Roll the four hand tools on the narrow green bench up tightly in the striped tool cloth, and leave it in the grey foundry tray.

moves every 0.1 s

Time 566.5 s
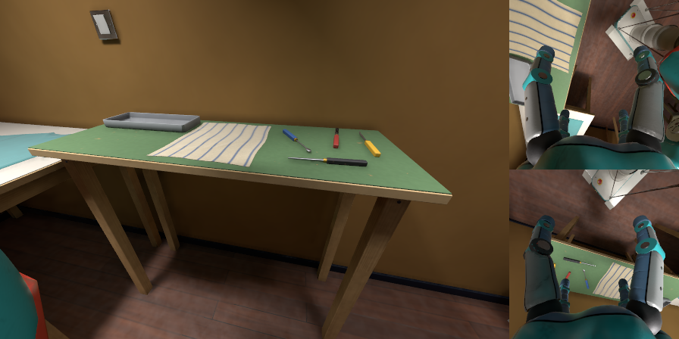C530 R532481290500600501420500560126t500427623i572500623m500572623r428500623e587440243 L469468326501600500580500440126t500573623i573500623m500427623r427500623e398430314 E537530

R500499499 L500499499
E491505
E470515
E449525
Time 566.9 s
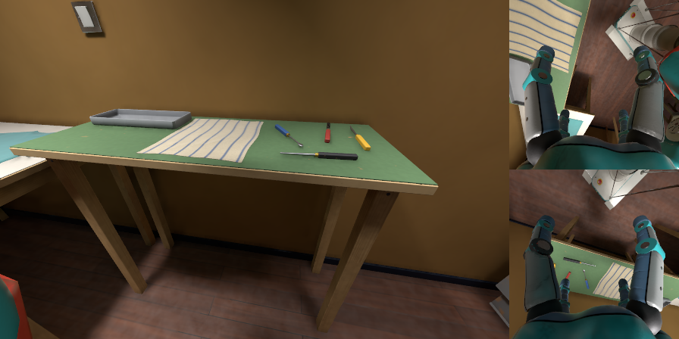C532 R528481292500600501416500555126t500427623i572500623m500572623r428500623e586439249 L462467324501600500584500445126t500573623i573500623m500427623r427500623e393429308 E533532

E443528
E457521
hold
hold
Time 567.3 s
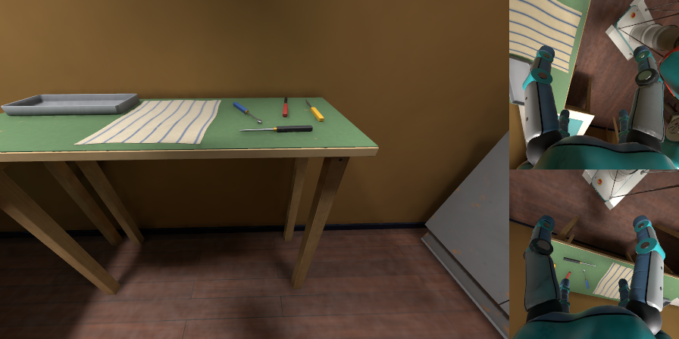C537 R517479296500600501408500540126t500427623i572500623m500572623r428500623e580437264 L446465316501600500592500461126t500573623i573500623m500427623r427500623e381427288 E523537

hold
hold
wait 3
B500500505
B500500513
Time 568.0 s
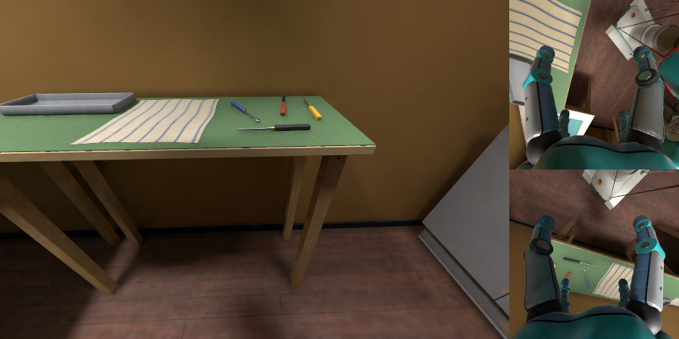C537 R516479297500600501408500539126t500427623i572500623m500572623r428500623e580437264 L445465316501600500592500461126t500573623i573500623m500427623r427500623e380427287 E523537

B500500525
R498498498 L498498498 B500501536
B500502544
R499499500 L499499500 B500503552
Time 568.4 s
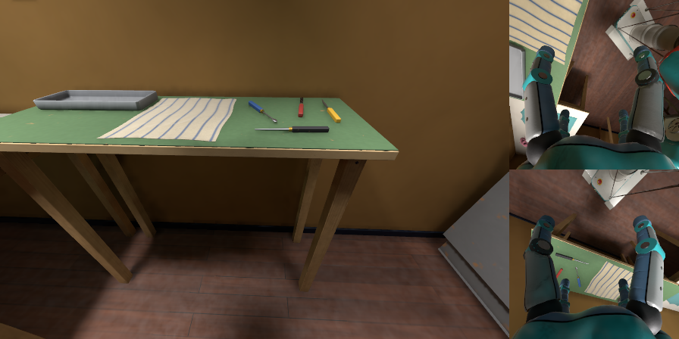C537 R516479297500600501408500539126t500427623i572500623m500572623r428500623e580437265 L445465316501600500592500461126t500573623i573500623m500427623r427500623e380427288 E523537

B500504561
R499499500 L499499499 B501506567
L499499499 B501508570
L499499500 B500510573
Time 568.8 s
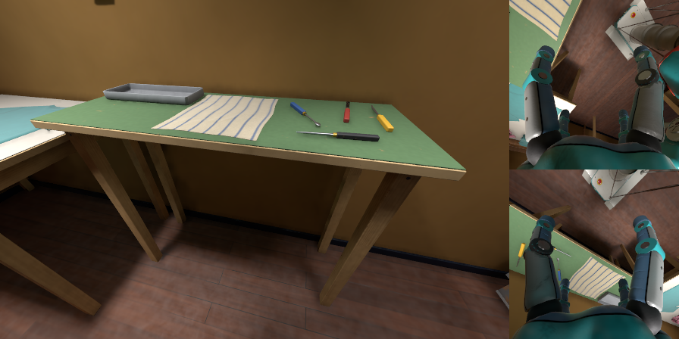C537 R516479297500600501408500539126t500427623i572500623m500572623r428500623e580437265 L445465316501600500592500461126t500573623i573500623m500427623r427500623e380427287 E523537

R500499500 B499512575
B499515576
B499518573
B499520573
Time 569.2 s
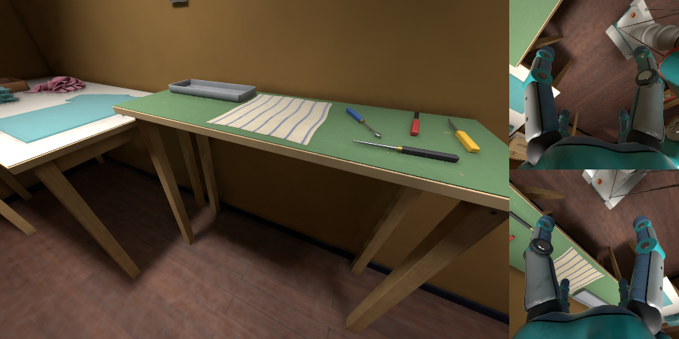C537 R516479297500600501408500539126t500427623i572500623m500572623r428500623e580437265 L445465316501600500592500461126t500573623i573500623m500427623r427500623e380427287 E523537

B499523571
B499525566
B500528560
R500499500 B501530558
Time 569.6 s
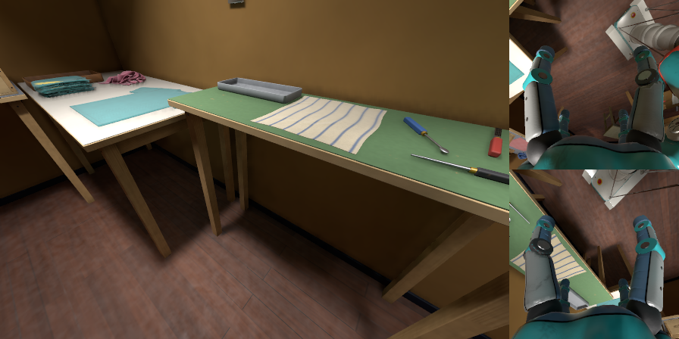C537 R516479297500600501408500539126t500427623i572500623m500572623r428500623e580437265 L445465316501600500592500461126t500573623i573500623m500427623r427500623e380427287 E523537

B502532552
L500499500 B504533543
B505535532
B505536511
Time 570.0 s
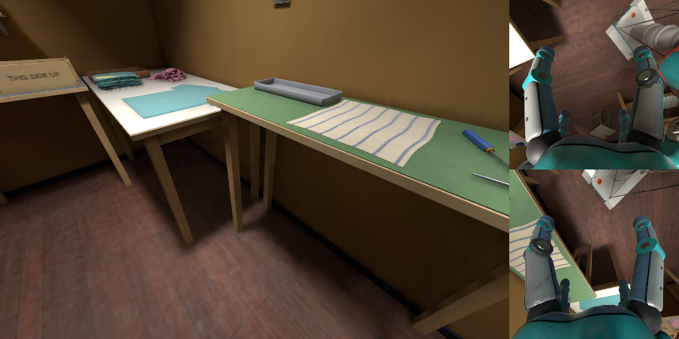C537 R515479297500600501408500539126t500427623i572500623m500572623r428500623e580437265 L445465316501600500592499461126t500573623i573500623m500427623r427500623e380427287 E523537

R502499500 L502499500 B505537500
B509537496
B518537488
R500499501 B531536469
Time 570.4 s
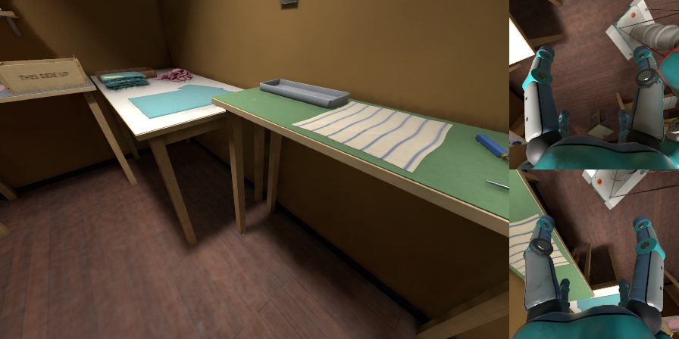C537 R516478297500600501408500539126t500427623i572500623m500572623r428500623e580437266 L445465316501600501592500461126t500573623i573500623m500427623r427500623e381427288 E523537

L503500505 B542535455
L505500505 B551533442
B558531435
R499499499 B564528432
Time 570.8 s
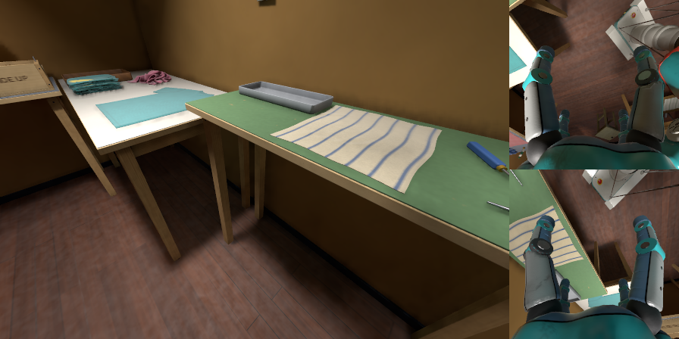C537 R516479297500600501408500539126t500427623i572500623m500572623r428500623e580437265 L445465316501600501592500461126t500573623i573500623m500427623r427500623e380427288 E523537

B566526430
B566524430
B563521432
R499498498 L499498498 B557519438
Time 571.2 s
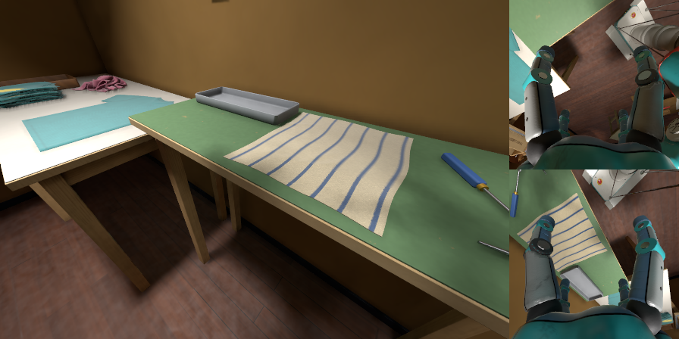C537 R516479297500600501408500539126t500427623i572500623m500572623r428500623e580437264 L445465316500600500592500461126t500573623i573500623m500427623r427500623e380427287 E523537

B549517444
B540516450
B528515458
L498498496
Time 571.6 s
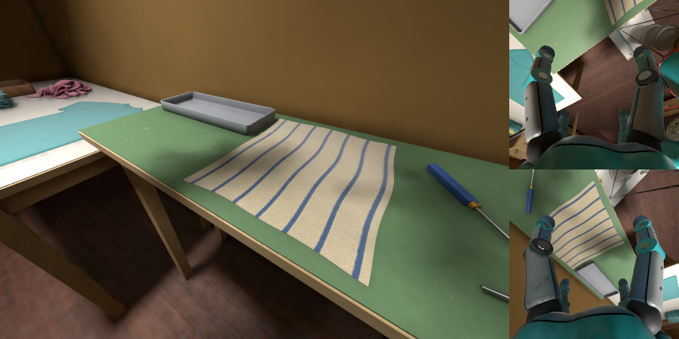C537 R516479297500600500408500539126t500427623i572500623m500572623r428500623e580437264 L445465316500600500592500461126t500573623i573500623m500427623r427500623e380427287 E523537

hold
hold
L499499499
hold
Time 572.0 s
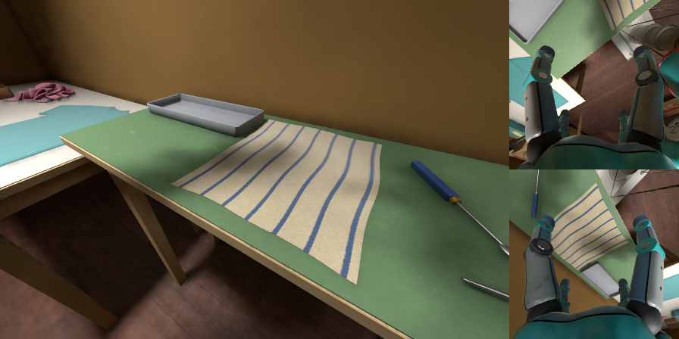C537 R516479297500600501408500539126t500427623i572500623m500572623r428500623e580437265 L445465316501600500592500461126t500573623i573500623m500427623r427500623e380427288 E523537

L500499499
hold
hold
hold
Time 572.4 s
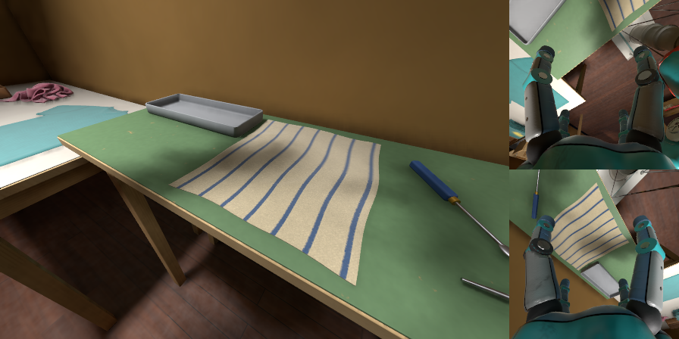C537 R516479297500600501408500539126t500427623i572500623m500572623r428500623e580437265 L445465316501600500592500461126t500573623i573500623m500427623r427500623e380427288 E523537

hold
R508507500500502500500t500504500i496500500m500496500r504500500 L503507505t500496500i496500500m500504500r504500500 B500500500
R516516500500504500500t500512500i488500500m500488500r512500500 L507517512t500488500i488500500m500512500r512500500
R526526501500506500500 L511528519t500488500i488500500m500512500r512500500
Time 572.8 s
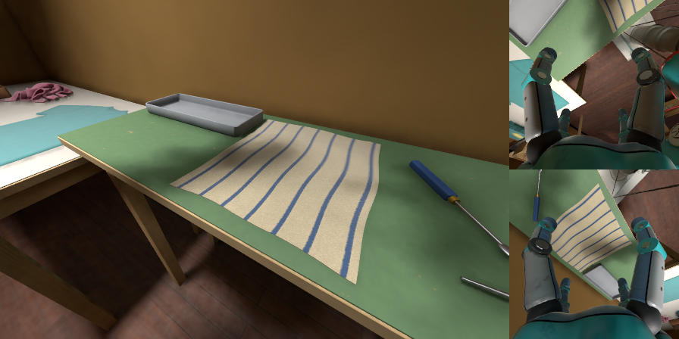C537 R519482297500600501409500542122t500432624i567500624m500567624r433500624e584439265 L447469318501600500592500461122t500568624i568500624m500432624r432500624e382427289 E523537

R533533504500508500500t500510499i490500499m500490499r510500499 L515535526t500490500i489500500m500511500r511500500
R537537504500509500500t500507499i490500499m500490499r510500499 L516539530t500494500i489500500m500511500r511500500
R536537503500509500500t500506500i489500500m500489500r511500500 L516539529t500495500i489500500m500511500r511500500e521501521
R536537502500509500500t500505500i488500500m500488500r512500500 L515539528t500495500i489500500m500511500r511500500e522502521
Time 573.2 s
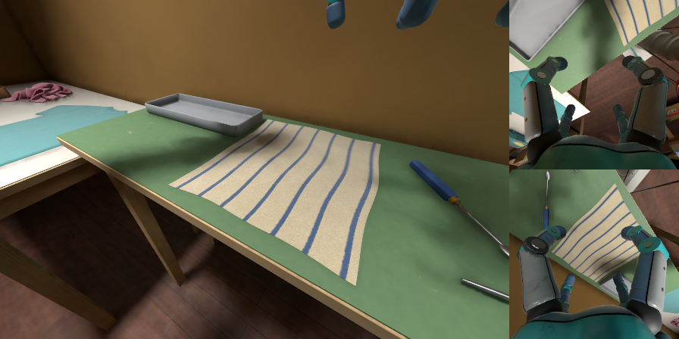C537 R534498299500600501415500553096t500444623i554500623m500554623r446500623e597448262 L453485331500600500592500461097t500557624i553500624m500447624r447500624e389428298 E523537

R536538502500509500500t500505500i487500500m500487500r513500500 L515539528t500494500i489500500m500511500r511500500
R536538503500509500500t500507500i488500500m500488500r512500500 L516540529t500493500i489500500m500511500r511500500
R536537504500509500500t500508500i488500500m500488500r512500500e522519488 L516539529t500492500i488500500m500512500r512500500
R536537503500509500500t500509500i489500500m500489500r511500500e521518487 L516539529t500491500i488500500m500512500r512500500
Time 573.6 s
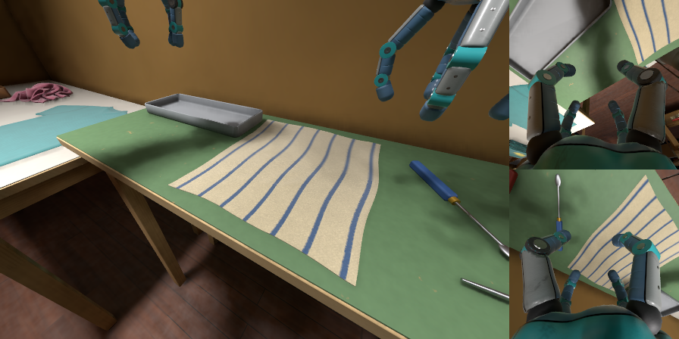C537 R550515300500600500423500564075t500452623i540500623m500540623r460500623e608457257 L460503344500600500592500461076t500549624i541500624m500459624r459500624e400432308 E523537

R536537502500509500500t500509500i495500500m500495500r505500500e520520487 L516539528501500500500t500491500i488500500m500512500r512500500
R536537503500509500500t500512500i495500500m500495500r505500500e518520487 L516538528t500490500i487500500m500513500r513500500e516509511
R535536503500509500500t500509500i499500500m500499500r501500500 L515537527t500488500i488500500m500512500r512500500e529521519
R528527502500507500500t500504499i491500498m500491498r509500498 L512529522t500487499i494500499m500506499r506500499
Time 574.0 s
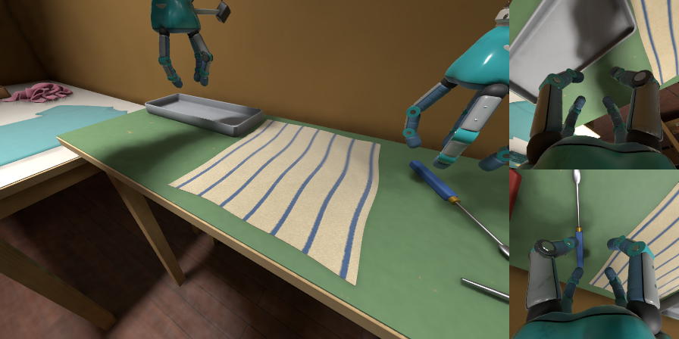C537 R566532302500600500432500574056t500464623i533500623m500533623r467500623e616466251 L467520356500600500592500461050t500536624i527500624m500473624r473500624e413440317 E523537

R519518501500504500500t500502500i498500500m500498500r502500500 L508520515t500487499i495500499m500505499r505500499
R509509500500502499500t500504500i494500499m500494499r506500499 L503509507t500497499i494500498m500506498r506500498
Rt500511497i488500496m500488496r512500496 Lt500494497i487500495m500513495r513500495
Rt500501500i499500500m500499500r501500500 Lt500498500i500500501m500500501r500500501
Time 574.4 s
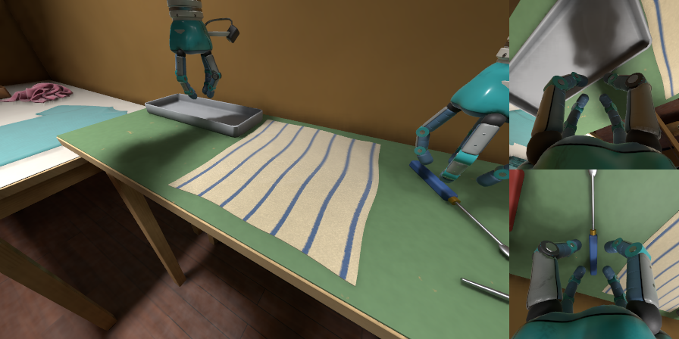C537 R572537303500600500436500576043t500470622i526500622m500526622r474500622e618469249 L470526361500600500592500461032t500526622i519500622m500481622r481500622e417444320 E523537

Rt500499501i505500502m500505502r495500502 L500498499t500493499i494500498m500506498r506500498
Lt500501502i506500503m500494503r494500503
Ri506500501r494500501 Lt500500501i500500499m500500499r500500499
R499497499 L500497499t500500501i505500502m500495502r495500502
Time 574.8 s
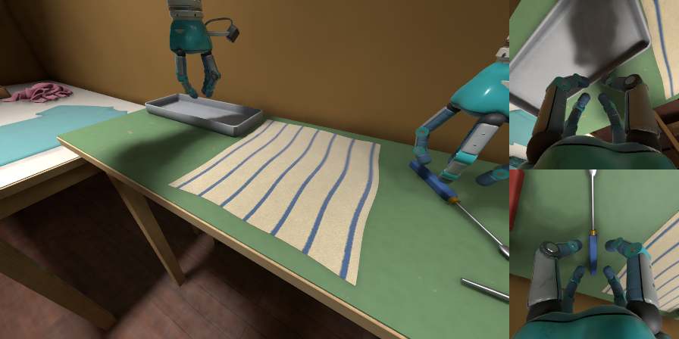C537 R572537303500600500436500576048t500469623i530500623m500530624r470500623e618469249 L470526361500600500592500461029t500524623i519500622m500481622r481500622e417444320 E523537

R499497498m500501500r499500500
L499497499
R500498499
L500498499i501500500m500499500r499500500
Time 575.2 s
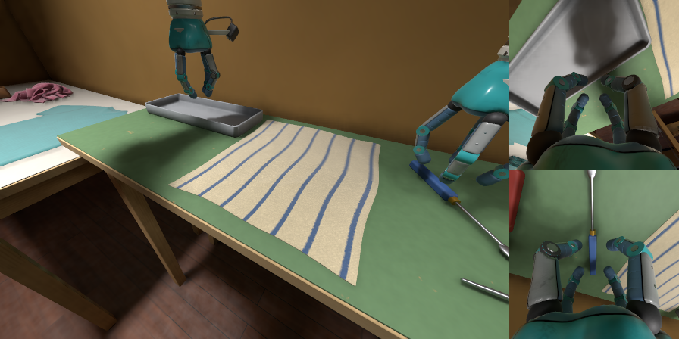C537 R571537302500600500435500576049t500468623i532500623m500531624r468500623e618468249 L470526361500600500592500461030t500522623i521500623m500479623r479500623e417444320 E523537

hold
R501503501t500503499i497500499m500496499r504500499
R501510505t500506498i492500498m500490497r509500497
R501516506t500502499i498500499m500497499r503500499
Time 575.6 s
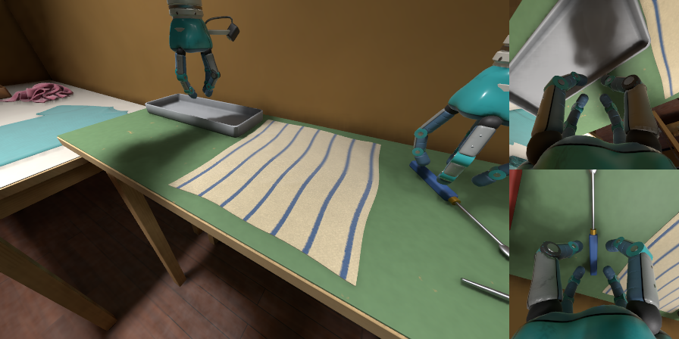C537 R572539304500600500436500576043t500471622i529500622m500528623r472500622e617470250 L470526361500600500592500461031t500522623i522500623m500478623r478500623e417444320 E523537

R501518504t500499501i500500501m500502501r499500501
R500517501
R500515499m500503501
R499511499
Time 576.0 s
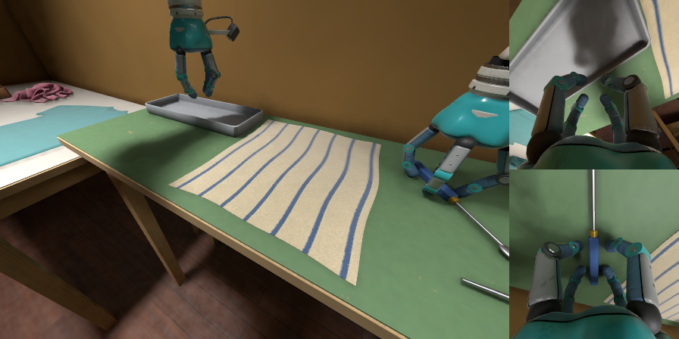C537 R572545305501600500435500576044t500470623i529500623m500528623r472500623e616474251 L470526361500600500592500461031t500522623i522500623m500478623r478500623e417444320 E523537

hold
Rm500503500r498500500
Rm500503501r498500501
Rr497500501
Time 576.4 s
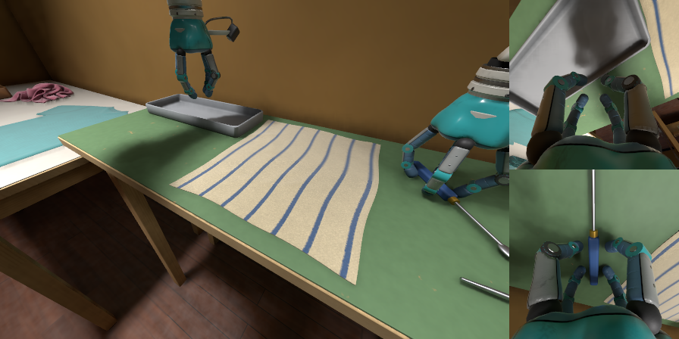C537 R572545305501600500435500576044t500470623i529500622m500528622r472500622e616474251 L470526361500600500592500461031t500522623i522500623m500478623r478500623e417444320 E523537

R499507498500500501500t500508500i493500501m500494501r507500501
R499500498t500511500i489500501m500490501r510500501
R499498498t500512500i489500500m500489500r511500500
R500498499t500512500i487500500m500487500r513500500
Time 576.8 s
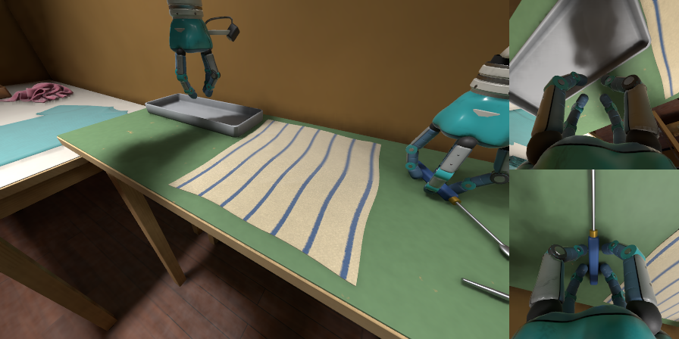C537 R572545305500600500435500576028t500480623i522500624m500521623r478500623e616474250 L470526361500600500592500461031t500522623i522500623m500478623r478500623e417444320 E523537

Rt500505499i494500498m500495498r506500498
Rt500508496i486500494m500487494r513500494
Rt500513491i479500487m500479487r520500487
Rt500515491i477500486m500477486r522500487
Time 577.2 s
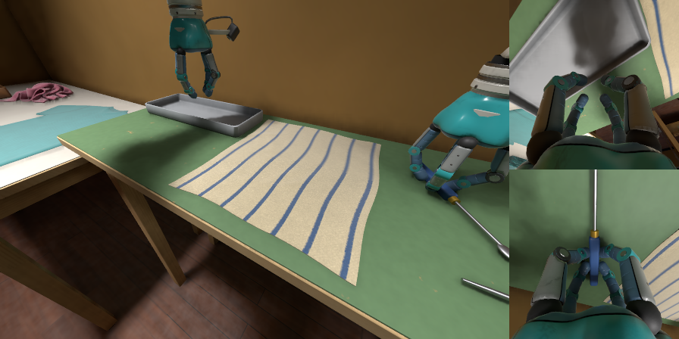C537 R572545305500600500435500576018t500485622i516500622m500516622r484500622e616474250 L470526361500600500592500461031t500522623i522500623m500478623r478500623e417444320 E523537

Ri479500487m500479487
Rr520500488
hold
hold
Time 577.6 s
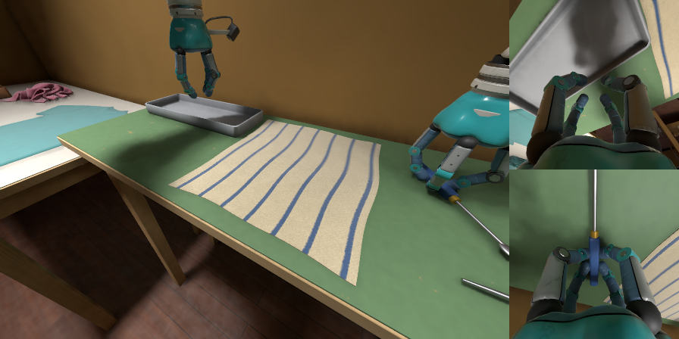C537 R572545305500600500435500576017t500485622i516500622m500515622r484500622e617474250 L470526361500600500592500461031t500522623i522500623m500478623r478500623e417444320 E523537

R499488499
R498478499
R494471501500504500500
R488471502500510500500e495483505
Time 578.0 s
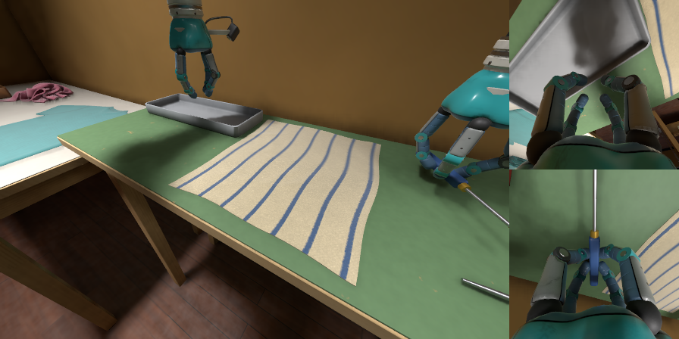C537 R571538305500600500437500578017t500485622i516500622m500515622r484500622e617470250 L470526361500600500592500461031t500522623i522500623m500478623r478500623e417444320 E523537

R483478503500519500500e490487510
R480488503499527499500e487495512
R477495504499531500500e485500513
R474495506500532500500e482497514
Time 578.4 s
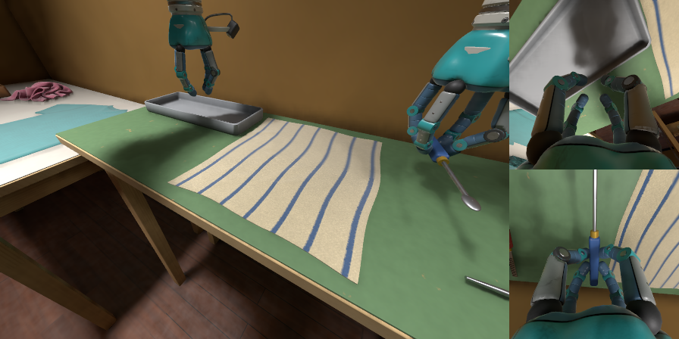C537 R563530307500600500469500595017t500485622i516500622m500515622r484500622e612465255 L470525361500600500592500461031t500522623i522500623m500478623r478500623e416443319 E523537

R473498505500532500500
R473498505500531500500
R473499505500531500500
R473497506500532499500
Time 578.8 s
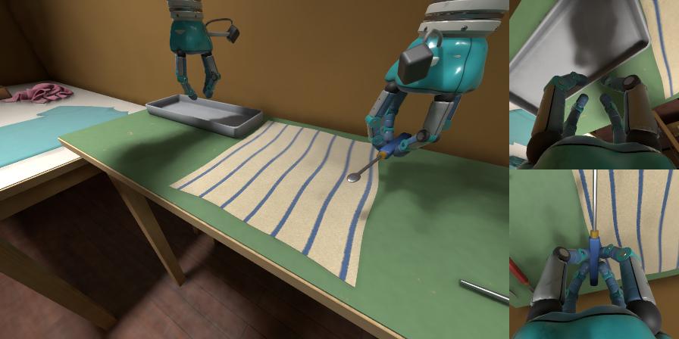C537 R551532310500600500516500599017t500485622i516500622m500515622r484500622e603467261 L470527361500600500592500461031t500522623i522500623m500478623r478500623e417444320 E523537

R473497505500532499500
R473498505501532500500
R475499505501531500500
R476499505500531500500e480500509
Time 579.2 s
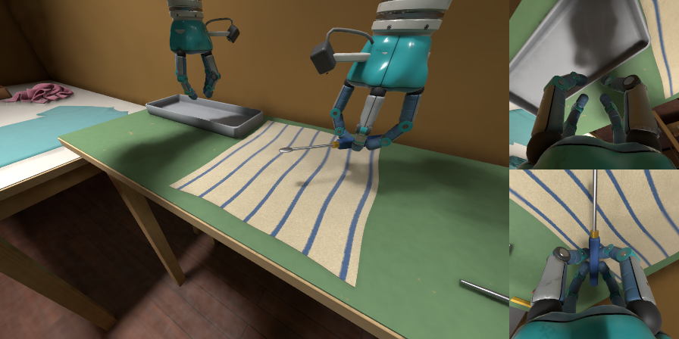C537 R540532312500600500559500581017t500485622i516500622m500515622r484500622e594468266 L470526361500600500592500461031t500522623i522500623m500478623r478500623e417444320 E523537

R475501505500532500500e478499509
R474504505500532500500
R475506505500531500500
R477509504500529500500
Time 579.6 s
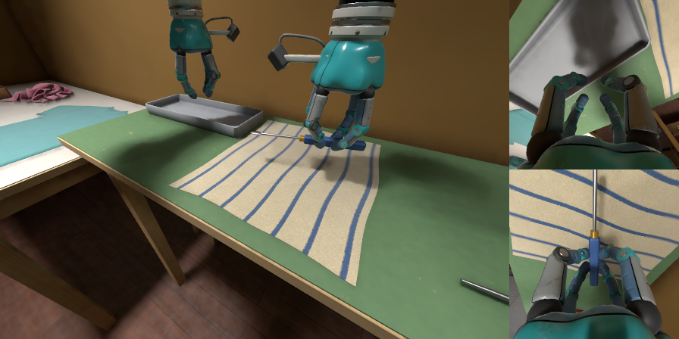C537 R529533315500600500589500545017t500485622i516500622m500515622r484500622e584469269 L470526361500600500592500461031t500522623i522500623m500478623r478500623e417444320 E523537

R483508503500522500500
R489505501500515500500
R494501500
R498499499501502500500
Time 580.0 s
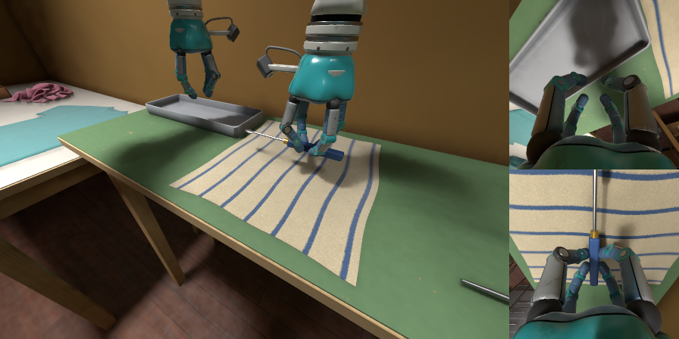C537 R523536316500600500598500522017t500485622i516500622m500515622r484500622e579471271 L470526361500600500592500461031t500522623i522500623m500478623r478500623e417444320 E523537

hold
hold
hold
hold
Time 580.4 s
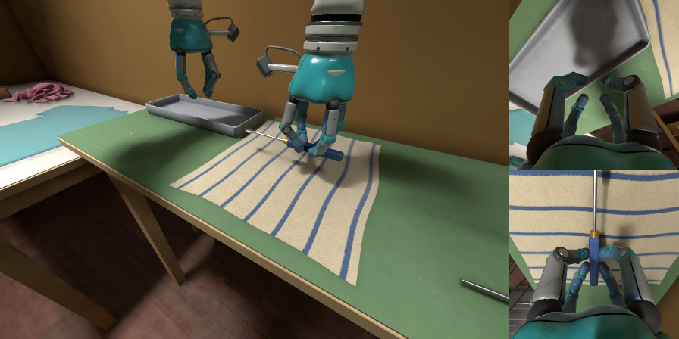C537 R523536316500600500598500522017t500485622i516500622m500515622r484500622e579471271 L470526361500600500592500461031t500522623i522500623m500478623r478500623e417444320 E523537

R499505499
R499511499
R500513499
R500512499
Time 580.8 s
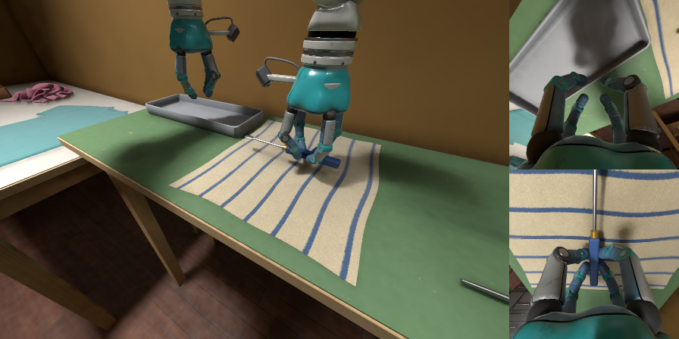C537 R523540316500600500598500522017t500485622i516500622m500515622r484500622e579473270 L470526361500600500592500461031t500522623i522500623m500478623r478500623e417444320 E523537

R500511499
R500509499
R499505499
hold
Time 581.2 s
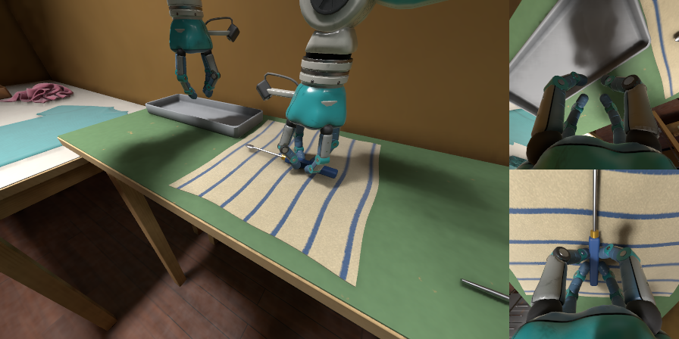C537 R523545316500600500598500522017t500485622i516500622m500515622r484500622e578476270 L470526361500600500592500461031t500522623i522500623m500478623r478500623e417444320 E523537

hold
hold
Rt500507497i489500495m500489495r511500495
Rt500501500i499500500m500499500r501500500
Rt500499500i501500500m500501500r499500500
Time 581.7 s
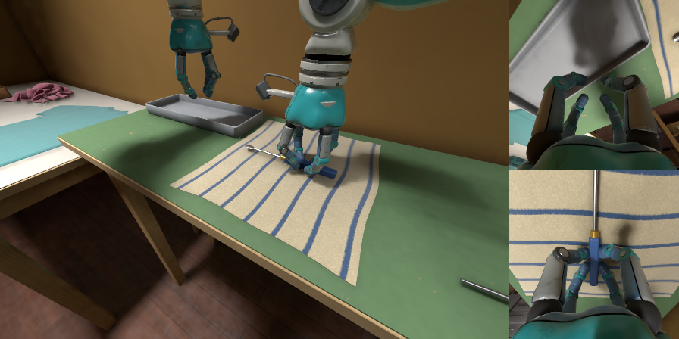C537 R523545316500600500598500522019t500484622i517500622m500516622r484500622e578476270 L470526361500600500592500461031t500522623i522500623m500478623r478500623e417444320 E523537

Rt500498500i502500500m500503500r497500500
Rt500497499i503500499m500503499r497500499
hold
Rt500498500m500502500r498500500
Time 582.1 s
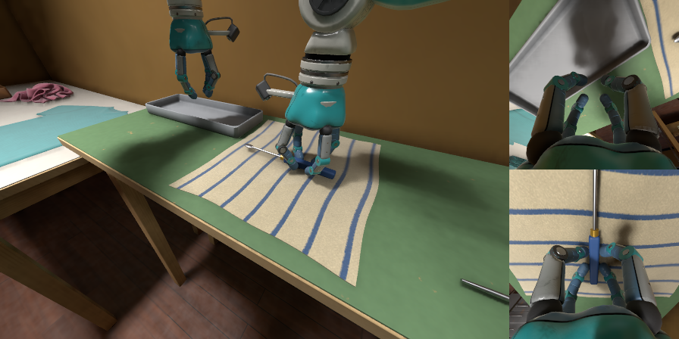C537 R523545316500600500598500522025t500481622i520500622m500519622r481500622e578476270 L470526361500600500592500461031t500522623i522500623m500478623r478500623e417444320 E523537

hold
Rt500498501i502500501m500502501r498500501
Rt500497501i502500501m500502501r498500501
R500493500i502500501m500502501r498500501e498493502
R500483500i502500501
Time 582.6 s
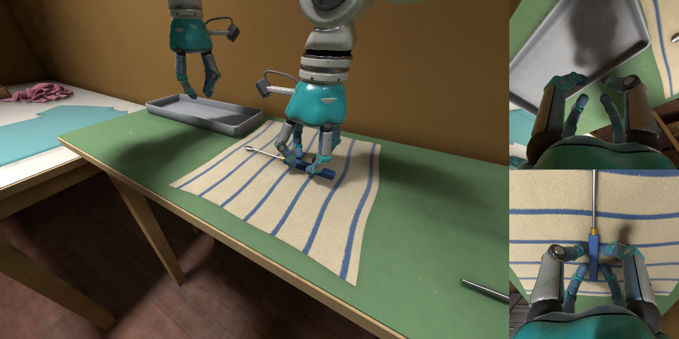C537 R523543316500600500598500522031t500478623i522500623m500522623r478500623e578475270 L470526361500600500592500461031t500522623i522500623m500478623r478500623e417444320 E523537

R504473495m500502500
R511466487m500501500r499500500
R520470478500499500500
R528483469499498500500
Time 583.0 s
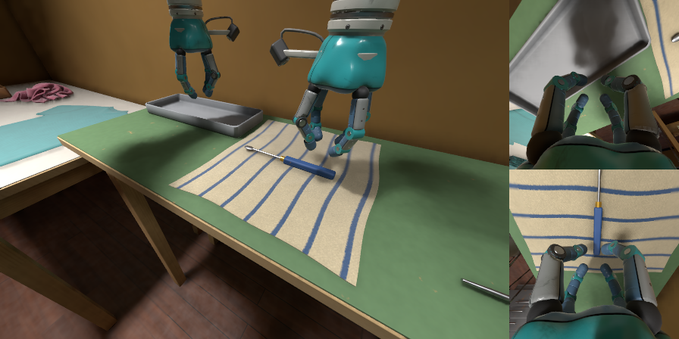C537 R530531309500600501597500523032t500477623i523500623m500523623r477500623e586467269 L470526361500600500592500461031t500522623i522500623m500478623r478500623e417444320 E523537

R534494463499497500500
R536497461500497500500e544492478
R535497461500497500500
R534498461499497500500
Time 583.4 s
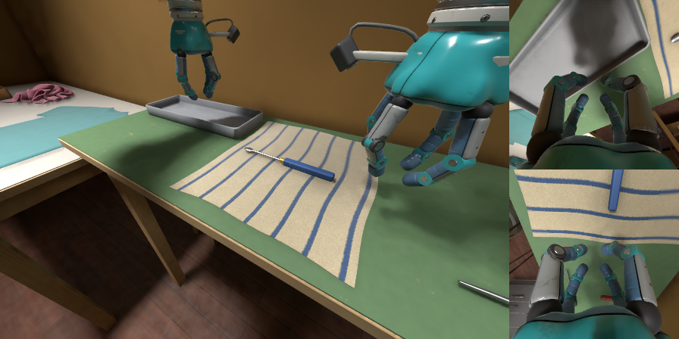C537 R545531293499600501596500527032t500477623i523500623m500523623r477500623e605464259 L470527361500600500592500461031t500522623i522500623m500478623r478500623e417444320 E523537

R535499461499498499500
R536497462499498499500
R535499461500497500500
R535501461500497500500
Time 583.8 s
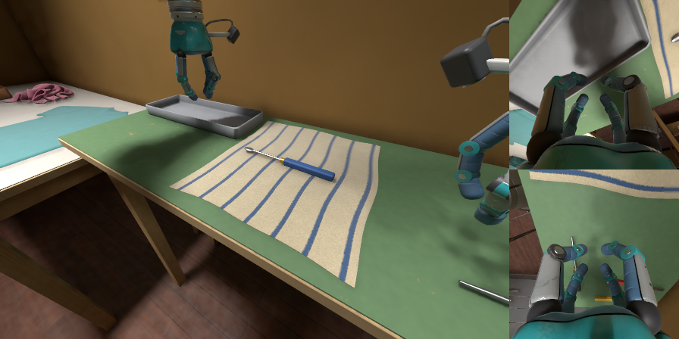C537 R560531276500600501595500531032t500477623i523500623m500523623r477500623e622463245 L470527361500600500592500461031t500522623i522500623m500478623r478500623e417444320 E523537

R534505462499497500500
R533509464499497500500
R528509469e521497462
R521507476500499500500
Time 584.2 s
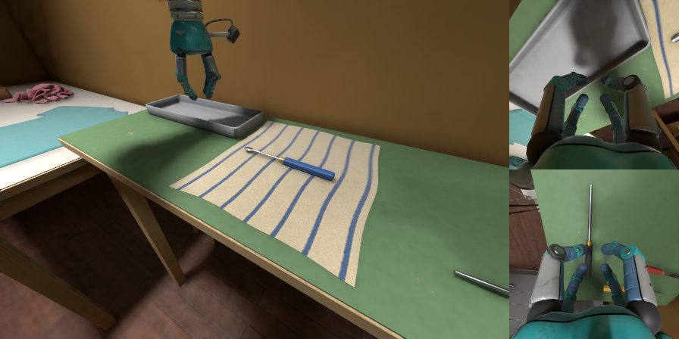C537 R574535262500600500594500534032t500477623i523500623m500523623r477500623e633462227 L470527361500600500592500461031t500522623i522500623m500478623r478500623e417444320 E523537

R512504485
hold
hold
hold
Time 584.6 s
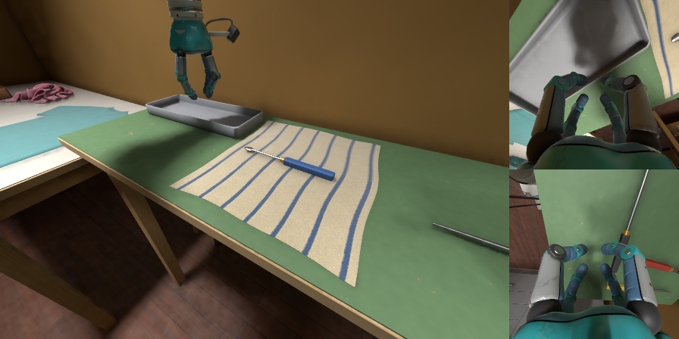C537 R576536260500600500594500534032t500477623i523500623m500523623r477500623e635462222 L470526361500600500592500461031t500522623i522500623m500478623r478500623e417444320 E523537

hold
R503499504500502499500t500496500i504500500m500504500r496500500
R507499510500504499500t500492500i508500500m500508500r492500500
R511499517500507500500
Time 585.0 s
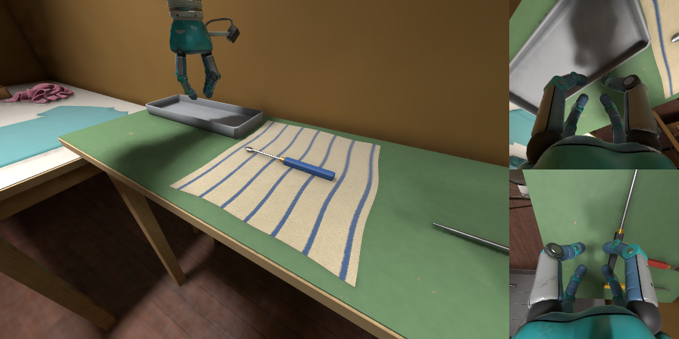C537 R578536263500600500595500530042t500472623i527500623m500527623r473500623e635462223 L470526361500600500592500461031t500522623i522500623m500478623r478500623e417444320 E523537

R514498521500508500500
R512499518500507500500
R508499512500506500500
R504499505
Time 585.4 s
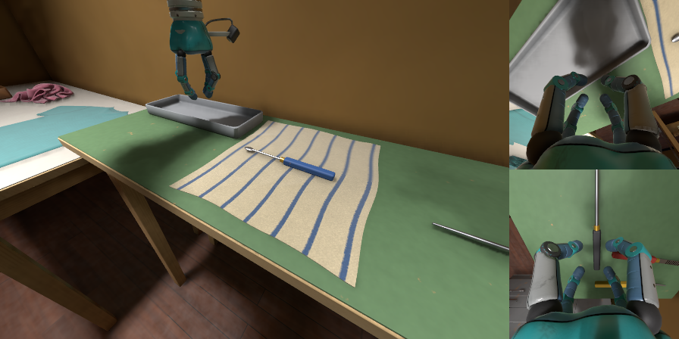C537 R583536270500600499598500521048t500470623i531500623m500531623r469500623e635462224 L470527361500600500592500461031t500522623i522500623m500478623r478500623e417444320 E523537

R501498501
hold
hold
R498505501t500501500i498500500m500499500r501500500
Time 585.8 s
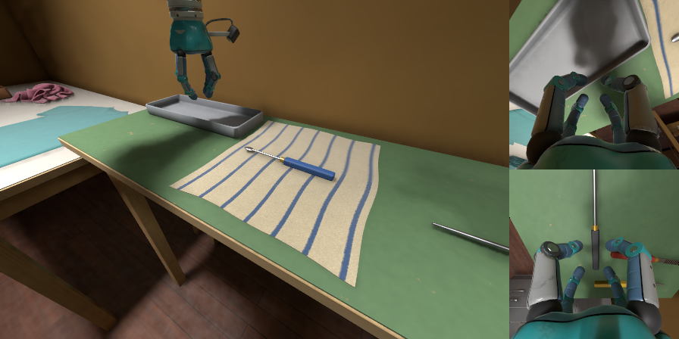C537 R583536270500600500598500521048t500470623i531500623m500531623r469500623e635462224 L470526361500600500592500461031t500522623i522500623m500478623r478500623e417444320 E523537

R497512502i499500500
R498515502
R499515501
R499513500
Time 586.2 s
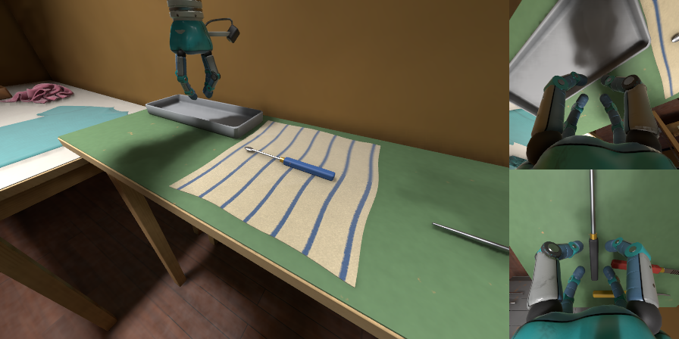C537 R582543271500600499598500521046t500470623i530500623m500530623r470500623e634466226 L470526361500600500592500461031t500522623i522500623m500478623r478500623e417444320 E523537

R499511499
R500506499
hold
hold
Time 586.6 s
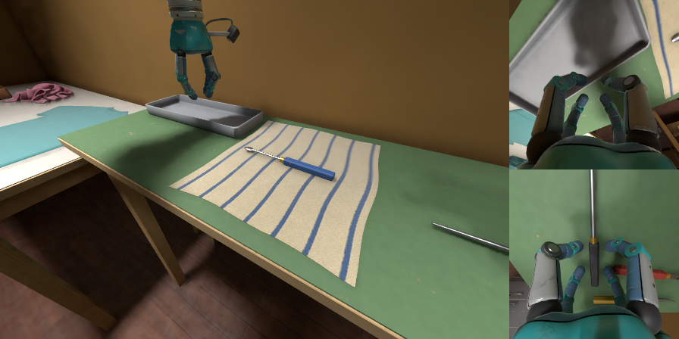C537 R582545271500600499598500521046t500470623i530500623m500530623r470500623e634468226 L470526361500600500592500461031t500522623i522500623m500478623r478500623e417444320 E523537

hold
R500499499t500508500i491500500m500492500r508500500
R500500499t500512500i487500500m500488500r512500500
Rt500512500i487500500m500488500r512500500
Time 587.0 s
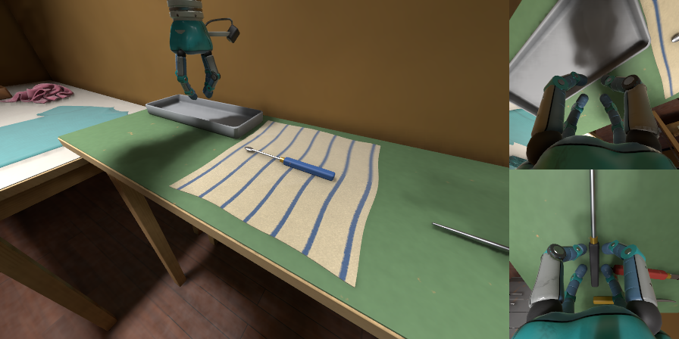C537 R582546271500600499598500521030t500479623i522500624m500523623r477500623e634468226 L470526361500600500592500461031t500522623i522500623m500478623r478500623e417444320 E523537

R499500500t500512500i487500499m500488500r512500500
Rt500505500i493500499m500494500
Rt500499500i499500500m500499500r503500500
R500499499t500507496i489500495m500490495r509500495
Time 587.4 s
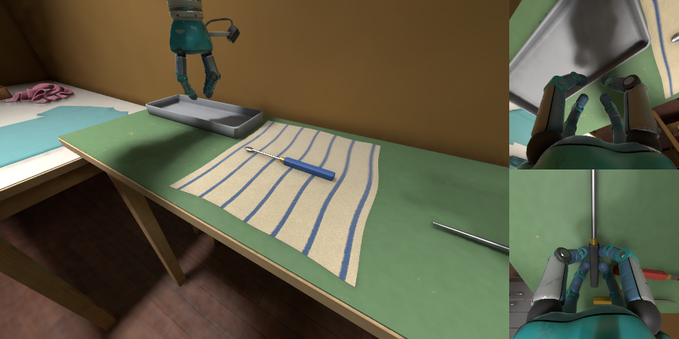C537 R582546271500600500598500521022t500483624i517500624m500518624r483500624e634469226 L470526361500600500592500461031t500522623i522500623m500478623r478500623e417444320 E523537

Rt500514492i480500489m500481489r518500489
Rt500519489i474500483m500475484r524500484
Rt500517490i475500484m500476485r522500486
Rm500477486
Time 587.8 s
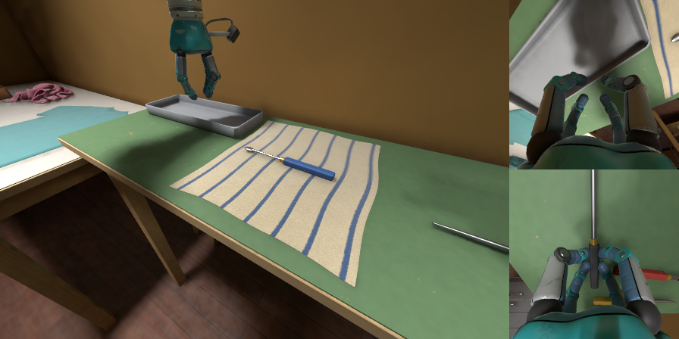C537 R582546271500600500598500521017t500485622i515500623m500516623r485500622e634469226 L470526361500600500592500461031t500522623i522500623m500478623r478500623e417444320 E523537

Rt500516491i476500485
R500497499
R500488499
R499478501
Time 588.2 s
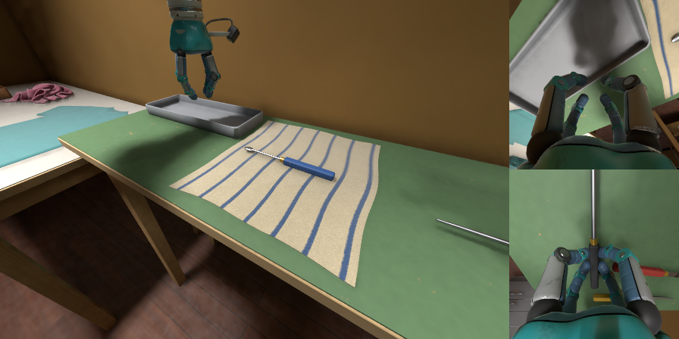C537 R582543271500600500598500521017t500485622i515500623m500516623r485500622e634468226 L470526361500600500592500461031t500522623i522500623m500478623r478500623e417444320 E523537

R492470507e496482506 Le500500499
R484468515
R474477524500499500500
R467489531
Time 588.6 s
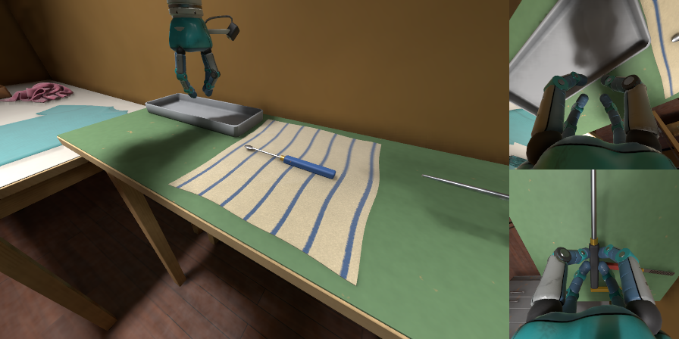C537 R574531279500600500598500522017t500485622i515500623m500516623r485500622e630461233 L470525361500600500592500461031t500522623i522500623m500478623r478500623e417443320 E523537

R463497534
R463498535
R463497534
R463497534e465502534
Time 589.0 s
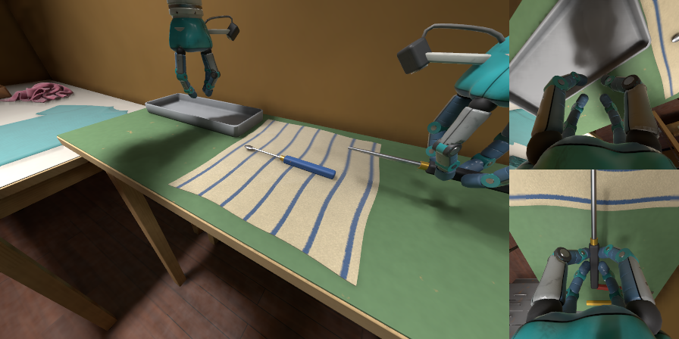C537 R558531294500600499598500521017t500485622i515500623m500516623r485500622e617464250 L470526361500600500592500461031t500522623i522500623m500478623r478500623e417443320 E523537

R463498534e463502531
R463498534e460503529
R464498534
R464501534
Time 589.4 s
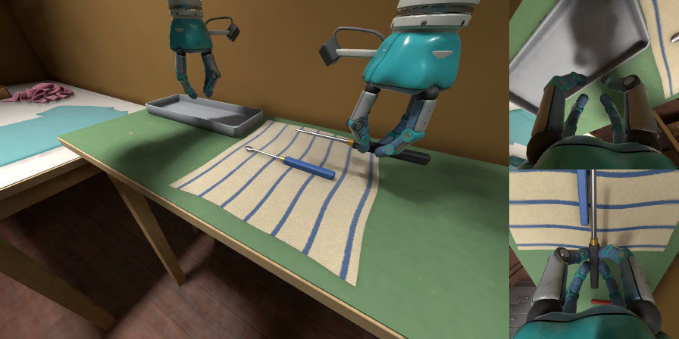C537 R542531310500600499598500521017t500485622i515500623m500516623r485500622e599465263 L470526361500600500592500461031t500522623i522500623m500478623r478500623e417443320 E523537

R464507532
R467510530
R474509523
R483506516
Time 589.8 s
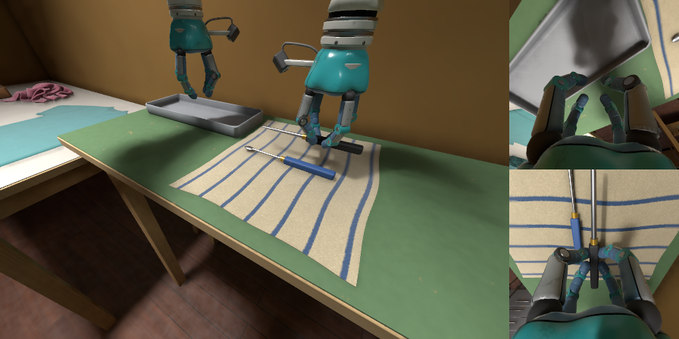C537 R529535321500600499598500522017t500485622i515500623m500516623r485500622e581470270 L470526361500600500592500461031t500522623i522500623m500478623r478500623e417443320 E523537

R492503508
R497500502
Ri476499485m501477487r522499487
Ri476499485m501477487r522499487
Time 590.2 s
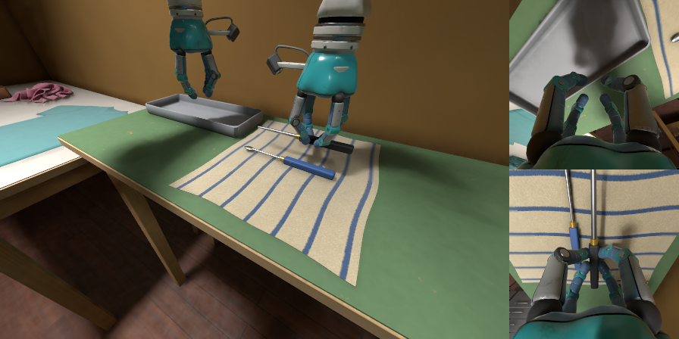C537 R528536323500600500598500522017t500485622i515500623m500516623r485500622e577471271 L470526361500600500592500461031t500522623i522500623m500478623r478500623e417443320 E523537

R500499499i476499485m501477487r522499487
R500505499i476499485m501477487r522499487
R500510499i476499485m501477487r522499487
R500512499i476499485m502477486r522499486
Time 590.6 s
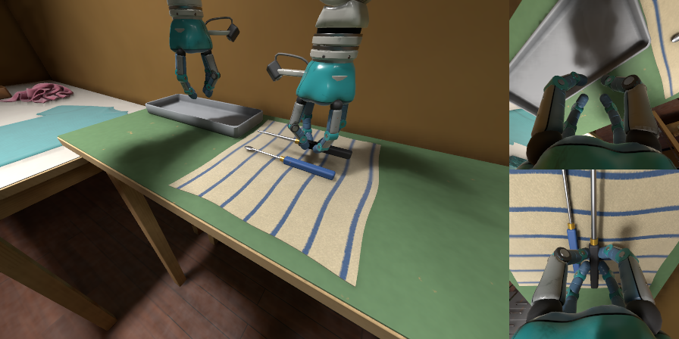C537 R528539323500600500598500522017t500485622i515500623m500516623r485500623e577473271 L470526361500600500592500461031t500522623i522500623m500478623r478500623e417443320 E523537

R500512499i476499485m502477486r522499487
R499511499i476499485m502477486r522499487
R499509499i476499485m502477486r522499487
R500505499i476499485m502477486r522499487
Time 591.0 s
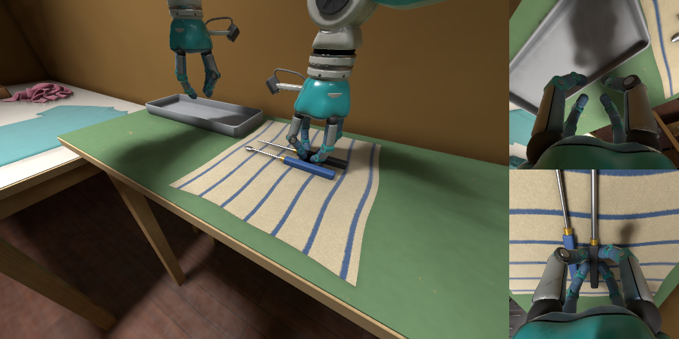C537 R528544323500600500598500522017t500485622i515500623m500516623r485500623e576476271 L470526361500600500592500461031t500522623i522500623m500478623r478500623e417443320 E523537

Ri476499485m502477486r522499487
Ri476499485m502477486r522499487
Ri476499485m502477486r522499487
Rt500512494i481499489m502482490r517499490
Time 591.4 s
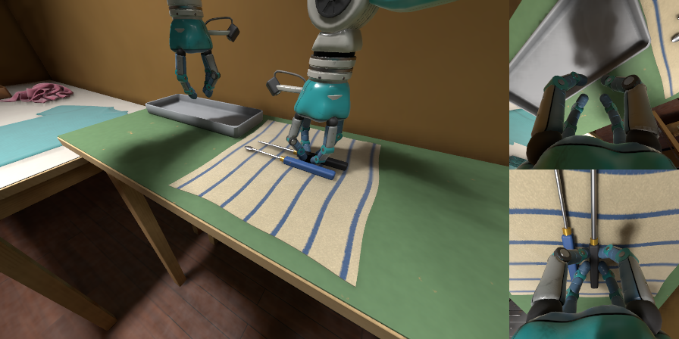C537 R528545323500600500598500522017t500485622i515500623m500516623r485500623e576476271 L470526361500600500592500461031t500522623i522500623m500478623r478500623e417443320 E523537

Rt500504498i493500497m501494497r506500497
Rt500499500i501500500m500501500r499500500
Rt500498500i502500500m500502500r498500500
Rt500497500i503500500m500503500r497500500
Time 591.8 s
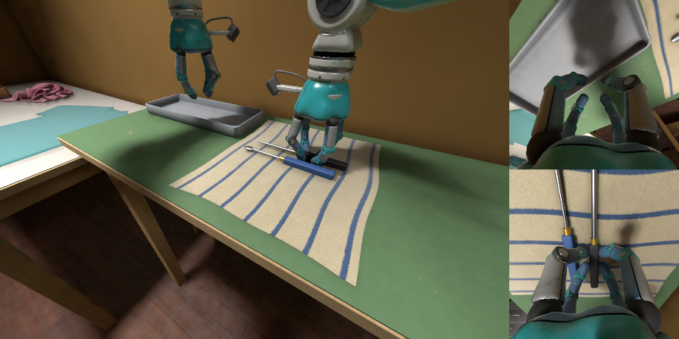C537 R528545323500600500598500522022t500482623i518500624m500518623r483500623e576476271 L470526361500600500592500461031t500522623i522500623m500478623r478500623e417443320 E523537

Rt500496500i503500500m500504500r496500500
Rt500494500i506500500m500505500r494500500
hold
Rt500498500i503500500r497500500
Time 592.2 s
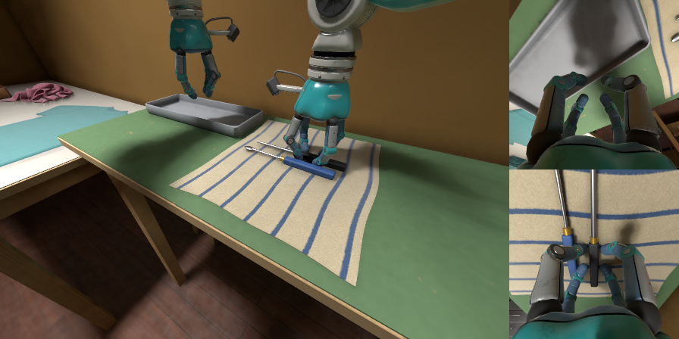C537 R528545323500600500598500522033t500477623i523500624m500523623r477500623e576476271 L470526361500600500592500461031t500522623i522500623m500478623r478500623e417443320 E523537

Rm500501500
hold
hold
R500497499
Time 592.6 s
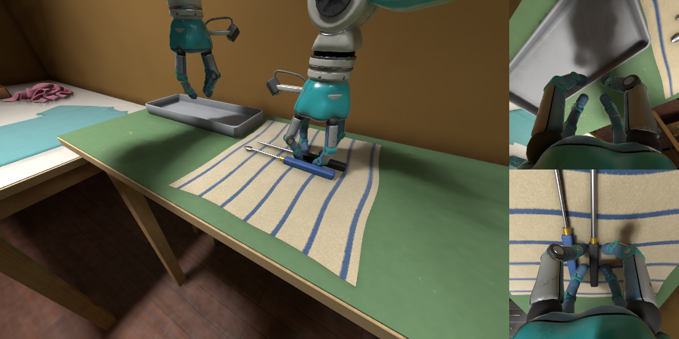C537 R528544323500600500598500522033t500477623i523500624m500523623r477500623e576476271 L470526361500600500592500461031t500522623i522500623m500478623r478500623e417443320 E523537

R500488499e501491501
R501476499500499500500
R511468495500494500500
R523467490500488500500
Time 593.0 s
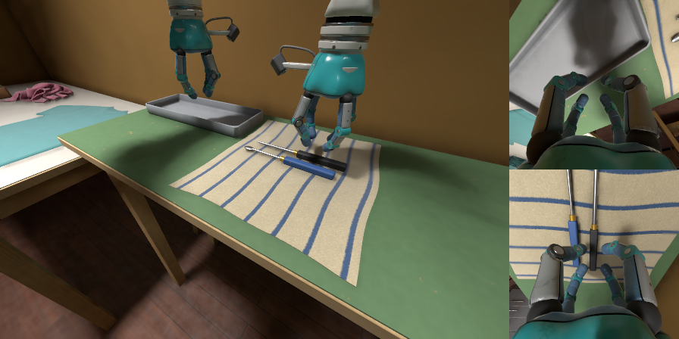C537 R531534321500600500596500528033t500477623i523500624m500523623r477500623e579471270 L470526361500600500592500461031t500522623i522500623m500478623r478500623e417443320 E523537

R536478485500481500500
R545490481500475500500
R550497479500473500500e547493479
R551498478500473500500
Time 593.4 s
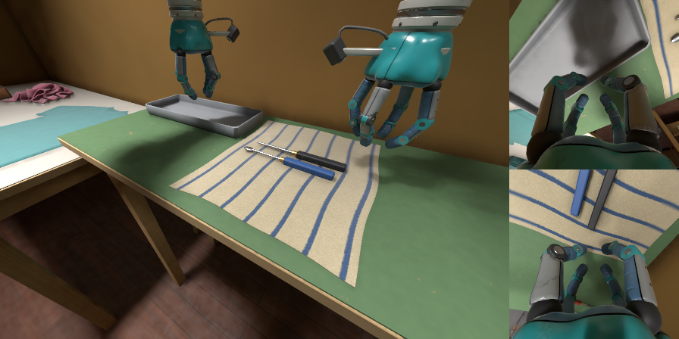C537 R551531314500600500580500560033t500477623i523500624m500523623r477500623e598467264 L470527361500600500592500461031t500522623i522500623m500478623r478500623e417444320 E523537

R549498478500473500500
R550498479500473500500
R550497479500473500500
R550498478499472500500
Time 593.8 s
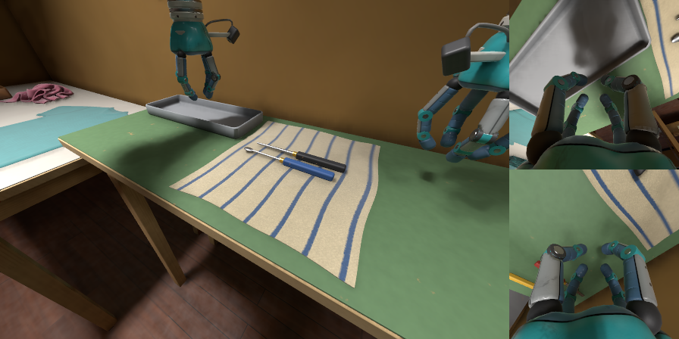C537 R573531305500600501549499587033t500477623i523500624m500523623r477500623e616466251 L470527361500600500592500461031t500522623i522500623m500478623r478500623e417444320 E523537

R549500479499472500500
R549503479500473500500
R549507480500473500500e524498467
R545509481500474500500
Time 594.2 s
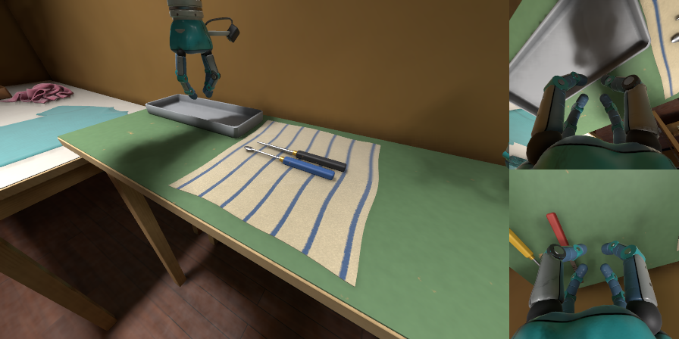C537 R594532296500600500511500599033t500477623i523500624m500523623r477500623e628464236 L470526361500600500592500461031t500522623i522500623m500478623r478500623e417443320 E523537

R536508484500479500500
R525505489500485500500
R513502494500492500500
R504500498
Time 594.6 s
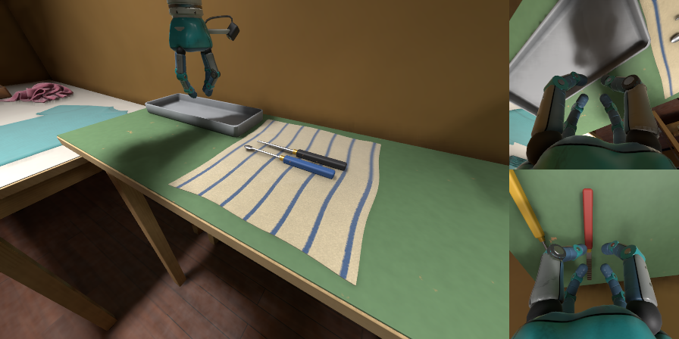C537 R604535292500600500492500600033t500477623i523500624m500523623r477500623e633465228 L470525361500600500592500461031t500522623i522500623m500478623r478500623e417443320 E523537

hold
hold
R498504494500501500500t500496500i504500500m500504500r496500500
R498510489500502500500t500493500i506500500m500506500r494500500
R498514489500502500500t500494500m500506500r494500500
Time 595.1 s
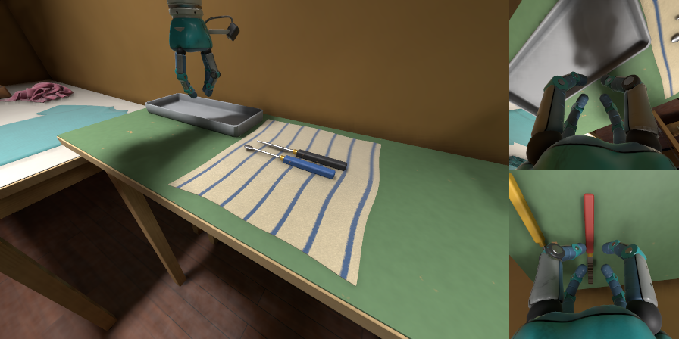C537 R603537290500600500494500600039t500474623i526500624m500526623r474500623e634466227 L470526361500600500592500461031t500522623i522500623m500478623r478500623e417443320 E523537

R499515492500502499500
R499514496
R500512498
R500507499
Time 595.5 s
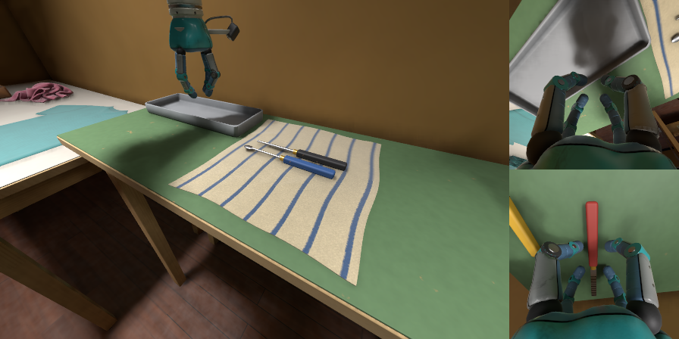C537 R603544288500600500495500600046t500470623i529500624m500530623r470500623e634469226 L470526361500600500592500461031t500522623i522500623m500478623r478500623e417443320 E523537

hold
hold
hold
Rt500508500i490500500m500491500r508500500
R500500499t500512500i487500500m500488500r512500500
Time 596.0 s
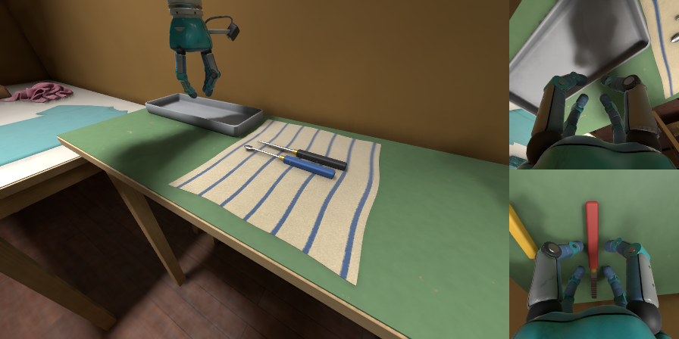C537 R603544288500600500495500600043t500472623i528500624m500528623r471500623e634469226 L470526361500600500592500461031t500522623i522500623m500478623r478500623e417443320 E523537

Rt500512500i486500499m500487500r512500500
Rt500512500i488500499m500487500r512500500
Rt500505500i493500500m500494500r506500500
Rt500502499i497500499m500497499r502500499
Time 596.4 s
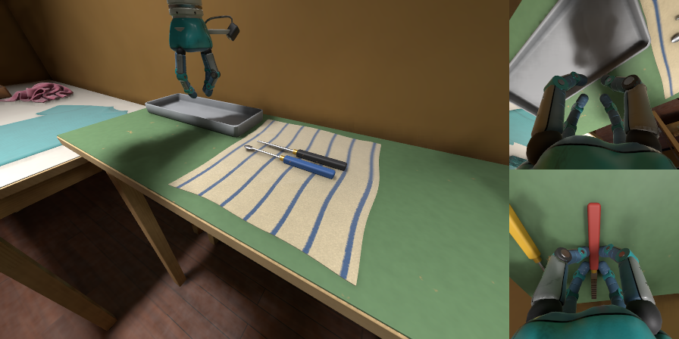C537 R603545288500600500495500600020t500483624i517500625m500517625r482500624e634469226 L470526361500600500592500461031t500522623i522500623m500478623r478500623e417443320 E523537

Rt500507495i488500493m500489493r510500494
Rt500514492i479500487m500480488r519500489
Rt500518490i475500484m500476485r524500485
Rr523500486
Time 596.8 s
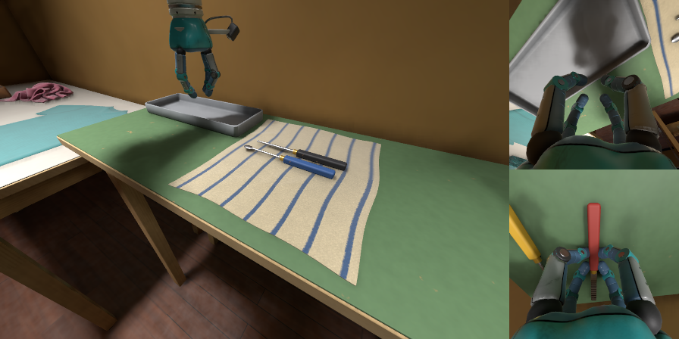C537 R603545288500600500495500600017t500484623i515500623m500515623r484500622e634470226 L470526361500600500592500461031t500522623i522500623m500478623r478500623e417443320 E523537

hold
Rt500516491
R499497500
R499488500
R498478500500499500500
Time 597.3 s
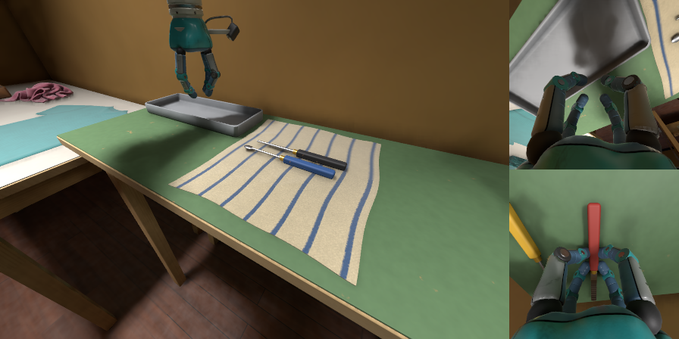C537 R603543288500600500495500600017t500484623i515500623m500515623r484500622e634469226 L470526361500600500592500461031t500522623i522500623m500478623r478500623e417443320 E523537

R491470501500495500500
R482468504500490500500e496484508
R468477508500481500500e491489519
R457489510500474500500e486498527
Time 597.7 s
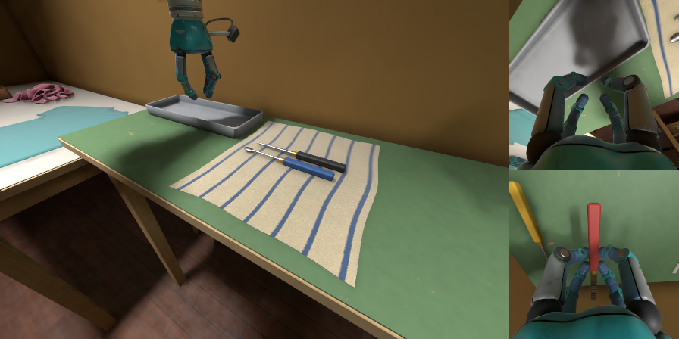C537 R595533291500600500479500598017t500484623i515500623m500515623r484500622e632464230 L470527361500600500592500461031t500522623i522500623m500478623r478500623e417444320 E523537

R452497511500471501500e482503531
R451497512500470501500
R450497512500470500500
R450497512500470500500
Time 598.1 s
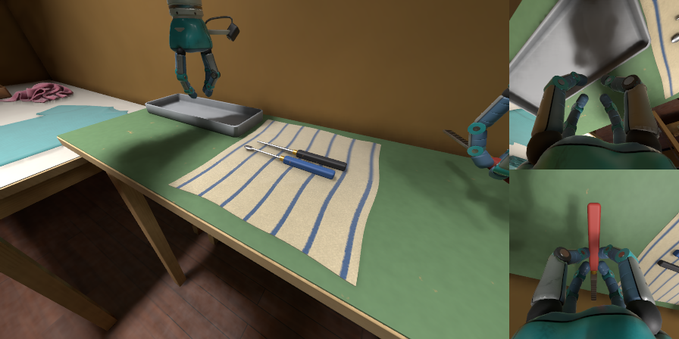C537 R574531296500600500439500579017t500484623i515500623m500515623r484500622e623465244 L470526361500600500592500461031t500522623i522500623m500478623r478500623e417443320 E523537

R450497513501471500500
R451497512501471501500
R451497512500471501500
R451497512500471500500e461500528
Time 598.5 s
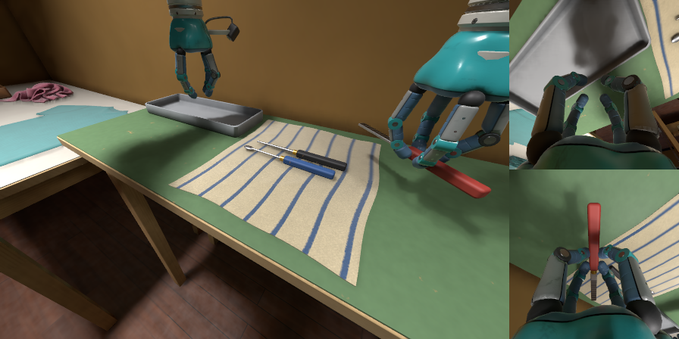C537 R552531301500600500411500545017t500484623i515500623m500515623r484500622e609467257 L470526361500600500592500461031t500522623i522500623m500478623r478500623e417443320 E523537

R450499512501470500500e459500526
R451500512501470501500
R452502511500471501500
R455501511501473500500i476499485m500478487r522499487
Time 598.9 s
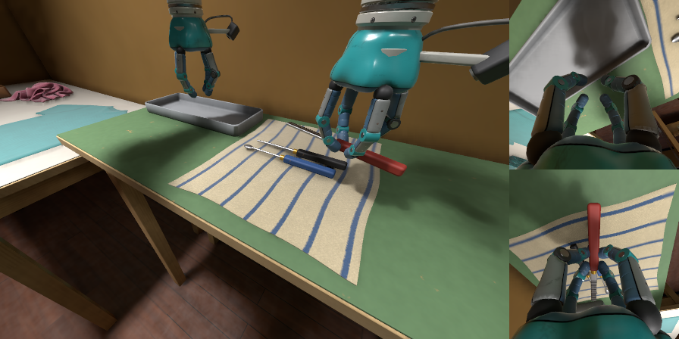C537 R531531307500600499400500502017t500484623i515500623m500515623r484500622e591468267 L470525361500600500592500461031t500522623i522500623m500478623r478500623e417443320 E523537

R464503508501479500500
R475502505501485500500
R488500502501492500500i476499485r522499487
R496499500i476499485r522499487
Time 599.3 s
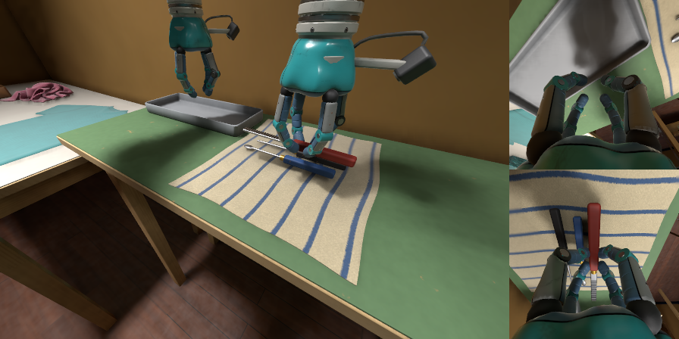C537 R520532310500600500402500478017t500484623i515500623m500515623r484500622e580469270 L470525361500600500592500461031t500522623i522500623m500478623r478500623e417443320 E523537

Ri476499485r522499487
Ri476499485r522499487
Ri476499484r522498487
Ri476498484r522498487
Ri476498485r522498487
Ri476498485r522498487
Ri476498485r522498487
Ri476498485r522498487
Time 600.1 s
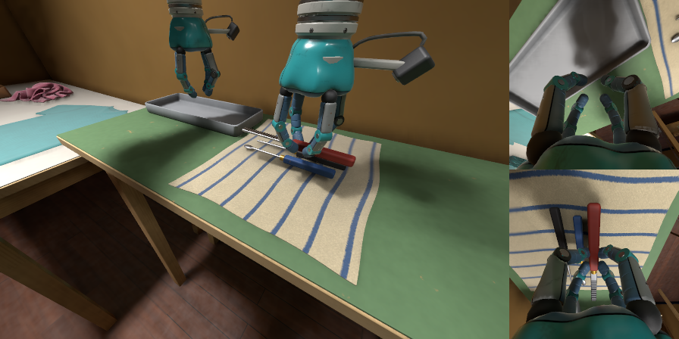C537 R520532310500600500402500478017t500484623i515500623m500515623r484500622e580469270 L470525361500600500592500461031t500522623i522500623m500478623r478500623e417443320 E523537

Ri476498485r522498487
Ri476498485r522498487
R503501503i476498485r522498487
R507505509i476498485r522498487
R509509513i476498485r522498487
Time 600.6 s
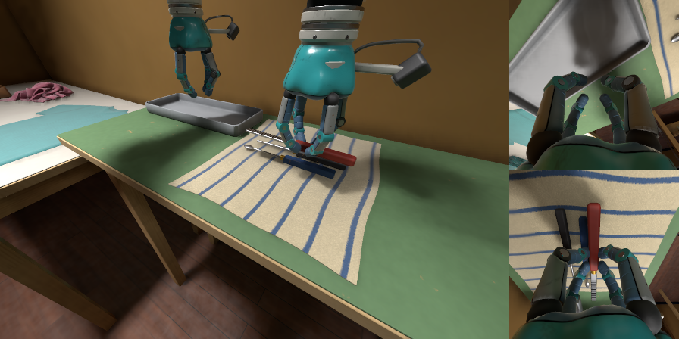C537 R522534313500600500402500478017t500484623i515500623m500515623r484500622e580470270 L470525361500600500592500461031t500522623i522500623m500478623r478500623e417443320 E523537

R508511512i476498485r522498487
R505513508i476498484r522498487
R501513503500500500500i476498484r522498487
R500509500i476498484r522498487
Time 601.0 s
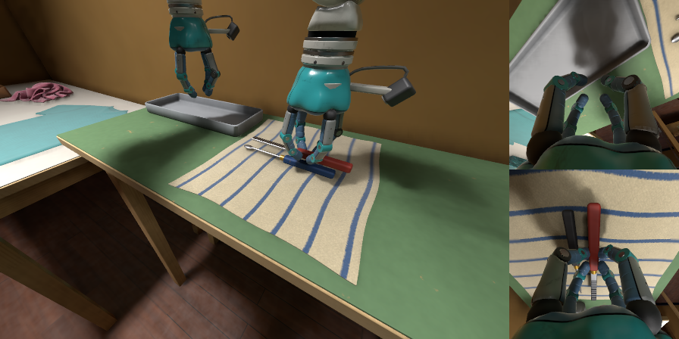C537 R523540316500600500402500478017t500484623i515500623m500515623r484500622e579474270 L470525361500600500592500461031t500522623i522500623m500478623r478500623e417443320 E523537

R500503499t500517490i476498484r522498487
Ri476498485m501479488r522498487
Ri476498485m501479488r522498488
Ri476498485m501479488r522498487
Rt500509496i487499494m500489495r512499495
Rt500499500i499500500m500499500r501500500
Rt500498500i501500500m500501500r498500500
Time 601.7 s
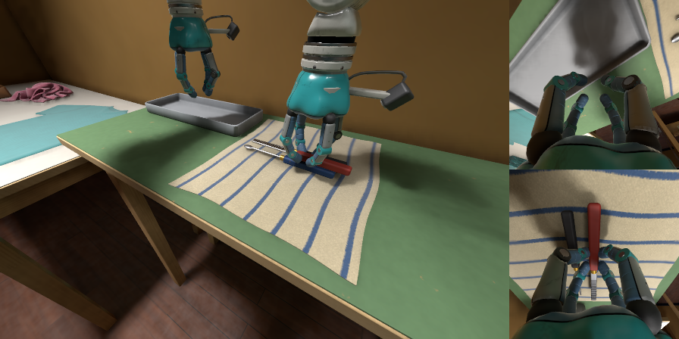C537 R524541316500600500402500478020t500483623i516500624m500516623r483500623e579475270 L470525361500600500592500461031t500522623i522500623m500478623r478500623e417443320 E523537

Rt500498499i502500499m500502499r497500499
Rt500497499i503500499m500503499r497500499
Rt500495500i506500500m500506500r495500500
Rt500495500i507500500m500507500r495500500
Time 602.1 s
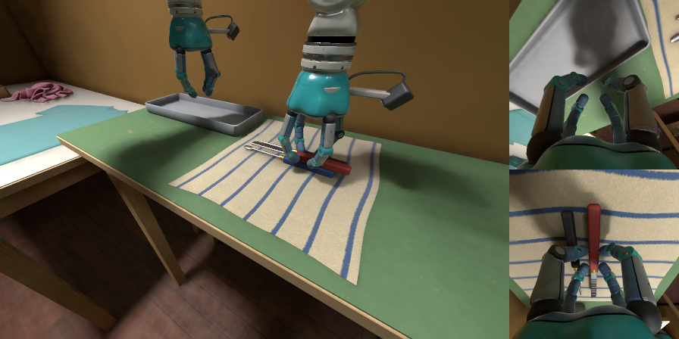C537 R524541316500600500402500478028t500478623i520500623m500520623r479500623e579475270 L470525361500600500592500461031t500522623i522500623m500478623r478500623e417443320 E523537

Ri505500500m500504500r497500500
Rt500499500i502500500m500502500r499500500
hold
R500494499e499494501
R500484499
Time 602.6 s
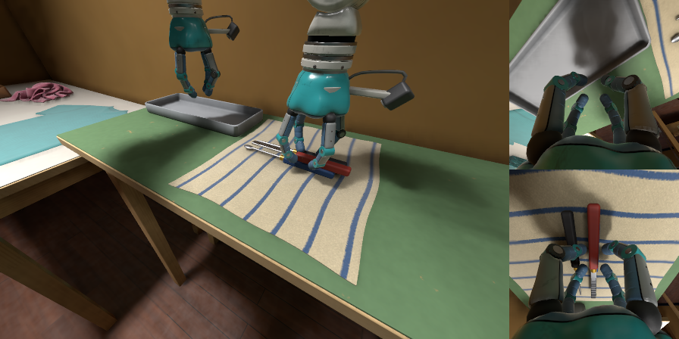C537 R524540316500600500402500478033t500477623i524500623m500523623r477500623e579474270 L470526361500600500592500461031t500522623i522500623m500478623r478500623e417443320 E523537

R507476496500504500500
R520475489500510500500
R533480483500516500500
R542489479500520500500
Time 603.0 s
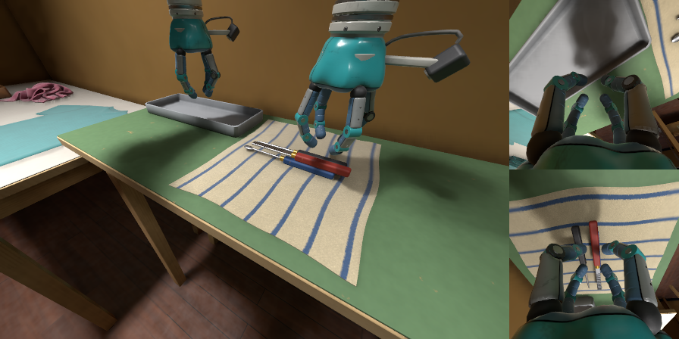C537 R531531312500600501400500492033t500477623i524500623m500523623r477500623e589468268 L470526361500600500592500461031t500522623i522500623m500478623r478500623e417443320 E523537

R545496477499522500500e546495479
R546498476499523500500e544493476
R545497476500523500500
R545498476500522500500
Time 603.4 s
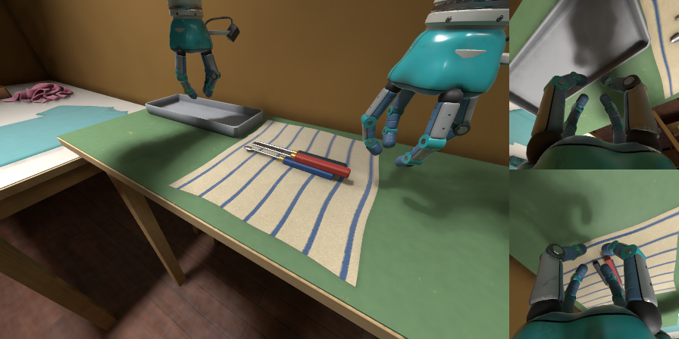C537 R551531302500600501403499526033t500477623i524500623m500523623r477500623e608466258 L470526361500600500592500461031t500522623i522500623m500478623r478500623e417443320 E523537

R546498476499522499500
R546498477499523499500
R545497477499523500500
R545498476500522500500
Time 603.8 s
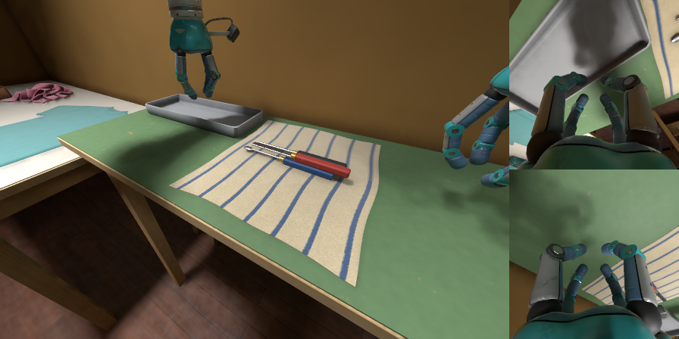C537 R571530292500600500418500557033t500477623i524500623m500523623r477500623e623465243 L470526361500600500592500461031t500522623i522500623m500478623r478500623e417443320 E523537

R546498476500522500500e526491460
R545499476499522500500
R545500477499522500500
R545504477500523499500
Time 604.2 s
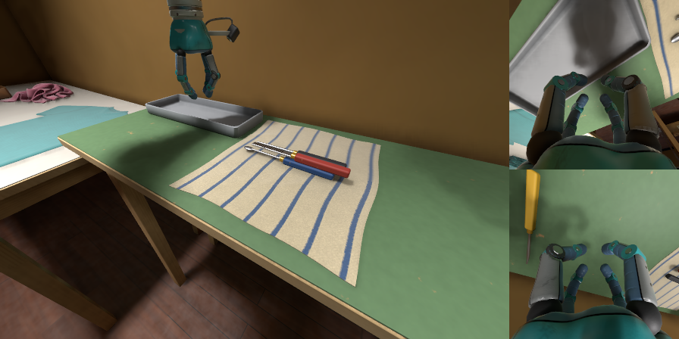C537 R591530282499600500441500581033t500477623i524500623m500523623r477500623e634462225 L470526361500600500592500461031t500522623i522500623m500478623r478500623e417443320 E523537

R544507477500523499500
R543509477500522500500
R538508481500519500500
R528505485500514500500
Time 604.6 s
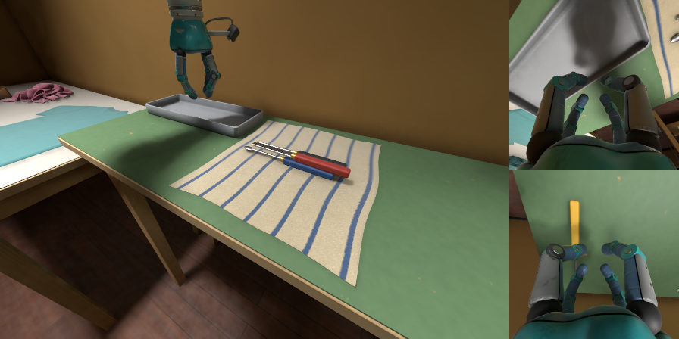C537 R610534273500600500470500595033t500477623i524500623m500523623r477500623e639461209 L470526361500600500592500461031t500522623i522500623m500478623r478500623e417443320 E523537

R516502491500508500500
R506500496
R501499499
hold
hold
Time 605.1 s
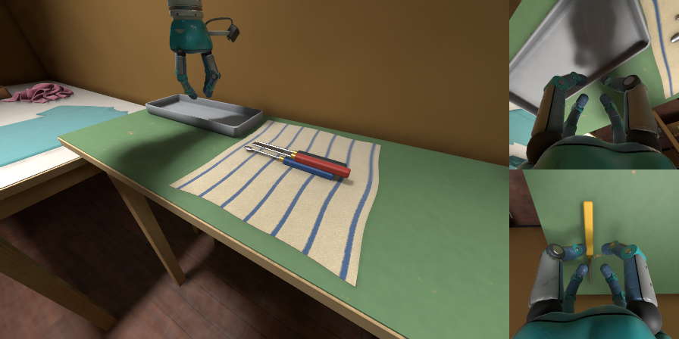C537 R614535271500600500477500597033t500477623i524500623m500523623r477500623e640461206 L470526361500600500592500461031t500522623i522500623m500478623r478500623e417443320 E523537

R502505498t500494500i506500500m500507500r494500500
R504511497
R504515497
R502515498
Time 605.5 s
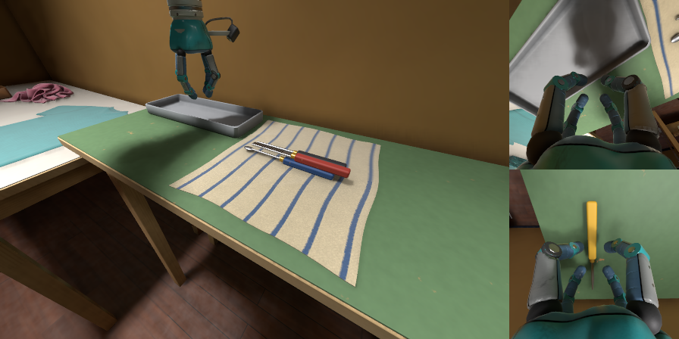C537 R616540270500600500477500597044t500471623i528500623m500529623r472500623e640463206 L470526361500600500592500461031t500522623i522500623m500478623r478500623e417443320 E523537

R501513498
R500511499
R499506499
hold
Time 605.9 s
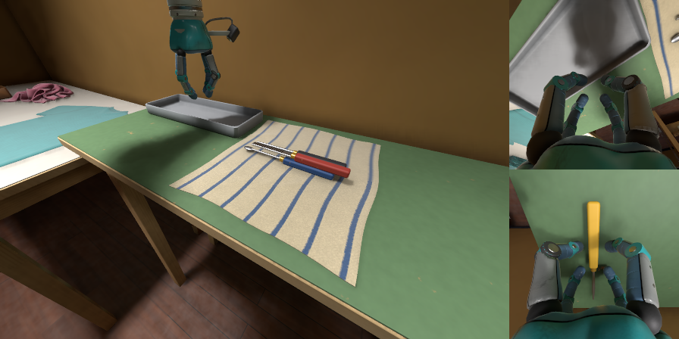C537 R616545270500600500477500597046t500471623i529500623m500530623r471500623e640465206 L470526361500600500592500461031t500522623i522500623m500478623r478500623e417443320 E523537

hold
hold
R500499499t500507500i492500500m500492500r507500500
R500500500t500511500i488500500m500489500r511500500
Rt500511500i488500500m500489500r511500500
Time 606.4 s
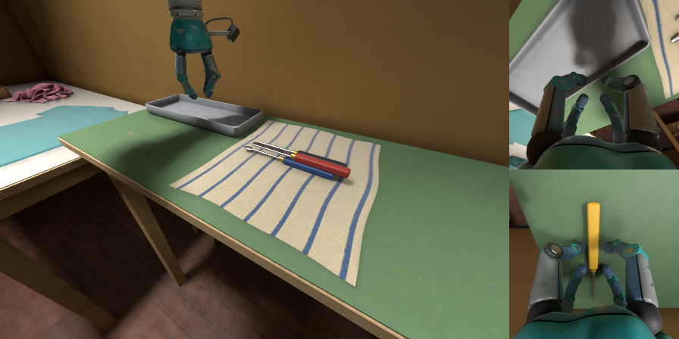C537 R616545270500600500477500597035t500476623i524500623m500525623r475500623e640466206 L470526361500600500592500461031t500522623i522500623m500478623r478500623e417443320 E523537

Rt500511500i487500500m500488500r511500500
R500499499t500509500i494500499m500489500r510500500
Rt500499500i499500499m500495500r505500500
Rt500505497i489500495m500492496r508500496
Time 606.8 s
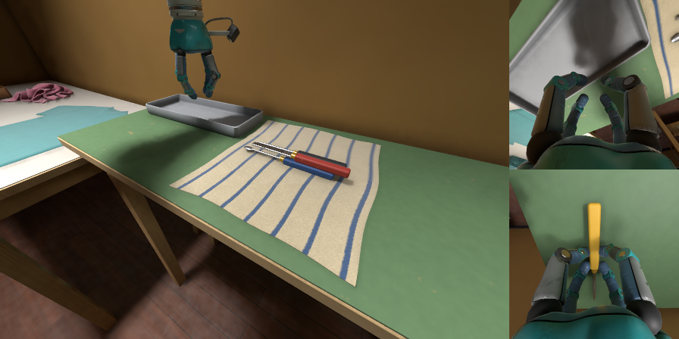C537 R616545270500600500477500597020t500483624i518500624m500517625r483500624e640466206 L470526361500600500592500461031t500522623i522500623m500478623r478500623e417443320 E523537

Rt500512493i480500489m500483489r516500490
Rt500517490i474500484m500477484r523500485
Ri476500486m500478486r522500486
hold
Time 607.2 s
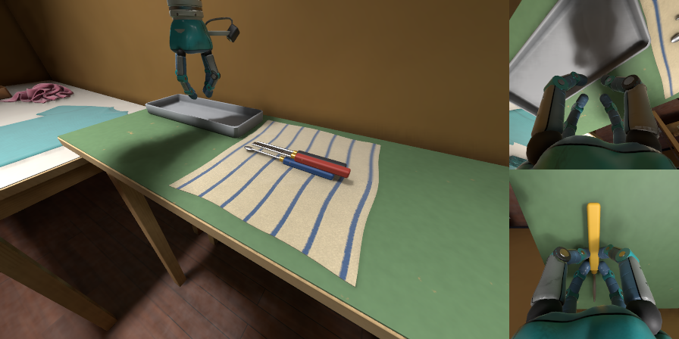C537 R616545270500600500477500597017t500485622i515500623m500515622r485500622e640466206 L470526361500600500592500461031t500522623i522500623m500478623r478500623e417443320 E523537

hold
R500488499e499490500
R498476500e499486499
R490468507500495500500
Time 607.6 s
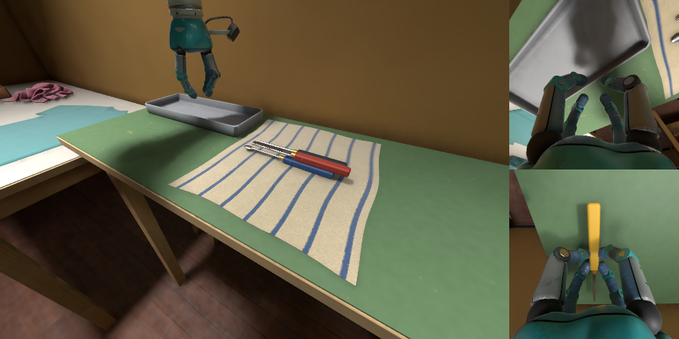C537 R616540270500600500477500597017t500485622i515500623m500515622r485500622e640462206 L470526361500600500592500461031t500522623i522500623m500478623r478500623e417443320 E523537

R479468514500489500500
R468478522500483500500
R460490527500479500500
R457497530500477500500
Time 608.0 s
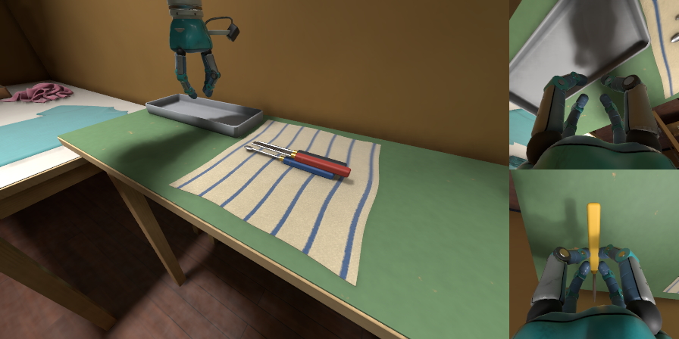C537 R603532279500600500455500589017t500485622i515500623m500515622r485500622e637461217 L470526361500600500592500461031t500522623i522500623m500478623r478500623e417443320 E523537

R457498530500477500500
R457498529500477500500e479506545
R456497529501477500500e476502544
R456497529501477500500
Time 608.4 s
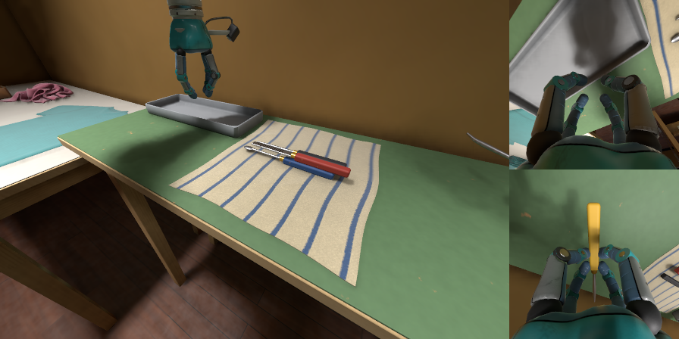C537 R584531292500600500427500568017t500485622i515500623m500515622r485500622e628464236 L470526361500600500592500461031t500522623i522500623m500478623r478500623e417443320 E523537

R457498529500478500500
R457498530500477500500
R457498529501477500500
R456498529501477501500
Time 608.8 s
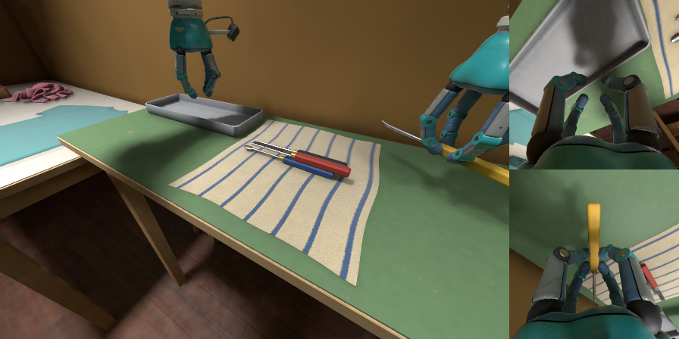C537 R566531305500600499408500539017t500485622i515500623m500515622r485500622e614466253 L470526361500600500592500461031t500522623i522500623m500478623r478500623e417443320 E523537

R456498529501477501500
R457498529501477500500
R457500529501478500500e453502526
R457502529501478500500
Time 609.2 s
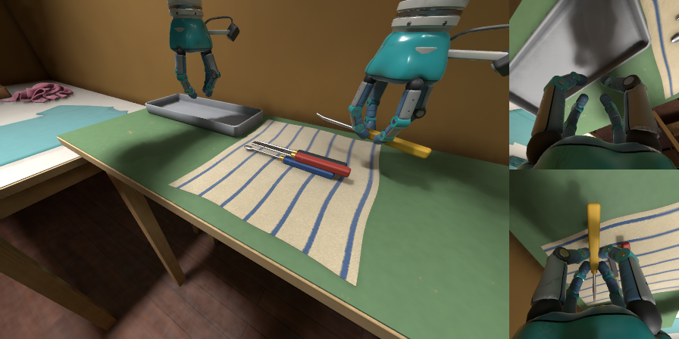C537 R547531318500600500400500506017t500485622i515500623m500515622r485500622e595468265 L470526361500600500592500461031t500522623i522500623m500478623r478500623e417443320 E523537

R459503527501478500500t500515492i477499487m501479487r522499487
R468502521500483500500i477499487m501479487r522499486
R478501515500488500500i477499487m501479487r522499486
R489500507501494500500i477499487m501479487r522499486
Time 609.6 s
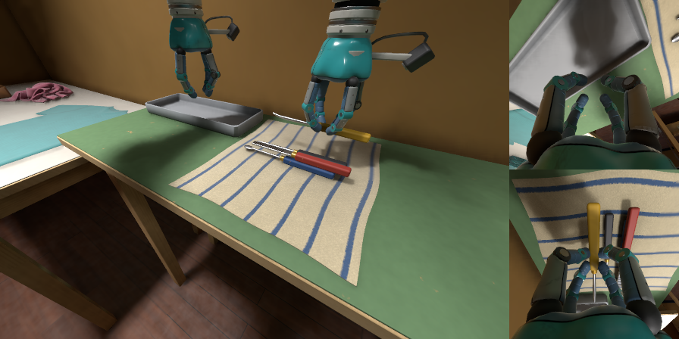C537 R533532328500600499402500480017t500485622i515500623m500515622r485500622e576471271 L470526361500600500592500461031t500522623i522500623m500478623r478500623e417443320 E523537

Ri477499487m501479487r522499486
Ri477499487m501479487r522499486
Ri477499487m501479487r522499486
R499499499i477499487m501479487r522499486
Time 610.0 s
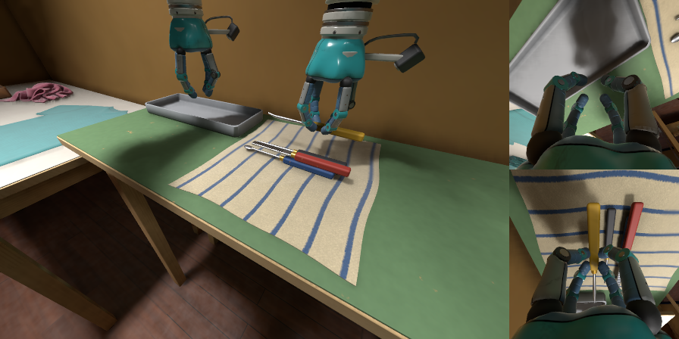C537 R532533328500600500402500479017t500485622i515500623m500515622r485500622e575471271 L470526361500600500592500461031t500522623i522500623m500478623r478500623e417443320 E523537

R495502493i477498487m501479487r522498486
R492507487i477498487m501479487r522498486
R491510485i477498487m501479487r522498486
R492512487i477498487m501479487r522498486
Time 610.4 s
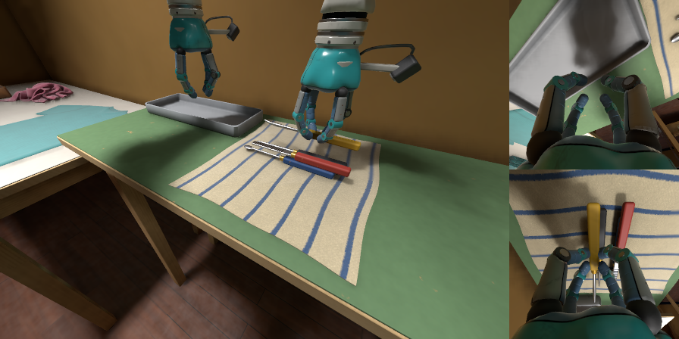C537 R529536325500600500402500479017t500485622i515500623m500515622r485500622e577472271 L470526361500600500592500461031t500522623i522500623m500478623r478500623e417443320 E523537

R495513492i477498487m501479487r522498486
R498512497i477498487m501479487r522498486
R500507499i477498487m501479487r522498486
Ri477498487m501479487r522498486
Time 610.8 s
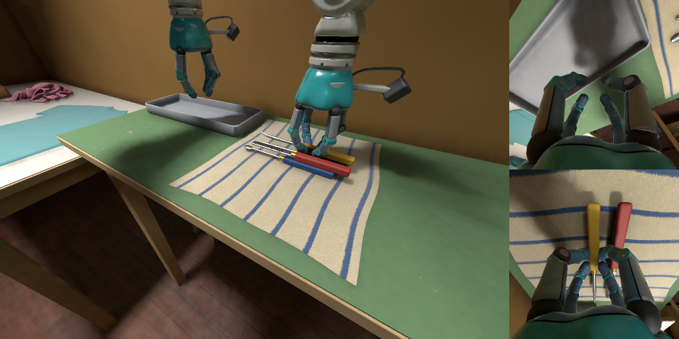C537 R528541323500600500402500479017t500485622i515500623m500515622r485500622e577476271 L470526361500600500592500461031t500522623i522500623m500478623r478500623e417443320 E523537

Ri477498487m501479487r522498486
Ri477498487m501479487r522498486
Rt500511494i482498490m501483491r517498490
Rt500504498i494499497m500494497r506499497
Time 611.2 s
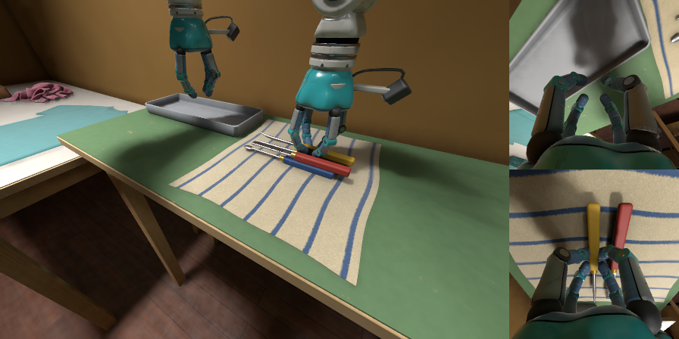C537 R528541323500600500402500479017t500485622i515500623m500515622r485500622e577476271 L470526361500600500592500461031t500522623i522500623m500478623r478500623e417443320 E523537

Rt500499500i501500500m500501500r499500500
Rt500498500i502500500m500502500r498500500
Rt500497500i503500500m500503500r497500500
Rt500497500i503500500m500503500r497500500
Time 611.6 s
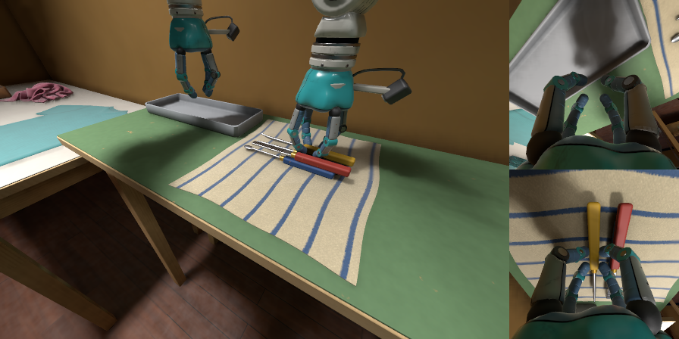C537 R528541323500600500402500479023t500482623i518500623m500518623r482500623e577476271 L470526361500600500592500461031t500522623i522500623m500478623r478500623e417443320 E523537

Rt500497500r497500500
hold
Ri503500500m500502500
Rr499500500
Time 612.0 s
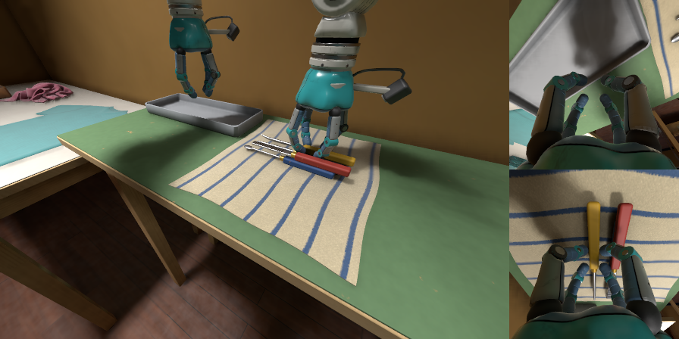C537 R528541323500600500402500479028t500479623i520500623m500521623r479500623e577476271 L470526361500600500592500461031t500522623i522500623m500478623r478500623e417443320 E523537

Rt500499500r499500500
hold
R499498499
R499493499
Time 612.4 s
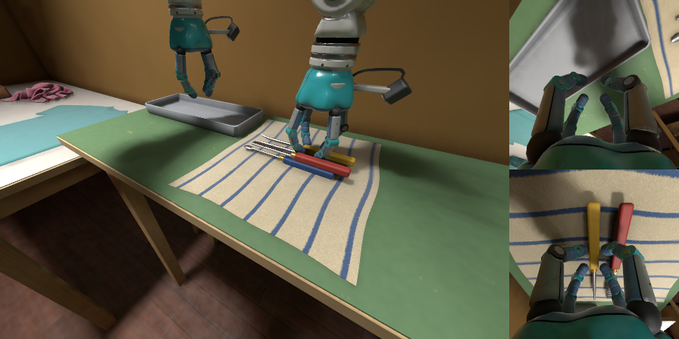C537 R528541323500600500402500479030t500478623i522500623m500522623r478500623e577476271 L470526361500600500592500461031t500522623i522500623m500478623r478500623e417443320 E523537

R500488499e502491500
R500487500
R500488500
R499492499
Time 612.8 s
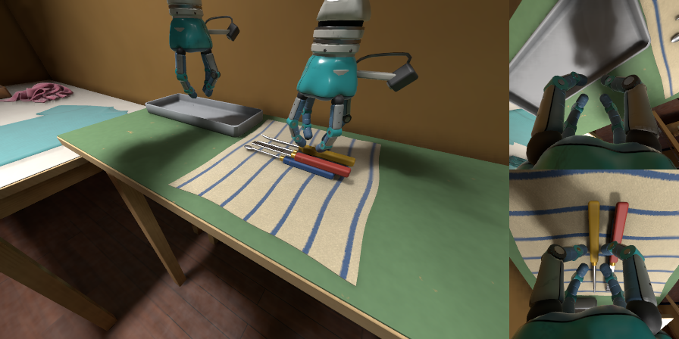C537 R528536323500600500402500479030t500478623i522500623m500522623r478500623e577472271 L470526361500600500592500461031t500522623i522500623m500478623r478500623e417443320 E523537

hold
hold
hold
R500499498t500491500i508500499m500509500r491500500
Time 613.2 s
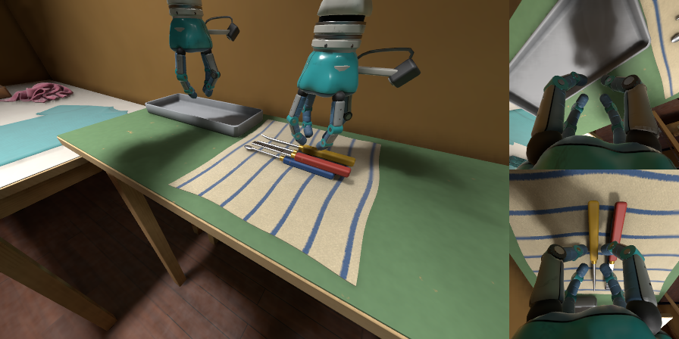C537 R528536323500600500402500479030t500478623i522500623m500522623r478500623e577472271 L470526361500600500592500461031t500522623i522500623m500478623r478500623e417443320 E523537

R500499496t500483500i517500499m500517500r482500500
R501498495t500476500i524500500m500525500r475500500
R501498494t500479500i522500500m500522500r478500500
R501499493i515500500m500515500r485500500
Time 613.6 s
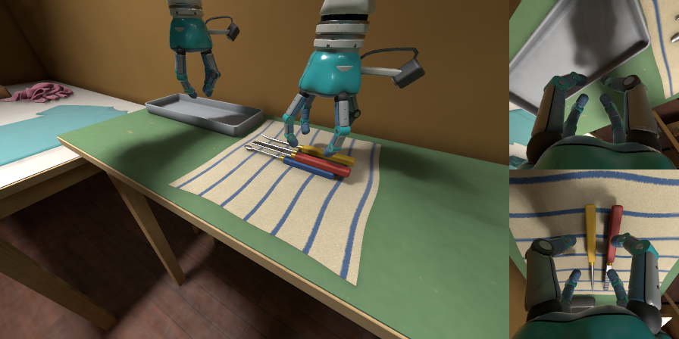C537 R528536321500600500402500479075t500455623i543500623m500543623r457500623e579472271 L470526361500600500592500461031t500522623i522500623m500478623r478500623e417443320 E523537

R500499492
R500499493
R500498494
R500498495
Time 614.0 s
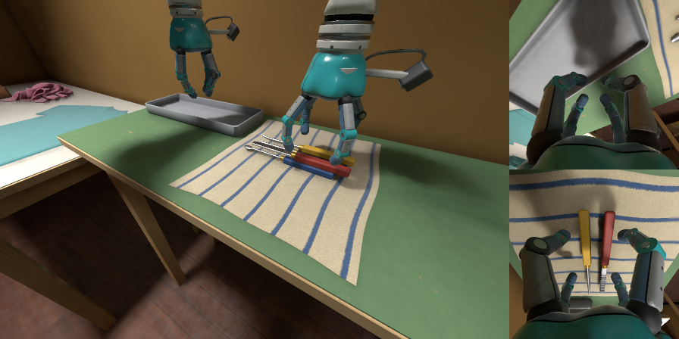C537 R528536318500600500402500479087t500449623i550500623m500550623r450500623e581472270 L470526361500600500592500461031t500522623i522500623m500478623r478500623e417443320 E523537

R500500496
R500507497
R500514498
R499516499
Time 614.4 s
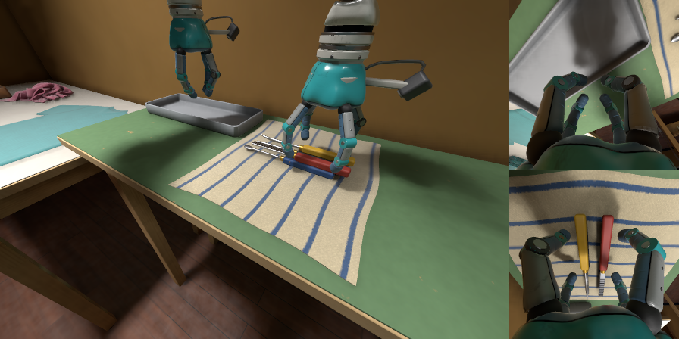C537 R529539317500600500402500479088t500449623i550500623m500550623r449500623e582474270 L470526361500600500592500461031t500522623i522500623m500478623r478500623e417443320 E523537

R499515500
R500509500
R500502499
hold
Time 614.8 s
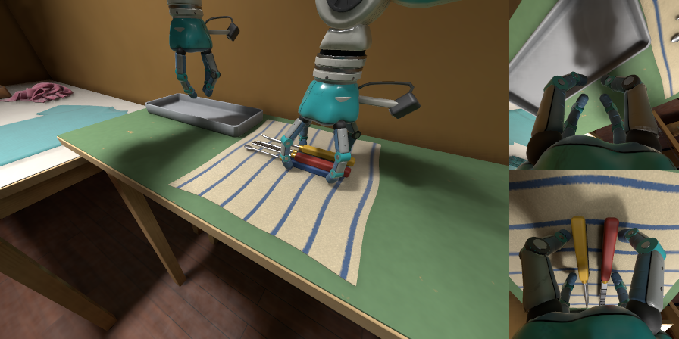C537 R528544318500600500402500479088t500449623i550500623m500550623r449500623e581476270 L470526361500600500592500461031t500522623i522500623m500478623r478500623e417443320 E523537

hold
Rt500505500i496500500m500496500r504500500
Rt500513500i488500500m500489500r512500500
Ri488500500m500488500
Rt500512500i488500500m500488500r512500500
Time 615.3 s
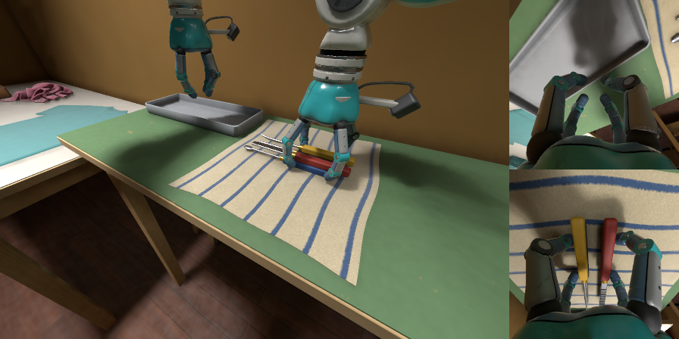C537 R528544318500600500402500479070t500459623i542500623m500542623r458500623e581476270 L470526361500600500592500461031t500522623i522500623m500478623r478500623e417443320 E523537

Rt500511500i488500500m500488500r512500500
Rt500511500i488500500m500488500r512500500
Rt500503499i496500499m500495499r505500499
Rt500506498i490500497m500490497r510500497
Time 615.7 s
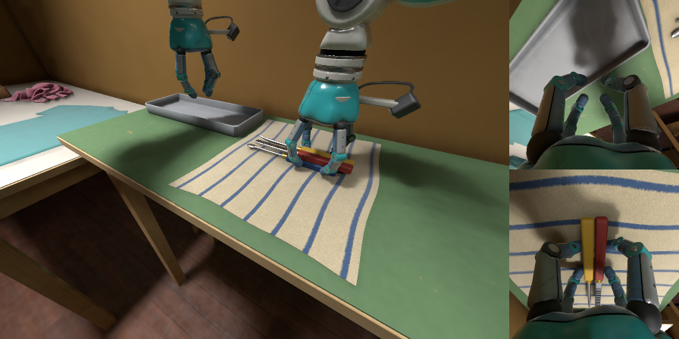C537 R528544318500600500402500479046t500471623i530500623m500530623r470500623e581476270 L470526361500600500592500461031t500522623i522500623m500478623r478500623e417443320 E523537

Rt500501500i499500500m500498500r501500500
Rt500504500i495500499m500494499r506500499
Rt500507499i491500498m500491498r509500498
Rt500509497i488500496m500487496r513500496
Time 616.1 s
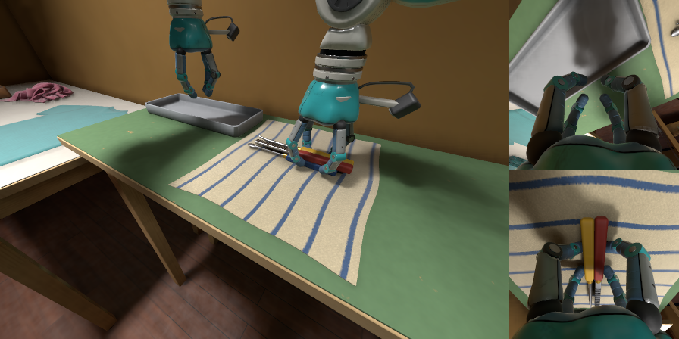C537 R528544318500600500402500479040t500473623i527500622m500527623r473500622e581476270 L470526361500600500592500461031t500522623i522500623m500478623r478500623e417443320 E523537

hold
Rt500506497m500490496r510500496
Rt500505498i491500497m500491497r509500497
Ri492500497m500492497r508500497
Rt500506498i491500497m500491496r509500497
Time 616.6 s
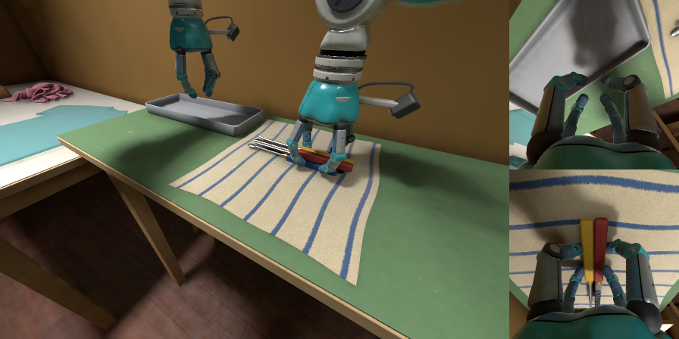C537 R528544318500600500402500479038t500474622i526500622m500526622r474500622e581476270 L470526361500600500592500461031t500522623i522500623m500478623r478500623e417443320 E523537

Rt500505499i493500498m500492498r507500498
Rt500502499i497500499m500497499r503500499
Rt500499500i501500500m500501500r499500500
Rt500498500i502500500m500502500r498500500
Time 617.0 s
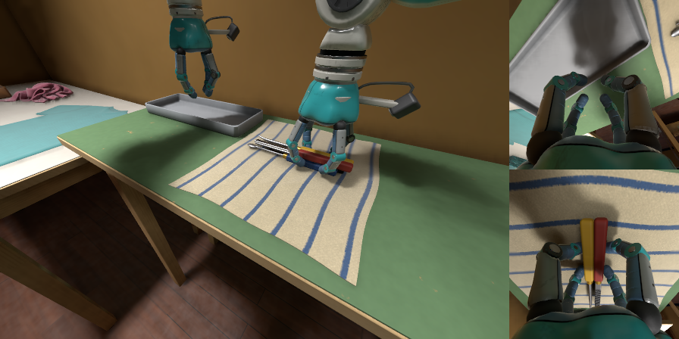C537 R528544318500600500402500479041t500473622i527500622m500527623r473500622e581476270 L470526361500600500592500461031t500522623i522500623m500478623r478500623e417443320 E523537

Rt500497500i503500500m500503500r497500500
Rt500496500i504500500m500504500r496500500
Rt500490500i509500500m500510500r490500500
Rt500492500m500508500r492500500
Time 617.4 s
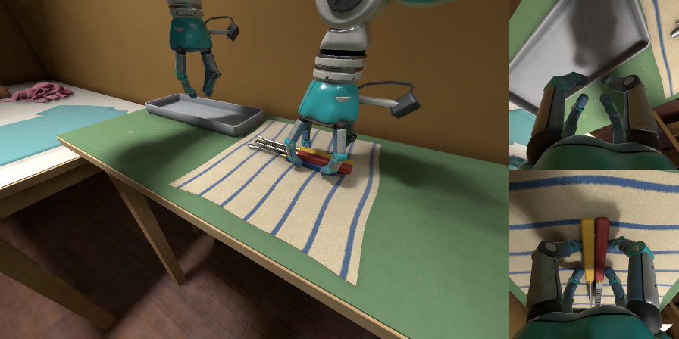C537 R528544318500600500402500479055t500466622i534500622m500534623r466500623e581476270 L470526361500600500592500461031t500522623i522500623m500478623r478500623e417443320 E523537

Rt500495501i506500501
hold
Rr499500501
hold
R499497499
R499487499t500499500
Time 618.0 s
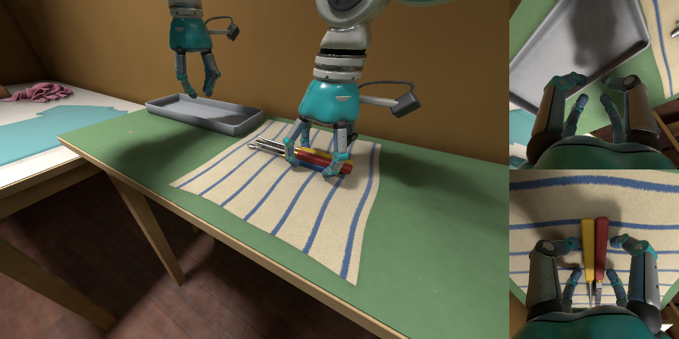C537 R528543317500600500402500479061t500463623i538500623m500537623r462500623e581476270 L470526361500600500592500461031t500522623i522500623m500478623r478500623e417443320 E523537

R500476499
R500472500e503482500
R500475500
R500484499
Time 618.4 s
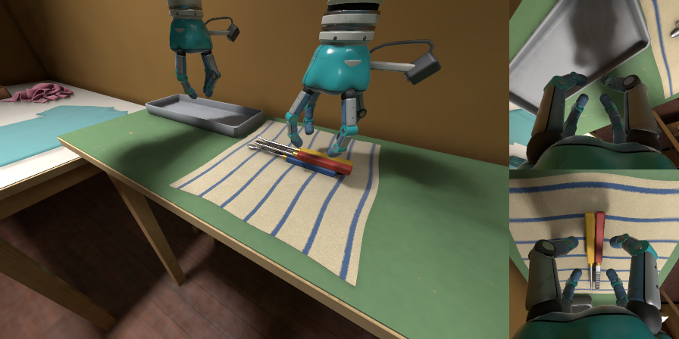C537 R528533318500600500402500479062t500462623i538500623m500537623r462500624e582470270 L470526361500600500592500461031t500522623i522500623m500478623r478500623e417443320 E523537

hold
hold
hold
Lt500503501i504500501m500497501r496500501
Lt500515504i517500503m500485504r483500503
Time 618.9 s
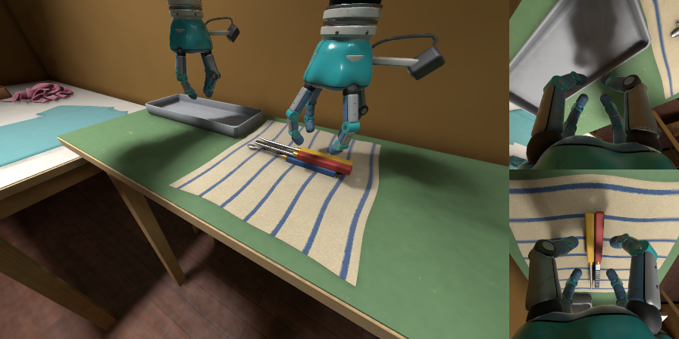C537 R528533317500600500402500479062t500462623i538500623m500537623r462500624e582470270 L470526361500600500592500461034t500524624i524500624m500477624r476500624e417443320 E523537

Lt500530505i550500500m500467504r450500500
Lt500539501i558500493m500458500r442500493
Lt500536496i550500487m500464496r450500487
Li528500487m500477495r472500487
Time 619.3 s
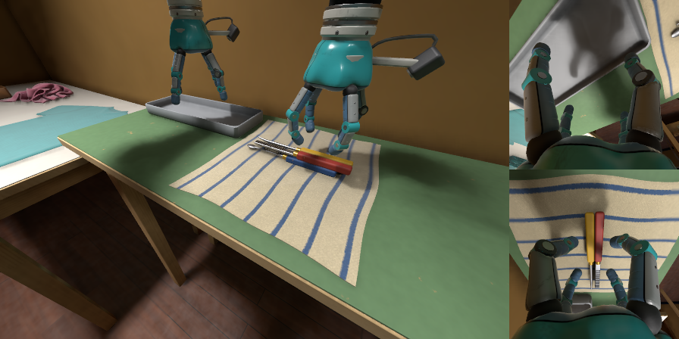C537 R528533318500600500402500479062t500462623i538500623m500537623r462500624e582470270 L470526361500600500592500461118t500566625i582500619m500435625r418500619e417443320 E523537

Li514500491r486500491
Lt500504499i509500493r490500493
Li508500494r492500494
Rt500498500i503500501m500502501r497500500
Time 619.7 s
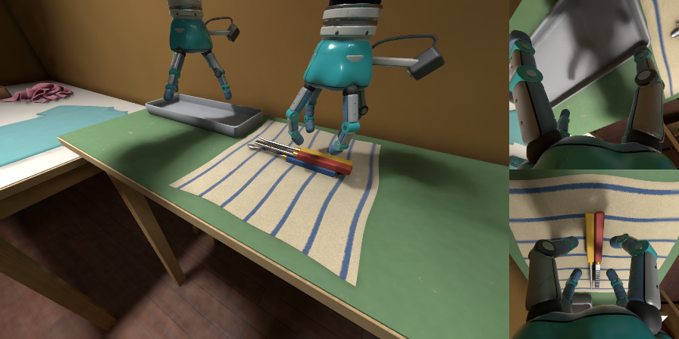C537 R528533317500600500402500479062t500462623i538500623m500537623r462500624e582470270 L470526361500600500592500461126t500573623i594500610m500428623r405500610e417443320 E523537

Rt500490503i514500501m500510503r482500502
Rt500479503i533500499m500523503r461500497
Rt500470500i546500491m500529500r451500489
Rt500478498i543500485m500526498r465500488
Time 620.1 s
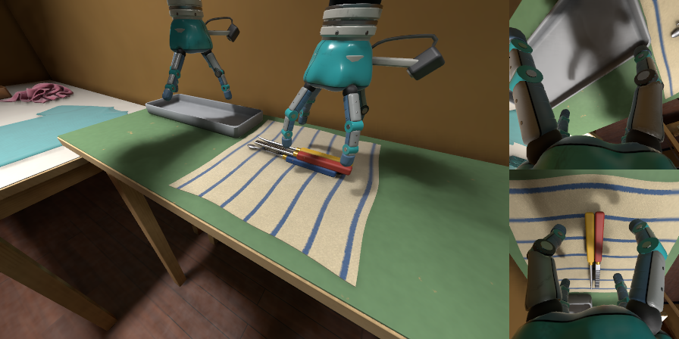C537 R528533317500600500402500479112t500437626i575500622m500562626r421500620e582470270 L470526361500600500592500461126t500573623i596500609m500428623r404500609e417443320 E523537

Rt500486497i524500489m500516497r476500486
Rt500493498i514500491m500507498r488500491
Ri507500495
Rt500499499i505500496
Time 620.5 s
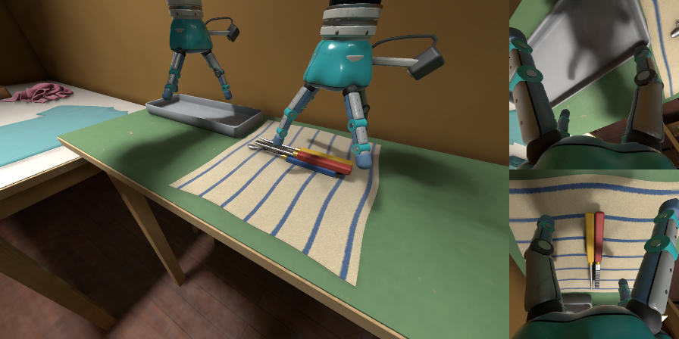C537 R528533317500600500402500479126t500426623i595500610m500572623r405500609e582470270 L470526361500600500592500461126t500573623i596500609m500428623r404500609e417443320 E523537

R502499500500498500500t500510500m500492500 L503499499500503500500t500491500m500508500
R506499503500496500500t500513500m500488500r499500499 L508500500500508500500t500488500m500512500
R512500506500494500500t500512500 L515502502500516500500t500489500m500511500
R517500509500491500500t500508499m500490499 L522504503500524500500t500491499m500510499
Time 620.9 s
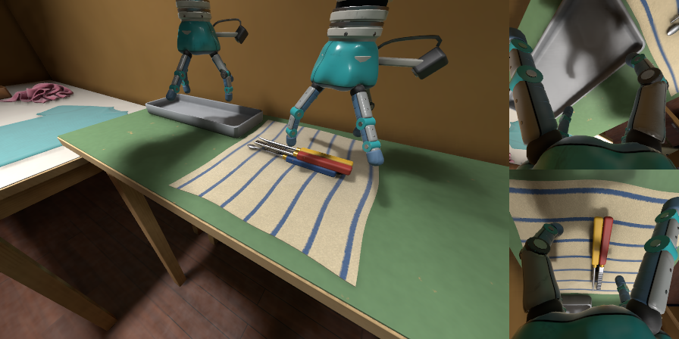C537 R532533320500600500404500472107t500440623i596500609m500561624r404500609e583470270 L475527361500600500584500446108t500561624i596500609m500440624r404500609e420445321 E523537

R522501512500489500500t500506500m500490500 L530506503500531500500t500493500m500511500
R526501513500487500500t500505500m500489500 L535506504500536500500t500495500m500511500
R528502514501485500500t500505500m500489500 L538507504500539500500t500495500m500512500
R528501515501485500500t500506500m500489500 L538507504500540500500t500494500m500512500
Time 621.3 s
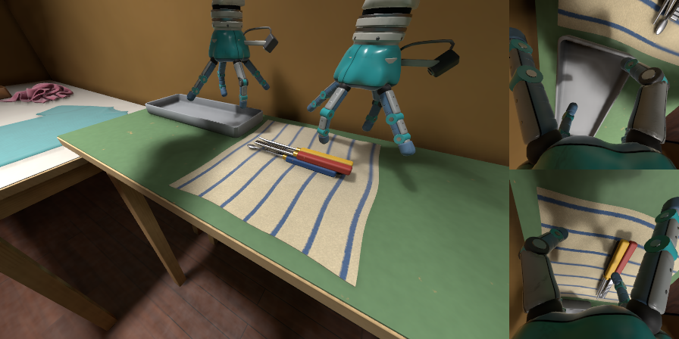C537 R544534326500600500412500453088t500447623i596500609m500548623r404500608e586471268 L490531363500600500544500410087t500554623i596500609m500453623r404500609e432452324 E523537

R528501515500485500500t500507500m500489500 L538507504500540500500t500492500m500512500
R528501515500486500500t500508500m500488500 L537506504501539500500t500492500m500512500
R526502513500487500500t500508500m500488500 L535506504501537500500t500492500m500512500
R523501512501487500500t500508500m500488500 L532505504500534500500t500492500m500511500
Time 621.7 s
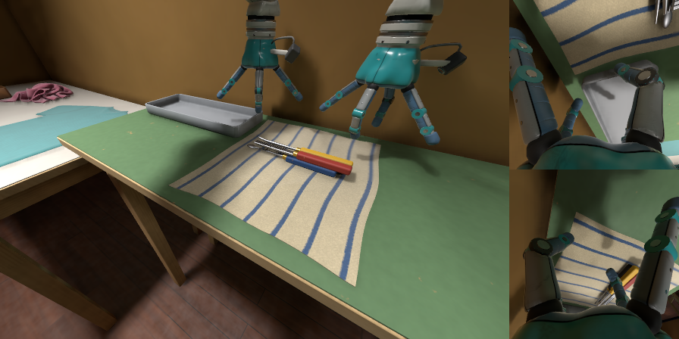C537 R555535332500600499423500436066t500456623i596500609m500535624r404500608e587473268 L506534365500600500489500401064t500544624i596500609m500466623r404500609e447460324 E523537

R518500510501490500500t500510500m500494500 L525504503500527500500t500490500m500506500
R513500507500493500500t500512500m500494500 L518502501500518500500t500488500m500505500
R507499503500496500500t500512500 L509501500500511500500t500487500
Rt500503499m500492498r501500501 Lt500494498m500511497
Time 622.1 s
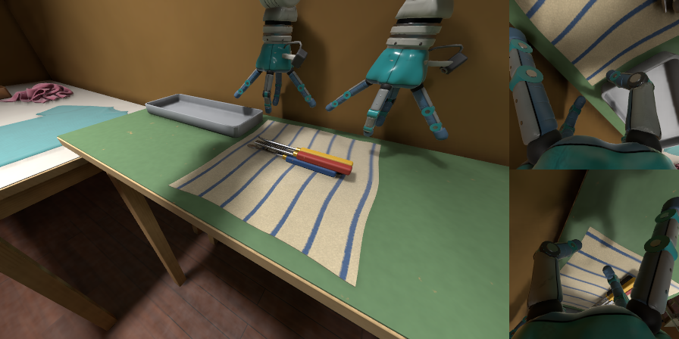C537 R560536335500600500430500429045t500470623i596500609m500528624r404500608e587474268 L512536366500600499465499406044t500530624i596500609m500472623r404500609e457465322 E523537

Rt500509496i498500502m500482493r504500503 Lt500497500m500501500
Rt500503499i500500499m500496499r501500500 L500498499t500498500
Rt500509498i498500501m500493497r502500502
R499503499t500499502i501500499m500509503r497500498 L501502497
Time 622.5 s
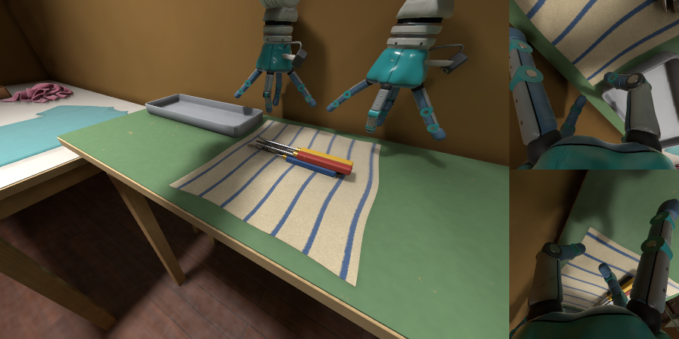C537 R560536335500600500430500429029t500476621i593500611m500518620r405500610e587474268 L512536366500600499465499406040t500527623i596500609m500474623r404500609e457465322 E523537

R499510497i503500497 L501510494
R499516497i503500497m500508503 L501516492
R500517497i503500497 L501518494
R499515498 L500517497
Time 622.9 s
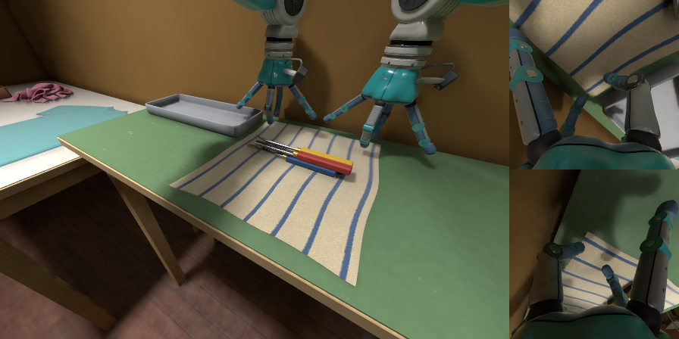C537 R560543334500600500430500429040t500473623i593500612m500526623r403500608e587477268 L513543364500600499465499406040t500527623i596500609m500473623r404500609e458468322 E523537

R499514499m500501500e496505501 L499515499
R499510499 L499510499e504504499
L499505499e502501499
hold
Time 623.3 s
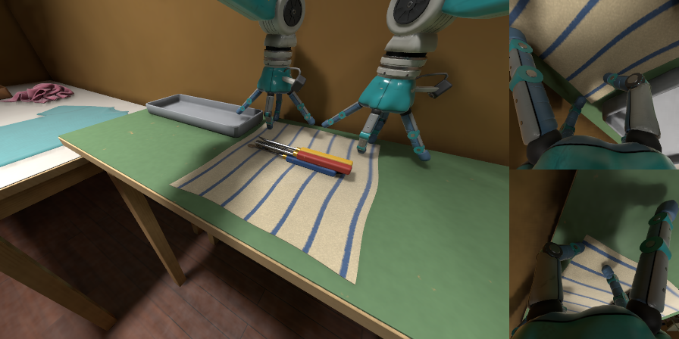C537 R560545335500600501430500429040t500473623i593500612m500526622r403500608e586478268 L513545364500600500465500406040t500527623i596500609m500473623r404500609e459470322 E523537

L500505499500500500500
Rm500502501
Rt500500501 Lt500501501
Rt500504501m500497501 L499504499t500496500m500505500
R498503497 L499503497
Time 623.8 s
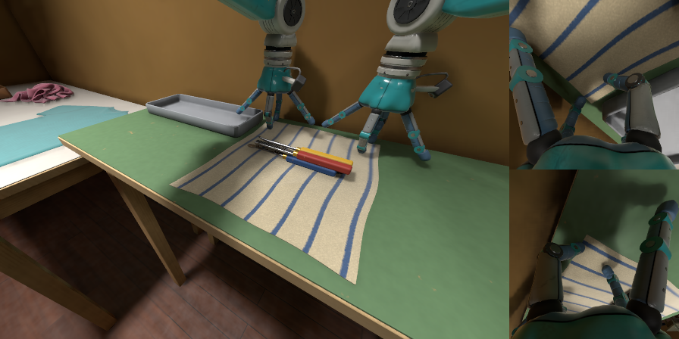C537 R560545335500600501430501429040t500474623i593500612m500526623r403500608e586478268 L513545364500600500465500406040t500526623i596500609m500473623r404500609e458470322 E523537

R496503496t500505500m500496500 L498503495
R496503496t500506500m500495500 L498503495t500496500m500505500
R496503495m500496500 L498503495t500497501m500505500
R496503495t500505500m500496500 L497503494t500497501
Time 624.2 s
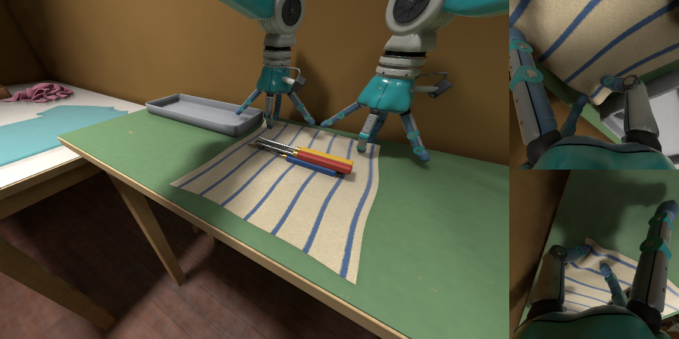C537 R559545333500600501430501429027t500480623i593500612m500520622r403500608e587478268 L513545363500600500465500406029t500520622i596500609m500478623r404500609e457468323 E523537

R496503495t500504500m500496501 L497503494t500497501m500505500
R496503495t500504500m500497501 L497503494t500497501m500504500
R496503495t500504501m500497501 L497502494t500498501m500504500
R496503495t500503501m500497501 L497502494t500498501m500504500
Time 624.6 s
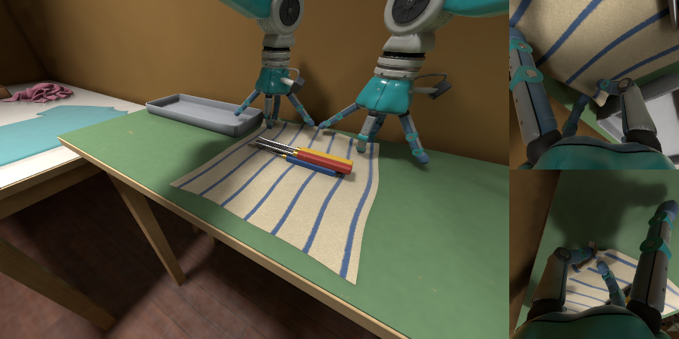C537 R558545332500600501430501429015t500486622i593500612m500514622r403500608e588478268 L512545361500600501465501406018t500513622i596500609m500482623r404500609e455467323 E523537

R497503495t500503501m500497501 L498502495t500498501m500504500
Rt500504501m500497501 Lt500498501m500504500
Rt500504501m500497501 Lt500498501m500504500
R499503498t500504500m500496500 Lt500498501m500504500
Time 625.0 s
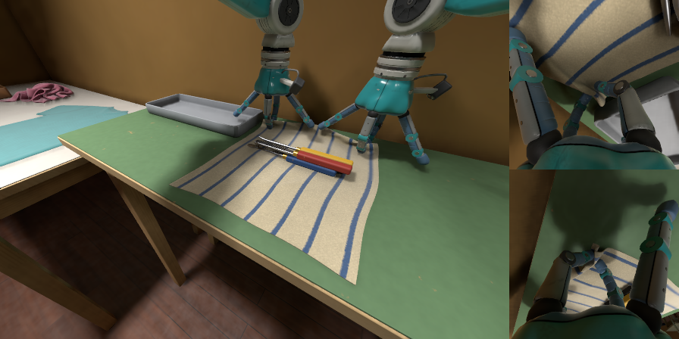C537 R557545331500600501430501429005t500491623i593500612m500510623r403500608e588478267 L511545360500600500465501406010t500509622i596500609m500486623r404500609e454467323 E523537

Rt500505500m500496500 Lt500497501m500504500
Rt500504500m500496500 Lt500497501m500504500
R499498498t500499500m500496500 L498498498t500497501m500504501
R498491496t500505497m500494497 L497490497t500497501m500504501
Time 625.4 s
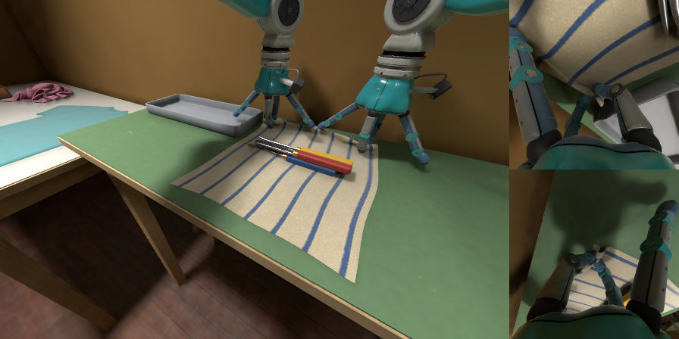C537 R557545331500600500430500429001t500493624i593500611m500507624r403500608e589477267 L511545359500600500465500406001t500505623i596500609m500490623r404500609e454466323 E523537

R497483495t500514491i501500499m500482488r503500502 L497482496t500496501m500505500
R497478494t500522485i498500501m500473478r505500504 L497478495t500495500m500507499
R498483495t500524483i496500503m500470475r505500504 L497483495t500494499m500509501
R499492498i496500503r505500504 Lt500496498m500510500
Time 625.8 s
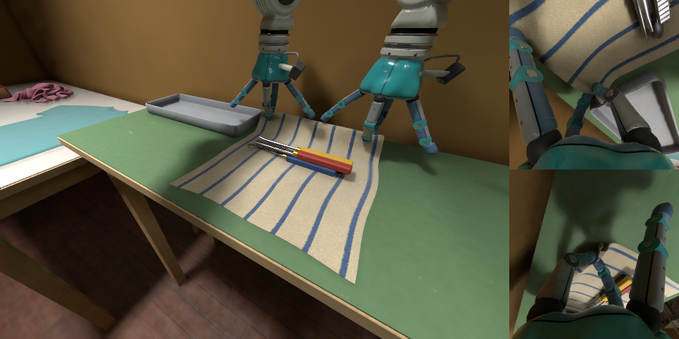C537 R556538329500600500430500429000t500494623i589500615m500506623r407500612e591474267 L510538358500600500465500406000t500504625i596500609m500490627r404500609e450461324 E523537

Ri497500502r505500504 L500497499t500487493i499500501m500518489r501500501
Rr505500504 Lt500479486i497500503m500530476r503500503
R499498499r506500504 Lt500472480i494500505m500537465r506500505
Ri501500499r506500504 Lt500475481i494500505r507500505
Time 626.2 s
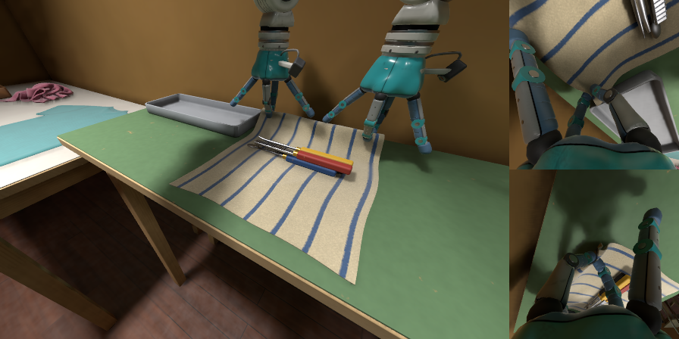C537 R556538329500600500430500429000t500494623i583500619m500506623r413500616e591474267 L510538358500600500465500406000t500500624i594500611m500489627r407500611e450461324 E523537

Rr506500503 Li494500504m500540467r506500504
Rr505500503 L500499499i495500504r505500504
R499498499i503500498r505500502 Li494500504r506500504
Rr505500502 Li494500504
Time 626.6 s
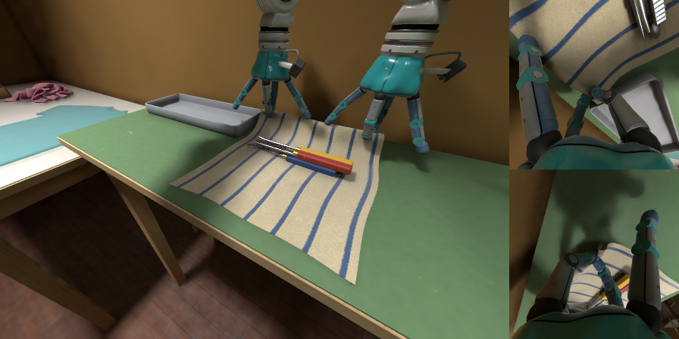C537 R555538329500600500430500429000t500494623i581500620m500506623r420500620e591473267 L510538357500600500465500406000t500499623i587500616m500488627r413500616e450461324 E523537

L500499499i496500503
Rr503500501 Li496500502r504500502
Rr502500501 Li498500501r504500502
Li499500500r504500502
Li498500501r504500502
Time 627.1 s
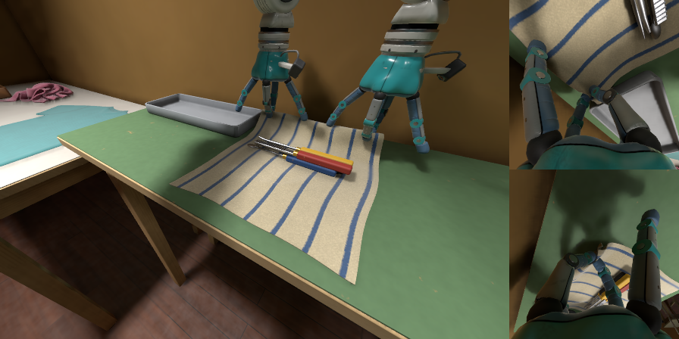C537 R555537329500600500430500429000t500494623i582500620m500506623r425500622e591473267 L510538357500600500465500406000t500499623i582500619m500488627r421500620e450461324 E523537

Li497500501r504500502
Li496500502
hold
Li496500502
Li497500501r501500500
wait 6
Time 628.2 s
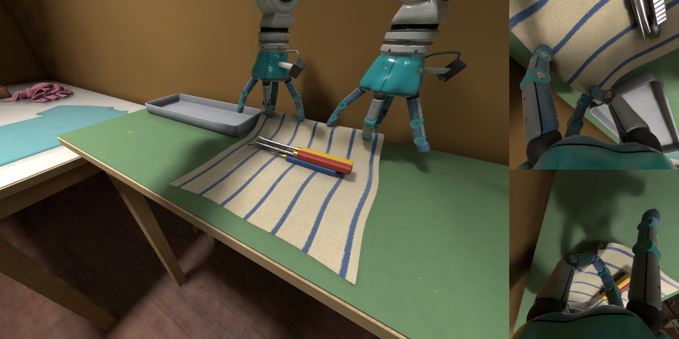C537 R555537329500600500430500429000t500494623i582500619m500506623r425500622e591473267 L510538357500600500465500406000t500499623i575500622m500488627r425500622e450461324 E523537

hold
hold
hold
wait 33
R499498498 L499497498
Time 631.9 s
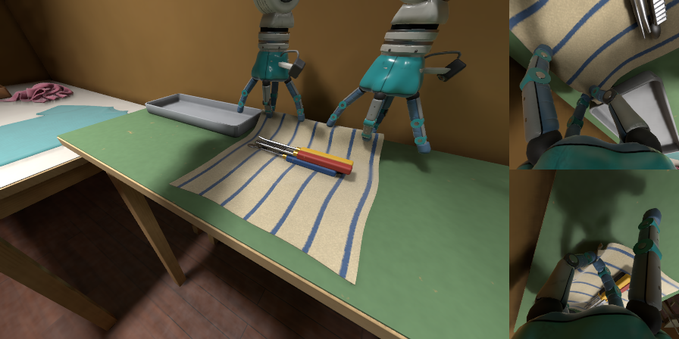C537 R555537329500600500430500429000t500494623i583500619m500506623r425500622e591473267 L510538357500600500465500406000t500499623i575500622m500488627r425500622e450461324 E523537

R495493492500498500500 L495493492500502500500
R491487485500496500500 L490488485500503500500
R487482478500495500500 L486484479500504500500
R484481474500495500500 L483482475500505500500
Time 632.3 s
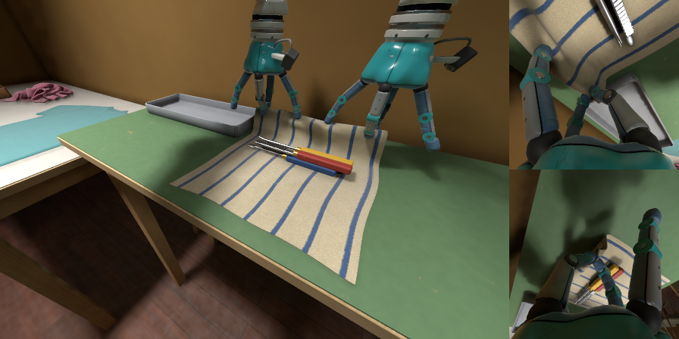C537 R551532322500600500434500425000t500494623i583500619m500506623r425500622e594471265 L506533351500600500460500408000t500499623i575500622m500488627r425500622e444456324 E523537

R482484472500494500500e508487497 L482484472499506500500
R481488471500494500500 L481489471499506500500
R481496470500494500500 L481497471500506500500
R482503471500494500500 L482504472500506500500e483493498
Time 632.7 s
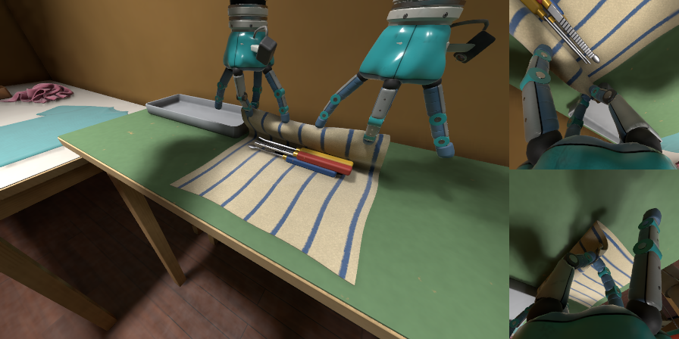C537 R543530310500600500441500419000t500494623i583500619m500506623r425500622e598467264 L498531339500600501452501412000t500499623i575500622m500488627r425500622e433450324 E523537

R484511475499495500500 L485510475499506500500e489498499
R488516480499496500500 L487515480499505500500e492502500
R491518487500496500500 L491518486e496506501
R495519492 L495518492500501500500e500509502
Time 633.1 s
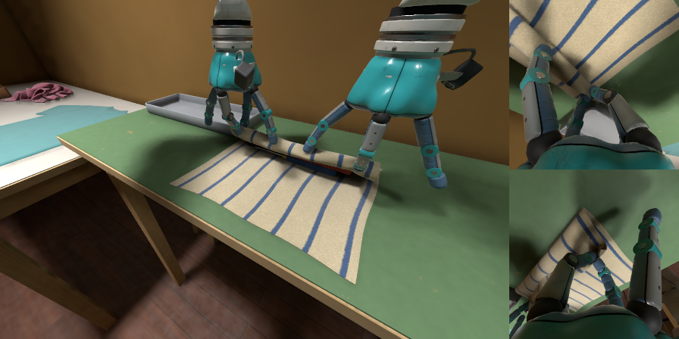C537 R538537303500600500446500416000t500494623i583500619m500506623r425500622e598470264 L493537331500600500447500415000t500499623i575500622m500488627r425500622e430449323 E523537

R498517496 L498516497500501500500
R499514498 L500514499
R500508499 L500508499
R500502500
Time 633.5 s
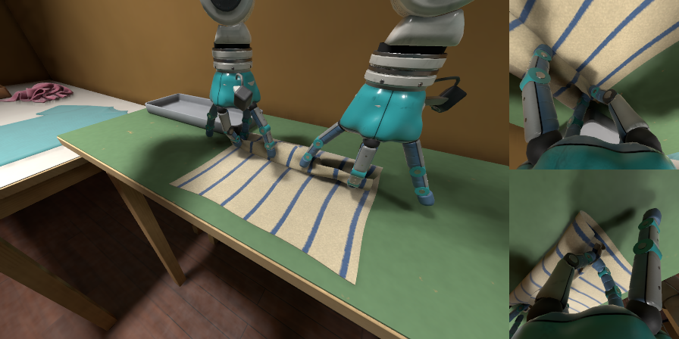C537 R538542302500600500446500416000t500494623i583500619m500506623r425500622e598474264 L493543331500600500446500416000t500499623i575500622m500488627r425500622e431453324 E523537

hold
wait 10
Rt500523484i502500498m500471476 Lt500479483m500540468
Rt500513490i504500497m500481485r494500497 Lt500489491i506500497m500529479r494500498
Rt500494497i506500496m500503496r486500492 Lt500510499i512500494m500505492r486500492
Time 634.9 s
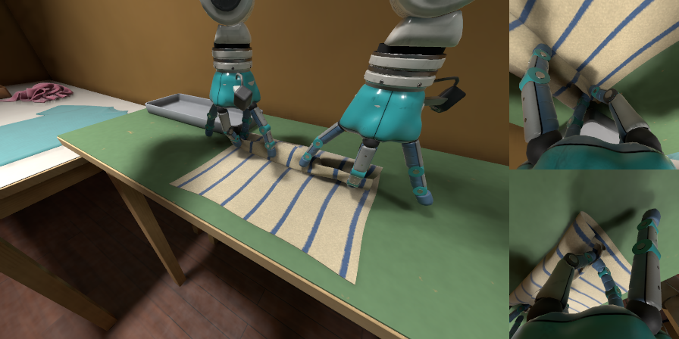C537 R538542302500600500446500416000t500494623i583500619m500506622r422500621e598474264 L493543331500600500446500416000t500500622i578500621m500488627r421500621e430453324 E523537

Rt500482500i511500492m500519500r484500490 Lt500525500i516500491m500486496r485500491
Rt500480501i511500492m500522502r486500491 Lt500525501i513500491m500483497
Rt500483502i506500495m500520503r490500492 Lt500522501i509500493r490500492
Rt500492500i503500497m500509501r494500496 Lt500510500
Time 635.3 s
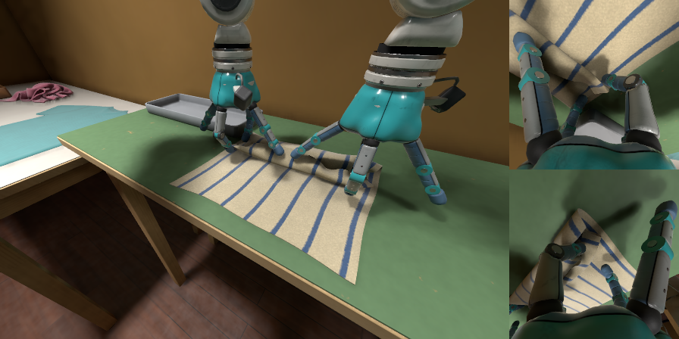C537 R538542302500600500446500416039t500474623i592500612m500526623r406500610e598474264 L493543331500600500446500416038t500526623i591500613m500474623r407500611e430453324 E523537

Rt500498500i504500496r497500497 Lt500503500i505500495m500497500
hold
hold
R500497499 L500497499
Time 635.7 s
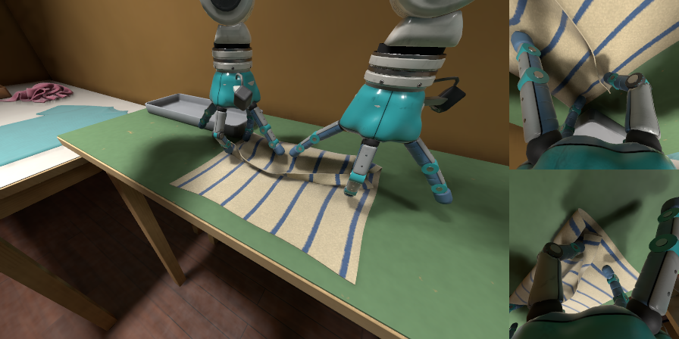C537 R538542302500600500446500416041t500473623i596500609m500527623r404500608e598474264 L493543331500600500446500416041t500527623i592500612m500473623r404500608e430453324 E523537

R500488499 L499488499
R499478498500501500500 L499478499500499500500
R496477494500509500500 L496478494500491500500
R492483488500519500500 L491483488500481500500
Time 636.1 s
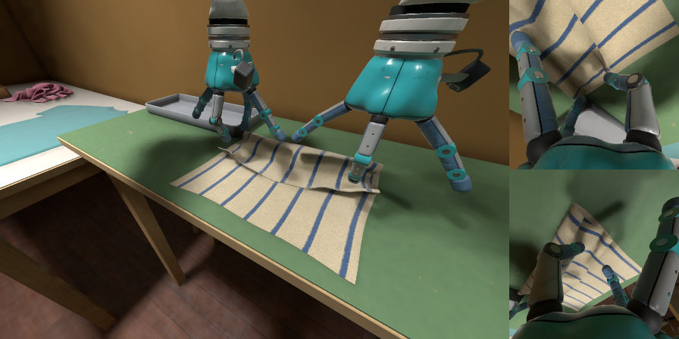C537 R537535301500600500438500421041t500473623i596500608m500527623r404500608e598471264 L492535329501600500455500411041t500527623i592500612m500473623r404500608e428449323 E523537

R488491481500531500500e500494500 L486491481500469501500
R484497475500540500500e496497502 L482497476500460501500
R483500473500543500500e496501502 L481500473500456500500
R482501472499545500500e494503503 L480501473500455500500
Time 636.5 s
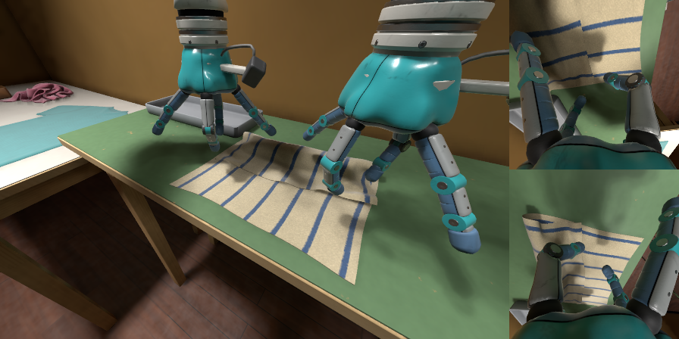C537 R531534291500600500405500468041t500473623i596500608m500527623r404500608e597470264 L485535319500600500512500401041t500527623i592500612m500473623r404500608e423445321 E523537

R482500472499546500500 L480501473500454500500
R483500473500545499500 L481500473500455500500
R484500475500542500500 L482500475500458501500e489495497
R485501477499538500500 L484500477500462501500e492496497
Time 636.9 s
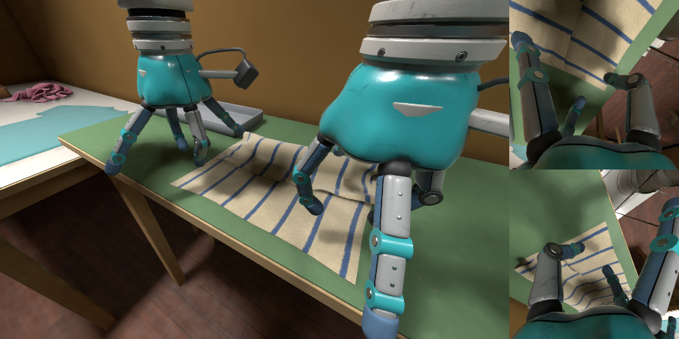C537 R524535280500600500405500532041t500473623i596500608m500527623r404500608e594471266 L477536309500600500569500428041t500527623i592500612m500473623r404500608e417443320 E523537

R489500483499529500500 L488500483500471500500e494498497
R493499488500519500500 L492500489500481500500e495500499
R496499494500510500500 L496499494500491500500
L499499497500497500500
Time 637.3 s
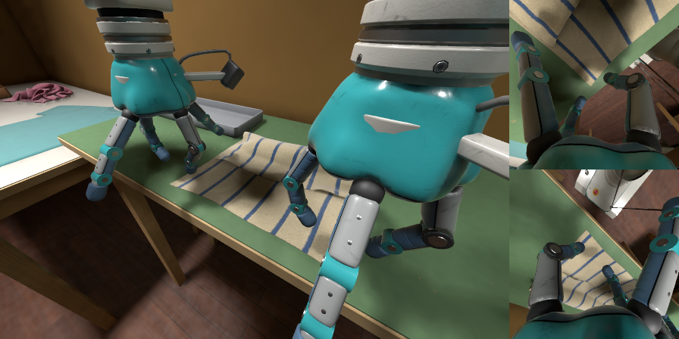C537 R521535275500600500416500554041t500473623i596500608m500527623r404500608e592472267 L474536305500600500584500446041t500527623i592500612m500473623r404500608e415443319 E523537

hold
hold
R502506500 L501506501
R503514501 L503513503
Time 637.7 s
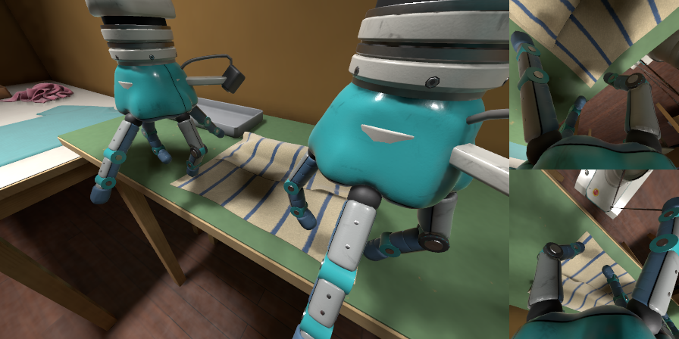C537 R521538276500600500416500554041t500473623i596500608m500527623r404500608e592473266 L474538305500600500584500446041t500527623i592500612m500473623r404500608e416443320 E523537

R502517501 L503516503
R501516500 L502516501
R500514499 L501515499
R499512499 L500512499
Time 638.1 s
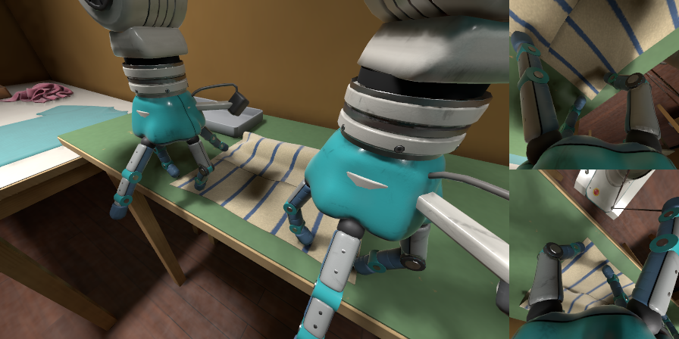C537 R522545276500600500416500554041t500473623i596500608m500527623r404500608e592478266 L475545306500600500584500446041t500527623i592500612m500473623r404500608e419449322 E523537

R499507500 L501507499
R497502501 L502503498t500501501
R494501503 L504503497
R493501505 L507503495t500499500i503500497m500507499r501500502
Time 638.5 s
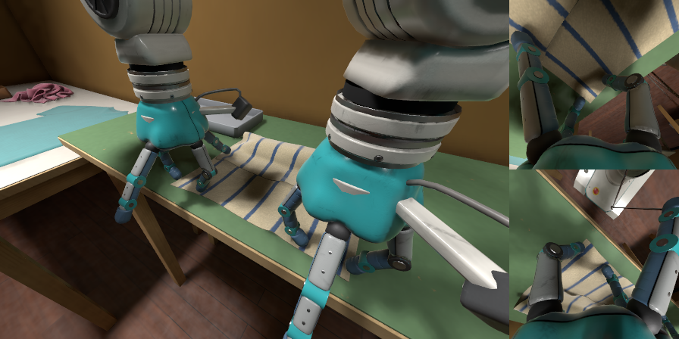C537 R520546277500600500416500554039t500473623i596500608m500526622r404500608e591479266 L477546305500600501584500446040t500524622i592500612m500471623r404500608e420450322 E523537

R495501503m500502501 Lt500496499i501500500m500513497r503500503
R498500501 Lt500496498i497500502m500514496r505500504
Rm500503502 L500502499t500498500i495500503m500509498r505500504
Rm500504502 Li495500504m500502500r505500504
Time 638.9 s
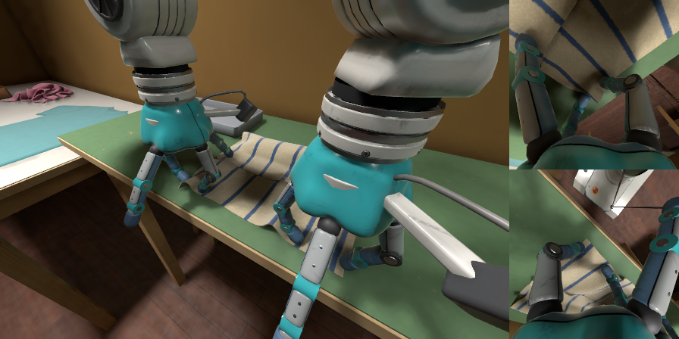C537 R519546278500600500416500554039t500473623i596500608m500525622r404500608e589479267 L478546304501600500584499446022t500519620i588500615m500483620r409500612e422451323 E523537

Lt500502502i494500504m500497502r505500504
Rm500505502 Li496500503r506500504
Lt500503502i501500499m500497502r503500502
Rm500506502 Lm500497501r500500499
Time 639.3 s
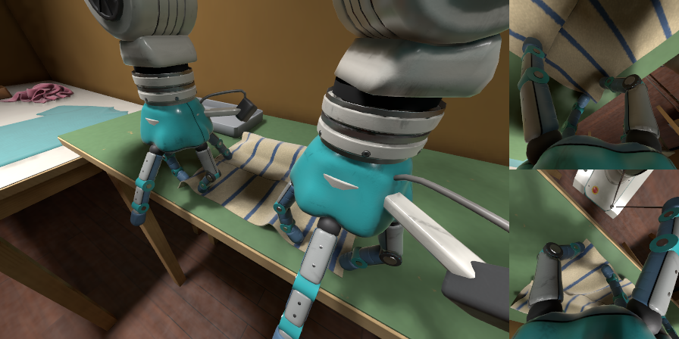C537 R519546278500600500416500554039t500473623i596500608m500525623r404500608e590479267 L478546304501600500584499446024t500519620i586500617m500482621r414500616e422451323 E523537

Rt500499501 L498503500i504500497m500496502r497500498
Rm500506502 L498505500i504500497r495500497
Rm500506502 Lt500504503i504500497r495500497
Li504500497m500496502r497500497
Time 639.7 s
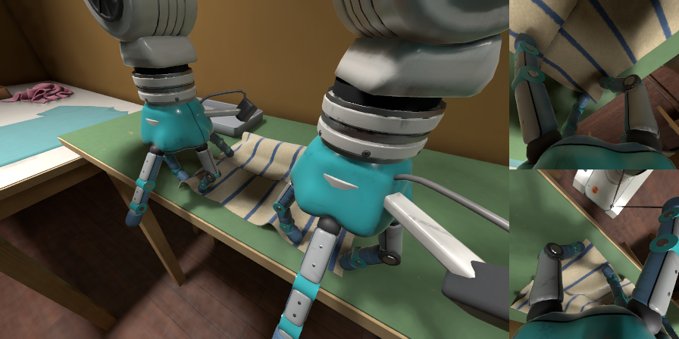C537 R519546278500600500416500554040t500473624i596500608m500526623r404500608e590479267 L478546304501600500584499446024t500519620i590500613m500481621r408500612e421451323 E523537

Rm500506501 Lr497500497
L498505500i503500498
R499501500t500506500m500497501 L499505500t500502502m500499501
R497502502 L501504498t500495499i499500501m500509497r497500497
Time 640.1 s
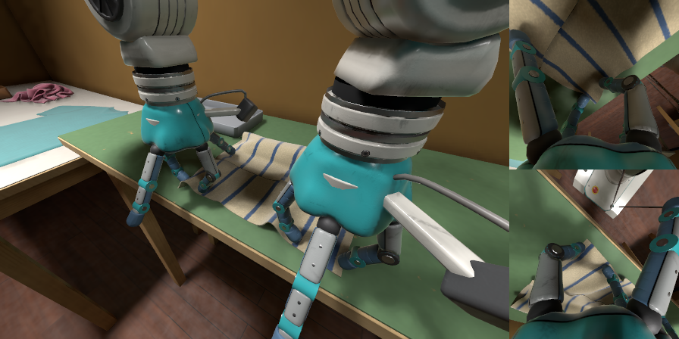C537 R519546278500600500416500554037t500475624i596500608m500526623r404500608e589479267 L478546304501600500584499446024t500518621i594500611m500480621r409500613e422451323 E523537

R494502503t500506500m500495500 L503503497t500488495m500520490r499500499
R494502503t500506500m500495500 L504503497t500484491i495500504m500526484r502500501e512500501
R495502503t500505500m500496500 L503501497t500487493i495500504m500520487r503500502e509498501
R497502502t500505500m500497501 L503499498t500491496i494500504m500513493r502500502e504500501
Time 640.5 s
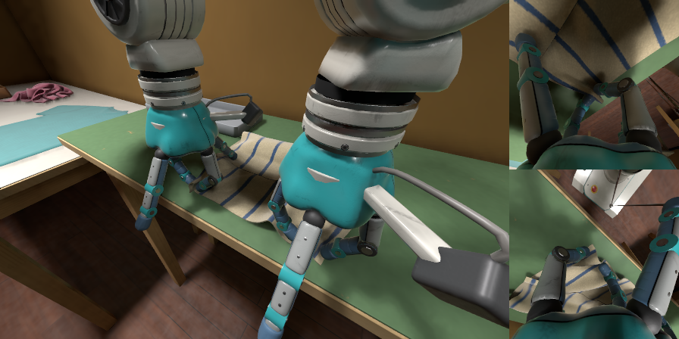C537 R517546279500600500416500554022t500483623i596500608m500518622r404500608e587479268 L480547303500600500584500446000t500508616i589500614m500495615r415500617e425450323 E523537

R497502501t500505500m500497501 L502499498r501500500
Rt500504500m500497501 Lt500490495i497500502m500514492
Rt500504501m500497501 Lt500487494i495500503m500517491r501500500
Rt500504501m500497501 Lt500486493i494500503m500517490r505500503
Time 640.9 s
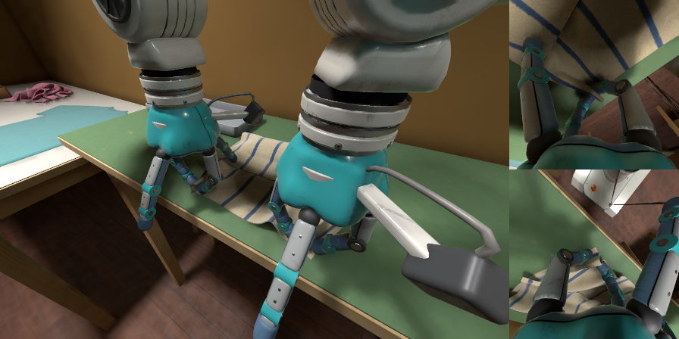C537 R516546279500600500416500554011t500489623i596500608m500513623r404500608e587479268 L481546303500600500584500446000t500508619i584500618m500495616r416500617e425451323 E523537

Rt500504501m500497501 Lt500485492i495500503m500519489r506500503
Rt500505500m500496500 Lt500485491i496500502m500520487r506500503
Rt500505500m500496500 Lt500484491i496500502r504500502
Rt500504500m500496500 Lt500484490m500521486r504500502
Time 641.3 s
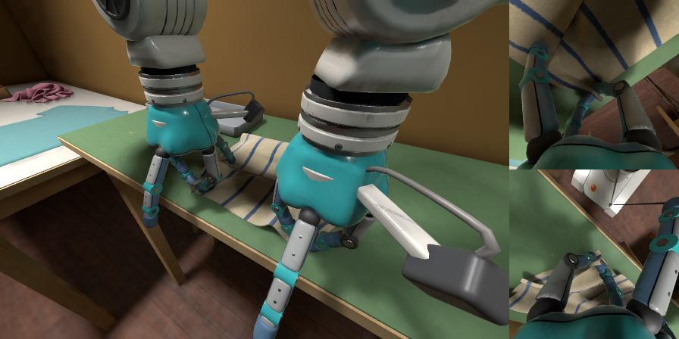C537 R516546279500600500416500554001t500495623i596500608m500510623r404500608e587479268 L481546303501600500584500446000t500506620i580500620m500494618r422500621e425450323 E523537

Rm500496501
Rm500498499 Li497500501m500522484
R501501500t500511493i498500502m500485491r501500501 L500501500t500485489
R504494500t500520487i496500503m500475482r503500503 L500494502i497500501
R506485501t500523483i495500504m500469476r505500504 L499485505
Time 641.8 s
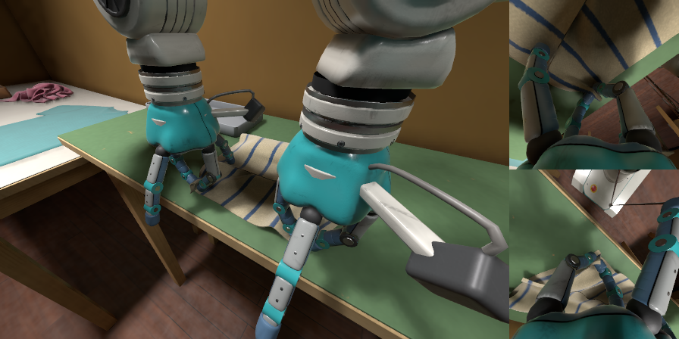C537 R517545279500600500416500554000t500495623i595500610m500509623r405500609e587479268 L481545303500600500584500446000t500507621i577500621m500494619r425500622e425450323 E523537

R506479502i495500504r505500504 L499480506
R505480501i495500504r505500504 L499481505
R503489500i495500504r505500504 L500488503
R501496500i494500504r506500504 Lm500522484
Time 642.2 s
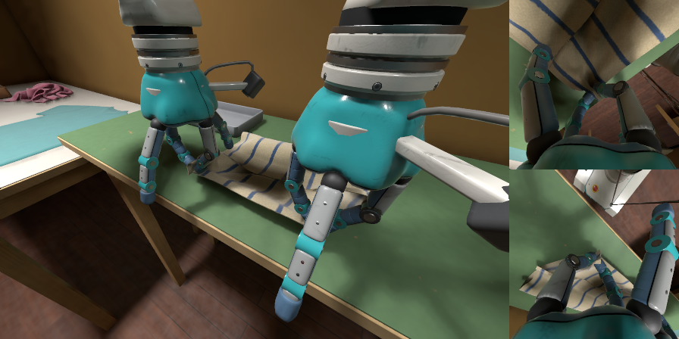C537 R519538280500600500416500554000t500495623i589500614m500509623r410500614e590475267 L480538305500600500584500446000t500507621i576500621m500494619r425500622e422445321 E523537

Ri494500504r506500504
Ri494500503r506500504
R500499499i494500503r506500503
Ri494500503r506500503
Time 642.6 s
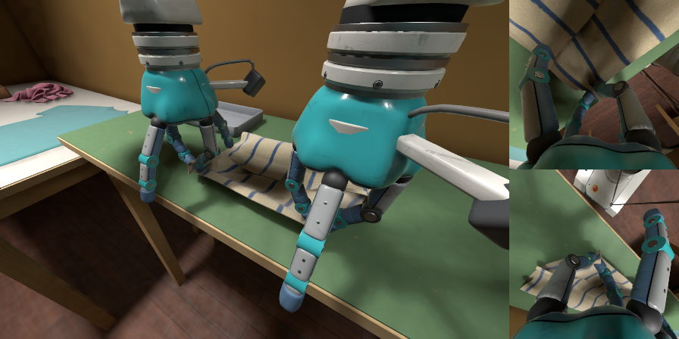C537 R519538280500600500416500554000t500495623i582500618m500509623r417500618e590475267 L480538305500600500584500446000t500507621i576500621m500494619r425500622e422445321 E523537

Rr506500503
Ri497500502
Ri497500502r504500502
Ri497500502
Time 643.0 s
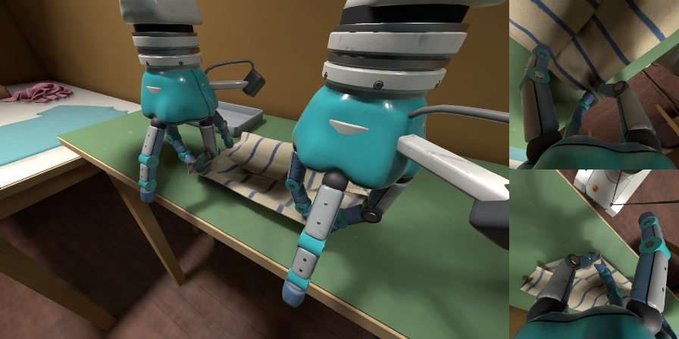C537 R519538280500600500416500554000t500495623i578500621m500509623r423500621e590475267 L480538305500600500584500446000t500507621i576500621m500494619r425500622e422445321 E523537

hold
hold
L499499499
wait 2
R504491506 L504491506
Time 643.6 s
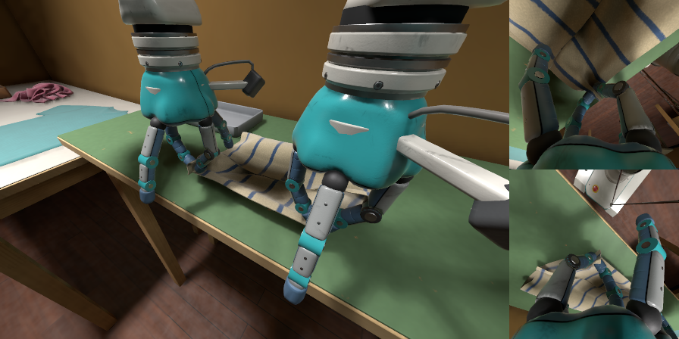C537 R519538280500600500416500554000t500495623i575500622m500509623r425500622e590475267 L480538305500600500584500446000t500507621i576500621m500494619r425500622e422445321 E523537

R509481514 L509482514
R514472522 L514473522
R518467527 L518467528
R521467532 L521467533
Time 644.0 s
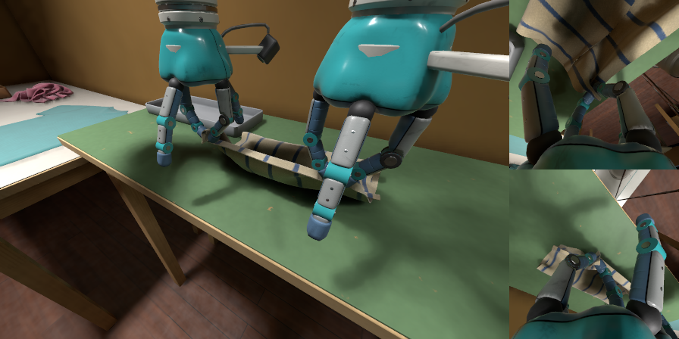C537 R525527289500600500416500554000t500495623i575500622m500509623r425500622e593468266 L486528314500600500584500446000t500507621i576500621m500494619r425500622e422441320 E523537

R523471536 L523472535e515492499
R525478539 L525479538501500501500
R526486540 L527486541
R527498541 L527498541
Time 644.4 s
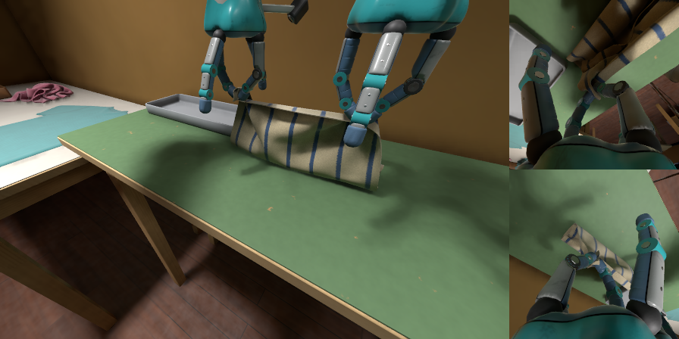C537 R535518306500600499416500554000t500495623i575500622m500509623r425500622e595464265 L496519331500600500584500446000t500507621i576500621m500494619r425500622e430439320 E523537

R526509540e496504502 L525509540
R522522535e492510504 L522520535e530523506
R518528529 L519528529e527525505
R513529520 L514528521e521522503
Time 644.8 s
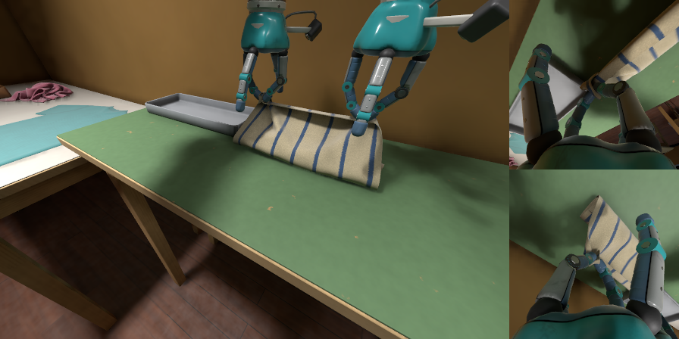C537 R545526322500600499416500554000t500495623i575500622m500509623r425500622e592468266 L506527346499600499584500446000t500507621i576500621m500494619r425500622e442449323 E523537

R508528513 L508527513
R505523508 L505522509
R504519505 L504518506
R502510503 L502510502
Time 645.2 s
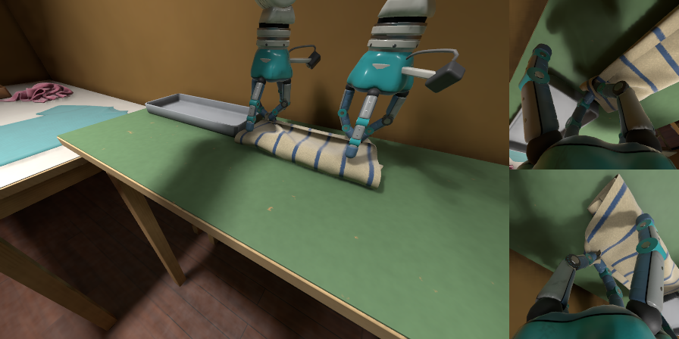C537 R549537326500600500416500554000t500495623i575500622m500509623r425500622e589474267 L509538351500600499585500447000t500507621i576500621m500494619r425500622e448457324 E523537

L500503500
R500498499 L499499499501500499500
hold
hold
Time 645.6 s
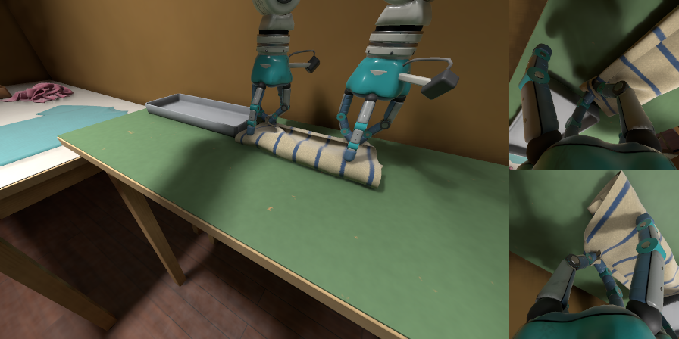C537 R549538327500600500416500554000t500495623i575500622m500509623r425500622e589475267 L509539351500600500585500447000t500507621i576500621m500494619r425500622e448458324 E523537

hold
hold
L500497500
hold
hold
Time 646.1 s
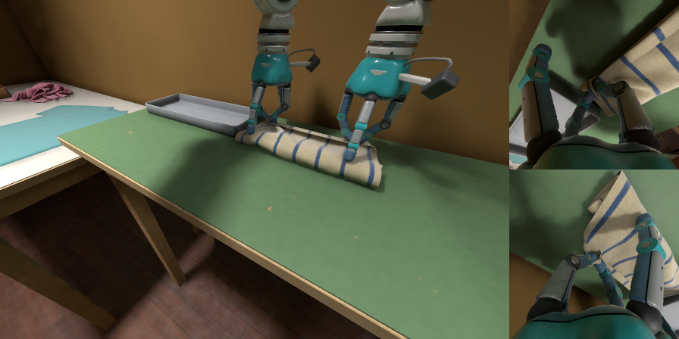C537 R549538327500600500416500554000t500495623i575500622m500509623r425500622e589475267 L510539351500600500585500447000t500507621i576500621m500494619r425500622e448458324 E523537

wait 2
Rt500520485i502500499m500473479r498500499 Lt500486490i501500500m500519486r498500499
Rt500506493i510500494m500487490r491500496 Lt500496496i508500496m500507495r490500495
Rt500490499i514500492m500505499r484500491 Lt500509501i515500491m500491502r484500490
Rt500484500i517500489m500512501r485500491 Lt500513502i515500491m500485504r485500490
Rt500483501i513500491m500515502r487500490 Lt500514503i511500492m500482505r487500490
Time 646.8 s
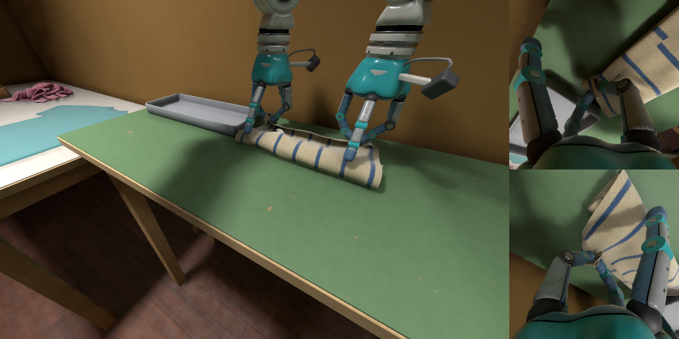C537 R549538327500600500416500554010t500488622i588500615m500511621r411500615e589475267 L510539351500600500585500447011t500514621i588500615m500489620r412500615e448458324 E523537

Rt500490501i508500493m500511502r493500494 Lt500507502i508500494m500489503r492500494
Rt500498501m500504501 Lm500496501
Rt500501500r497500497
Ri503500497
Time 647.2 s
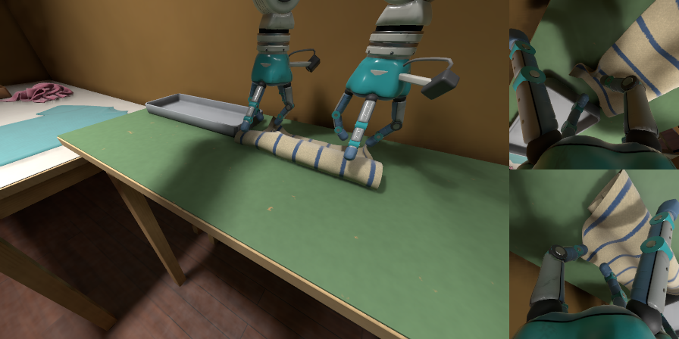C537 R549538327500600500416500554029t500479623i593500611m500521623r407500612e589475267 L510539351500600500585500447029t500521623i595500610m500479623r404500608e448458324 E523537

Ri503500497 Li501500499
R500494499 L500495499
R500485498 L500489499
R504479491 L498483495i501500499
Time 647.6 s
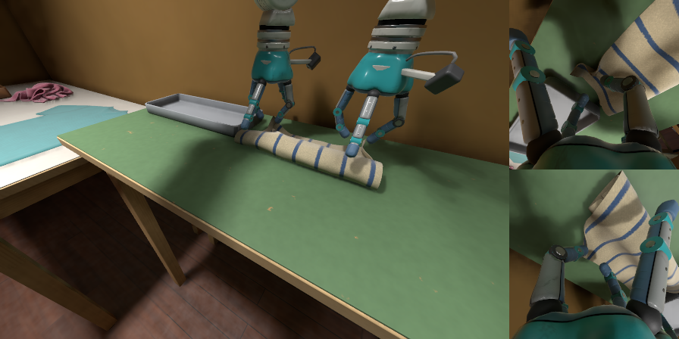C537 R549535326500600500416500554028t500479623i593500611m500521623r407500611e590473267 L510537351500600500585500447029t500521623i595500610m500479623r404500609e448457324 E523537

R511481478 L495480489
R514486472 L494482485
R512491475 L495488486
R507495484 L496494490
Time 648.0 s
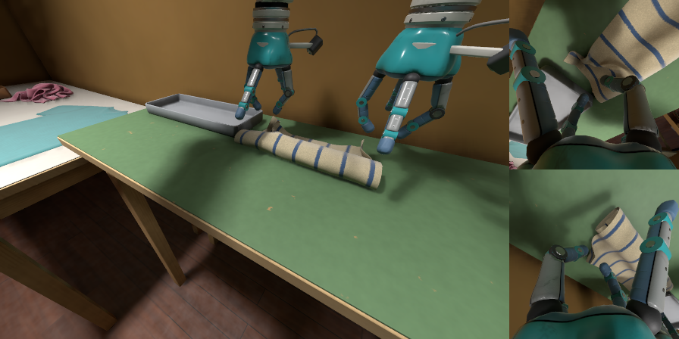C537 R554530317500600500416500554028t500479623i593500612m500521623r407500611e601470262 L508530347500600501584500446029t500521623i595500610m500479623r404500609e443451323 E523537

R503497493 L497497495
hold
hold
hold
Lt500502501i501500500m500498501r501500501
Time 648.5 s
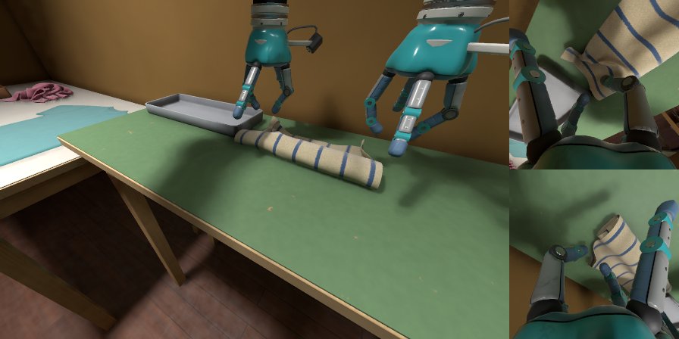C537 R555529315500600500416500554028t500479623i593500612m500521623r407500611e603470261 L507530345500600500585500447029t500521623i595500610m500479623r404500609e443450323 E523537

Lt500514504i495500504m500485504r507500505
Lt500533504i486500509m500467504r515500510
Lt500543500i481500512m500457500r520500512
Lt500538496i482500510m500461496r517500510
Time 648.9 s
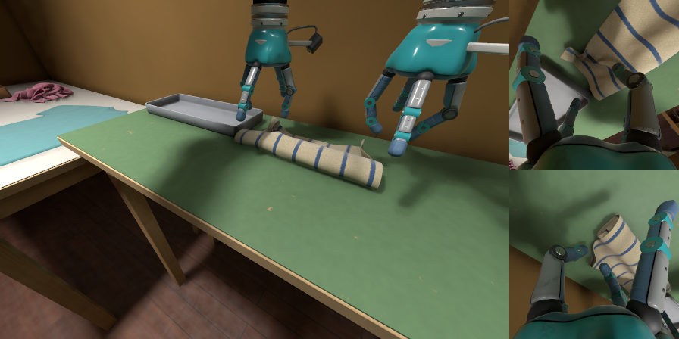C537 R555529315500600500416500554028t500479623i593500612m500521623r407500611e603470261 L507530345500600500585500447085t500551628i584500617m500452628r416500617e443450323 E523537

Lt500522495i489500506r511500506
hold
hold
hold
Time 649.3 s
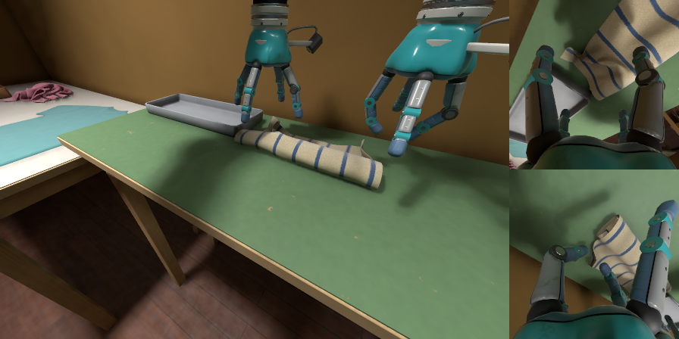C537 R555529315500600500416500554028t500479623i593500612m500521623r407500611e603470261 L507530345500600500584500447126t500572623i573500623m500428623r427500623e443450323 E523537

R505497492 L505499494500505500500t500491500i491500500m500508500r509500500
R511495484 L510500487500511500500t500488500i488500500m500512500r512500500
R519493475e525493483 L517501478500518500500t500489500i489500500m500511500r511500500
R524491468e531490476 L523502471500524500500t500492499i490500499m500510499r510500499e519500497
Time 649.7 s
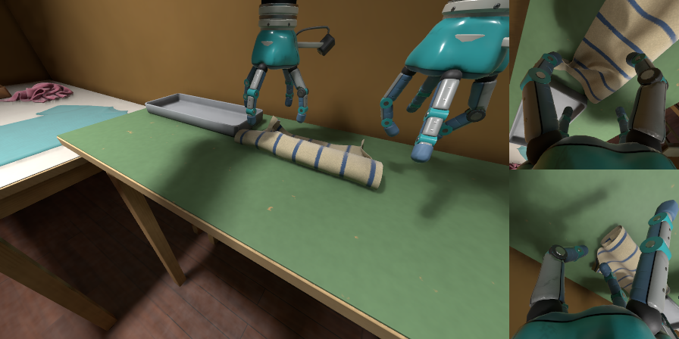C537 R559527309500600500416500554028t500479623i593500612m500521623r407500611e609468257 L511530340501600500575500434110t500562624i562500624m500439624r438500624e446451323 E523537

R527490464 L527503467500527501500t500494500i490500500m500511500r510500500
R528489463 L529502466500529500500t500495500i491500500m500504500r509500500
R527491464 L527504466499528500500t500495500i496500500m500505500r504500500
R524490467 L524502470500525500500t500501500i497500500m500504500r503500500
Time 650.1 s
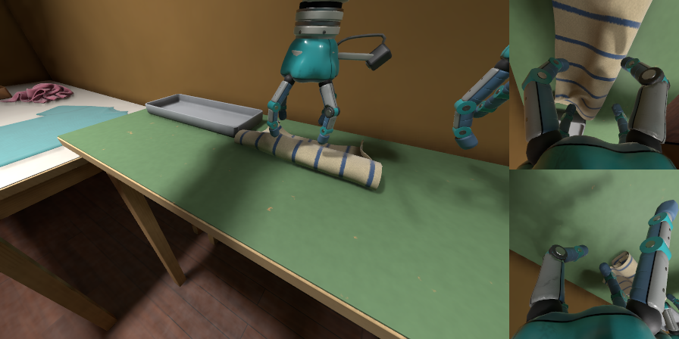C537 R571524294500600500416500554028t500479623i593500612m500521623r407500611e623465244 L524533326500600500542500409095t500555623i552500623m500446623r448500623e456453321 E523537

R519492473 L518501477500519500500t500493501i483500499m500519499r517500499
R513494481 L512500484500513499500t500498500i499500500m500501500r501500500
R506497491 L505500492500507499500t500496500i496500500m500503500r504500500
L501500498500502500500t500500499i507500500m500492500r493500500
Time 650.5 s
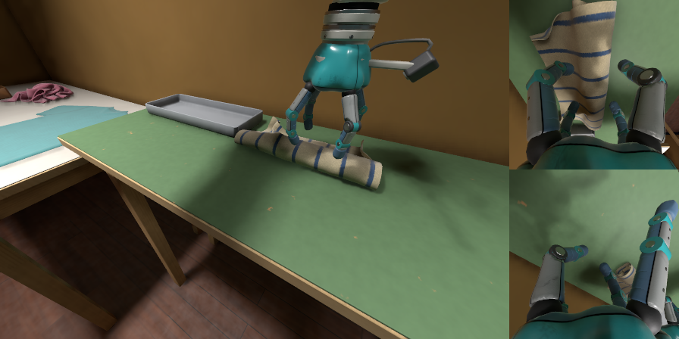C537 R578522286500600500416500554028t500479623i593500612m500521623r407500611e629463235 L529533319500600500521500402083t500551624i546500624m500454623r454500624e462454320 E523537

hold
hold
L500506500
L500514500
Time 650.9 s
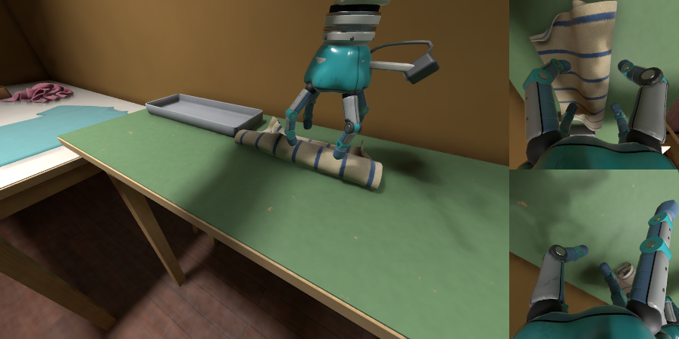C537 R578522286500600500416500554028t500479623i593500612m500521623r407500611e629463235 L530535319500600500522500402088t500551623i550500623m500449623r450500623e462455319 E523537

L500519500
L500518500
L500516500
L499514499
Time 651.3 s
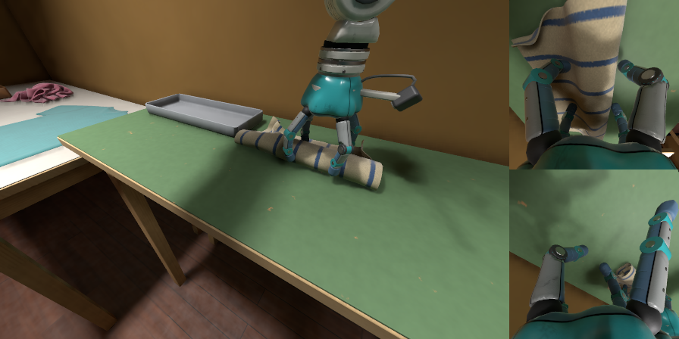C537 R578522286500600500416500554028t500479623i593500612m500521623r407500611e629463235 L530543320500600500522500402088t500551623i550500623m500449623r450500623e464460320 E523537

L499508499
hold
hold
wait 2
Lt500494500i496500500m500504500r504500500
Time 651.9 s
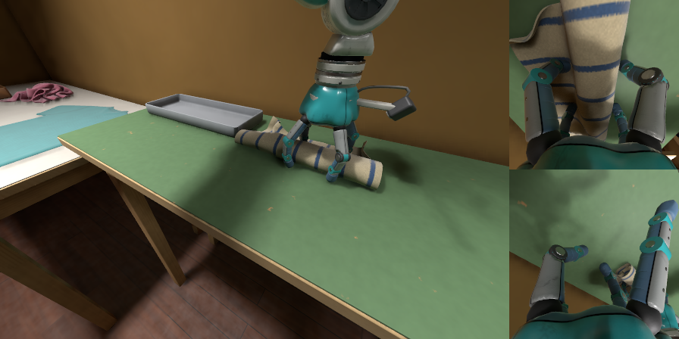C537 R578522286500600500416500554028t500479623i593500612m500521623r407500611e629463235 L530545320500600500522500402088t500551623i550500623m500449623r450500623e464461320 E523537

Lt500487500i488500500m500512500r512500500
Lt500487500
Lt500488500i488500500m500512500r512500500
Lt500488500i488500500m500512500r512500500
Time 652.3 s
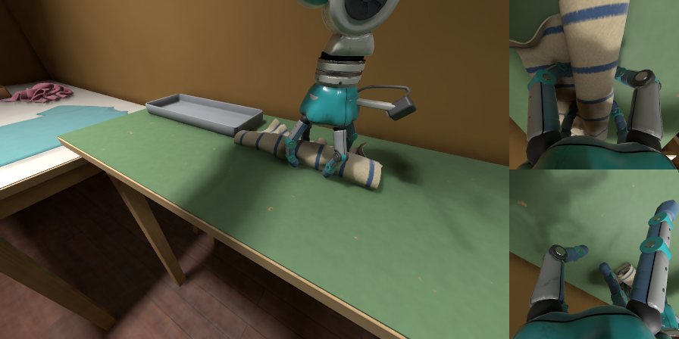C537 R578522286500600500416500554028t500479623i593500612m500521623r407500611e629463235 L530545320500600500522500402065t500538623i541500623m500460623r460500623e464461320 E523537

Lt500488500i488500500m500512500r512500500
Lt500488500i488500500m500512500r513500500
Lt500495500i488500500m500512500r511500500
Lt500494500i489500500m500506500r507500500
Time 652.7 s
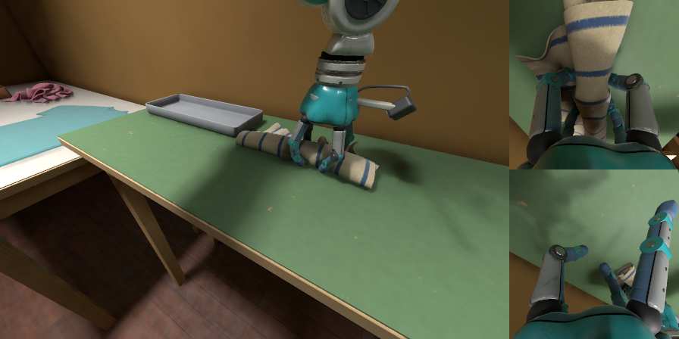C537 R578522286500600500416500554028t500479623i593500612m500521623r407500611e629463235 L530545320500600500522500402043t500527624i531500624m500470624r472500624e464461320 E523537

Lt500497499i498500499m500503499r503500499
Lt500492498i492500497m500509497r509500497
Lt500488496i487500495m500515495r515500494
Lt500487495i483500494m500518494r518500493
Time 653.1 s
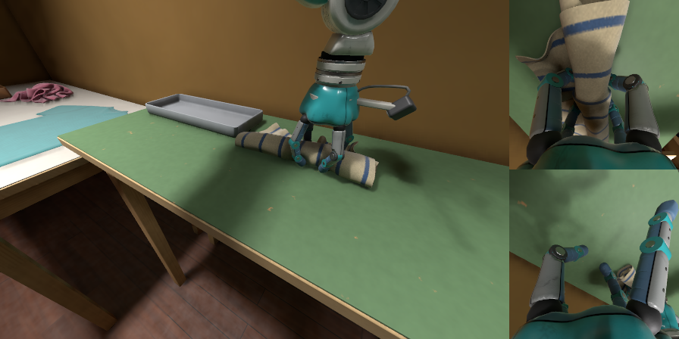C537 R578522286500600500416500554028t500479623i593500612m500521623r407500611e629463235 L530545320500600500522500402041t500525624i530500623m500471624r474500624e464461320 E523537

hold
hold
hold
hold
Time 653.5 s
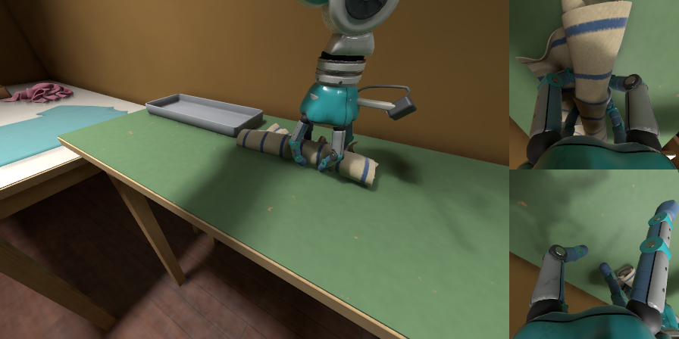C537 R578522286500600500416500554028t500479623i593500612m500521623r407500611e629463235 L530545320500600500522500402040t500525624i530500623m500471624r474500624e464461320 E523537

hold
L499491499
L499482499
L500471499
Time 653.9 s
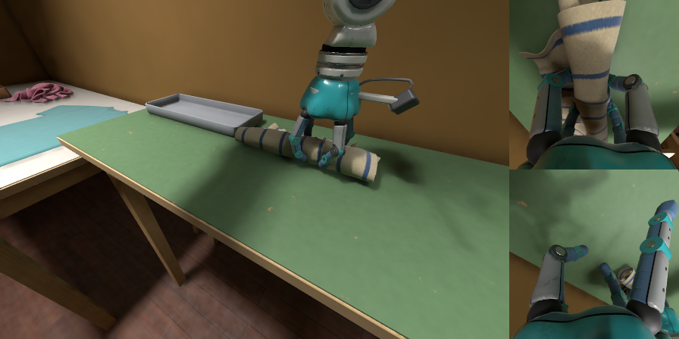C537 R578522286500600500416500554028t500479623i593500612m500521623r407500611e629463235 L529542320500600500522500402040t500524623i530500623m500471624r474500623e463459320 E523537

L501464499
L501461500e494477498
L500462499e496477497
L500469499e496481497
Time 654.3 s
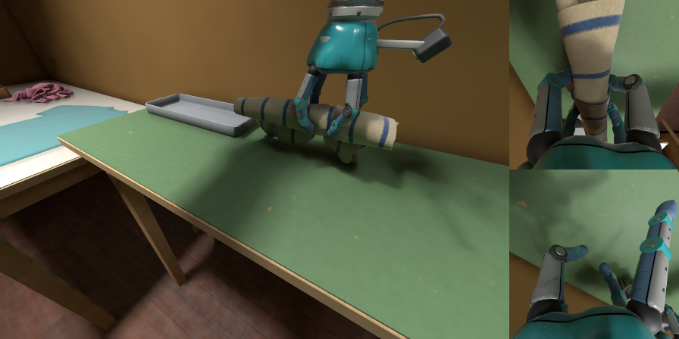C537 R578522286500600500416500554028t500479623i593500612m500521623r407500611e629463235 L530526320500600500522500402040t500524624i530500623m500471624r475500623e461450319 E523537

L500477499
L499487499
hold
hold
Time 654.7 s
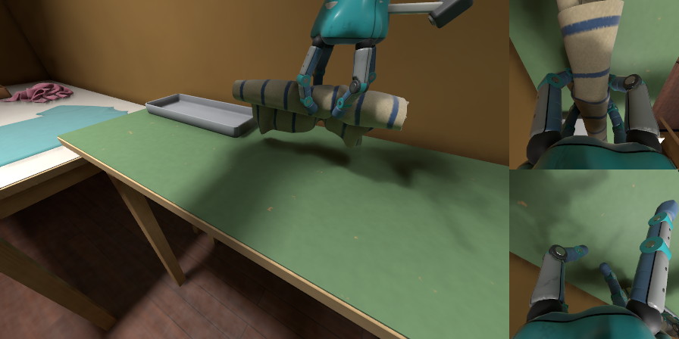C537 R578522286500600500416500554028t500479623i593500612m500521623r407500611e629463235 L530521320500600500521500402040t500524623i530500623m500471624r475500623e460447318 E523537

hold
hold
hold
hold
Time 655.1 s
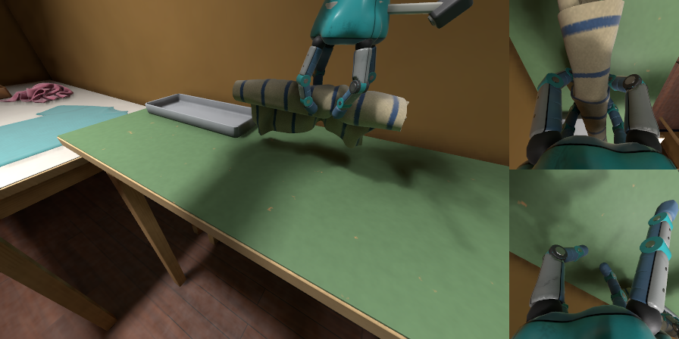C537 R578522286500600500416500554028t500479623i593500612m500521623r407500611e629463235 L530521320500600500522500402040t500524623i530500623m500471624r475500623e460447318 E523537

hold
hold
hold
hold
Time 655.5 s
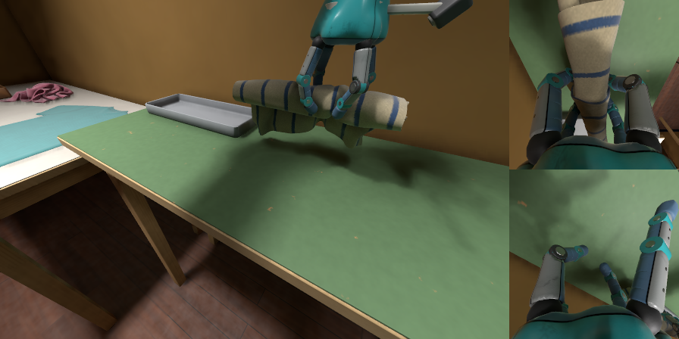C537 R578522286500600500416500554028t500479623i593500612m500521623r407500611e629463235 L530521320500600500522500402040t500524623i530500623m500471624r475500623e460447318 E523537

hold
hold
hold
hold
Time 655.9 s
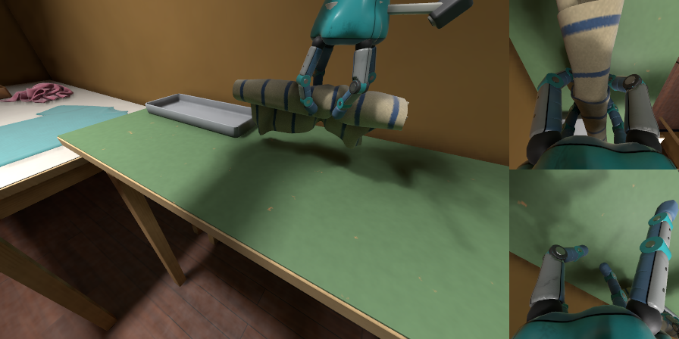C537 R578522286500600500416500554028t500479623i593500612m500521623r407500611e629463235 L530521320500600500522500402040t500524623i530500623m500471624r475500623e460447318 E523537

hold
hold
hold
hold
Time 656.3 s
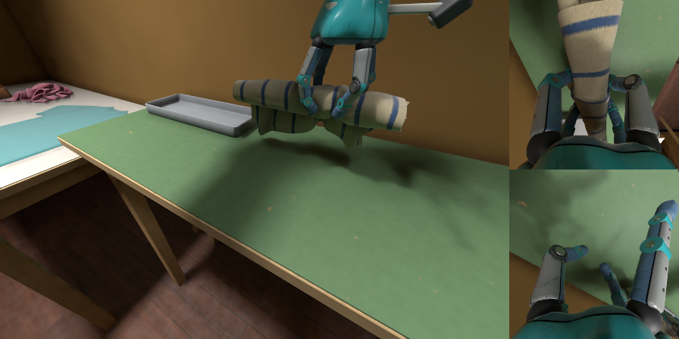C537 R578522286500600500416500554028t500479623i593500612m500521623r407500611e629463235 L530521320500600500522500402040t500524623i530500623m500471624r475500623e460447318 E523537

hold
hold
hold
hold
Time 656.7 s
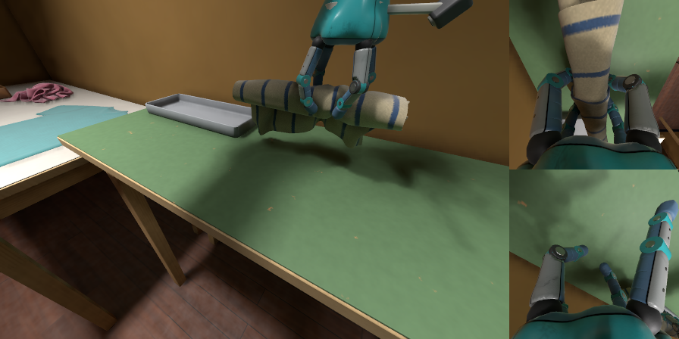C537 R578522286500600500416500554028t500479623i593500612m500521623r407500611e629463235 L530521320500600500522500402040t500524623i530500623m500471624r475500623e460447318 E523537

hold
hold
hold
hold
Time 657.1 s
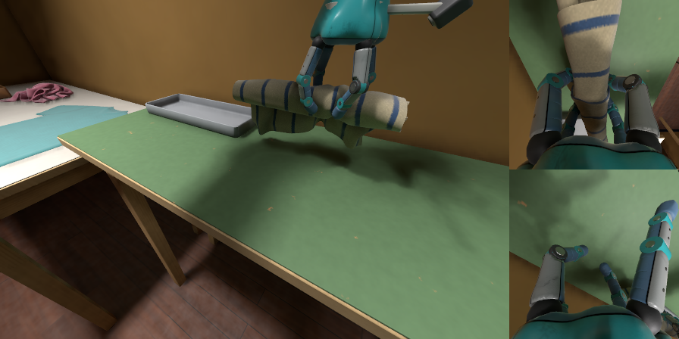C537 R578522286500600500416500554028t500479623i593500612m500521623r407500611e629463235 L530521320500600500522500402040t500524623i530500623m500471624r475500623e460447318 E523537

hold
hold
hold
hold
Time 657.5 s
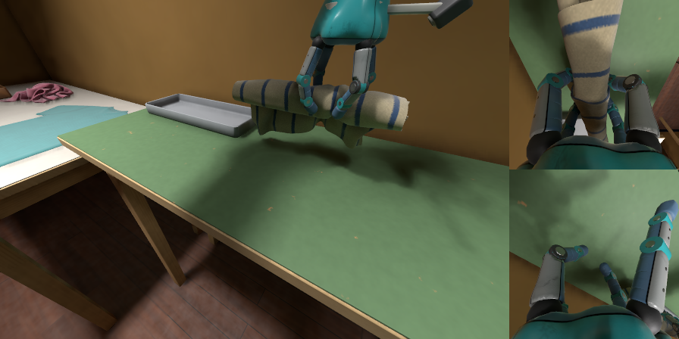C537 R578522286500600500416500554028t500479623i593500612m500521623r407500611e629463235 L530521320500600500522500402040t500524623i530500623m500471624r475500623e460447318 E523537

hold
hold
hold
hold
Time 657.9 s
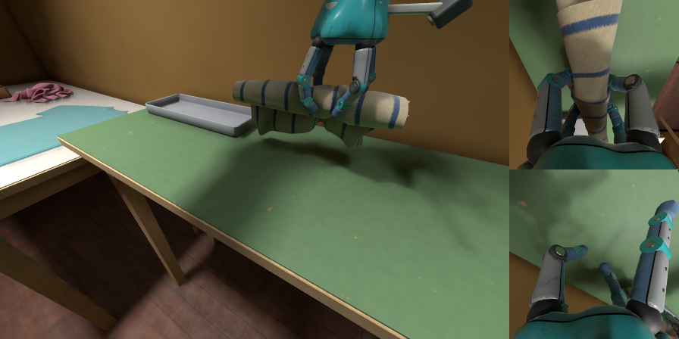C537 R578522286500600500416500554028t500479623i593500612m500521623r407500611e629463235 L530521320500600500522500402040t500524623i530500623m500471624r475500623e460447318 E523537

hold
hold
hold
hold
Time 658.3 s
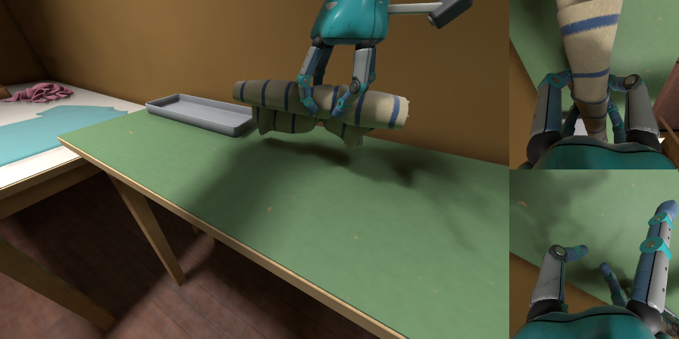C537 R578522286500600500416500554028t500479623i593500612m500521623r407500611e629463235 L530521320500600500522500402040t500524623i530500623m500471624r475500623e460447318 E523537

hold
hold
hold
hold
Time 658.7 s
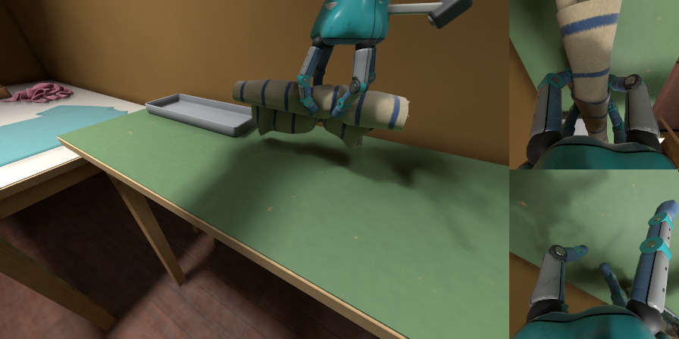C537 R578522286500600500416500554028t500479623i593500612m500521623r407500611e629463235 L530521320500600500522500402040t500524623i530500623m500471624r475500623e460447318 E523537

hold
hold
hold
hold
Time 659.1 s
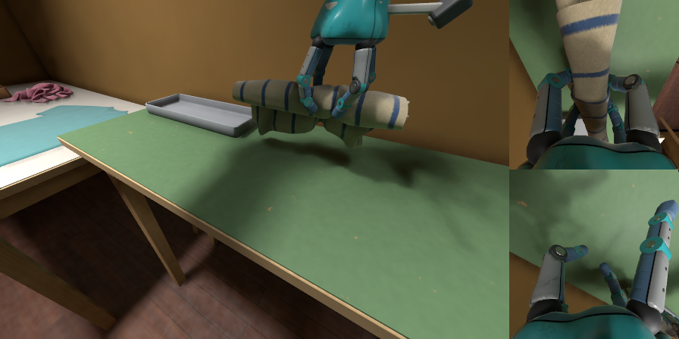C537 R578522286500600500416500554028t500479623i593500612m500521623r407500611e629463235 L530521320500600500522500402040t500524623i530500623m500471624r475500623e460447318 E523537

hold
hold
hold
hold
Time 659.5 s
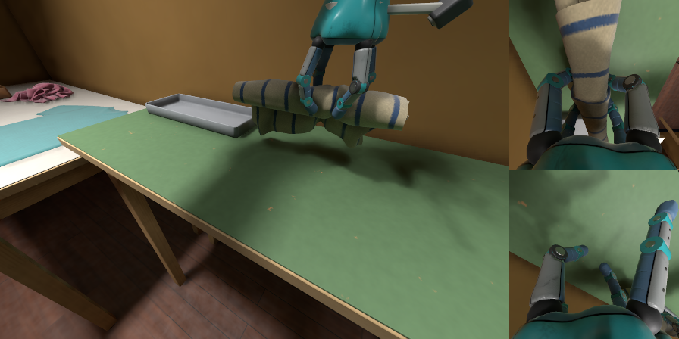C537 R578522286500600500416500554028t500479623i593500612m500521623r407500611e629463235 L530521320500600500522500402040t500524623i530500623m500471624r475500623e460447318 E523537

hold
hold
hold
hold
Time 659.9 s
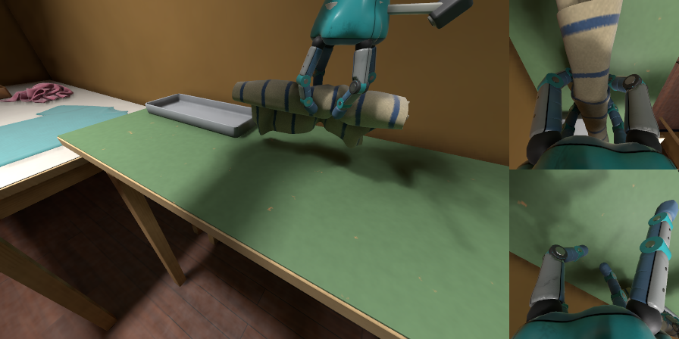C537 R578522286500600500416500554028t500479623i593500612m500521623r407500611e629463235 L530521320500600500522500402040t500524623i530500623m500471624r475500623e460447318 E523537

hold
hold
hold
hold
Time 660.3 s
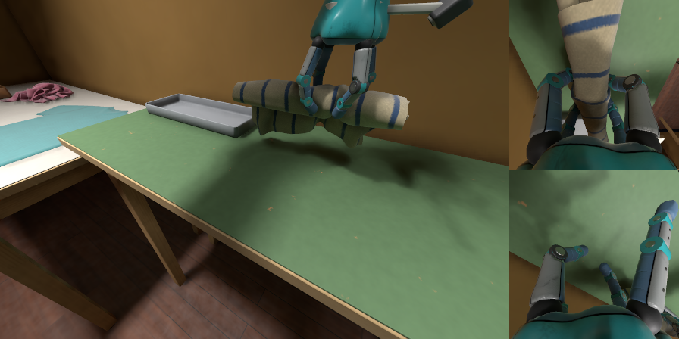C537 R578522286500600500416500554028t500479623i593500612m500521623r407500611e629463235 L530521320500600500522500402040t500524623i530500623m500471624r475500623e460447318 E523537

hold
hold
hold
hold
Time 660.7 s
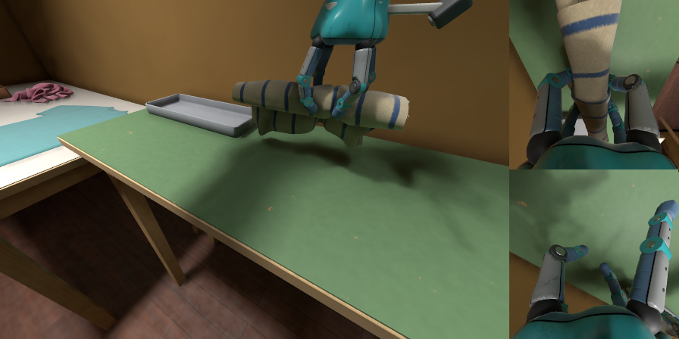C537 R578522286500600500416500554028t500479623i593500612m500521623r407500611e629463235 L530521320500600500522500402040t500524623i530500623m500471624r475500623e460447318 E523537

hold
hold
hold
hold
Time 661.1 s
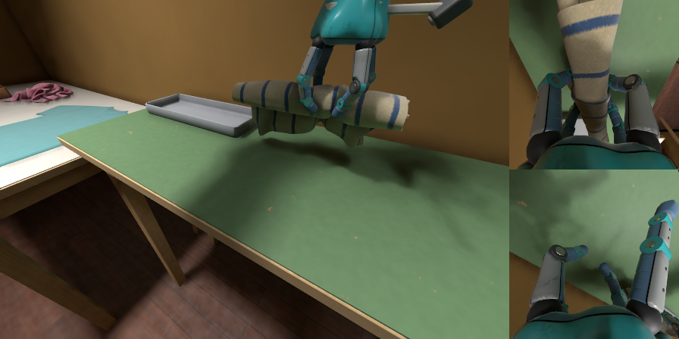C537 R578522286500600500416500554028t500479623i593500612m500521623r407500611e629463235 L530521320500600500522500402040t500524623i530500623m500471624r475500623e460447318 E523537

hold
hold
hold
hold
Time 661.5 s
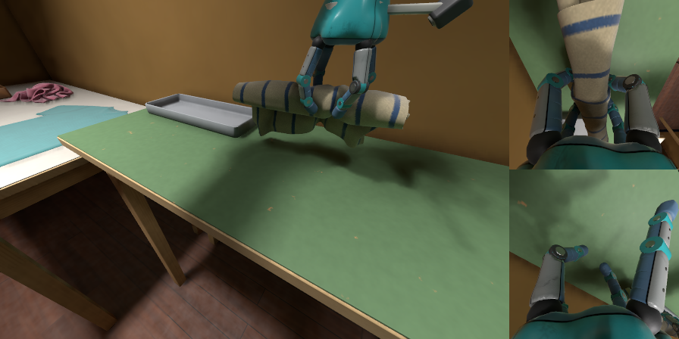C537 R578522286500600500416500554028t500479623i593500612m500521623r407500611e629463235 L530521320500600500522500402040t500524623i530500623m500471624r475500623e460447318 E523537

hold
hold
hold
hold
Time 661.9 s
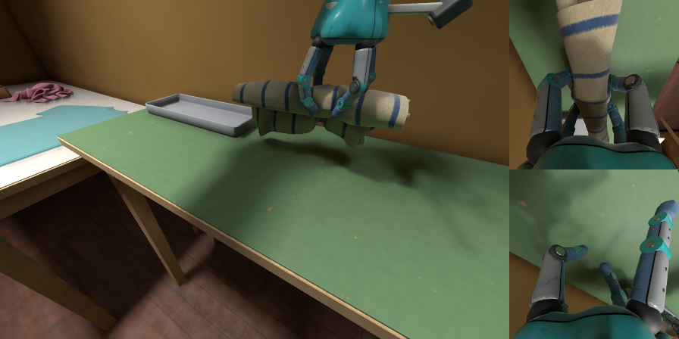C537 R578522286500600500416500554028t500479623i593500612m500521623r407500611e629463235 L530521320500600500522500402040t500524623i530500623m500471624r475500623e460447318 E523537

hold
hold
hold
hold
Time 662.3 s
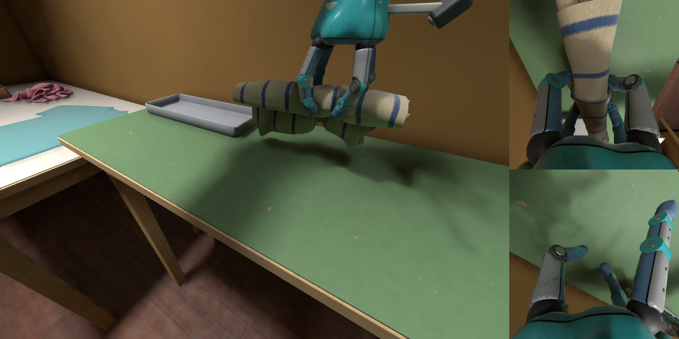C537 R578522286500600500416500554028t500479623i593500612m500521623r407500611e629463235 L530521320500600500522500402040t500524623i530500623m500471624r475500623e460447318 E523537

L491498504
L480499509
L467499516
L458499520500499500500
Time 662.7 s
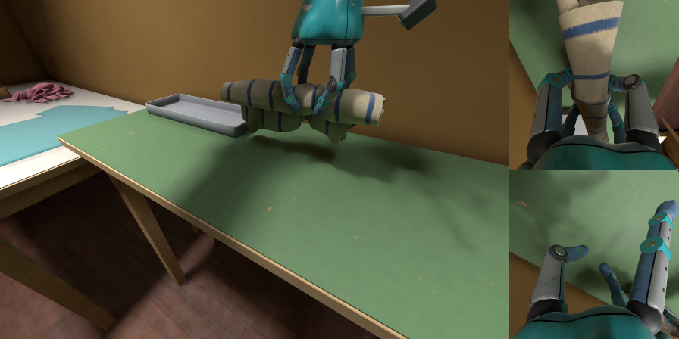C537 R578522286500600500416500554028t500479623i593500612m500521623r407500611e629463235 L522521324500600500522500402040t500524623i530500623m500471624r475500623e452446320 E523537

L454499522
L454499521
L454498522
L454498522500499500500e459496498
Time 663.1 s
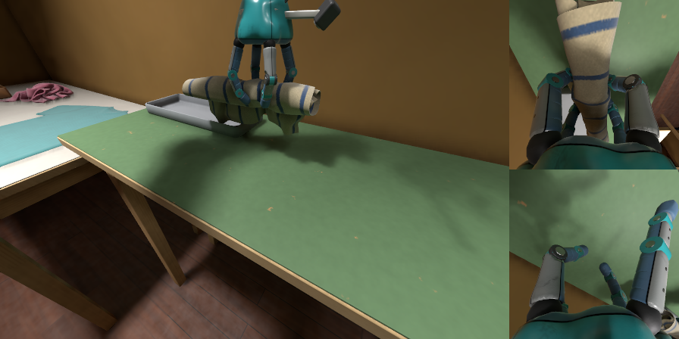C537 R578522286500600500416500554028t500479623i593500612m500521623r407500611e629463235 L502521334500600500522500403040t500524623i530500623m500471624r475500623e434446322 E523537

L454499522
L454499522
L454499522
L454499523
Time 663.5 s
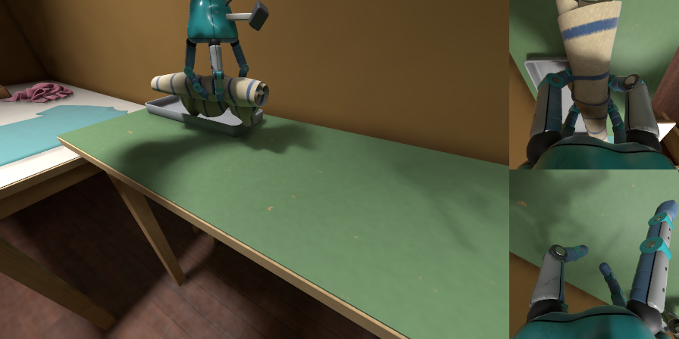C537 R578522286500600500416500554028t500479623i593500612m500521623r407500611e629463235 L482521344500600500523500403040t500524623i530500623m500471624r475500623e417445320 E523537

L454500523500499500500
L459501524
L474508525
L491515526e507509505
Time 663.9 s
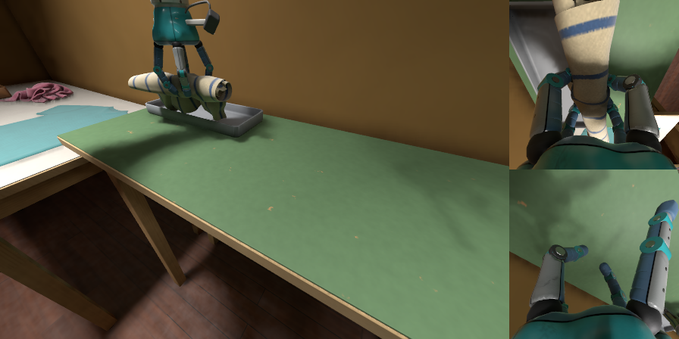C537 R578522286500600500416500554028t500479623i593500612m500521623r407500611e629463235 L465524355500600500524500403040t500524623i530500623m500471624r475500623e407448318 E523537

L504519525
L511520522
L512519520
L511516518
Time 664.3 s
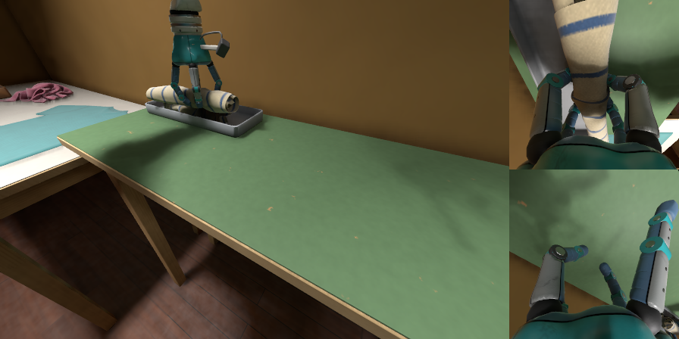C537 R578522286500600500416500554028t500479623i593500612m500521623r407500611e629463235 L468533365500600499524499403040t500524623i530500623m500471624r475500623e415455322 E523537

L511514516
L510514515501500500500
L508512513
L507511511
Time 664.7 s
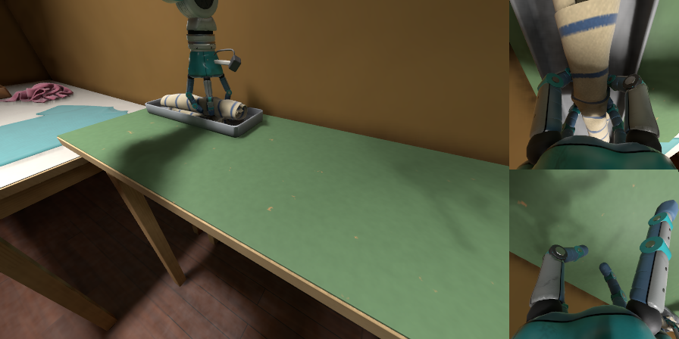C537 R578522286500600500416500554028t500479623i593500612m500521623r407500611e629463235 L472540372500600499524499403040t500524623i530500623m500471624r475500623e423461324 E523537

L506509509
L505508508
L503504505
L501501501501500500500
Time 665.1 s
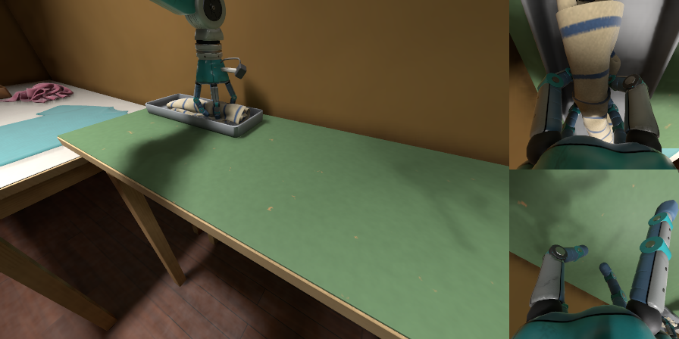C537 R578522286500600500416500554028t500479623i593500612m500521623r407500611e629463235 L475543375500600500525500403039t500524623i530500623m500471624r475500623e428465325 E523537

hold
hold
hold
hold
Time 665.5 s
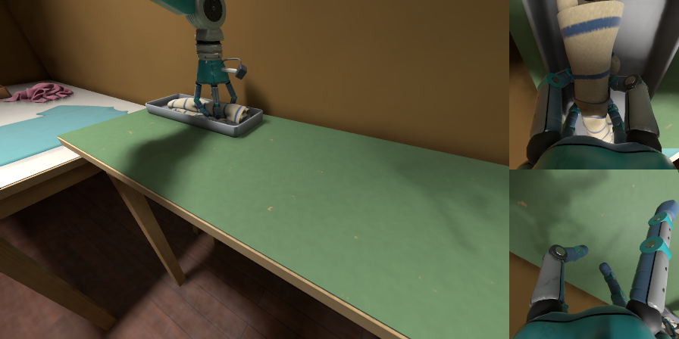C537 R578522286500600500416500554028t500479623i593500612m500521623r407500611e629463235 L475543375500600500525500403039t500524623i530500623m500471624r475500623e428465325 E523537

hold
Lm500517494
Lt500495498i490500497m500510497r509500497
Lt500511501i506500500m500494500r492500500
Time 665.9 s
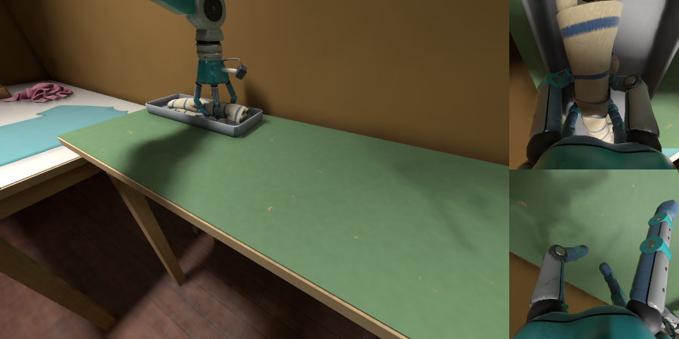C537 R578522286500600500416500554028t500479623i593500612m500521623r407500611e629463235 L475543375500600500525500403039t500524623i530500623m500472623r475500624e428465325 E523537

Lt500523501i519500500m500480500r477500500
Lt500524500i523500500m500477500r473500500
Lt500525498m500481499r478500499
Lt500518497i509500499m500490499r489500499
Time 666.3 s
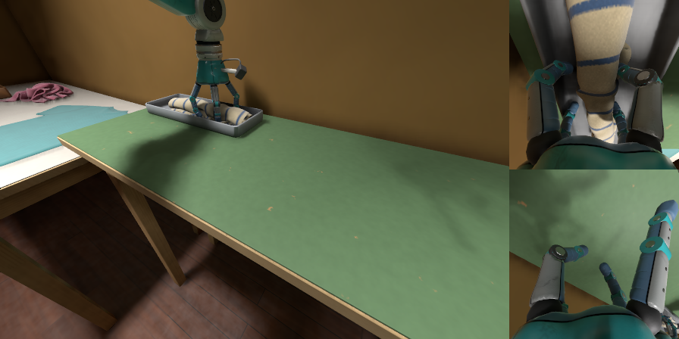C537 R578522286500600500416500554028t500479623i593500612m500521623r407500611e629463235 L475544375500600500525500403083t500548624i549500624m500452624r452500624e428465325 E523537

Lt500513497r496500499
Lt500501500
Lt500494502m500498500
Lt500493502
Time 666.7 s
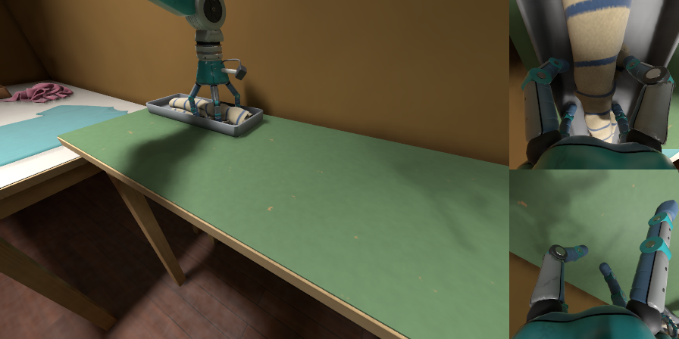C537 R578522286500600500416500554028t500479623i593500612m500521623r407500611e629463235 L475544375500600500525500403094t500556622i552500623m500449623r448500623e428465325 E523537

Lm500498500
Lt500498500
hold
hold
L500488499
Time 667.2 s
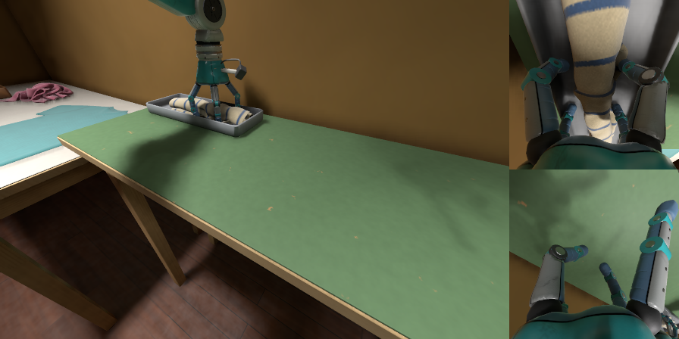C537 R578522286500600500416500554028t500479623i593500612m500521623r407500611e629463235 L475543375500600500525500403090t500552623i552500623m500448623r448500623e428465325 E523537

L500478499
L499469498m500500499
L497465495m500501500
L492462488
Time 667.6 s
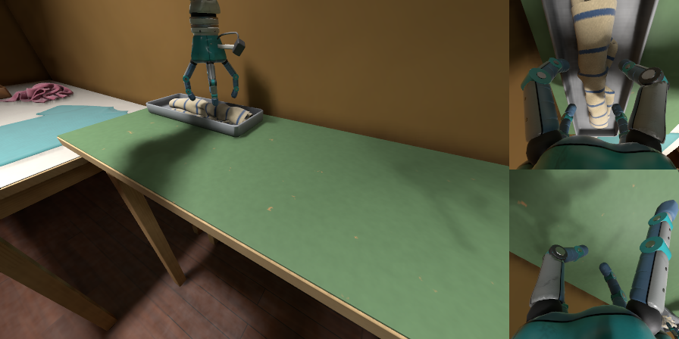C537 R578522286500600500416500554028t500479623i593500612m500521623r407500611e629463235 L474530374500600500524500403091t500552623i552500623m500448623r448500623e425459324 E523537

L487462479e476471492
L484462473
L483464471499500500500
L486472476
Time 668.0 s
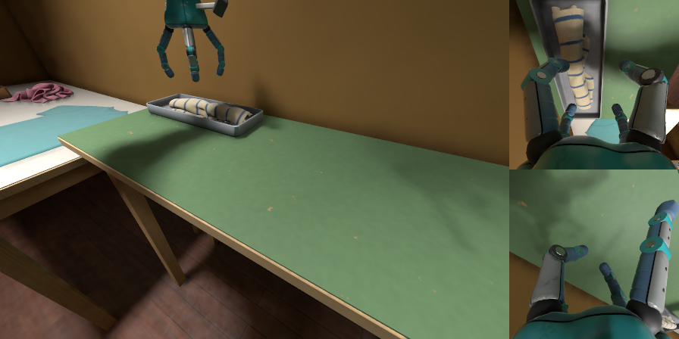C537 R578522286500600500416500554028t500479623i593500612m500521623r407500611e629463235 L467515363500600501524500403090t500552623i552500623m500448623r448500623e413447320 E523537

L491480484
L495489492
hold
hold
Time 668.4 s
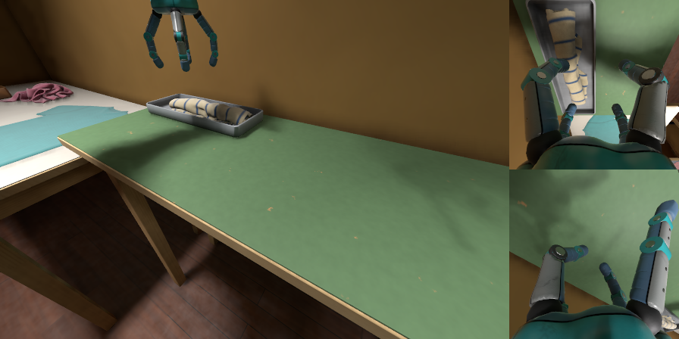C537 R578522286500600500416500554028t500479623i593500612m500521623r407500611e629463235 L466511360500600500524500403090t500552623i552500623m500448623r448500623e409444317 E523537

hold
hold
hold
hold
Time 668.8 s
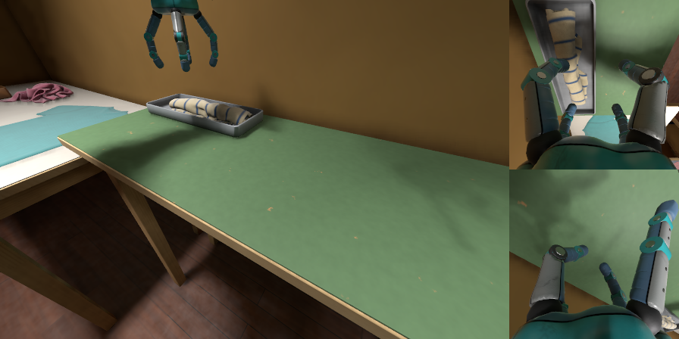C537 R578522286500600500416500554028t500479623i593500612m500521623r407500611e629463235 L466511360500600500524500403090t500552623i552500623m500448623r448500623e409444317 E523537

hold
hold
hold
hold
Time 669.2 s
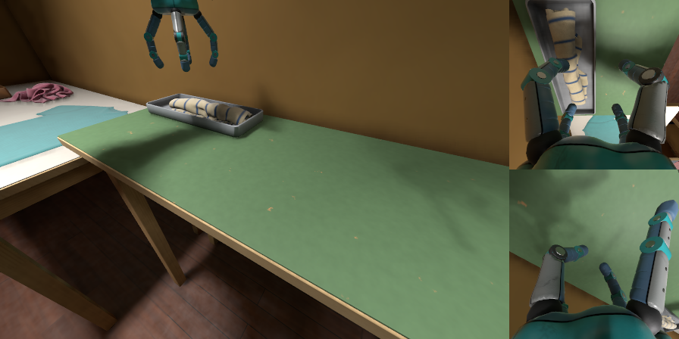C537 R578522286500600500416500554028t500479623i593500612m500521623r407500611e629463235 L466511360500600500524500403090t500552623i552500623m500448623r448500623e409444317 E523537

done
